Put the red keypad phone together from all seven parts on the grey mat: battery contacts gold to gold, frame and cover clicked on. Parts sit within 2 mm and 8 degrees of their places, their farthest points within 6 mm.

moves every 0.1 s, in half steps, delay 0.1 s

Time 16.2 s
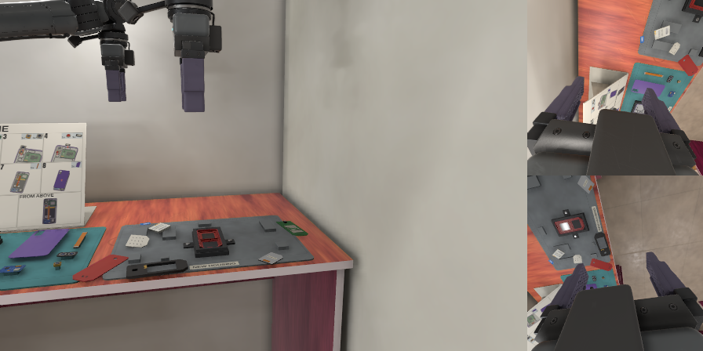C512 R472507403500600500523500403094e405455342 L408505499500600500523500403094e344470438

hold
B504500495
B513501483
B525502467
B536503452
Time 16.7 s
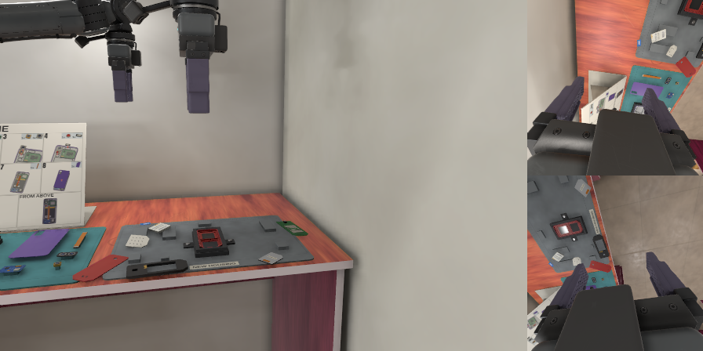C512 R476507400500600500519500402094e406455342 L415505498500600500519500402094e347470439

B544503441
B548503435
B549502434
B546502437
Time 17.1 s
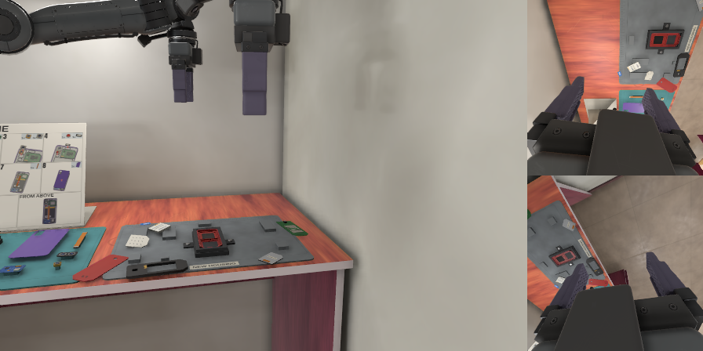C512 R500506380500600500501500400094e419455336 L458505487500600500501500400094e377470442

B540502445
B532502457
B521502471
B508501488
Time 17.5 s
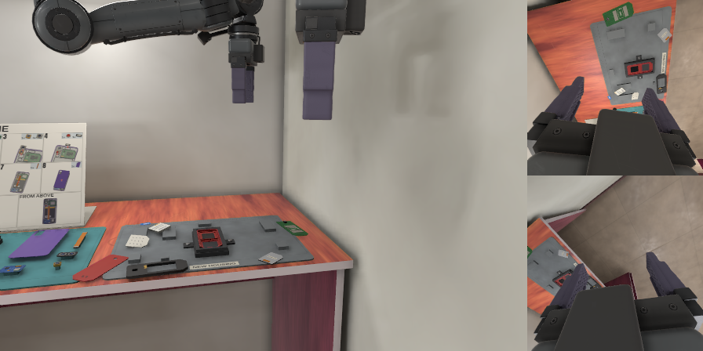C512 R515506361500600500486500401094e430455329 L489505474500600500486500401094e407470440

hold
hold
hold
hold
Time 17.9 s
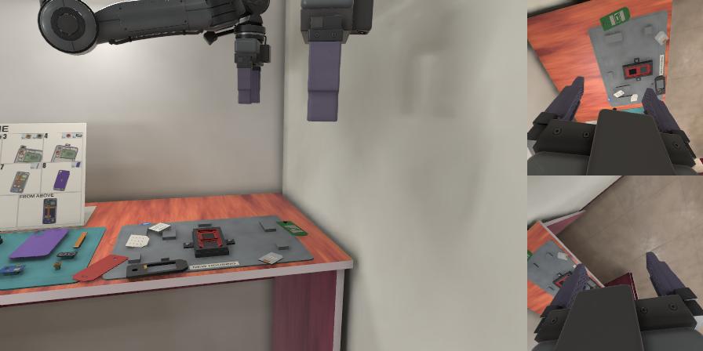C512 R516507359500600500484500401094e431455328 L492505472500600500484500401094e411470439

hold
hold
R500506500e500506500 L500506500e500506500
R500520500e500520500 L500520500e500520500
R500534500e500534500 L498534500e500534500
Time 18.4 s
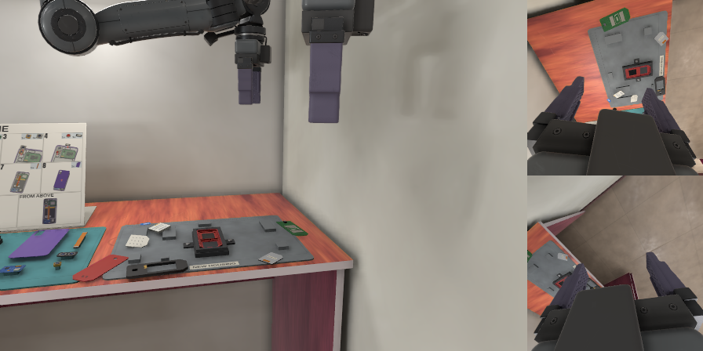C512 R517508359500600500484500401094e431456328 L493506472500600500484500401094e411470439

R500544500e500540500 L498544500e500540500
R500552500e500542500 L500552500e498540498
R500548500e500540500 L500548500e500540498
R500540500e500540500 L500540500e500540500
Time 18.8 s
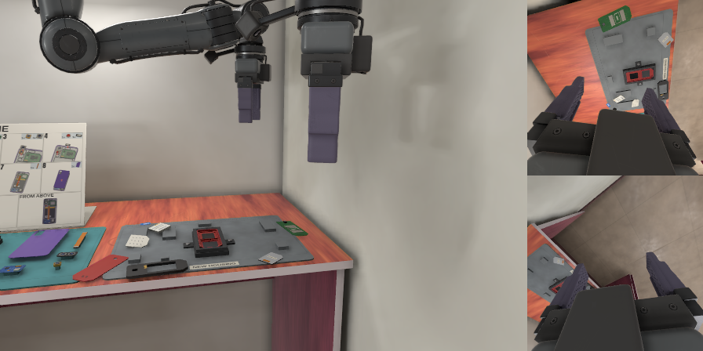C512 R516518359500600500484500401094e431464328 L493517472500600500484500401094e410479439

R500536500e500540500 L502536500e500540500
R500536500e500540500 L500538500e500540500
R500540500e500540500 L500540500e500540500
R500540500e500540500 L500540500e500540500
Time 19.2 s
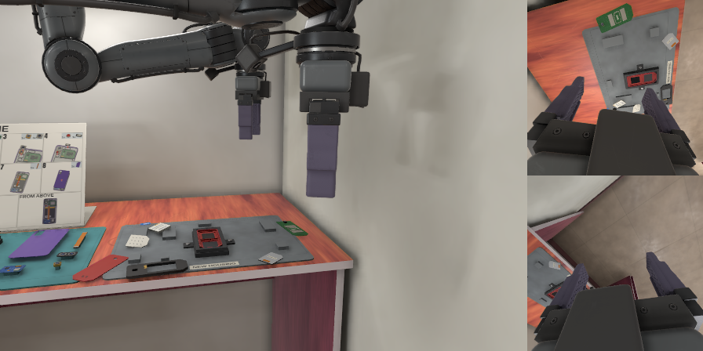C512 R516527359500600500484500401094e431473328 L493525472500600500484500401094e410487439

R500540500e500540500 L500540500e500540500
R500540500e500540500 L500540500e500540500
R500534500e500540500 L500534500e500540502
R500520500e500536500 L500520500e502534502
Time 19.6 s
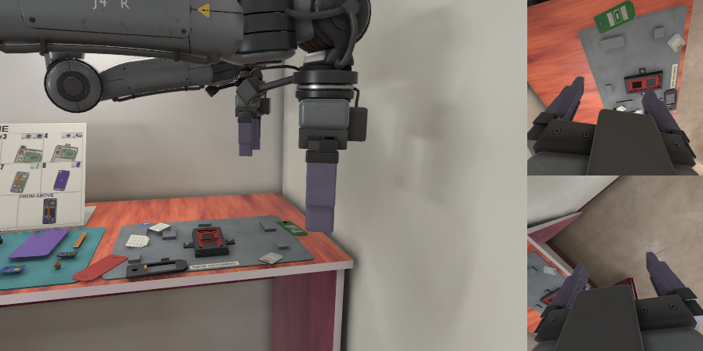C512 R516536359500600500484500401094e431482328 L493534472500600500484500401094e410496439

hold
hold
hold
hold
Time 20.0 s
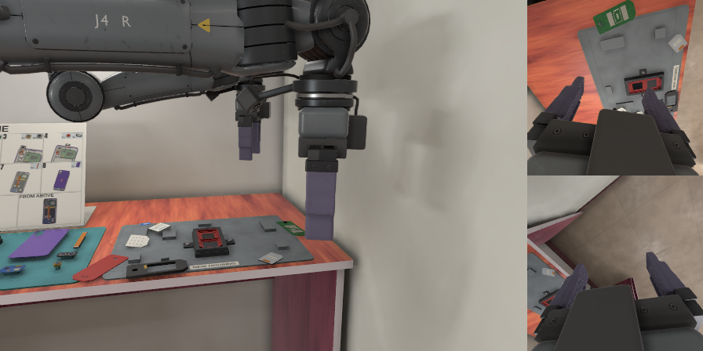C512 R517537359500600500484500401094e431486328 L493536472500600500484500401094e411501439

hold
L501504496500502500460
L501508490
L506520477500506500500
L510532463500512500500
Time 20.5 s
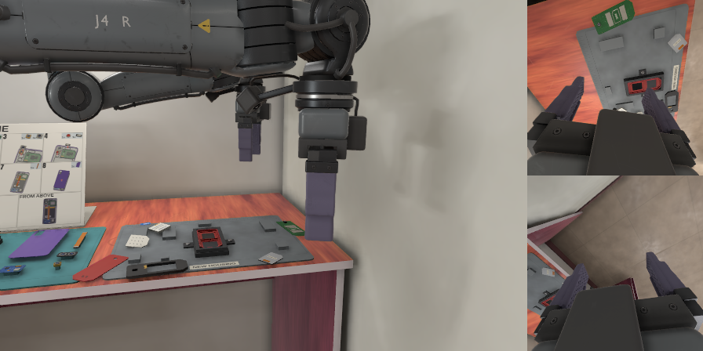C512 R516537359500600500484500401094e431486328 L493536471500600500483500401094e410501439

L514546446500518500500
L518556434500522500500
L519562428500524500500
L519562426500526500500
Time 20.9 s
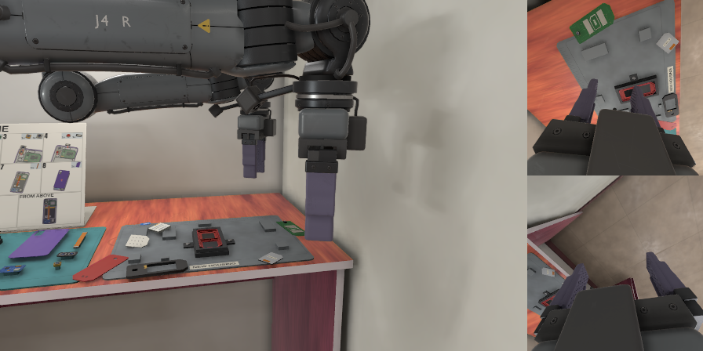C512 R516537359500600500484500401094e431486328 L496546459500600500471500404054e409501436

L519562426500524500500
L519562426498524498500
L519560428498524498500
L519558430500522500500
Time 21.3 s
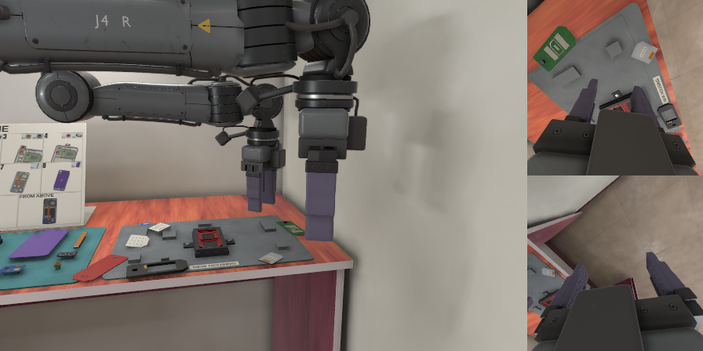C512 R517537359500600500484500401094e431486328 L500560443500600500453500412054e410501434

L517550442500520500500
L512538457500516500500
L506528475
L502518488498504500500
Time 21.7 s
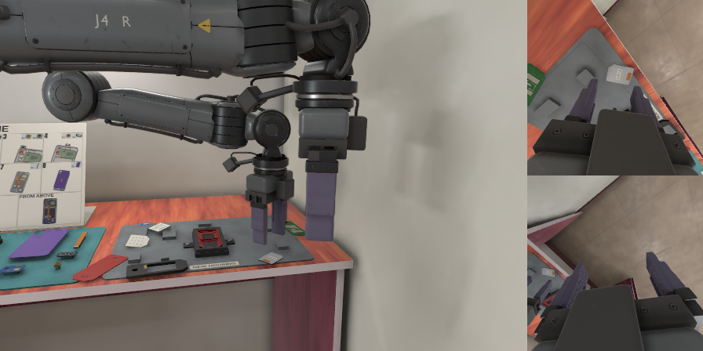C512 R517537359500600500484500401094e431486328 L504571430500600500440500420054e415501433

L503510494
L500508498
hold
hold
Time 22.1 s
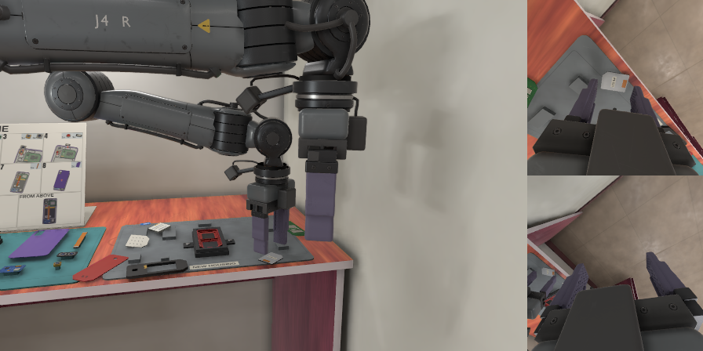C512 R517537359500600500484500401094e431486328 L504574428500600500439499421054e416501432

hold
L502502500
L502506502502500498500
L502514502
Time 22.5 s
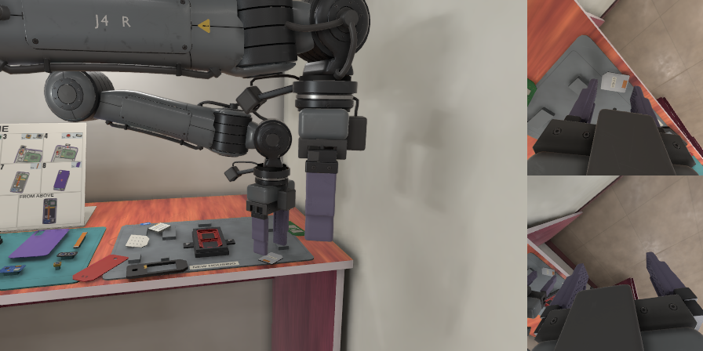C512 R516537359500600500484500401094e431486328 L504575428500600500439500421054e416501432

L498520502500498500500
L500520500
L500520498
L500514500
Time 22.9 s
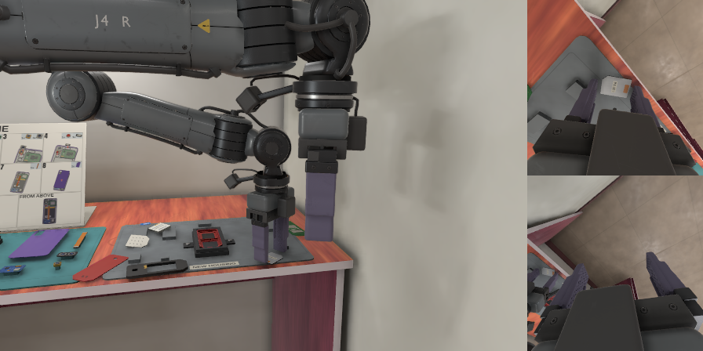C512 R516537359500600500484500401094e431486328 L504579429500600500439500420054e417500432

L500508500
hold
L500504500
hold
L500504500500500498487
hold
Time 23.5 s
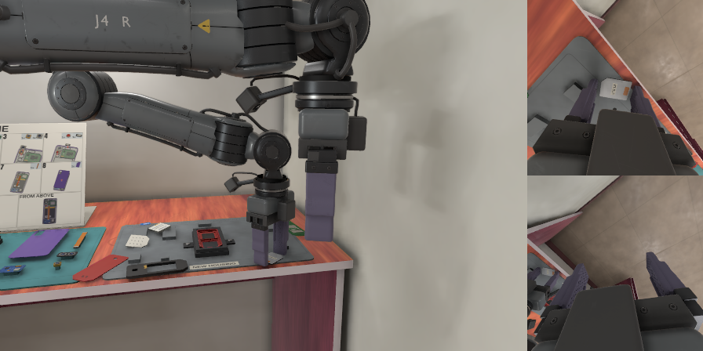C512 R516537359500600500484500401094e431486328 L504580428500600500439500420054e417500432

hold
L500504500502500500500
hold
hold
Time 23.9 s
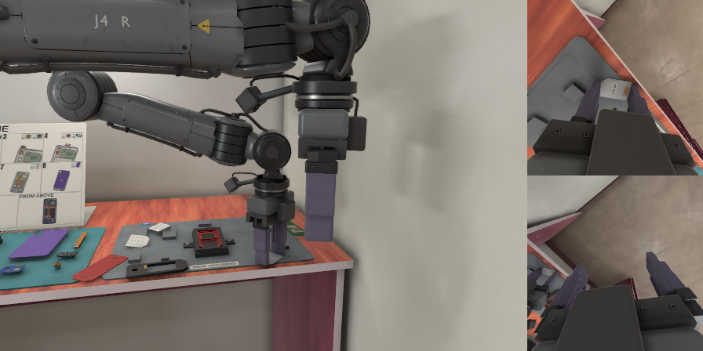C512 R516537359500600500484500401094e431486328 L504580428500600500439500421044e417500432

hold
L501504504500500498496
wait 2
L502500502
L502492502
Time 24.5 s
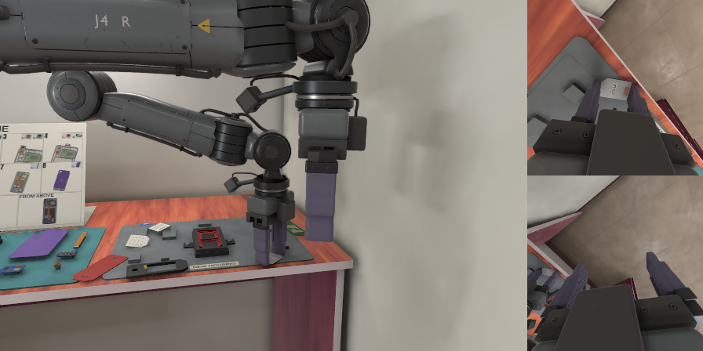C512 R516537359500600500484500401094e431486328 L504580428500600500439500421044e417500432

L500478502
L498468502
L498466502500498502500
L493468505500494500500
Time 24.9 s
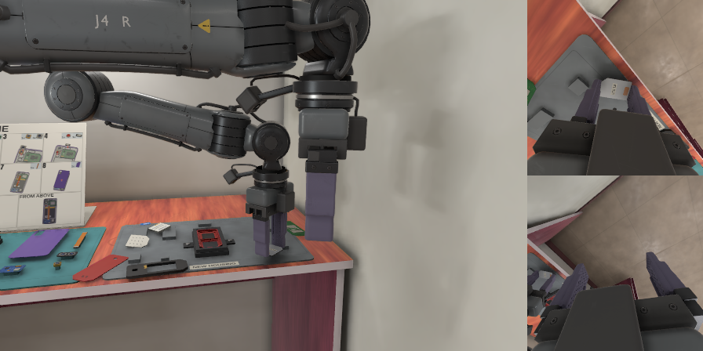C512 R516537359500600500484500401094e431486328 L504575429501600500439501420044e415501432

L475476517500482500500
L451488531500466500500
L433496544500452500500
L421500553500444500500
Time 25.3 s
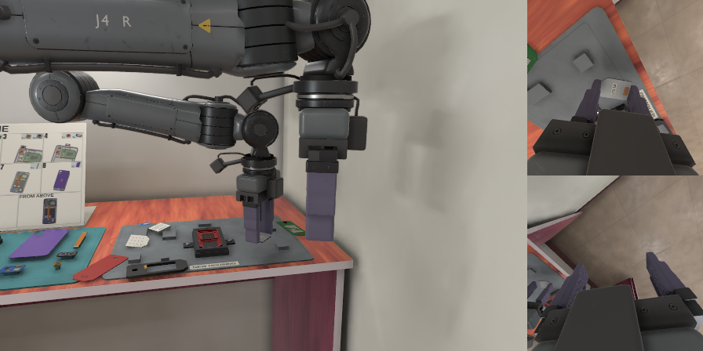C512 R517537359500600500484500401094e431486328 L497570434501600500456501410044e409501433

L417502556500442500500
L417502554502442502500
L424502551502444502500
L432502546500450500500
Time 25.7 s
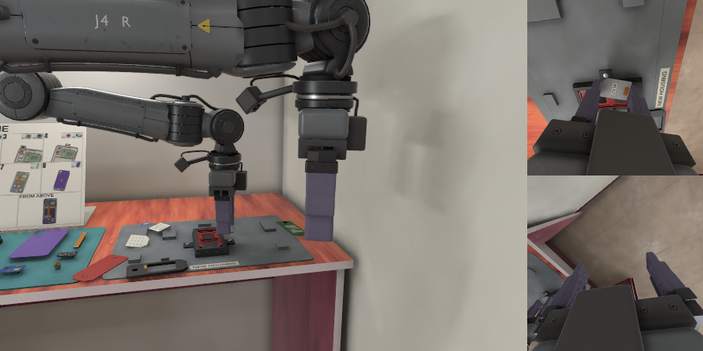C512 R516537359500600500484500401094e431486328 L478571446500600501499501400044e393500430

L453506531500466500500
L473510518502480500500
L491508509
L498506502
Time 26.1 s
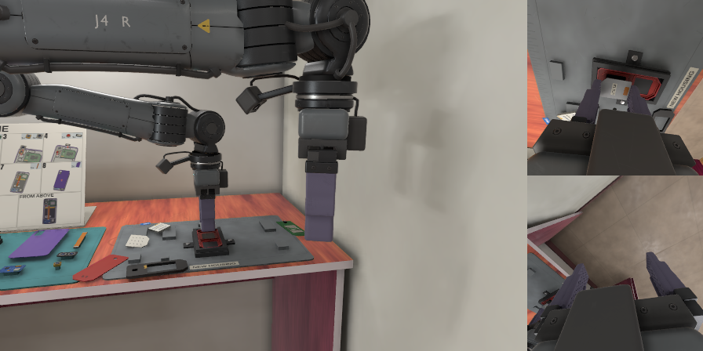C512 R517537359500600500484500401094e431486328 L469572452500600501522501403044e385498426

hold
hold
hold
L500502500498500502500
L500504500
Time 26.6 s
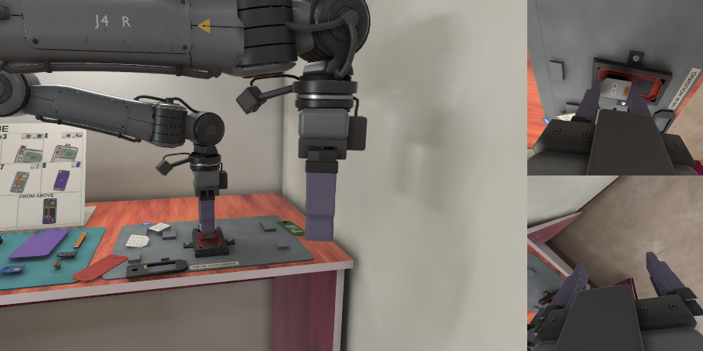C512 R516537359500600500484500401094e431486328 L469573452500600501522501403044e385498426

L500508500
L500510500498500500500
L500510500
L500510500
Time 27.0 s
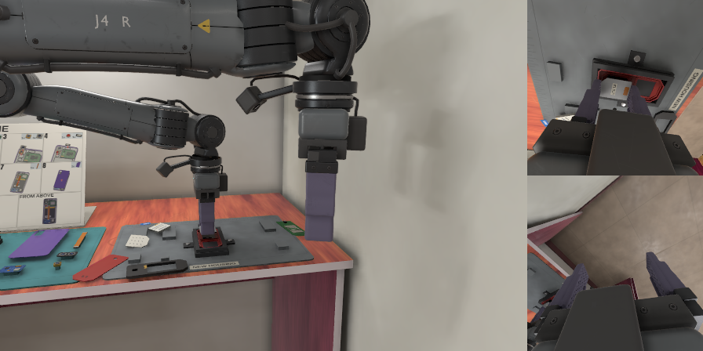C512 R516537359500600500484500401094e431486328 L469574452499600500522500403044e387499424

L500508500
hold
L500502500
hold
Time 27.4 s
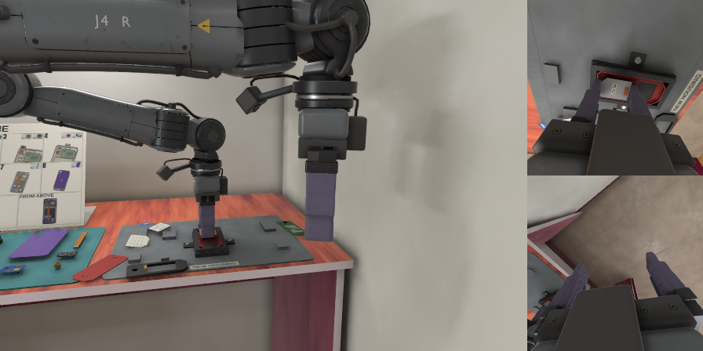C512 R516537359500600500484500401094e431486328 L469576452500600499522499403044e387499423

hold
hold
L500500500500500500510
L500500500500500500507
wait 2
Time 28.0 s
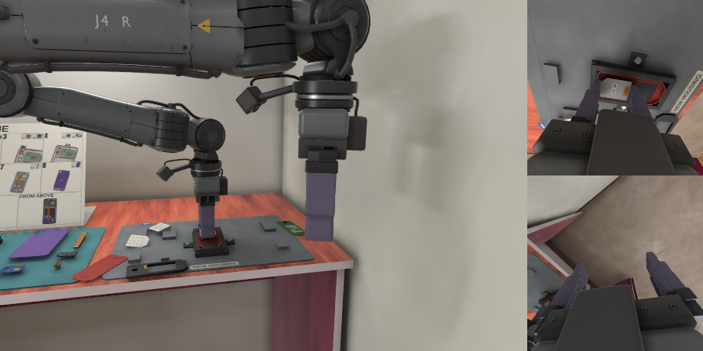C512 R516537359500600500484500401094e431486328 L469576452500600499522499403048e387499423

hold
hold
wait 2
L500492500
L500486500
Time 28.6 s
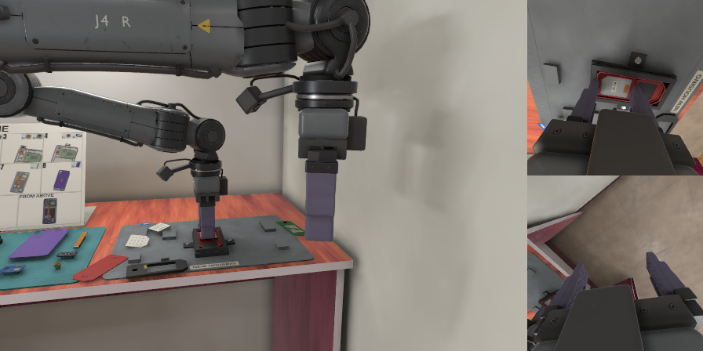C512 R516537359500600500484500401094e431486328 L469576452500600499522499403051e387499423

hold
Le492500513
hold
Le491500517
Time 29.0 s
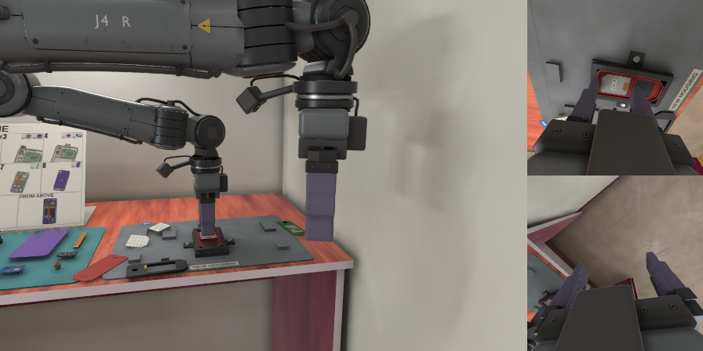C512 R517537358500600500484500401094e431486328 L469574452500600499522499403051e386499425

hold
Le498500516
hold
Le501500518
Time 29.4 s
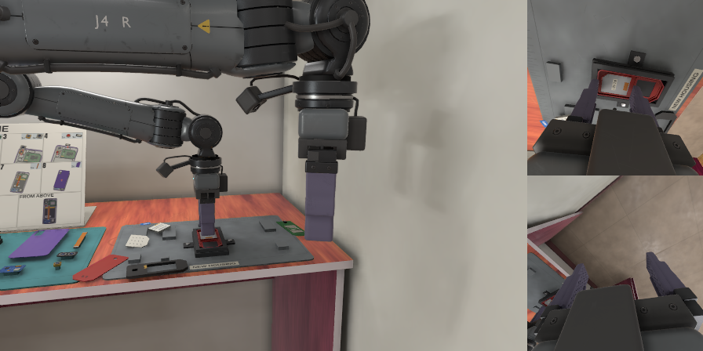C512 R516537359500600500484500401094e431486328 L469574452500600500522500403051e385499428

hold
Le505502521
L500492498
L500480502500498500500
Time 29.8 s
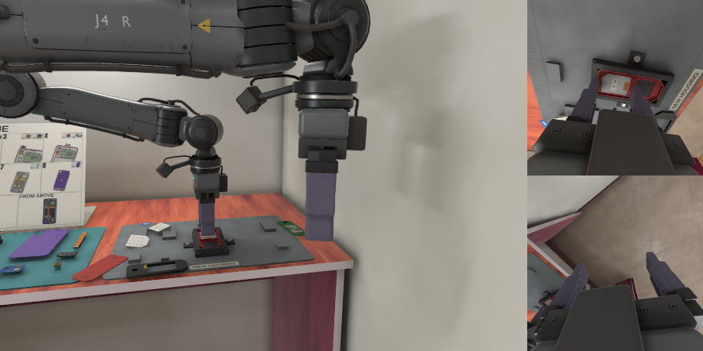C512 R516537359500600500484500401094e431486328 L469574452500600500522500403051e385499432

L493480495500490498500
L481486491503478496500
L463494490505460491500
L445498488508440487500
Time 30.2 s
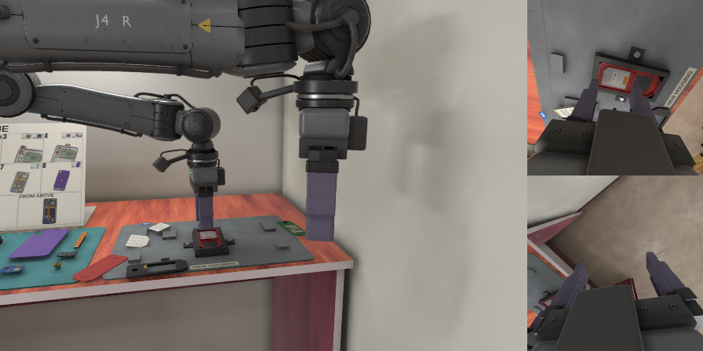C512 R517537359500600500484500401094e431486328 L467570451501600501531500405051e382498431

L433500486512426486500
L428500483516420486500
L426500483516420488500
L426500483516422490500e517462642
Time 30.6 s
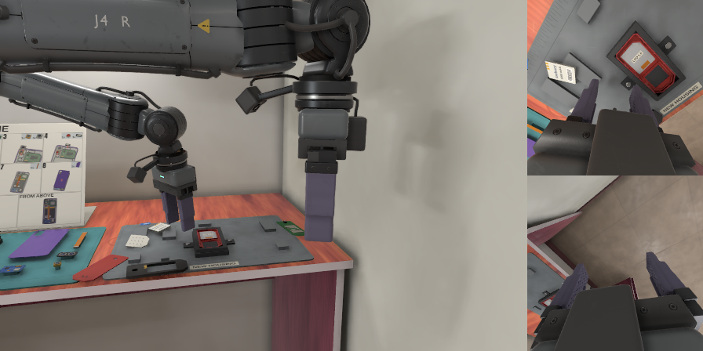C512 R516538359500600500484500401094e431486328 L453570448508599513575503434051e363488448

L428500481517426494500e561478633
L433500488516434498500
L447506490512448500500
L471512494508468501500
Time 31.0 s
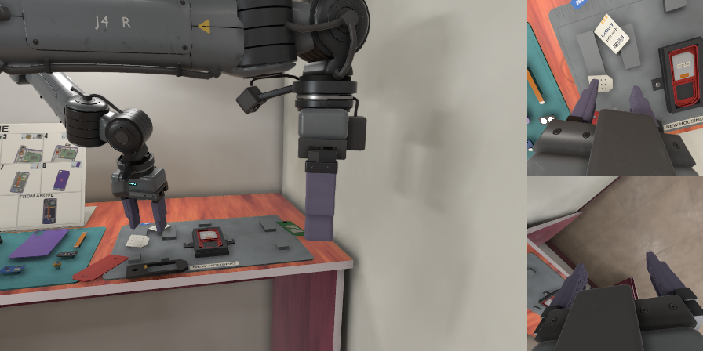C512 R516537359500600500484500401094e431486328 L438570445502596528599503483051e373483475

L486514496504484501500
L498512498
L500508498
hold
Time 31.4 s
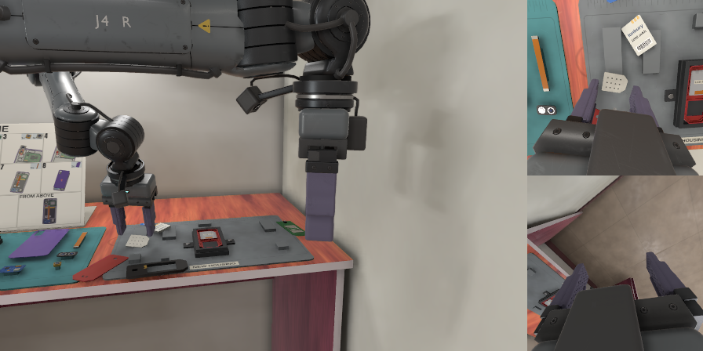C512 R517537359500600500484500401094e431486328 L433572444497595532600503499051e378484477

hold
hold
L500504502
L500506502500502502500
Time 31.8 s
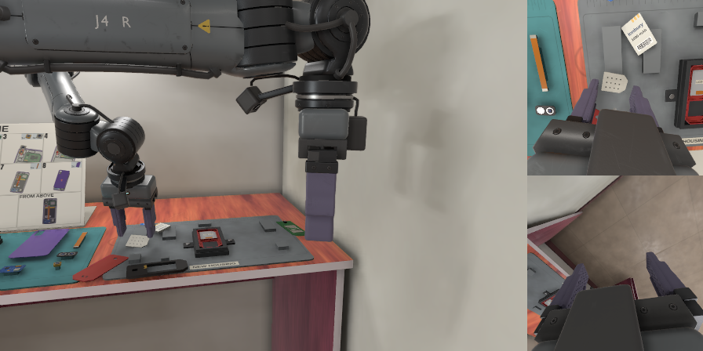C512 R516537359500600500484500401094e431486328 L433573444497595532600503499051e378484476

L499512504
L501518506
L499520508
L499518506
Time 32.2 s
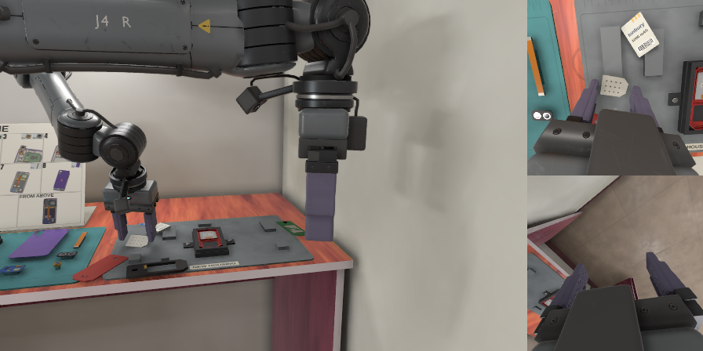C512 R516537359500600500484500401094e431486328 L433576445496595532600505499051e374485472

L499514504
L499508504
hold
hold
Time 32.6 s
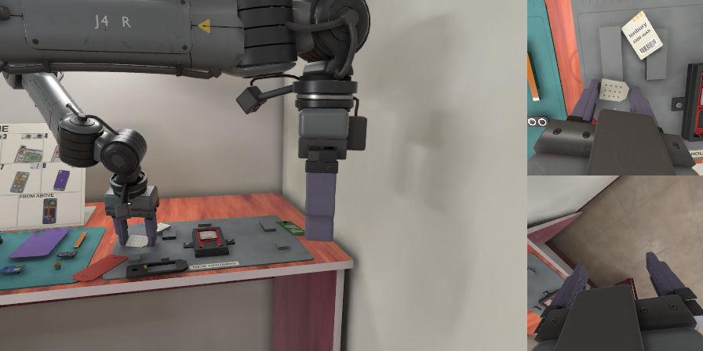C512 R516537359500600500484500401094e431486328 L433579446496595532600504498051e372486469

hold
L500502500500500500487
hold
hold
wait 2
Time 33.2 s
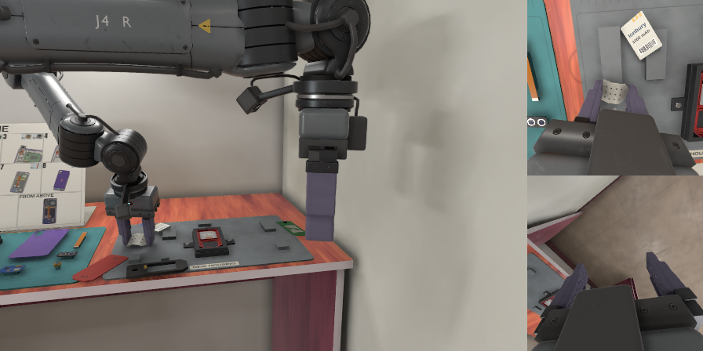C512 R517537359500600500484500401094e431486328 L433579446497595532600504498039e371486468

hold
hold
hold
L498494500
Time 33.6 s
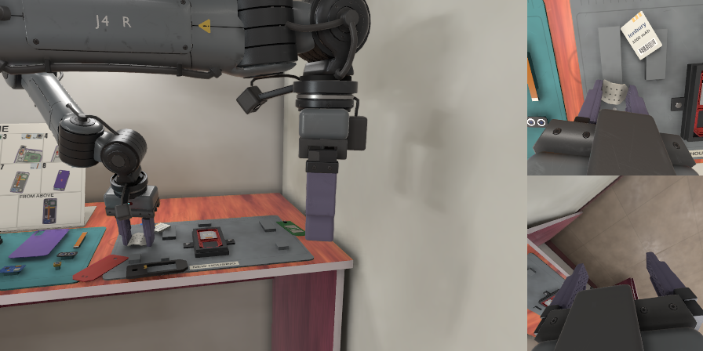C512 R517537359500600500484500401094e431486328 L433579446497595532600504498039e371486469

L498486500
L500478500
L502470500500502500500
L508470499498506500500
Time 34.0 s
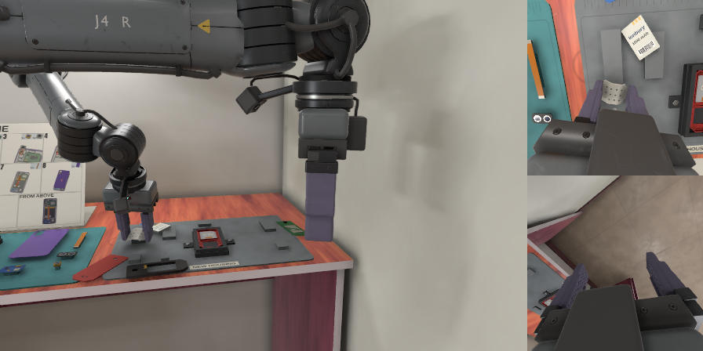C512 R516537359500600500484500401094e431486328 L433575446497595532600504498039e373485472

L516476498496514499500
L539486494492536501500
L566494490486558500500
L581500486481572503500
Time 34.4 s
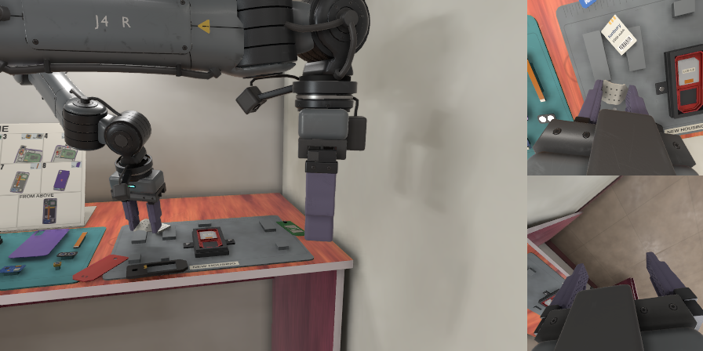C512 R516537359500600500484500401094e431486328 L440571445503596527597504477039e372483474

L585502486479580505500
L589502487479584507500
L587500487480586511500
L581500486484582514500
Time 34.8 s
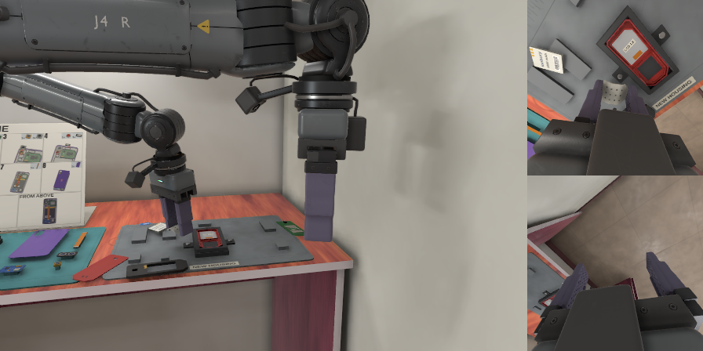C512 R516538359500600500484500401094e431486328 L459571442508599508566500425039e366490447

L571500486488574514500
L550504491492552511500
L527508496495528507500
L508510499497512504500
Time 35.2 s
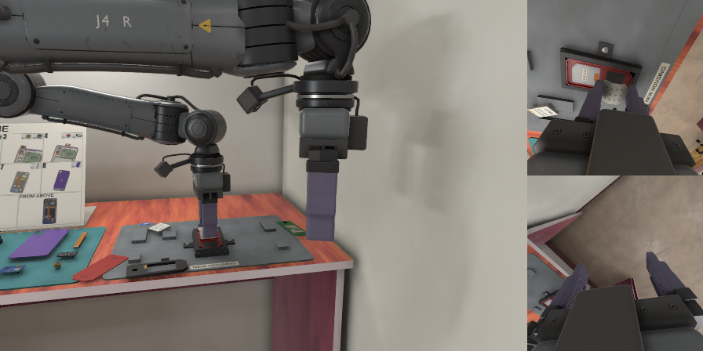C512 R517537359500600500484500401094e431486328 L472572440500600497525497403039e385499431

L502508500500504500500
hold
hold
hold
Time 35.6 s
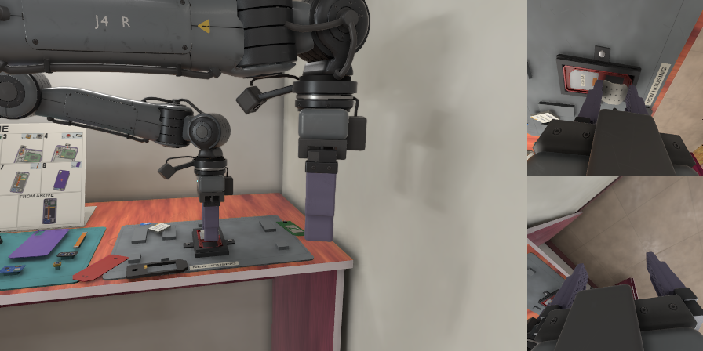C512 R516537359500600500484500401094e431486328 L473573440499600496522497402039e387499431

L500502498
L500504498498498502500
L500506500
L502508498
L500510502
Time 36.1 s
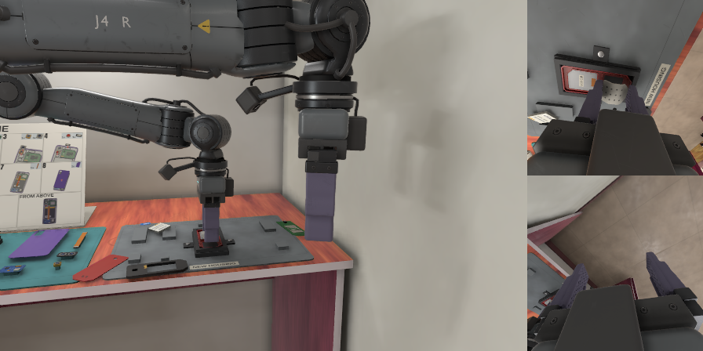C512 R517537359500600500484500401094e431486328 L473574439498600495522496403039e388499430

L500510500
L500508498
L500504500
hold
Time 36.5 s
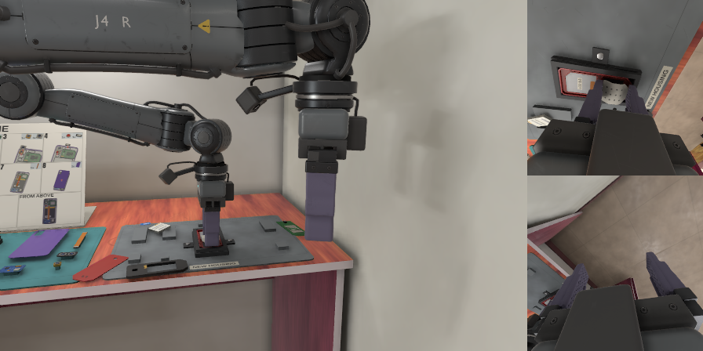C512 R516537359500600500484500401094e431486328 L473576439498600495523496403039e388500431

hold
hold
L500500498500500500511
hold
hold
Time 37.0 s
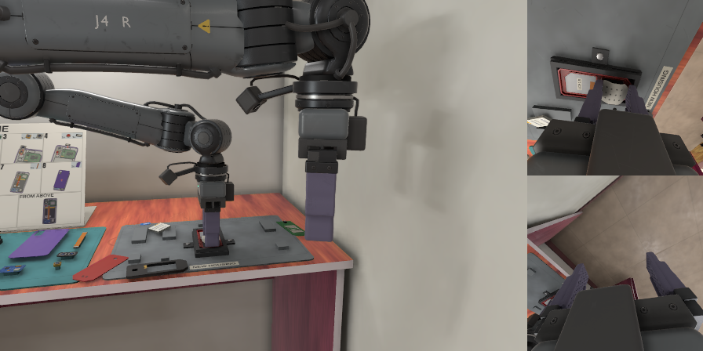C512 R516537359500600500484500401094e431486328 L473576439498600495523496403039e388500431

hold
hold
hold
hold
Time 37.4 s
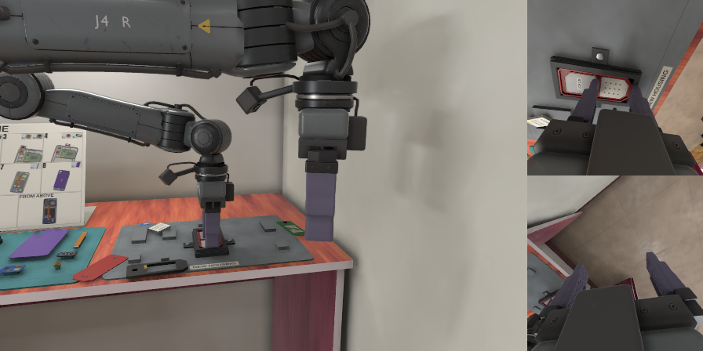C512 R516537359500600500484500401094e431486328 L473576439498600495523496403050e388500431

hold
L500494502
L500488502500500500470
L500482500
L502480502500502500500
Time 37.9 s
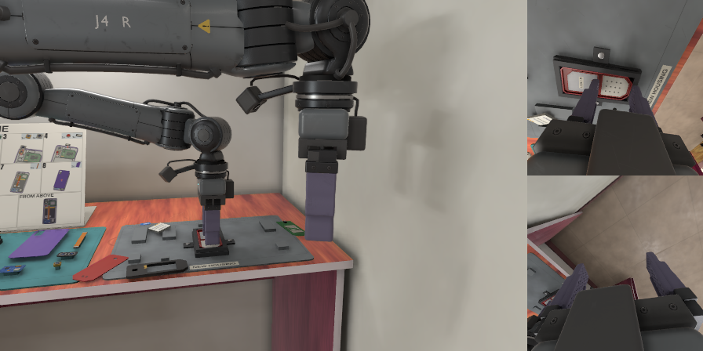C512 R516537359500600500484500401094e431486328 L473574440498600495522496403050e388499430

L512484512500512500500
L524494526500524500500
L544498543502540500500
L558500557502556500500
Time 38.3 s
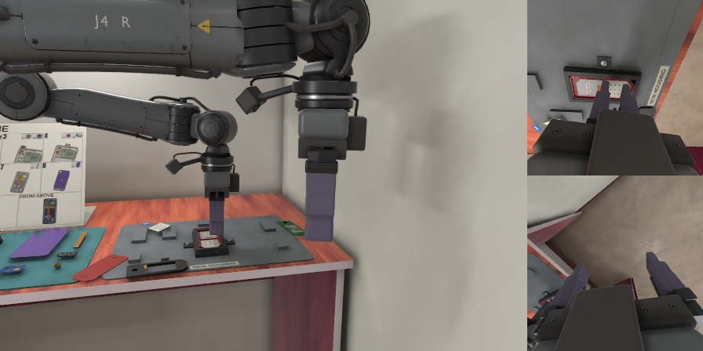C512 R516537359500600500484500401094e431486328 L477572443498600496509496400020e391500429

L569498569502566500500
L574498574502570498500
L577500576502572498500e592488576
L578500576502574498500e592478587
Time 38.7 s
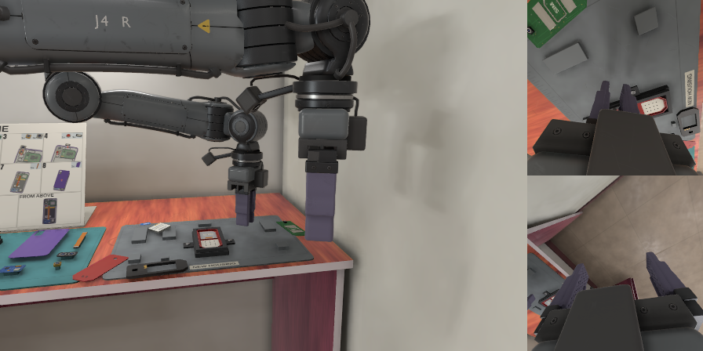C512 R516537359500600500484500401094e431486328 L492572459497600499459498409020e409501439

L578498576502574498500e588466590
L572498572500570498500
L561500562500558498500
L549502548500546498500
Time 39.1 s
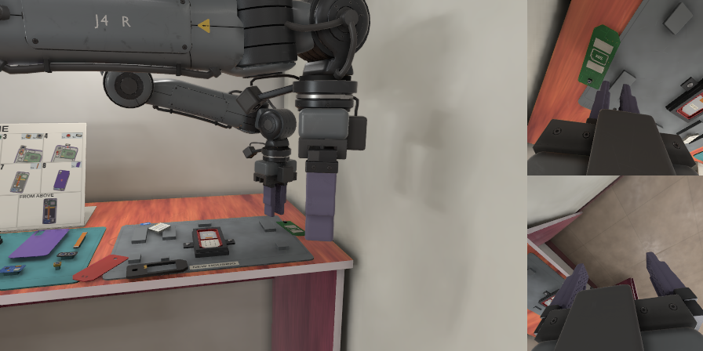C512 R517537359500600500484500401094e431486328 L509571475498600501417499444020e429494458

L530506529500530498500
L516508515500516498500
L503508505
L500506502
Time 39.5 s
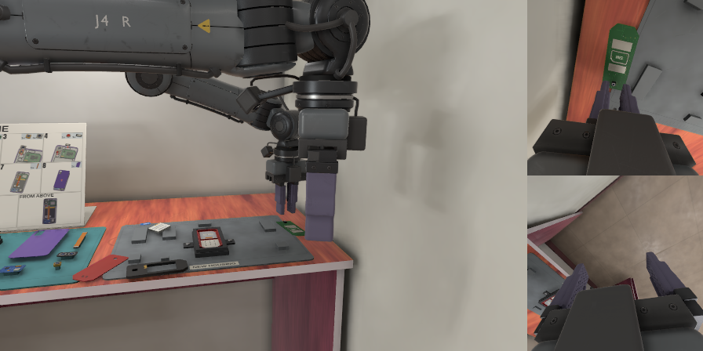C512 R516537359500600500484500401094e431486328 L515573481499600502408500462020e438487466

L500504500500500500500
hold
hold
hold
hold
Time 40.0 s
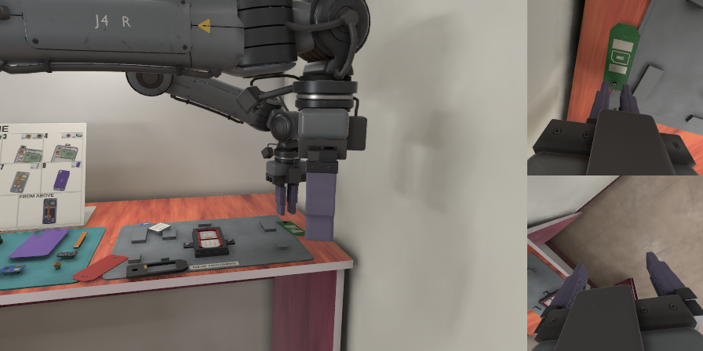C512 R516537359500600500484500401094e431486328 L515573481499600502408500462020e438487467

hold
L500504500
L500508500
L500514500
L500518500
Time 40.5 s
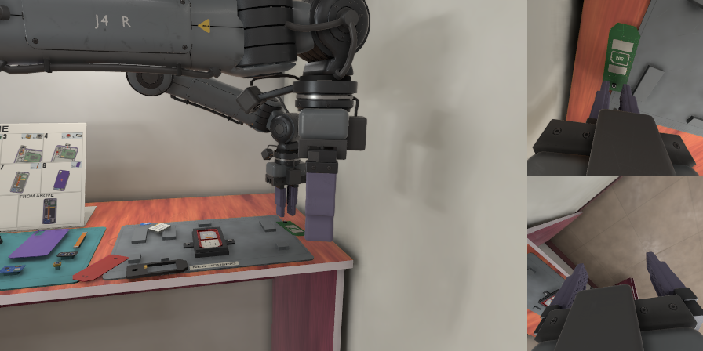C512 R516537359500600500484500401094e431486328 L515575481499600502408500462020e438487467

L500520502
L502520502
L500514500
L500508500
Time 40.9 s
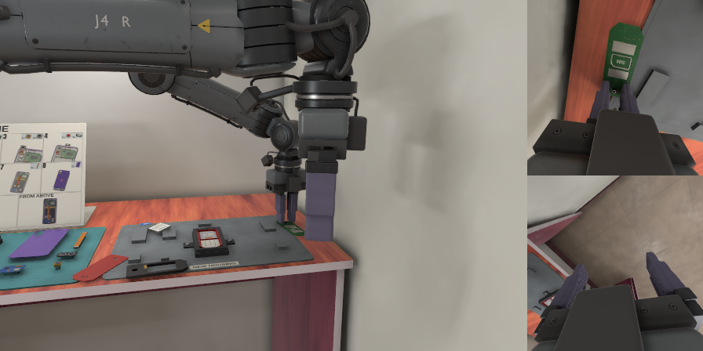C512 R516537359500600500484500401094e431486328 L515579481499600502408500462020e440486467

hold
hold
L500500502500500500487
hold
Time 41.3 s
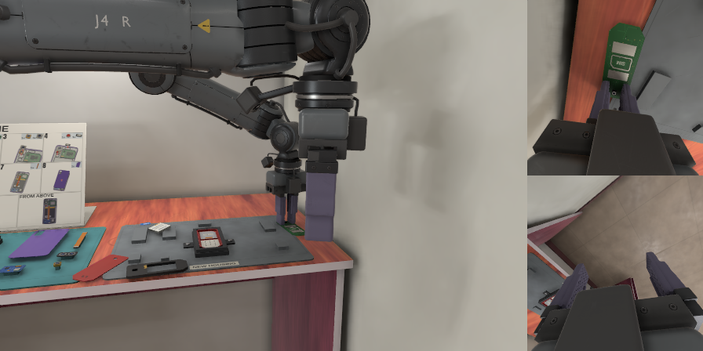C512 R516537359500600500484500401094e431486328 L515580481499600502408500462020e440486467

hold
hold
hold
hold
L500500500500500500497
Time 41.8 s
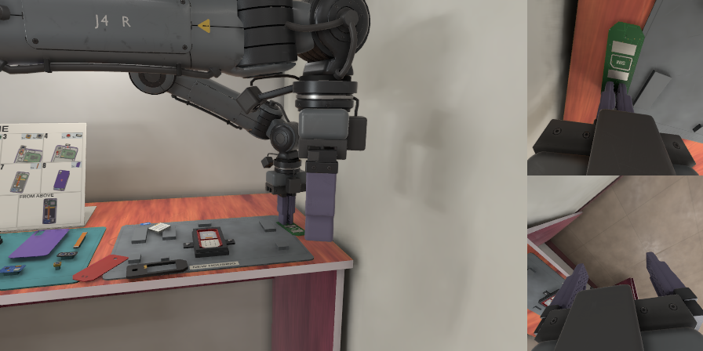C512 R516537359500600500484500401094e431486328 L515580481499600502408500462007e440486467

hold
hold
L500494500
L500488500
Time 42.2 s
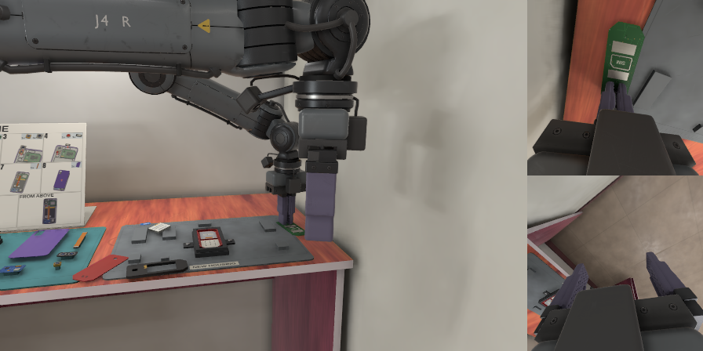C512 R516537359500600500484500401094e431486328 L515580481499600502408500462007e440486467

L500478500
L498470498
L496468497
L491472495500502500500
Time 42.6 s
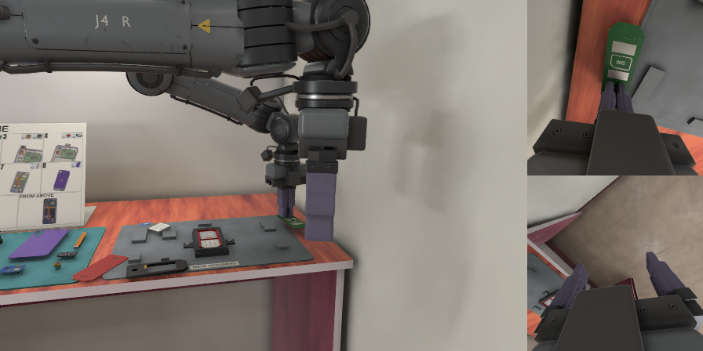C512 R516537359500600500484500401094e431486328 L515574481499600502408500462007e438487467

L474482484500504500500
L454494473500504500500
L431500461500506498500
L416500451498508498500
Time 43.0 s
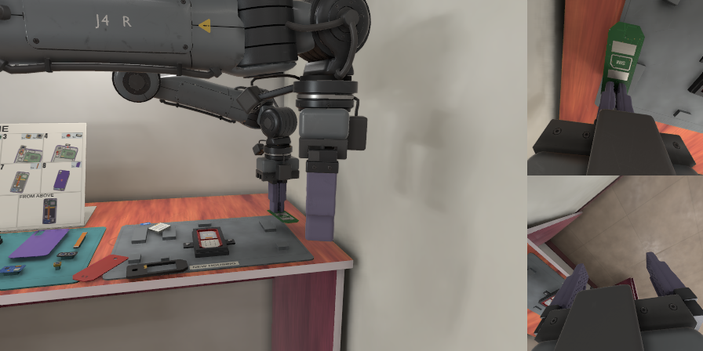C512 R517537359500600500484500401094e431486328 L509571478500600502407501464007e431490465

L409502448498510498500e406532466
L409502448498510498500
L409502448498510498500
L410500450500508498500
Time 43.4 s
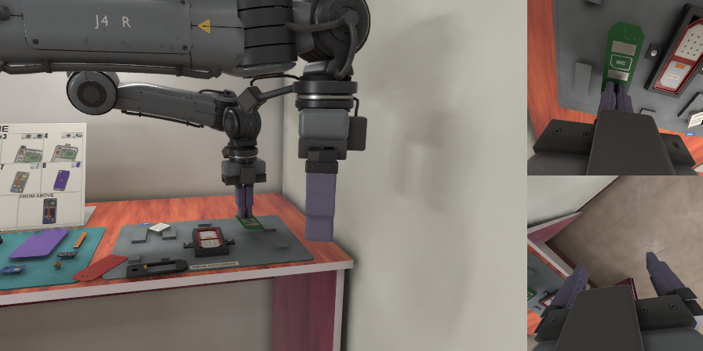C512 R516537359500600500484500401094e431486328 L487571465503600501404503471007e411497459

L420502454500508498500
L435504460498506500500
L457506475498504500500
L480508487
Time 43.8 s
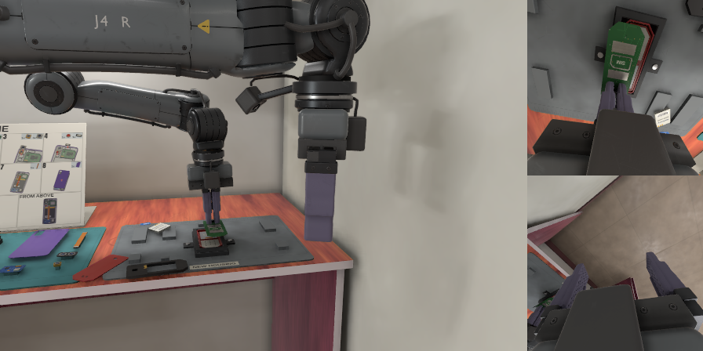C512 R516538359500600500484500401094e431486328 L471571456504600501403504476007e392497457

L493508495500502500500
L498508500
hold
hold
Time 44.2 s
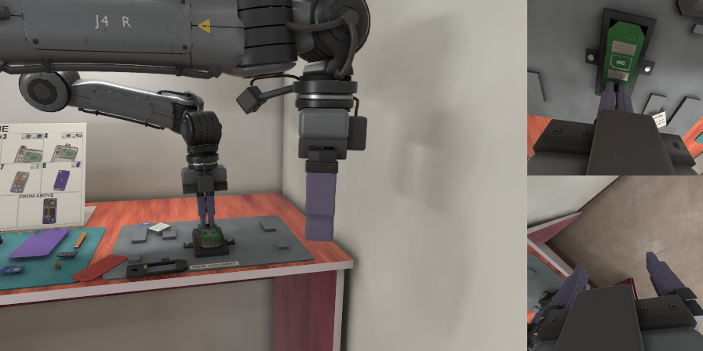C512 R516537359500600500484500401094e431486328 L469573455504600501403504477007e388496458

hold
L502502498
L500504498
L500508500
L500512502
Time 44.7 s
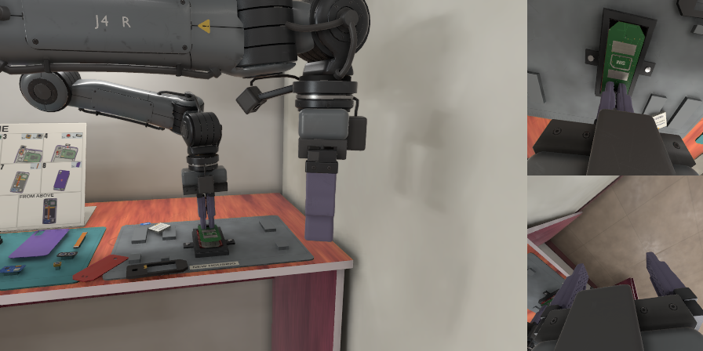C512 R516537359500600500484500401094e431486328 L469573455504600501403504477007e388495459

L500512500
L500512498
L500510500
hold
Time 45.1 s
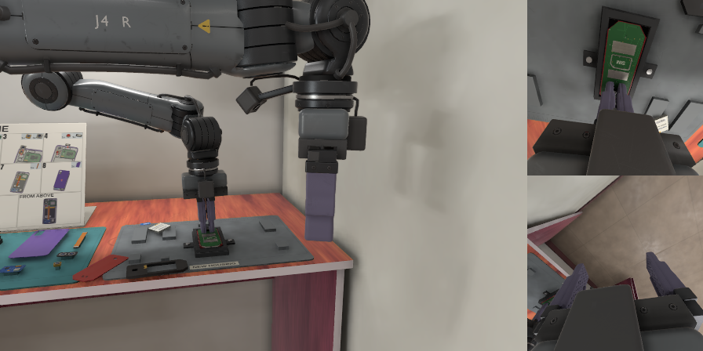C512 R516537359500600500484500401094e431486328 L469576455504600501403504477007e388495461

L500502500
hold
hold
L500500500
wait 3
L500500500500500500507
hold
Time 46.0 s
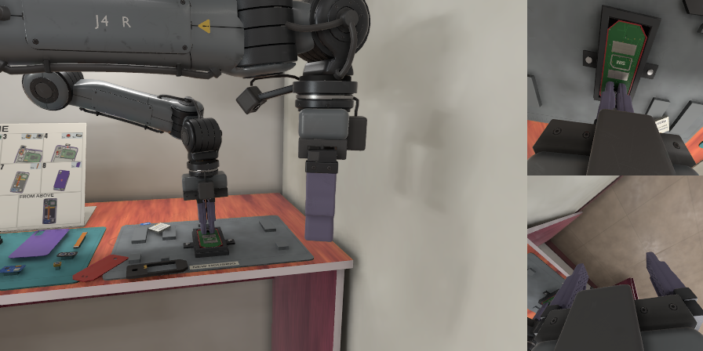C512 R516537359500600500484500401094e431486328 L469576455504600501403504477007e388495461

hold
hold
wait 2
L500496500
L498490500500500500510
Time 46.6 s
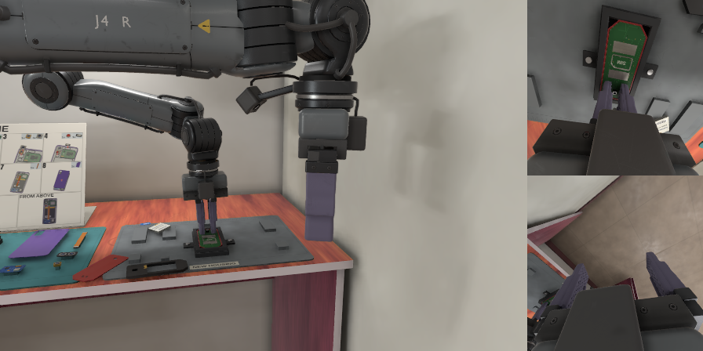C512 R516537359500600500484500401094e431486328 L469576455504600501403504477014e388495461

L496484499
L494480501500504500500
L482486509500514502500
L467494519500528502500
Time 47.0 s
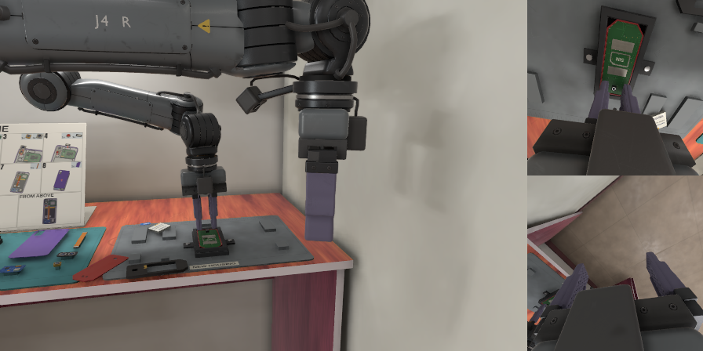C512 R516537359500600500484500401094e431486328 L468573455504600501402504479024e388495459

L443498532500548502500
L423500543500564502500
L414500550500570502500e440438578
L412500549500574502500e441430572
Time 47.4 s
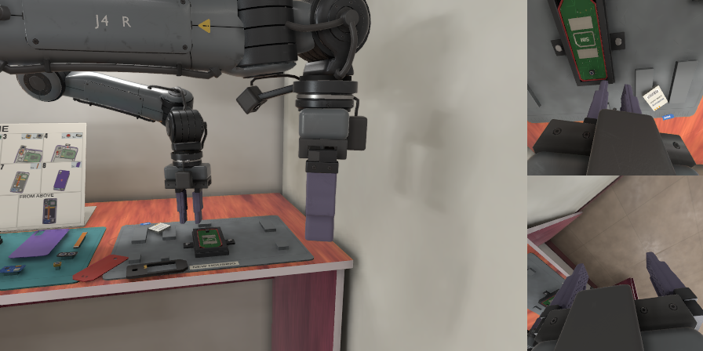C512 R516537359500600500484500401094e431486328 L457572462503600500401503513024e380488471

L412500547500576502500e447422569
R500500500 L414500548502574502500
L422502545502566502500
L434502537500556500500
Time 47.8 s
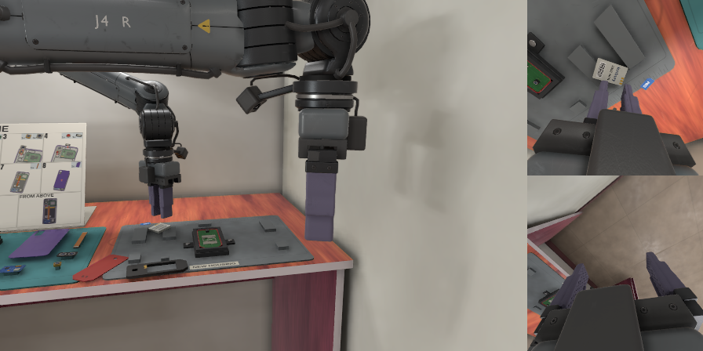C512 R516537359500600500484500401094e431486328 L437572473501600499424501564024e368471486

L458506524500538500500
L478510513500518500500
L491510503500506500500
L498508500
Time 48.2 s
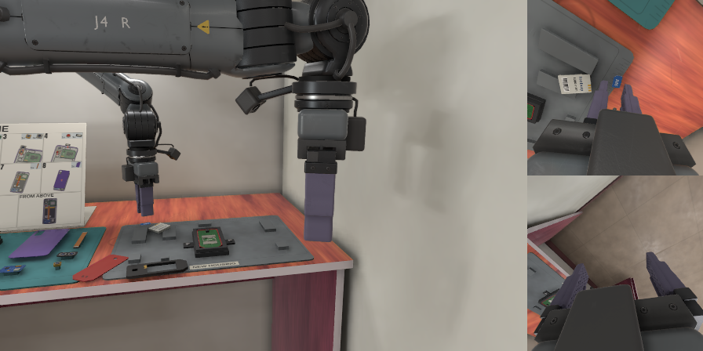C512 R516538359500600500484500401094e431486328 L427574478500600499446501584024e364461492

hold
hold
hold
L500504502500502500500
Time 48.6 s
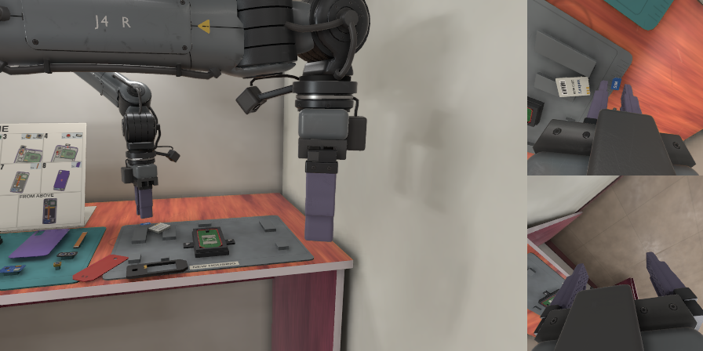C512 R516537359500600500484500401094e431486328 L427575478500600500447500585024e365462492

L500508502
L500512502502502500500
L500518502
L500520502e501512490
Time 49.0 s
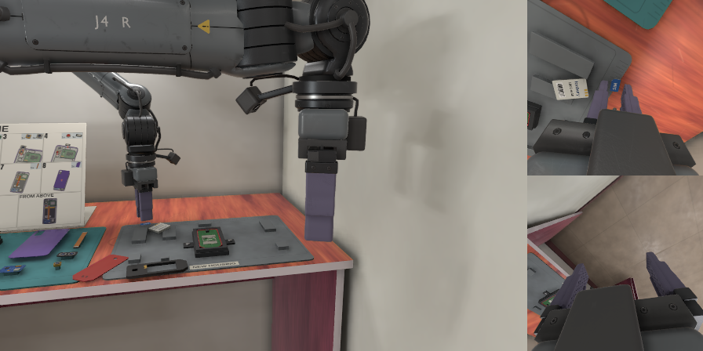C512 R516537359500600500484500401094e431486328 L427576479500600500448500585024e365462492

L500518500
L500514498
L500508500
hold
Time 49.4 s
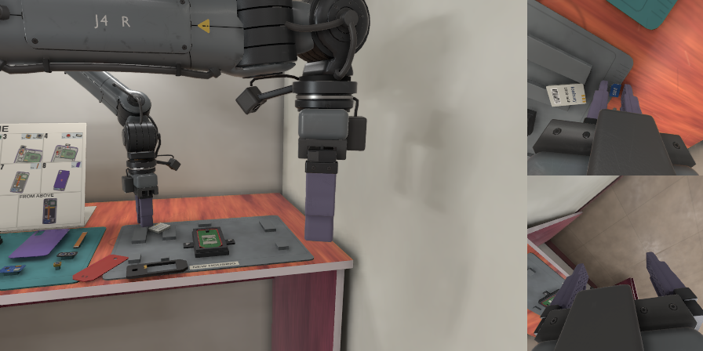C512 R516537359500600500484500401094e431486328 L427580479500600500448500585024e366465491

hold
L500504502500500500492
hold
hold
hold
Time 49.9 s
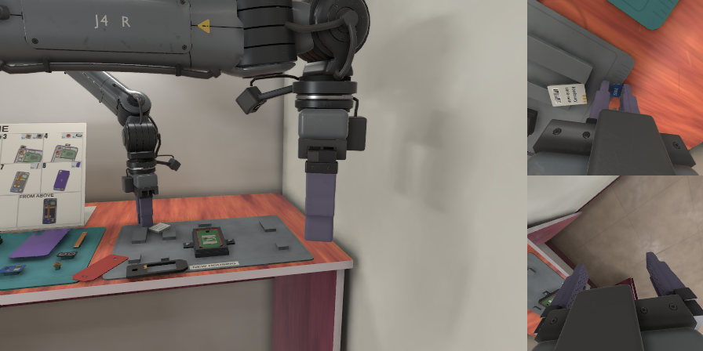C512 R517537358500600500484500401094e431486328 L427580478500600500448500585016e366464491

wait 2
L498504502
L500504502
L500504502502494500500
L500504502500484500500
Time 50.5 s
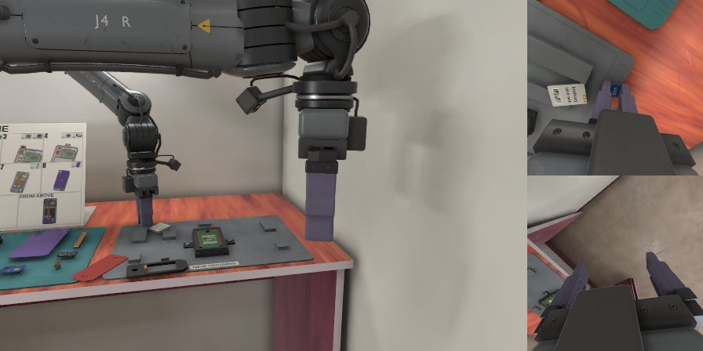C512 R516538359500600500484500401094e431486328 L427580478500600500448500585016e366465491

L500504502500468500500
L500504502502454500500
L500504500502442500500e478528456
L500504498500432500500
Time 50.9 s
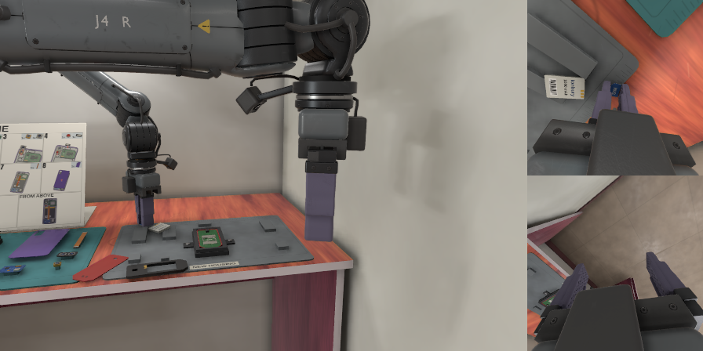C512 R516538359500600500484500401094e431486328 L427580479500600500434500575016e364467487

L498504498500426500500
L500504500500426500500
L500504500500428500500e489532442
L500504498500428500500
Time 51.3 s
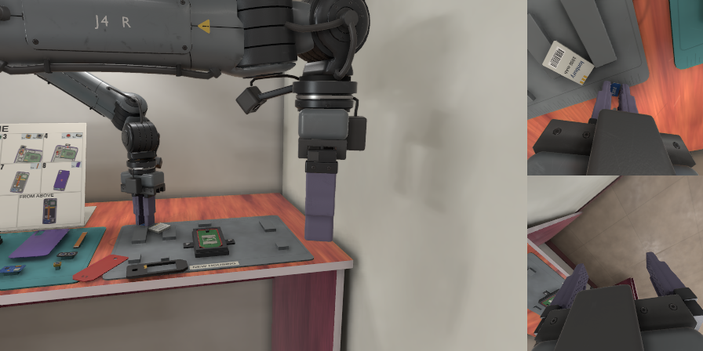C512 R516537359500600500484500401094e431486328 L427580479500600500403500526016e359473476

L500504498500436500500
L498504498500448500500
L498504498500464500500
L500504498500478500500
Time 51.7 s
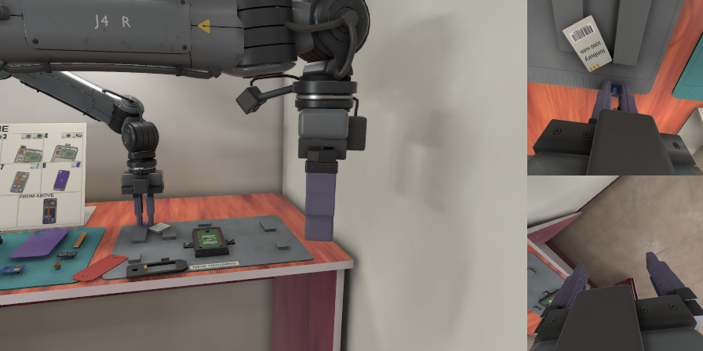C512 R516537359500600500484500401094e431486328 L427580479500600500402500479016e357479465

L500504498500490500500
hold
hold
L500504500490502499500
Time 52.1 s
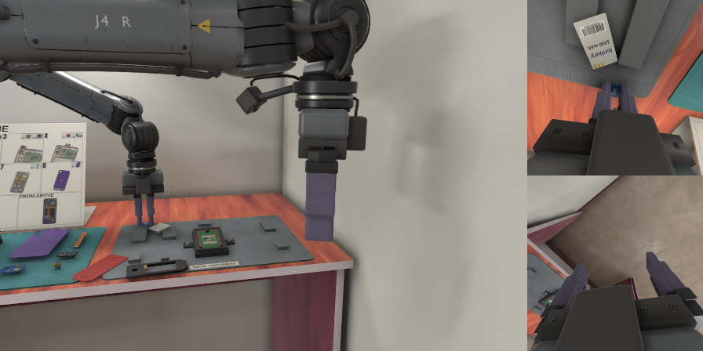C512 R516537359500600500484500401094e431486328 L427580479500600500405500469016e357480462

L500504502481504495500
L498502502479506493500
L498502502481506493500
L498502500488504496500
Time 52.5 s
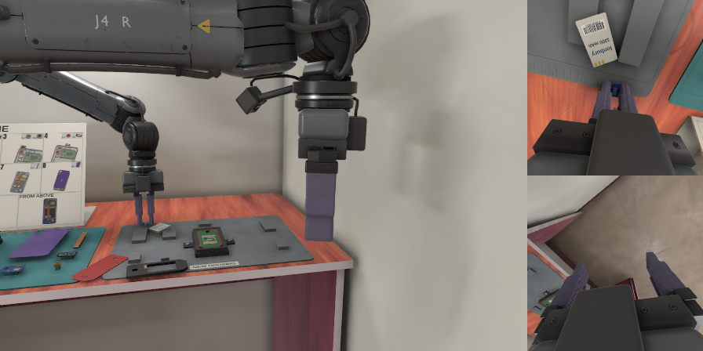C512 R516538359500600500484500401094e431486328 L427580479503599489404500471016e359480465

L498502500496502499500
hold
hold
L500502500500502500496
hold
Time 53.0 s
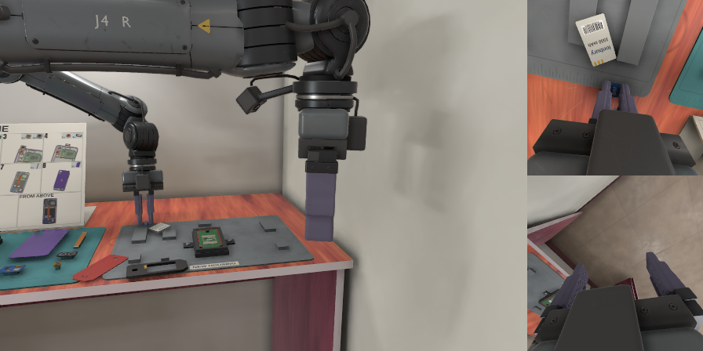C512 R516537359500600500484500401094e431486328 L427580479505598483404500472016e360480466

hold
hold
hold
hold
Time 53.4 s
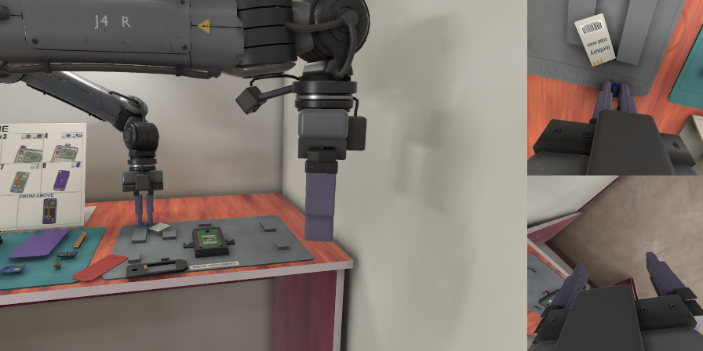C512 R516538359500600500484500401094e431486328 L427580479504598483404499473014e360480466

hold
L500498500
L500492500e495502493
L500480500
L500470500
L502466502502498500500
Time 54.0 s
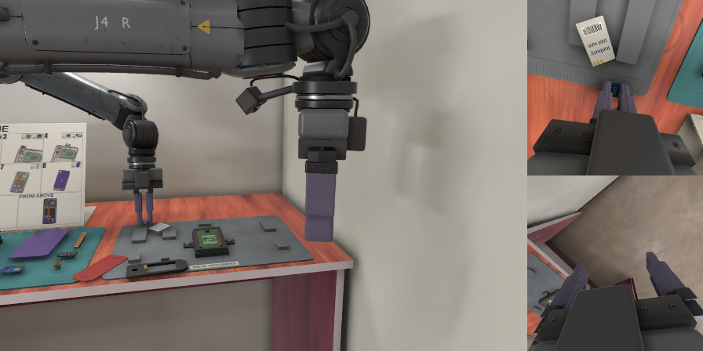C512 R516538359500600500484500401094e431486328 L427578478505598483404500473014e359480466

L504468499502496500500
L516478488500486500500
L532490476500472500500
L552496461504452503500
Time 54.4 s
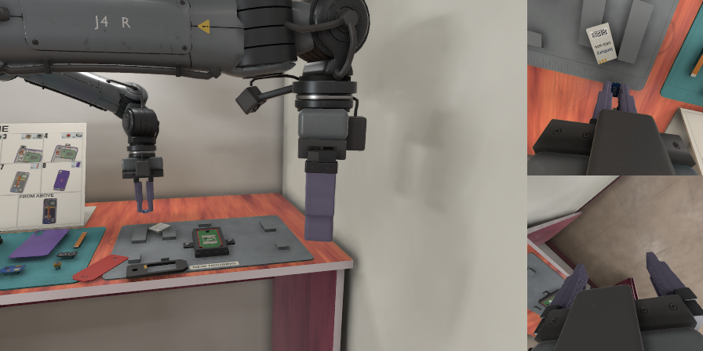C512 R516538359500600500484500401094e431486328 L428571478505599484405500468014e358479465

L566500449504436503500e530544438
L577502443504428503500e538550425
L580502437503424505500e546548420
L582500438503422507500e549542416
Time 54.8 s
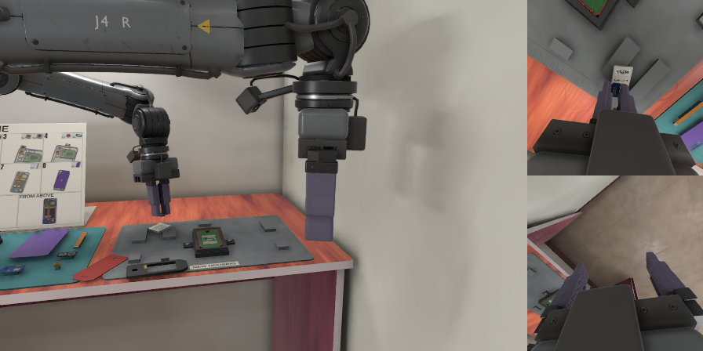C512 R516538359500600500484500401094e431486328 L442571468509599490429500430014e364488453

L580500439503422507500
L578500439503422507500
L573500442501424506500
L562500451501436504500
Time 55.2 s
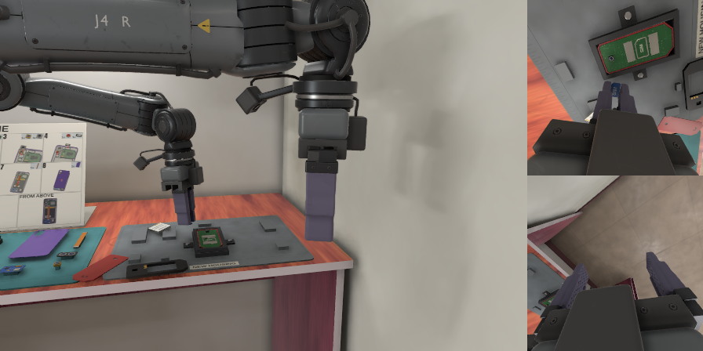C512 R516537359500600500484500401094e431486328 L460571454508600497482499402014e375495437

L548500461502452502500
L530504478500470502500
L516508488500486500500
L505510495500494500500
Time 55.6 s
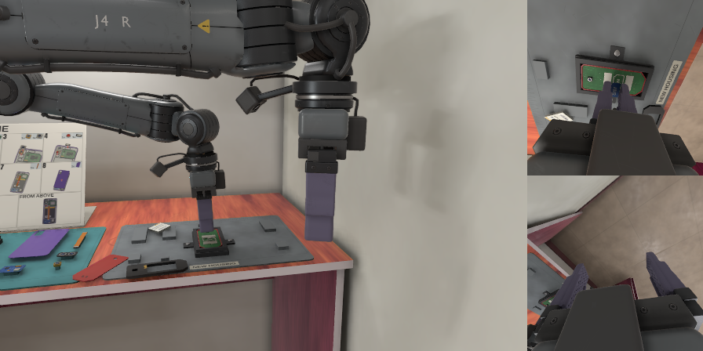C512 R516537359500600500484500401094e431486328 L471571445505600500520499402014e382498436

L500508502
hold
hold
hold
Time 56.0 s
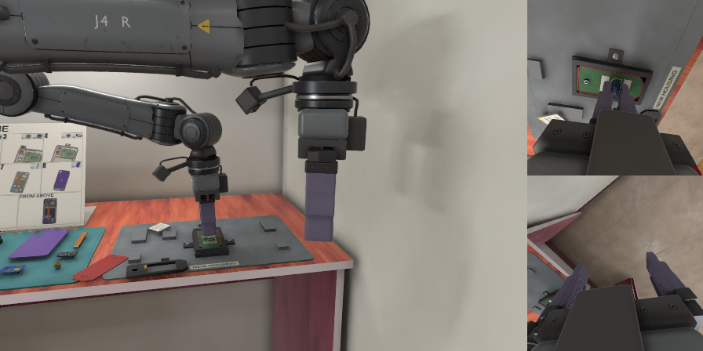C512 R516537359500600500484500401094e431486328 L472573444505600501523499403014e382498437

L500502498
L500504498
L500506500
L500508502
L500510500
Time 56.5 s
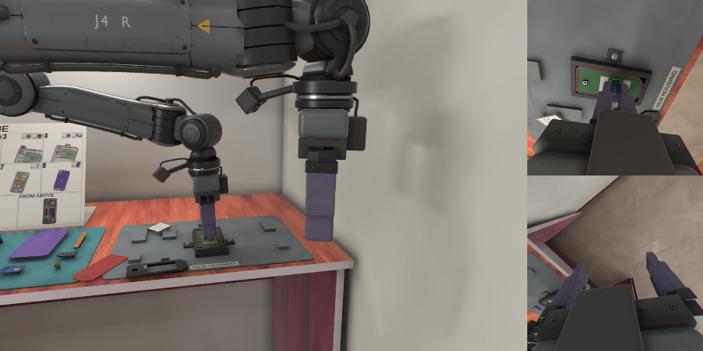C512 R516537359500600500484500401094e431486328 L472574444505600500523499403014e383498438

L500510500
L500506500
L500504500
hold
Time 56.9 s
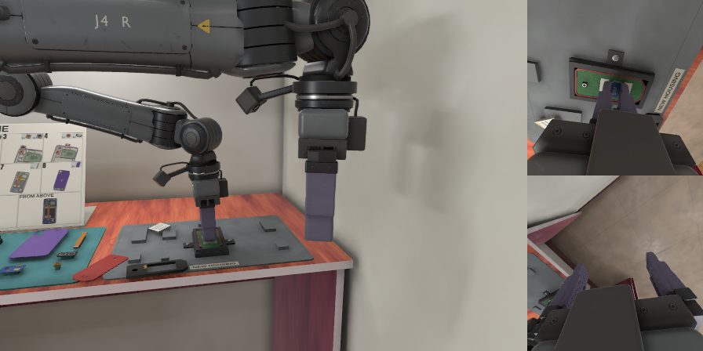C512 R516537359500600500484500401094e431486328 L472576444505600501523499403014e383498439

hold
hold
L500500498500500500506
hold
L500500500
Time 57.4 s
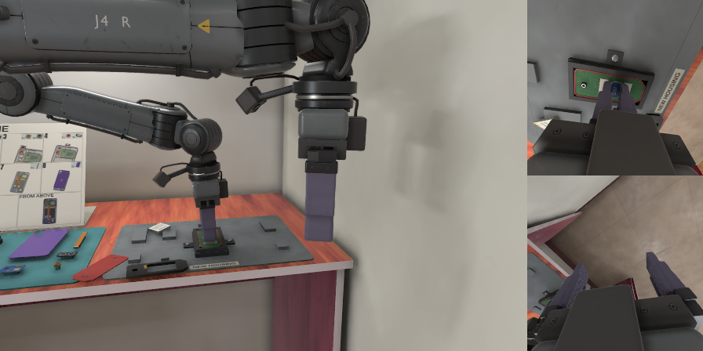C512 R516537359500600500484500401094e431486328 L472576444505600501523499403014e383498439

hold
hold
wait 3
L500494500
L498488500500500500536
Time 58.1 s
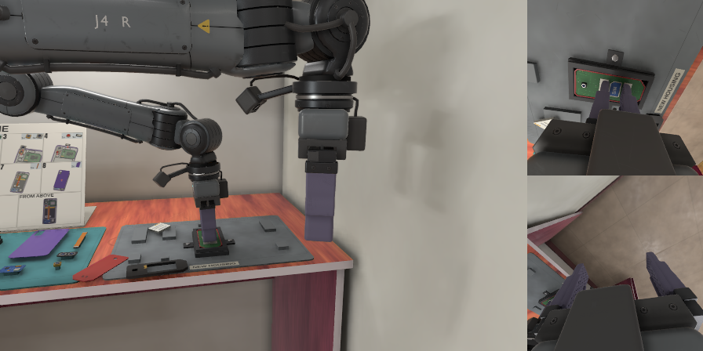C512 R516537359500600500484500401094e431486328 L472576444505600501523499403020e383498440

L498482500
L496480497
L486486484
L475494466500498502500
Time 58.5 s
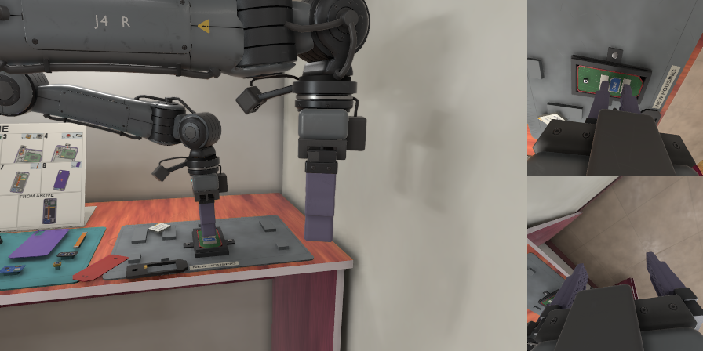C512 R516537359500600500484500401094e431486328 L471572444506600500523499403028e382498437

L459500447499496504500
L449500434499494504500
L446500427499494504500
L446500427499494504500
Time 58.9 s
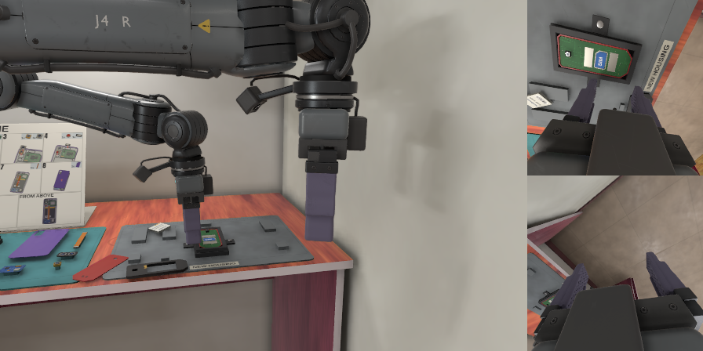C512 R516537359500600500484500401094e431486328 L463572433503600500526500403056e374495440

L450502432499494504500
L453504438
L468506457500498502500
L483508477
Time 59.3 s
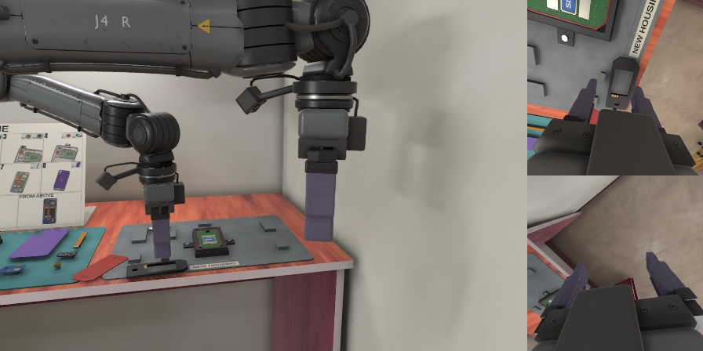C512 R516537359500600500484500401094e431486328 L452572418501600501529500404056e370492450

L493508491
L498506498
hold
L502500498498498500500
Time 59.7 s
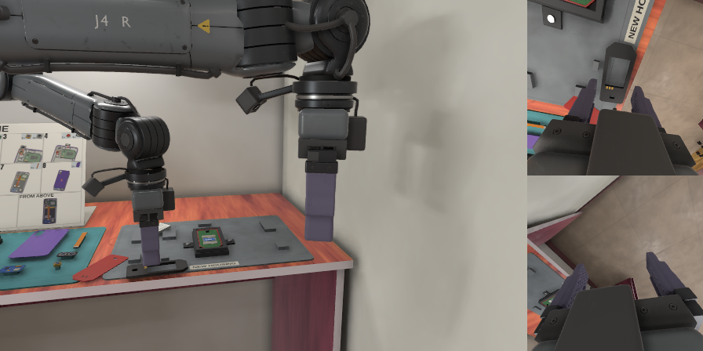C512 R516537359500600500484500401094e431486328 L449573415500600501530501405056e371492452

hold
L500500500500500500500
hold
L500502500
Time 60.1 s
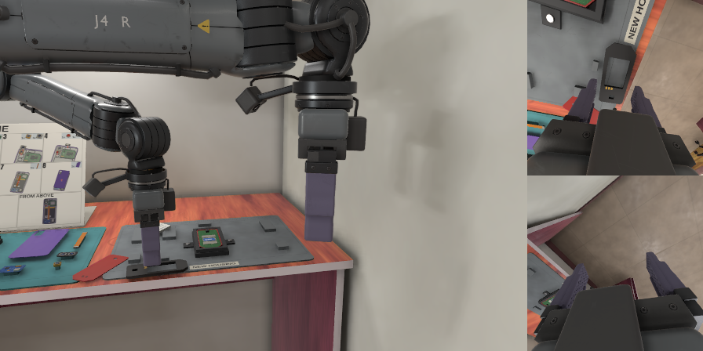C512 R516538359500600500484500401094e431486328 L449574415500600500531500405056e371492451

L500508500
L500514500500502500500
L500518500
L500520500
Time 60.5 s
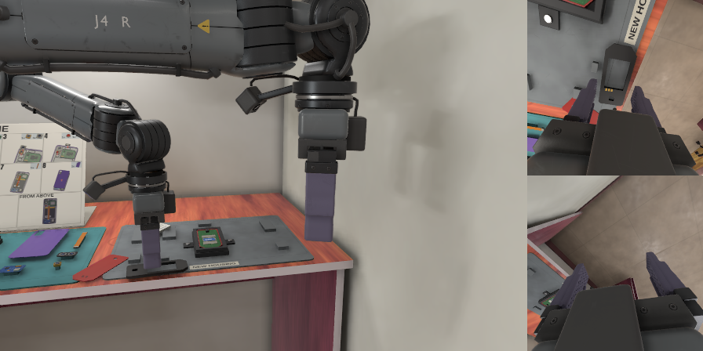C512 R516538359500600500484500401094e431486328 L449575415500600500530500405056e371492451

L500520500
L500514502
L500508502
L500504500
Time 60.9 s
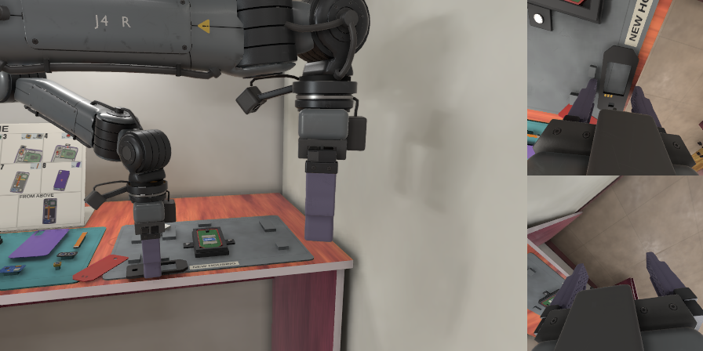C512 R516537359500600500484500401094e431486328 L449579415500600500530500405056e373492452

hold
hold
L500500500500500500486
hold
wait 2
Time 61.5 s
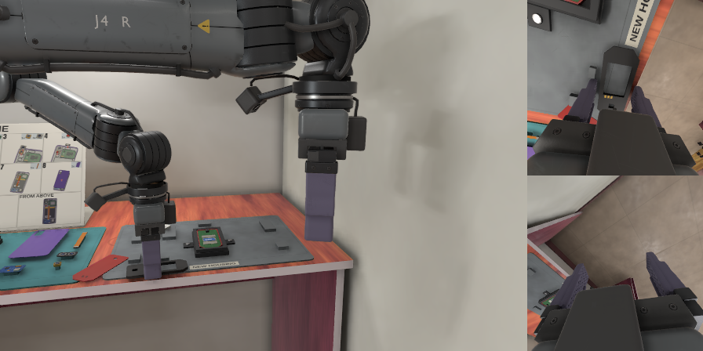C512 R516537359500600500484500401094e431486328 L449580415500600500530500405056e373493452

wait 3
L500500500500500500495
hold
hold
L500496500
L500488500
L498478500
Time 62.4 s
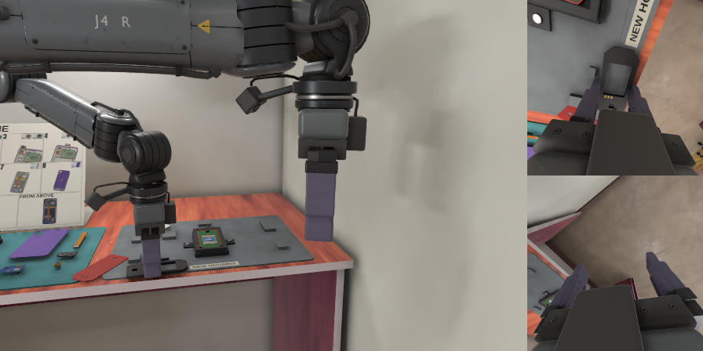C512 R516537359500600500484500401094e431486328 L449579415500600500530500405046e373493452

L498472500
L500468502
L504468503500504500500
L507476509500516500500
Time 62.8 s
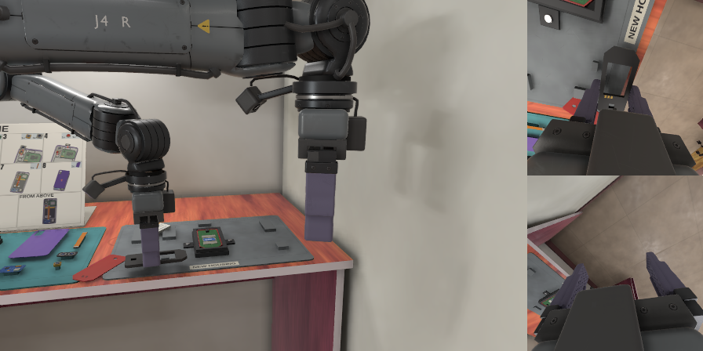C512 R516538359500600500484500401094e431486328 L449574415500600500530500405046e371492451

L513486520500530502500
L523494536500548500500
L531498547500566500500
L536500558502578500500
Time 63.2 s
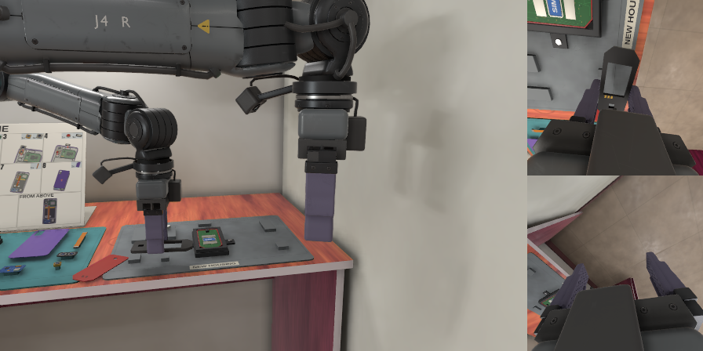C512 R516537359500600500484500401094e431486328 L452570419500600500507500400046e370492447

L539500561502584500500
L539500561500586500500
L539500561500586500500e556520490
L538500558500584500500e563518510
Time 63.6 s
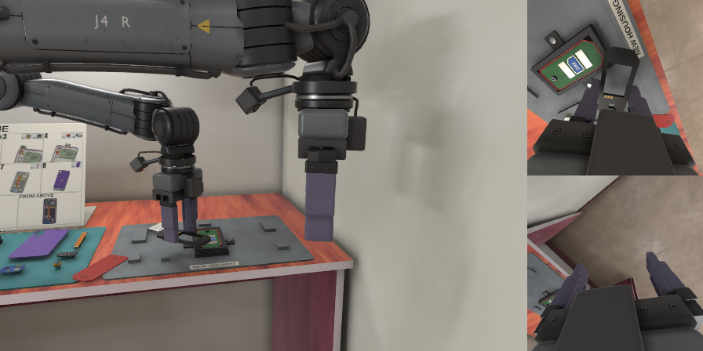C512 R516537359500600500484500401094e431486328 L461570433500600500447500415046e377496442

L537498560502582500500
L531500549500570502500
L525502538500554502500e537506512
L515506522500534500500e516500515
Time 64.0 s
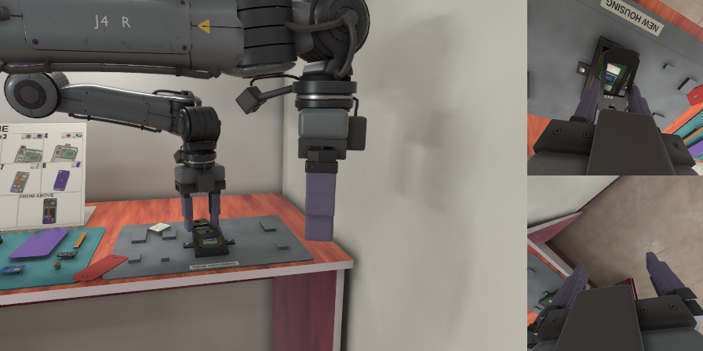C512 R516537359500600500484500401094e431486328 L468570445500600500408500461046e390499446

L504510511500516500500
L501508504500506500500
L502504500
L500504498
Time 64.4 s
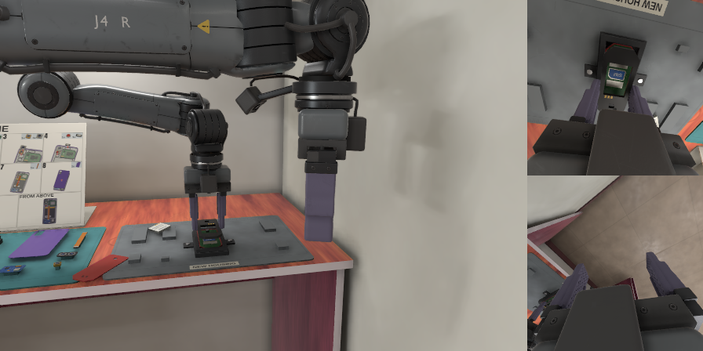C512 R516538359500600500484500401094e431486328 L471571448500600500403500477046e393499449

hold
hold
hold
hold
L500504500
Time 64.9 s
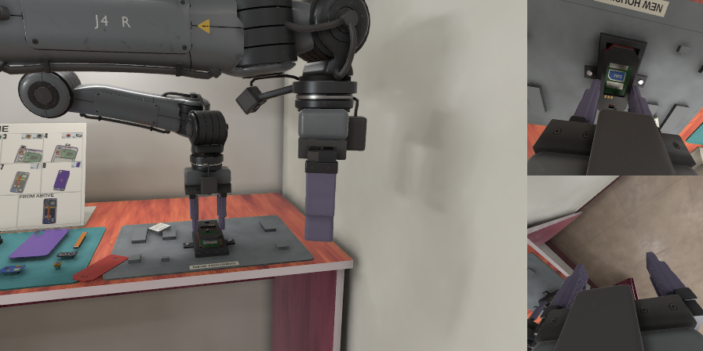C512 R516537359500600500484500401094e431486328 L471572448500600500403500477046e393499450

L500508500
L500510502500500498500
L500512500
L500512500
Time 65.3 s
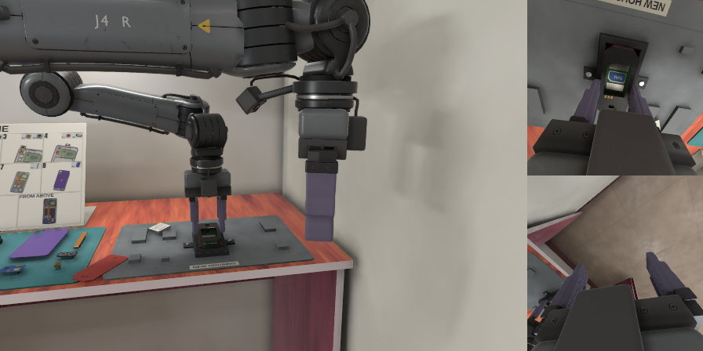C512 R516537359500600500484500401094e431486328 L471574448500600500403500477046e392498452

L500508498
L500504500
L500502500
hold
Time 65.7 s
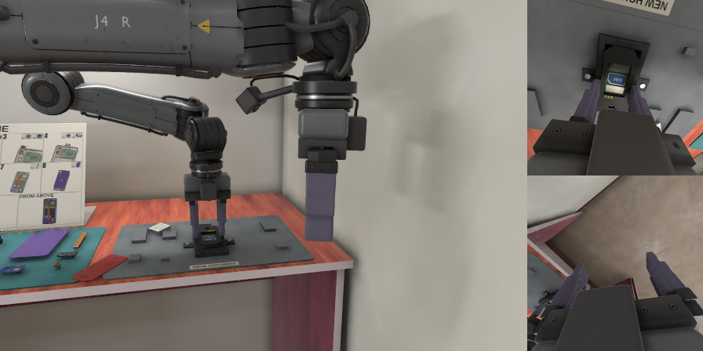C512 R516537359500600500484500401094e431486328 L471575448501600500403501477046e392497455

hold
L500500500500500500510
L500500500500500500507
hold
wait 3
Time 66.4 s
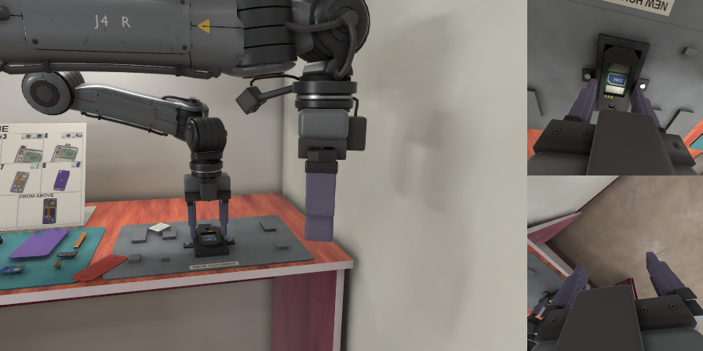C512 R516537359500600500484500401094e431486328 L471575448501600500403501477053e392497455

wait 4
L500494498
L501490496
L503490492
L504494488
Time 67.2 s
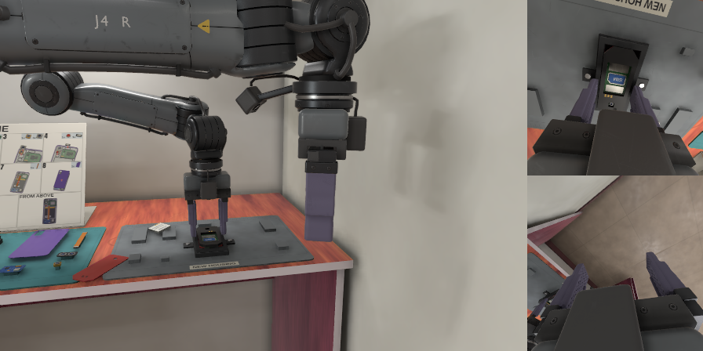C512 R516538359500600500484500401094e431486328 L471575448501600500403501477053e392497454

L501496490
hold
L500500500
L500500500502500500477
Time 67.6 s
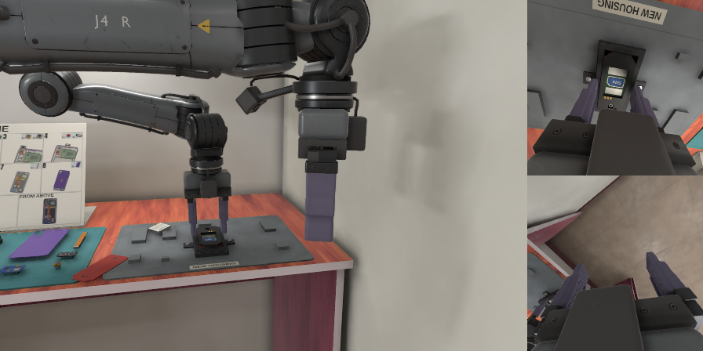C512 R516537359500600500484500401094e431486328 L471573446501600500403501477053e392498452

hold
hold
hold
hold
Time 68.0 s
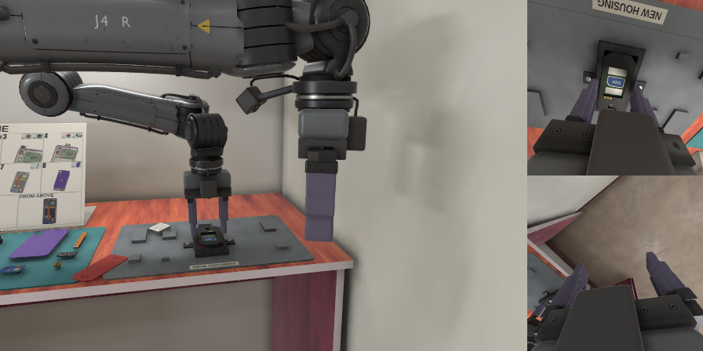C512 R516537359500600500484500401094e431486328 L471573446501600501403501477047e392498453

hold
L500502500
L500504500
L500508500
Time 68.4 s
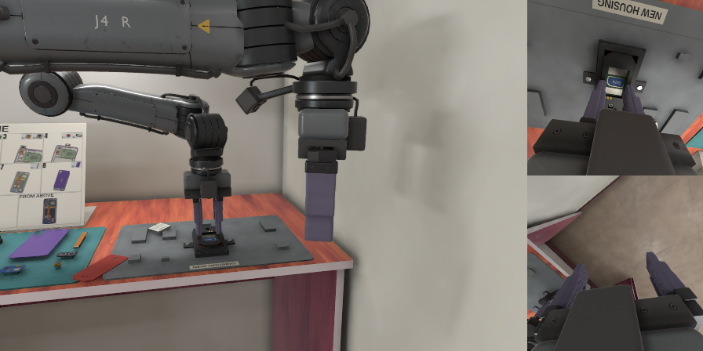C512 R516537359500600500484500401094e431486328 L471573446501600501403501477030e392498453

L500510500
L498510500
L498514500
L496520499
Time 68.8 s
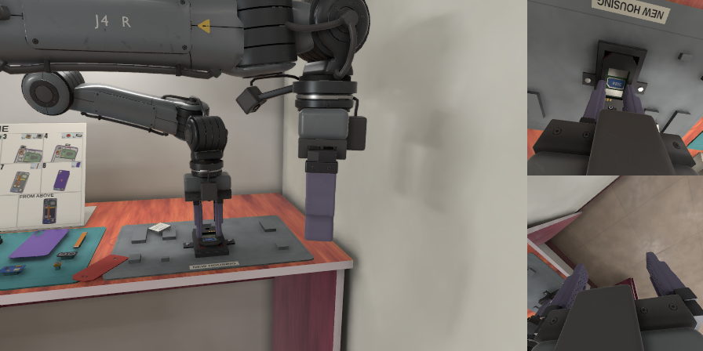C512 R517537359500600500484500401094e431486328 L471575446501600501403501477030e392497454

L494522499
L494526499
hold
hold
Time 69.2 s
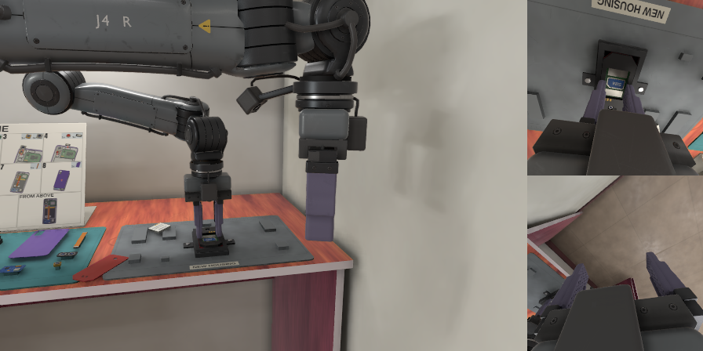C512 R517538359500600500484500401094e431486328 L471575446501600500403501478030e392497455

L494518497
L494510497500500500512
L494494497
L492480499
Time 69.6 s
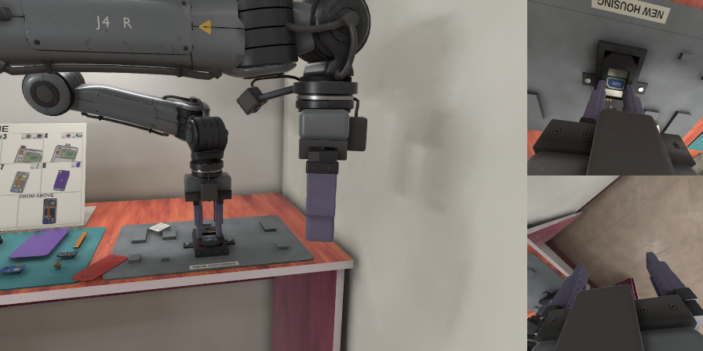C512 R517538359500600500484500401094e431486328 L471575446500600500403500478030e392498454

L489472506500494498500
L478474515499486494500
L454486523498476490500
L432498534498468486500
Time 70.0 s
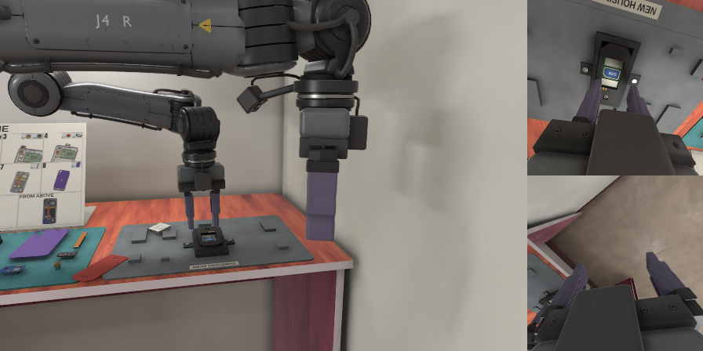C512 R517537359500600500484500401094e431486328 L467570448504600499405504470042e388498450

L423500541499462482500e376438542
L423500543499460480500e377430524
L425500541499460480500
L431500540501464482500
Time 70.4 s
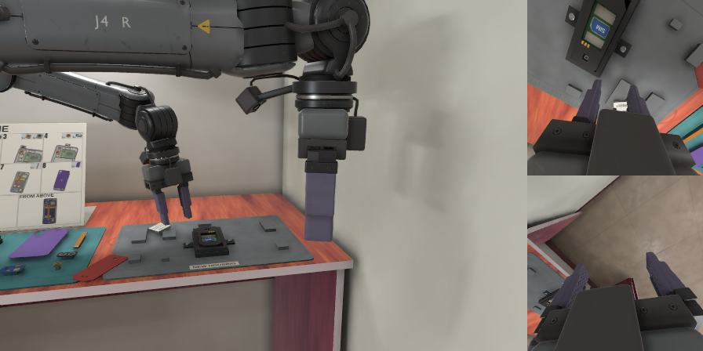C512 R516537359500600500484500401094e431486328 L450570457517599501418515444042e362486457

L451504529502476488500
L471508516501486494500
L491508507501494496500
L498508502
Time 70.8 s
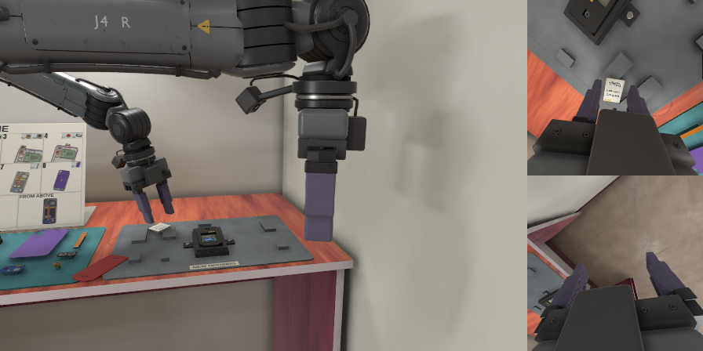C512 R516537359500600500484500401094e431486328 L441571462524597505430521432042e349476456

hold
L500502500
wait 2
L500502500
L502506500
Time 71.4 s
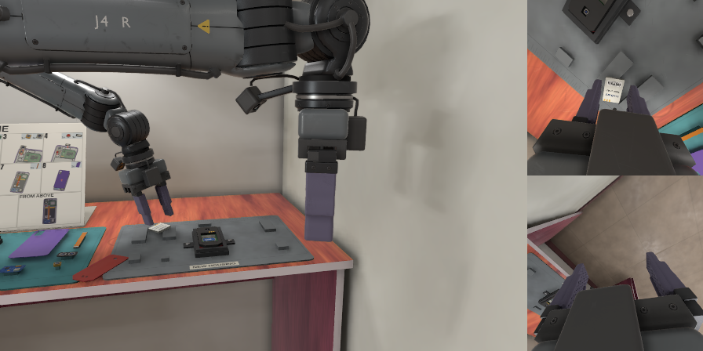C512 R516537359500600500484500401094e431486328 L440571462525597505430521432042e349475456

L504514503500498502500
L506518503
L506520501
L506520501
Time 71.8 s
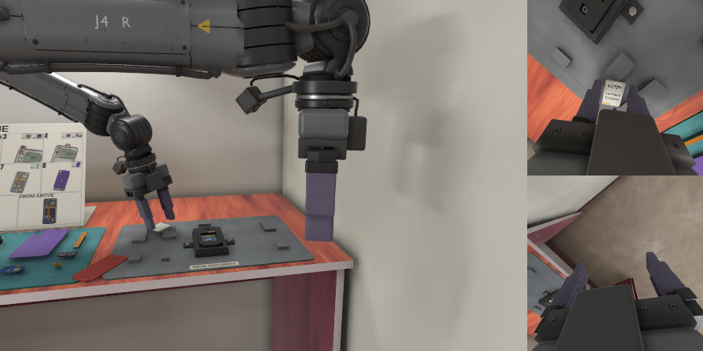C512 R516537359500600500484500401094e431486328 L441574463524597505431521431042e350477456

L504514501
L502508500
hold
hold
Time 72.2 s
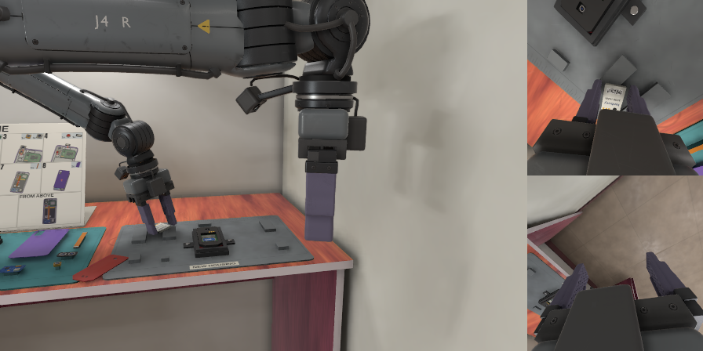C512 R516537359500600500484500401094e431486328 L442577463524597505431521431042e352478456

L500500500500500500487
hold
hold
hold
hold
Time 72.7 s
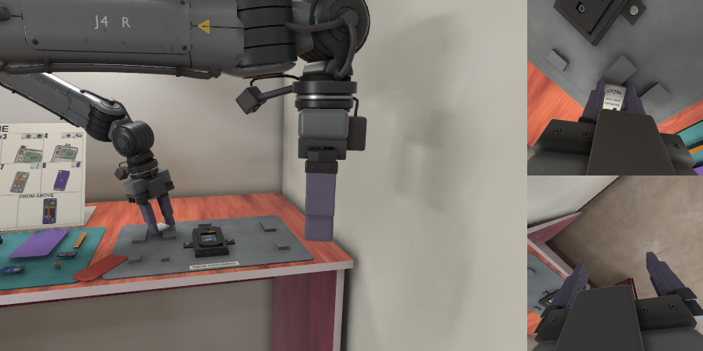C512 R516537359500600500484500401094e431486328 L442577463524597505431521431032e352478456

hold
L500496500
L500488500
L500480500
L500474500
L502472498500502500500
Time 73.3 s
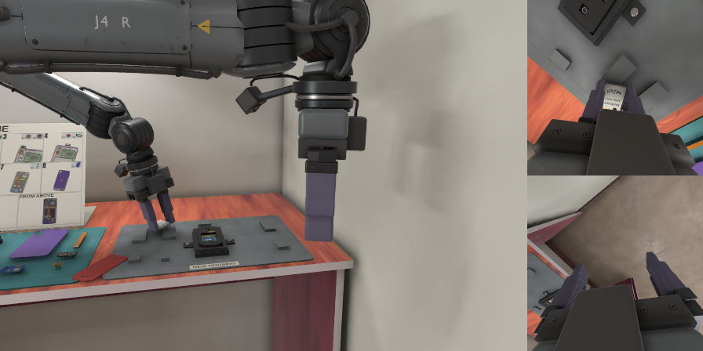C512 R516537359500600500484500401094e431486328 L442576463524597505431521431032e351478456

L509472493500504502500
L527482480499512506500
L546492466499522510500
L561498455498530514500e575556499
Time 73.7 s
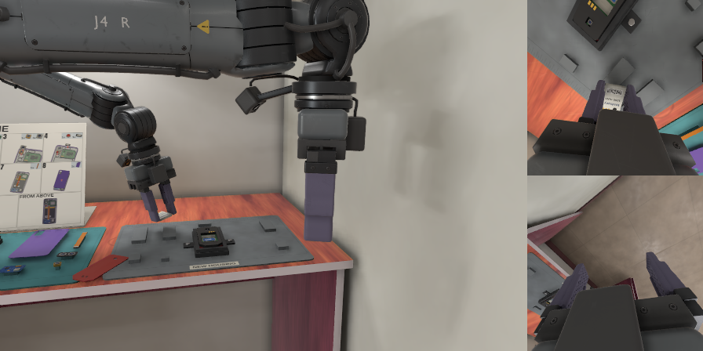C512 R516538359500600500484500401094e431486328 L445570461522597504427519434032e352478457

L571502448499536518500e595566484
L573502446501536518500e610568468
L573500448501536518500
L566502451502534516500
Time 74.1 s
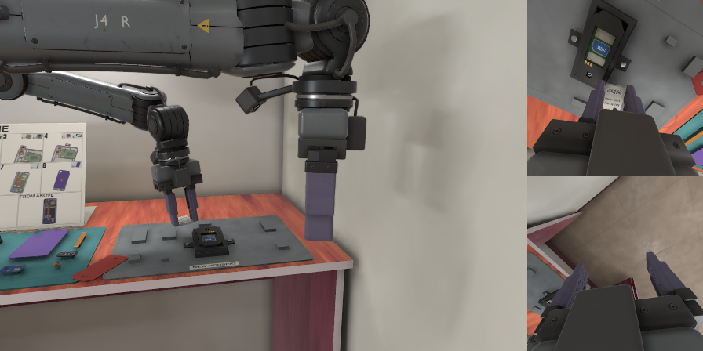C512 R516537359500600500484500401094e431486328 L459570450511599500411509455032e372491455

L559502456502528512500
L539506471503520509500
L518510487501510506500
L505510497500504502500
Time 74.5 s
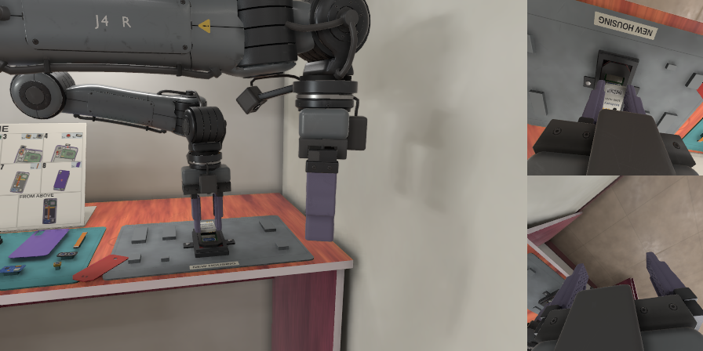C512 R517537358500600500484500401094e431486328 L472570441501600500403501475032e392499446

L500506498
L500504500
hold
hold
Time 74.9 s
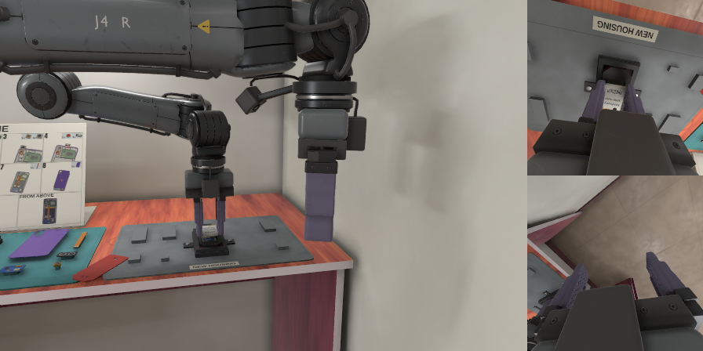C512 R516538359500600500484500401094e431486328 L473572440500600500403500477032e394499448

hold
L498502500
L498504498
L498506498
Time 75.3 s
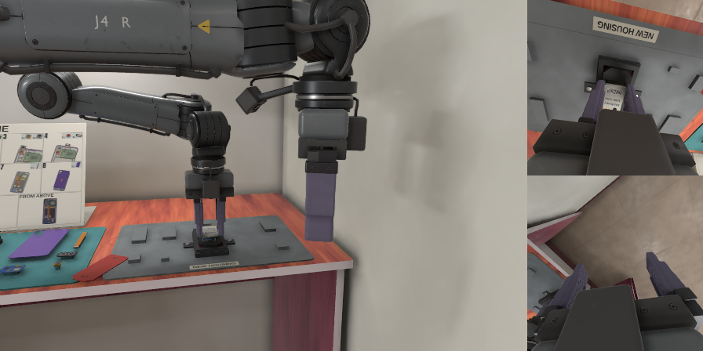C512 R516537359500600500484500401094e431486328 L473572440500600500403500477032e394499448

L500510500
L500512502
L500510502
L500508498
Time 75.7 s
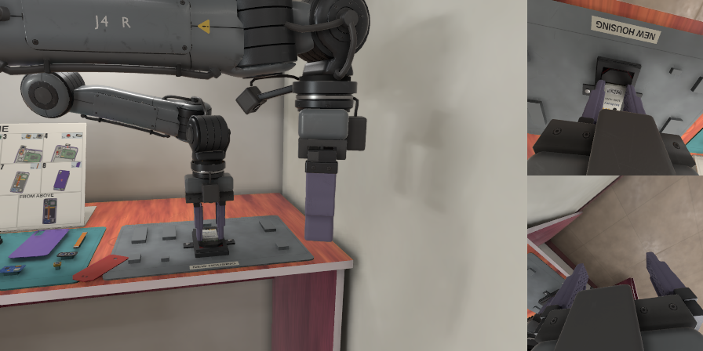C512 R516537359500600500484500401094e431486328 L472574440500600500403500477032e394499451

L500506498
hold
hold
L499502496
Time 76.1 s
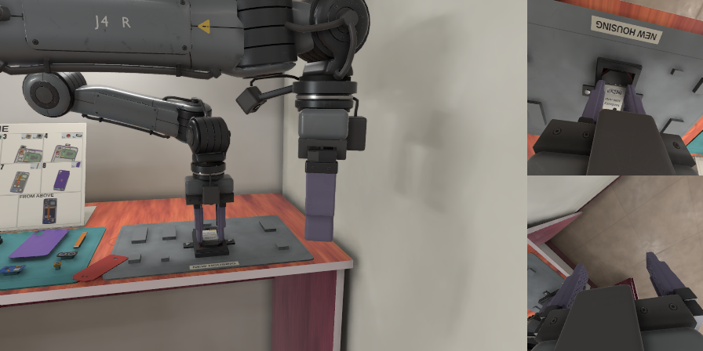C512 R516538359500600500484500401094e431486328 L473575440500600501403500477033e394498452

L499502496
L499502496
L499502496
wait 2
L500500498
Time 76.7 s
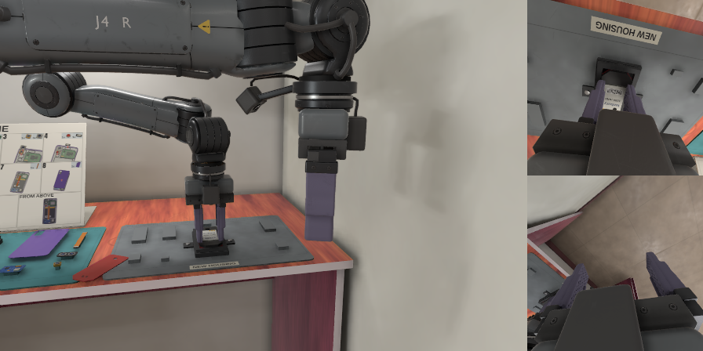C512 R516537359500600500484500401094e431486328 L473575440500600501403500477032e394498452

hold
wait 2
L500500500500500500510
L500500500500500500507
hold
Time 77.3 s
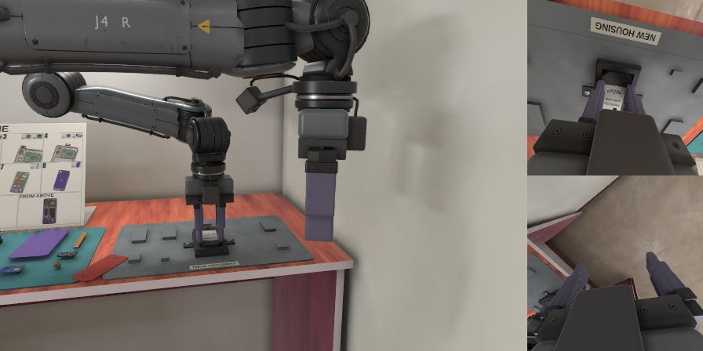C512 R516537359500600500484500401094e431486328 L473575440500600500403500477032e394498452

hold
hold
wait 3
L498498498
L498494498
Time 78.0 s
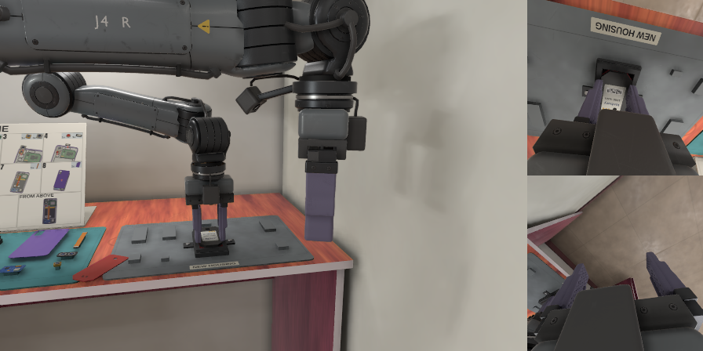C512 R516537359500600500484500401094e431486328 L473575440500600500403500477039e394498452

L499492508
L497492518
L495494521
L495498519
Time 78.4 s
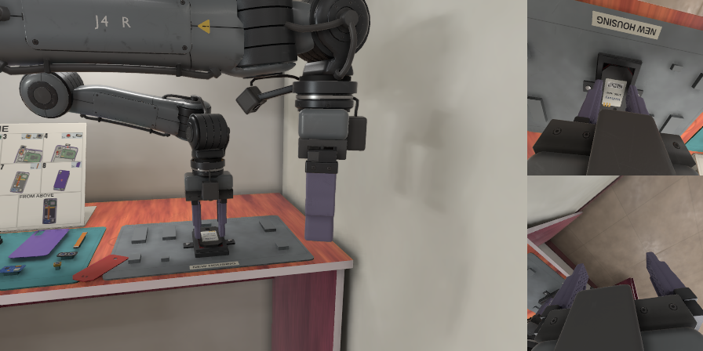C512 R516537359500600500484500401094e431486328 L472573442500600500403500477039e393499450

hold
L499502504
L500502500500500500473
hold
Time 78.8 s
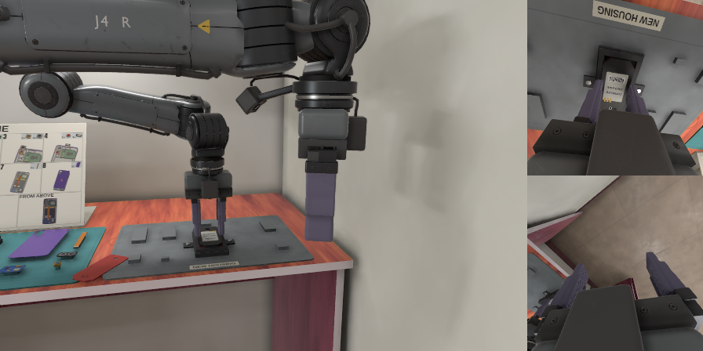C512 R516537359500600500484500401094e431486328 L472573444500600500403500477039e393499451

hold
hold
hold
hold
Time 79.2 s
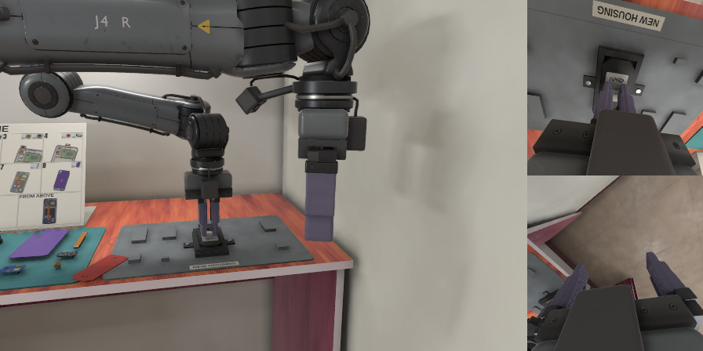C512 R516537359500600500484500401094e431486328 L472573444500600500403500477012e393498451

hold
L500502500
L500506500
L500508500
L498508500
L498508502
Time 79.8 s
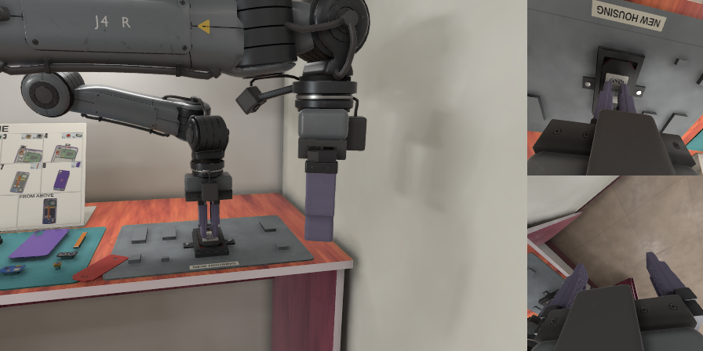C512 R516537359500600500484500401094e431486328 L472574444500600500403500477012e393498452

L498510502
L498508500
hold
hold
L496504499
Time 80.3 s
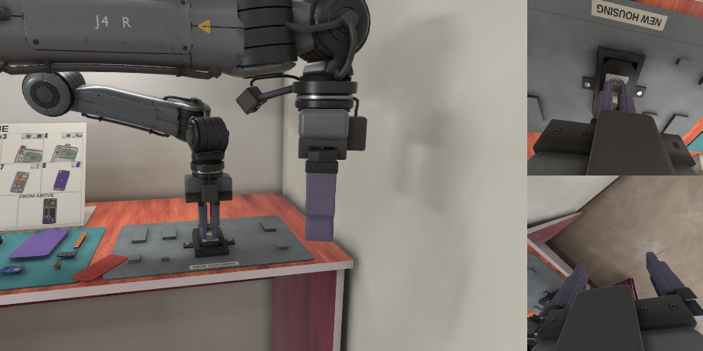C512 R517538359500600500484500401094e431486328 L472575444500600500403500477012e393498453

L496498499500500500540
L498488498500500500540
L496480497500502500540
L487484492500504500540
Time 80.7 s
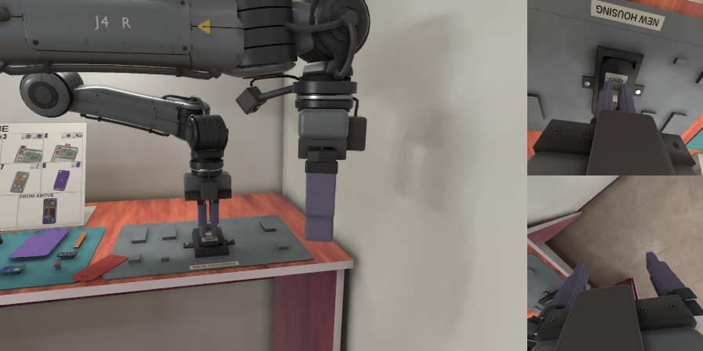C512 R516538359500600500484500401094e431486328 L471573444500600500403500477012e393498452

L474492486500508500540
L453498475502516500536
L435500464502524500500
L422500456500526502500
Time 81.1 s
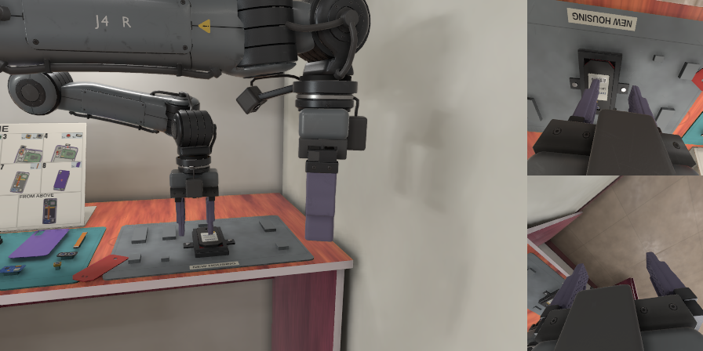C512 R517537359500600500484500401094e431486328 L463572440500600501401500487052e387497452

L416500451498528502500
L415502449498530500500
L412502450500530500500
L414500451500530500500
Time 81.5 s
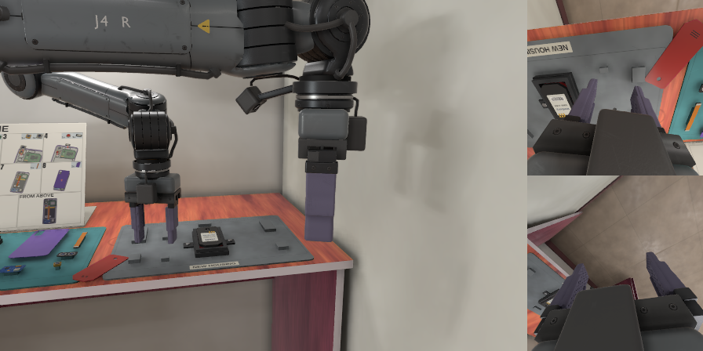C512 R516538359500600500484500401094e431486328 L445572429500600501400500509055e376489465

L418500451498528500500
L429502459498524500500
L444502469500518500500
L465506481500510500500
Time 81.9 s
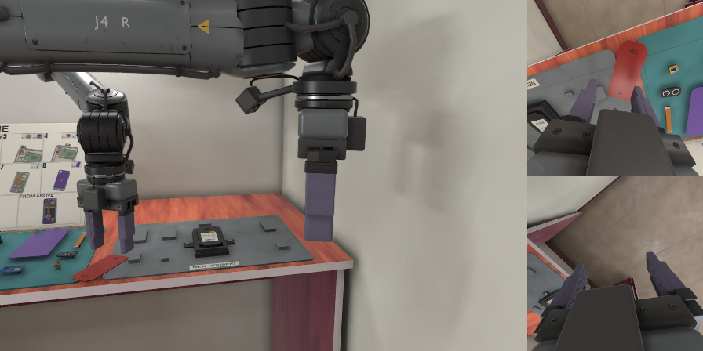C512 R516538359500600500484500401094e431486328 L428572419500600501404500529055e379480482

L483510489498506500500
L494510497
L498508500
hold
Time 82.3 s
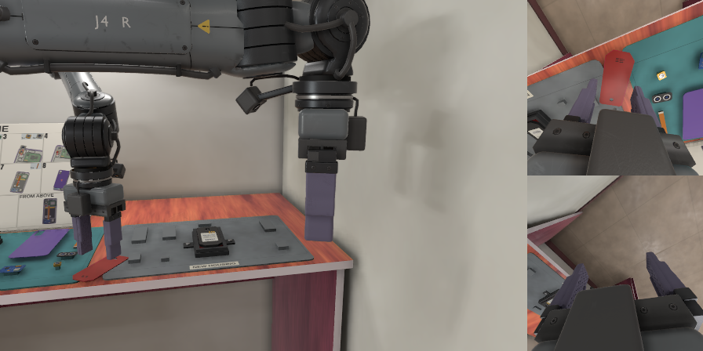C512 R516537359500600500484500401094e431486328 L424574417500600500405500532055e383479486

hold
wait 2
L502504498
L502508500
L500512500
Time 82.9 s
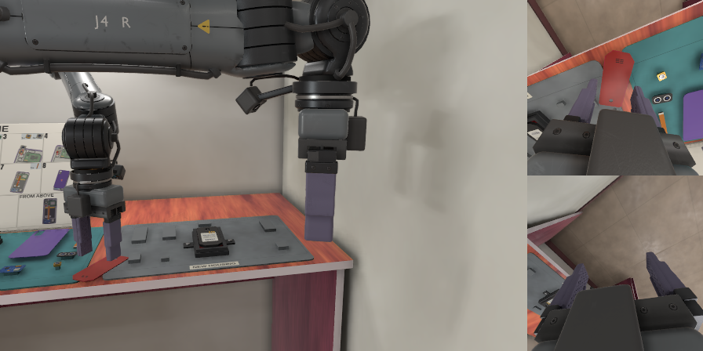C512 R516538359500600500484500401094e431486328 L424574417500600500405500532055e384479486

L500518502
L500522500
L500520500
L500514500
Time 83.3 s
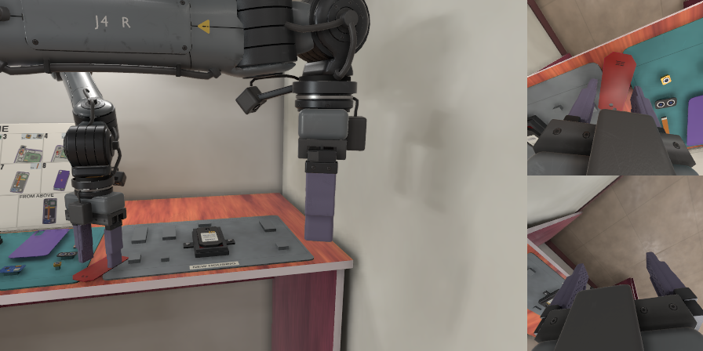C512 R516537359500600500484500401094e431486328 L424578417500600500405500532055e385480486

L500508500
L500504500
hold
hold
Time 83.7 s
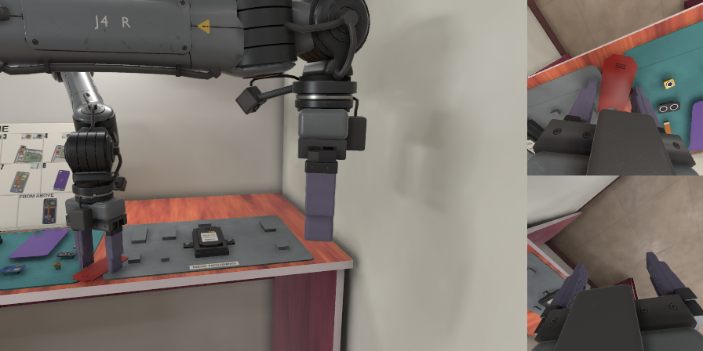C512 R516538359500600500484500401094e431486328 L424580417500600500405500532055e386481485

L500502500500500500487
hold
hold
hold
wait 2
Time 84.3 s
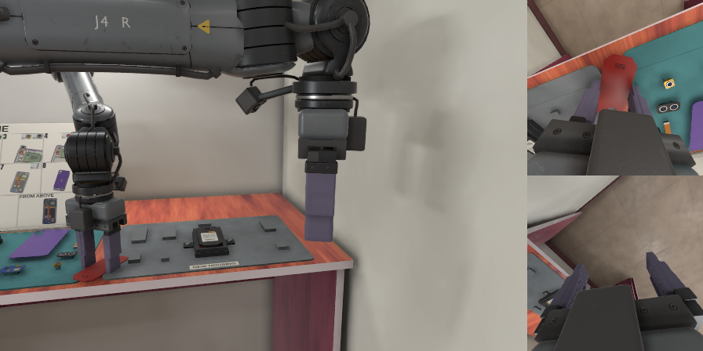C512 R516538359500600500484500401094e431486328 L424580417500600500405500532046e386481485

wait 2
L500498500
L500490500
L500478500
L498470500
L500466502
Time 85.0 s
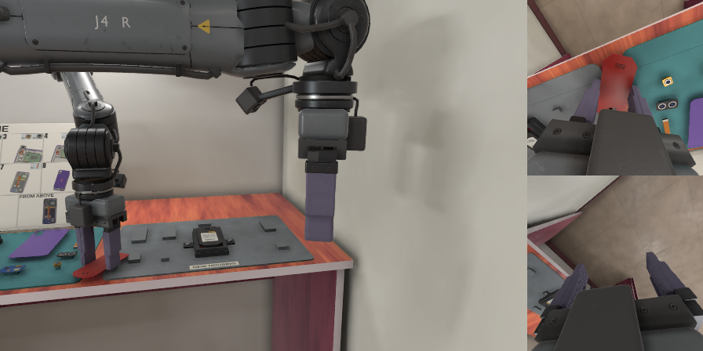C512 R516537359500600500484500401094e431486328 L424578417500600500405500532046e385480486

L504466503
L513472506502496500500
L526480514502490500500
L546490527500484500500e448518446
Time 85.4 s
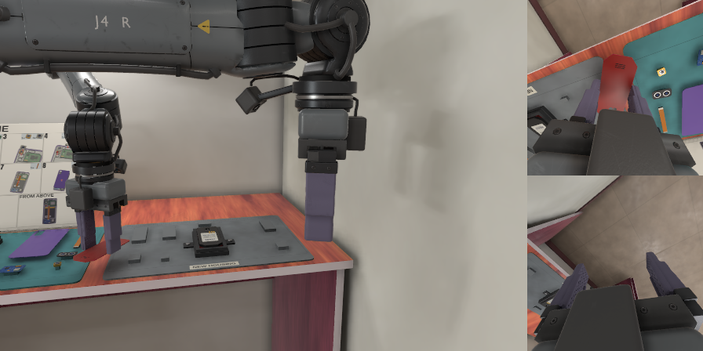C512 R516537359500600500484500401094e431486328 L426571418500600500405500531046e381479485

L565498540500478500500e449532422
L576500548500474500500e474544407
L587500554500472500500e501550401
L589500556502470500500e523552400
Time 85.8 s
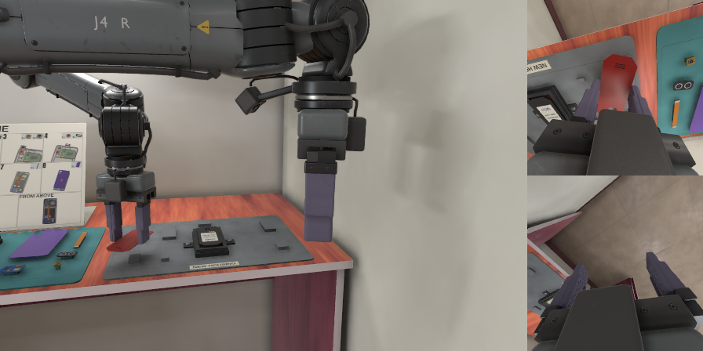C512 R516538359500600500484500401094e431487328 L439569426500600500401500516046e372485470

L587500554502470500500e546548408
L585500553502472500500e564544423
L583498551500472500500e569536431
L572498545500476500500e561524444
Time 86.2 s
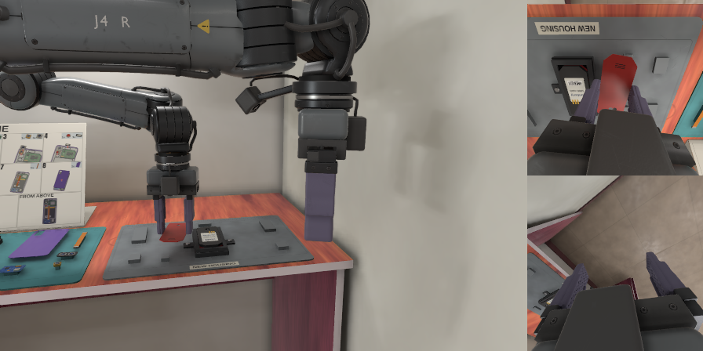C512 R516538359500600500484500401094e431486328 L458570438499600500400499493046e381496449

L555502535502480500500e549514473
L537504524502488500500e530508504
L518506513502494498500e513500518
L507508505e501498518
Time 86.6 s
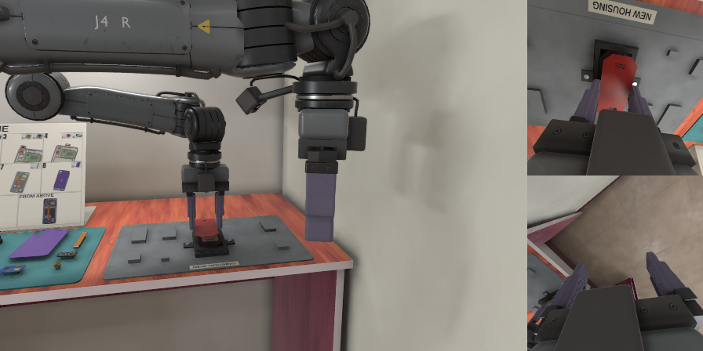C512 R516537359500600500484500401094e431486328 L470570446499600500402499478046e392500442

L500508502500500500500e498498512
hold
hold
hold
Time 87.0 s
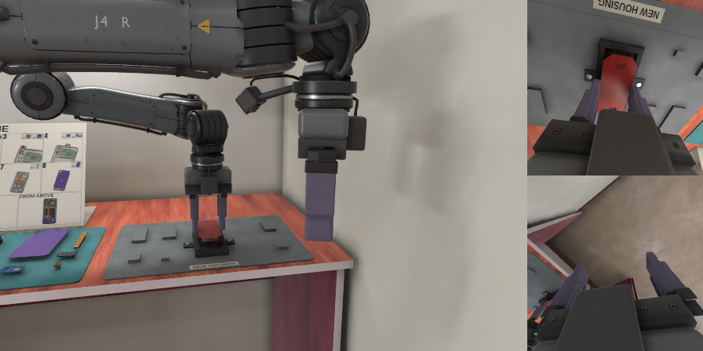C512 R516537359500600500484500401094e431486328 L471571446499600500403499477046e392499445

L500502498
L500504498498500498500
L500506500
L500508502
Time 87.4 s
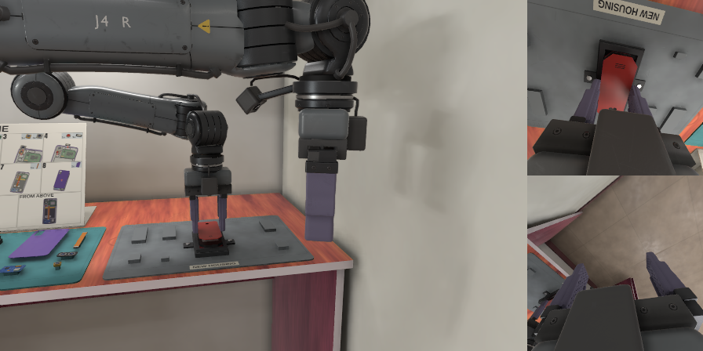C512 R516537359500600500484500401094e431486328 L471572446500600499403500478046e392499446

L500510500
L500510500
L500506500
L500504500
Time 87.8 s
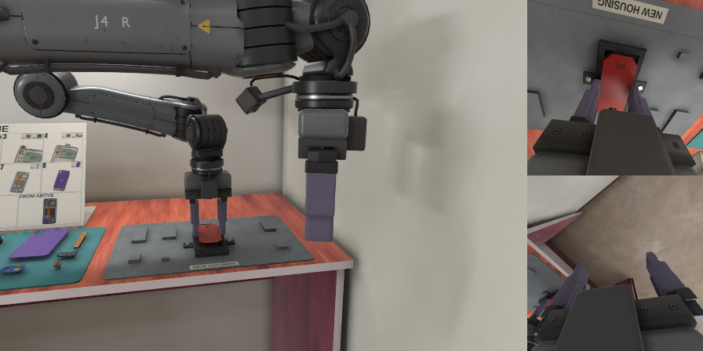C512 R516537359500600500484500401094e431486328 L471574446500600500403500477046e391499449

hold
hold
hold
L500500498500500500510
L500500498500500500507
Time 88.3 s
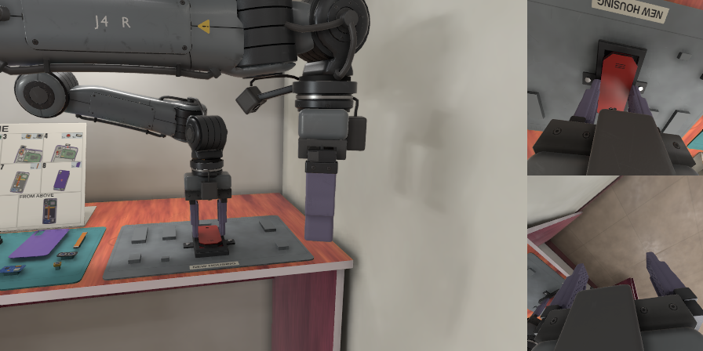C512 R516537359500600500484500401094e431486328 L471574446500600499403500478046e391499449

hold
hold
hold
hold
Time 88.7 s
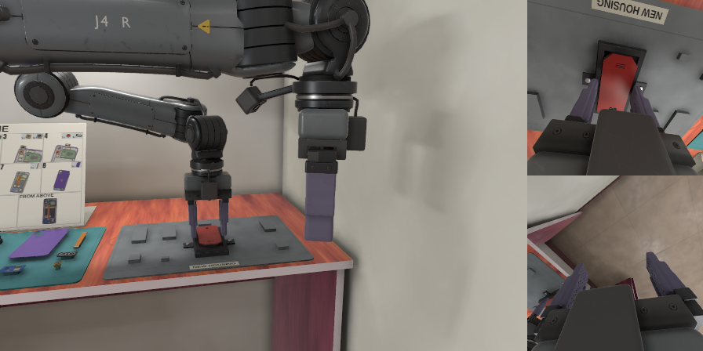C512 R516537359500600500484500401094e431486328 L471574446500600499403500478053e391499449

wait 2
L500496500
L500492502
L500494500
L500496500
hold
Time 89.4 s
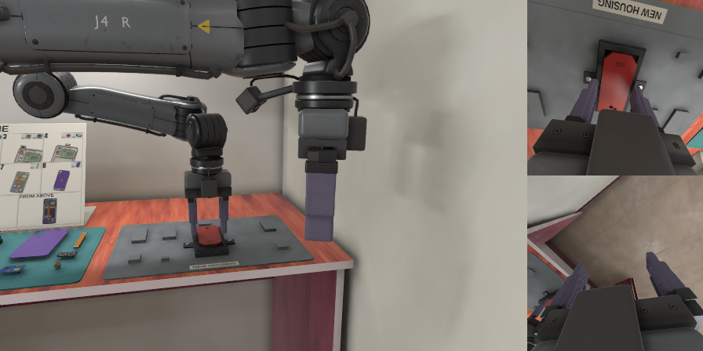C512 R516537359500600500484500401094e431486328 L471573446500600499403500478053e391499448

hold
hold
L498500500502500500475
hold
L500500500
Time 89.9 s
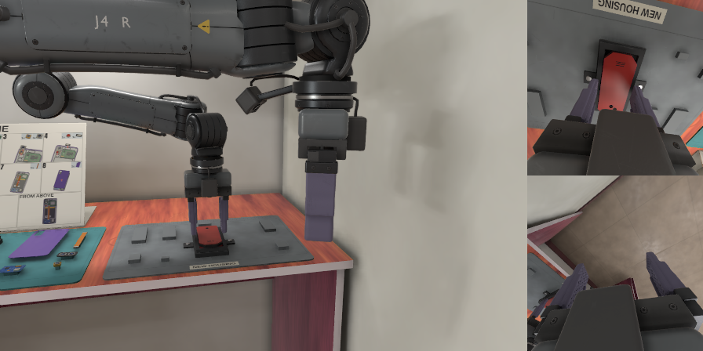C512 R516537359500600500484500401094e431486328 L471573446500600500403500478053e391499448

hold
hold
hold
L500502500
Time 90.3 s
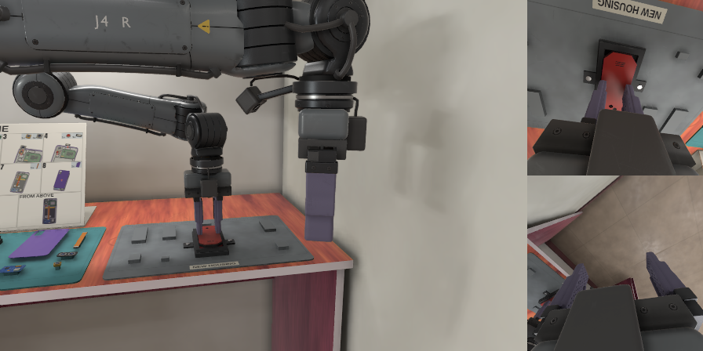C512 R516537359500600500484500401094e431486328 L471573446500600500403500478028e391499448

L500506500
L500508500
L498510500
L498512500
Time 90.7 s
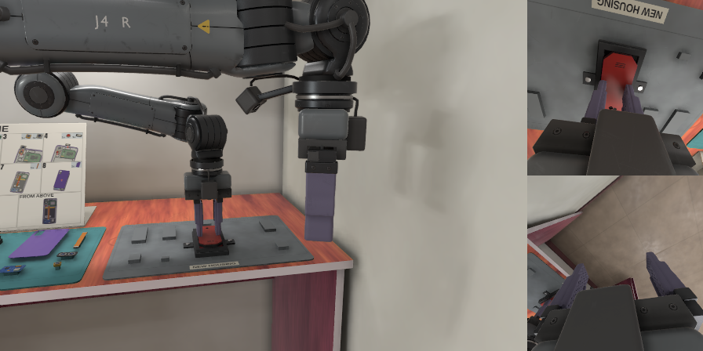C512 R516537359500600500484500401094e431486328 L471574446500600500403500478028e391499449

L496516499
L494520499
L492524499
L492526499
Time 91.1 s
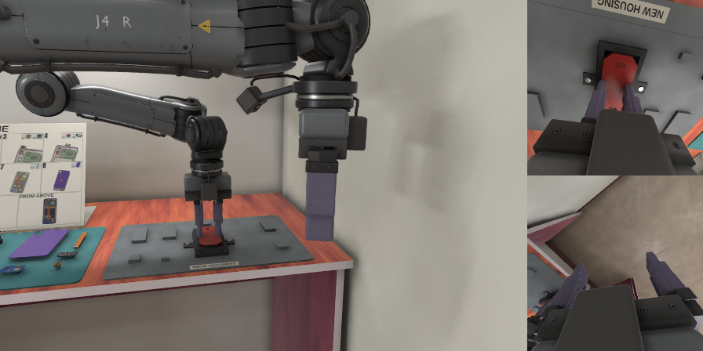C512 R517537359500600500484500401094e431486328 L471575446501600500402501478028e391498451

hold
hold
L492516497
L492504497
L490482497
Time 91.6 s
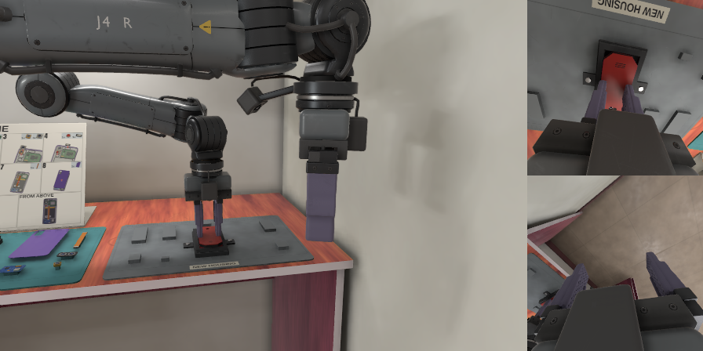C512 R517538359500600500484500401094e431486328 L471575446501600500403501478028e391498451

L490462497
L498468500e494506432
L500488500e486502447
Le483498467
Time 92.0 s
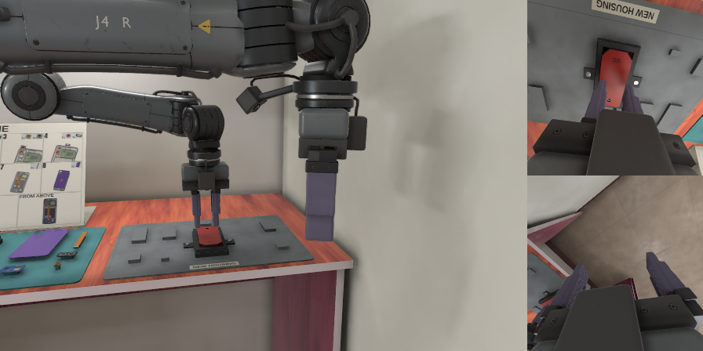C512 R517537359500600500484500401094e431487328 L470569446500600500403500478028e390500440

Le481496477
Le483494481
Le482494483
hold
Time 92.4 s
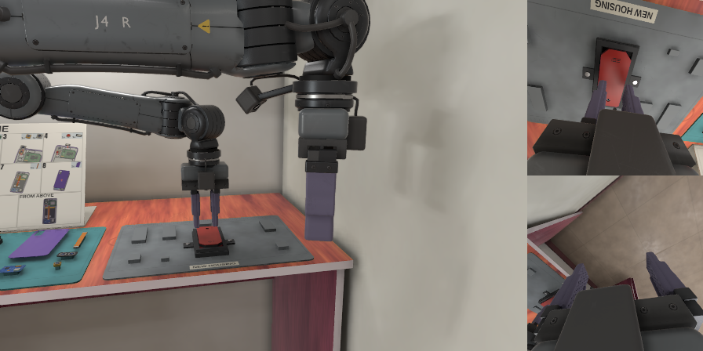C512 R516537359500600500484500401094e431486328 L470569446500600500403500478028e386499433

Le486496488
L502500502
Le490496488
hold
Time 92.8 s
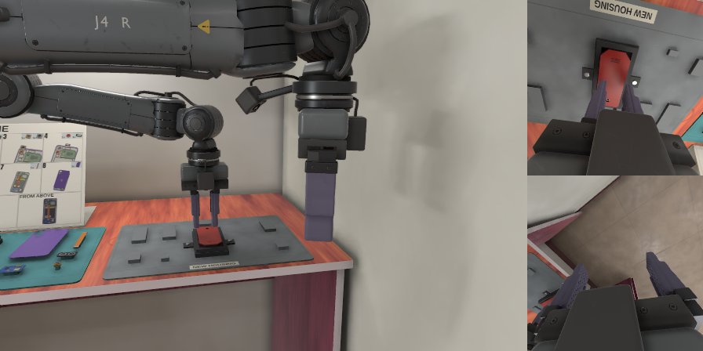C512 R516537359500600500484500401094e431487328 L470569446500600500403500478028e384499431

hold
Le495498491
L500500500500500500540
L489480494500500500540
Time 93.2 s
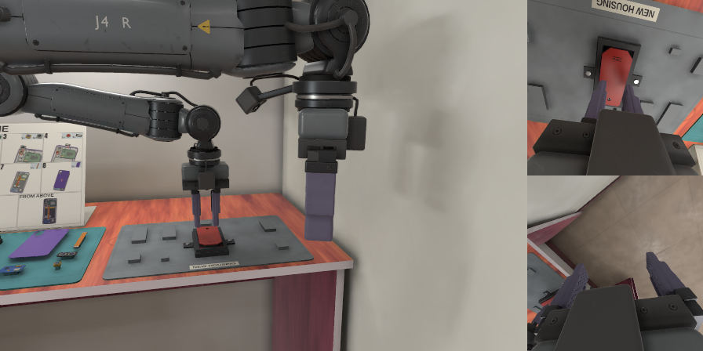C512 R516537359500600500484500401094e431486328 L470569446500600500403500478028e382498429

L482454497500500500540
L476444498500500500540
L475446494500500500540
L479458495500500500540
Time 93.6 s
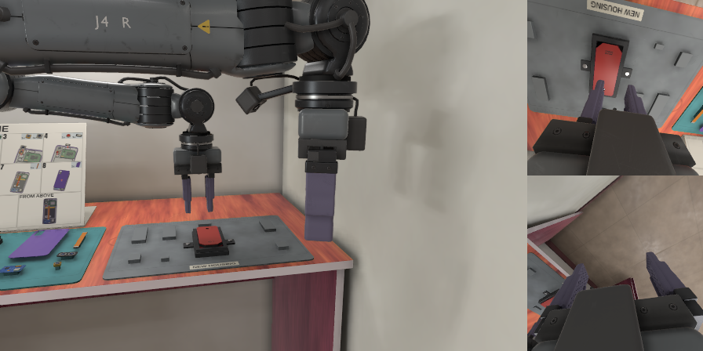C512 R516537359500600500484500401094e431486328 L466559445501600500403501478042e378497427

L486474498500500500540
L494488497500500502531
hold
hold
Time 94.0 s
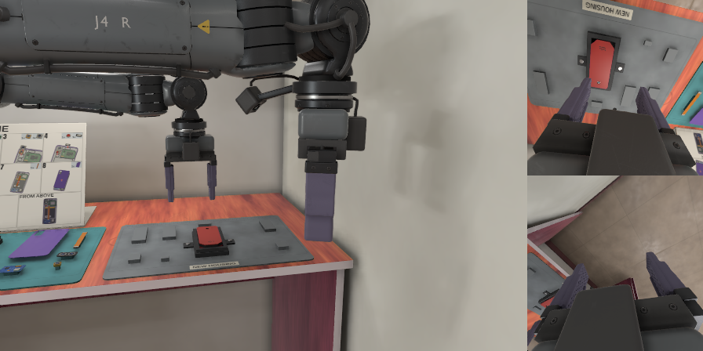C512 R516537359500600500484500401094e431486328 L463554444500600500403500478080e374495427

hold
hold
hold
hold
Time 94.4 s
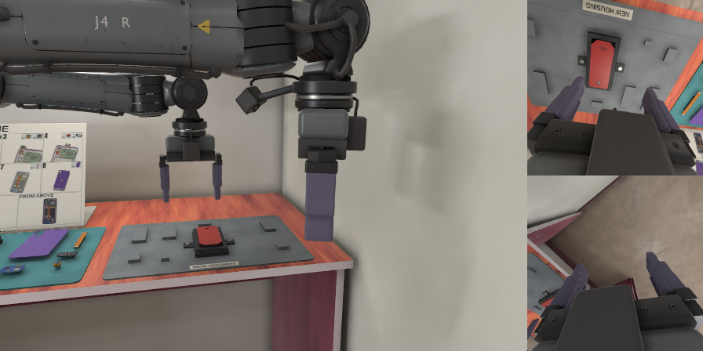C512 R516537359500600500484500401094e431486328 L463554444500600500403500478094e374495427

hold
hold
hold
hold
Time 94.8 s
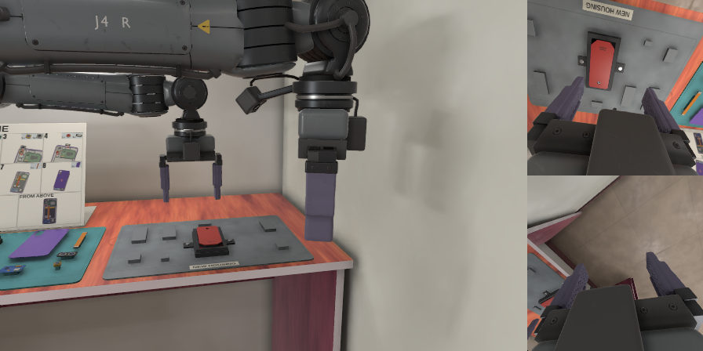C512 R516537359500600500484500401094e431486328 L463554444500600500403500478094e374495427

done
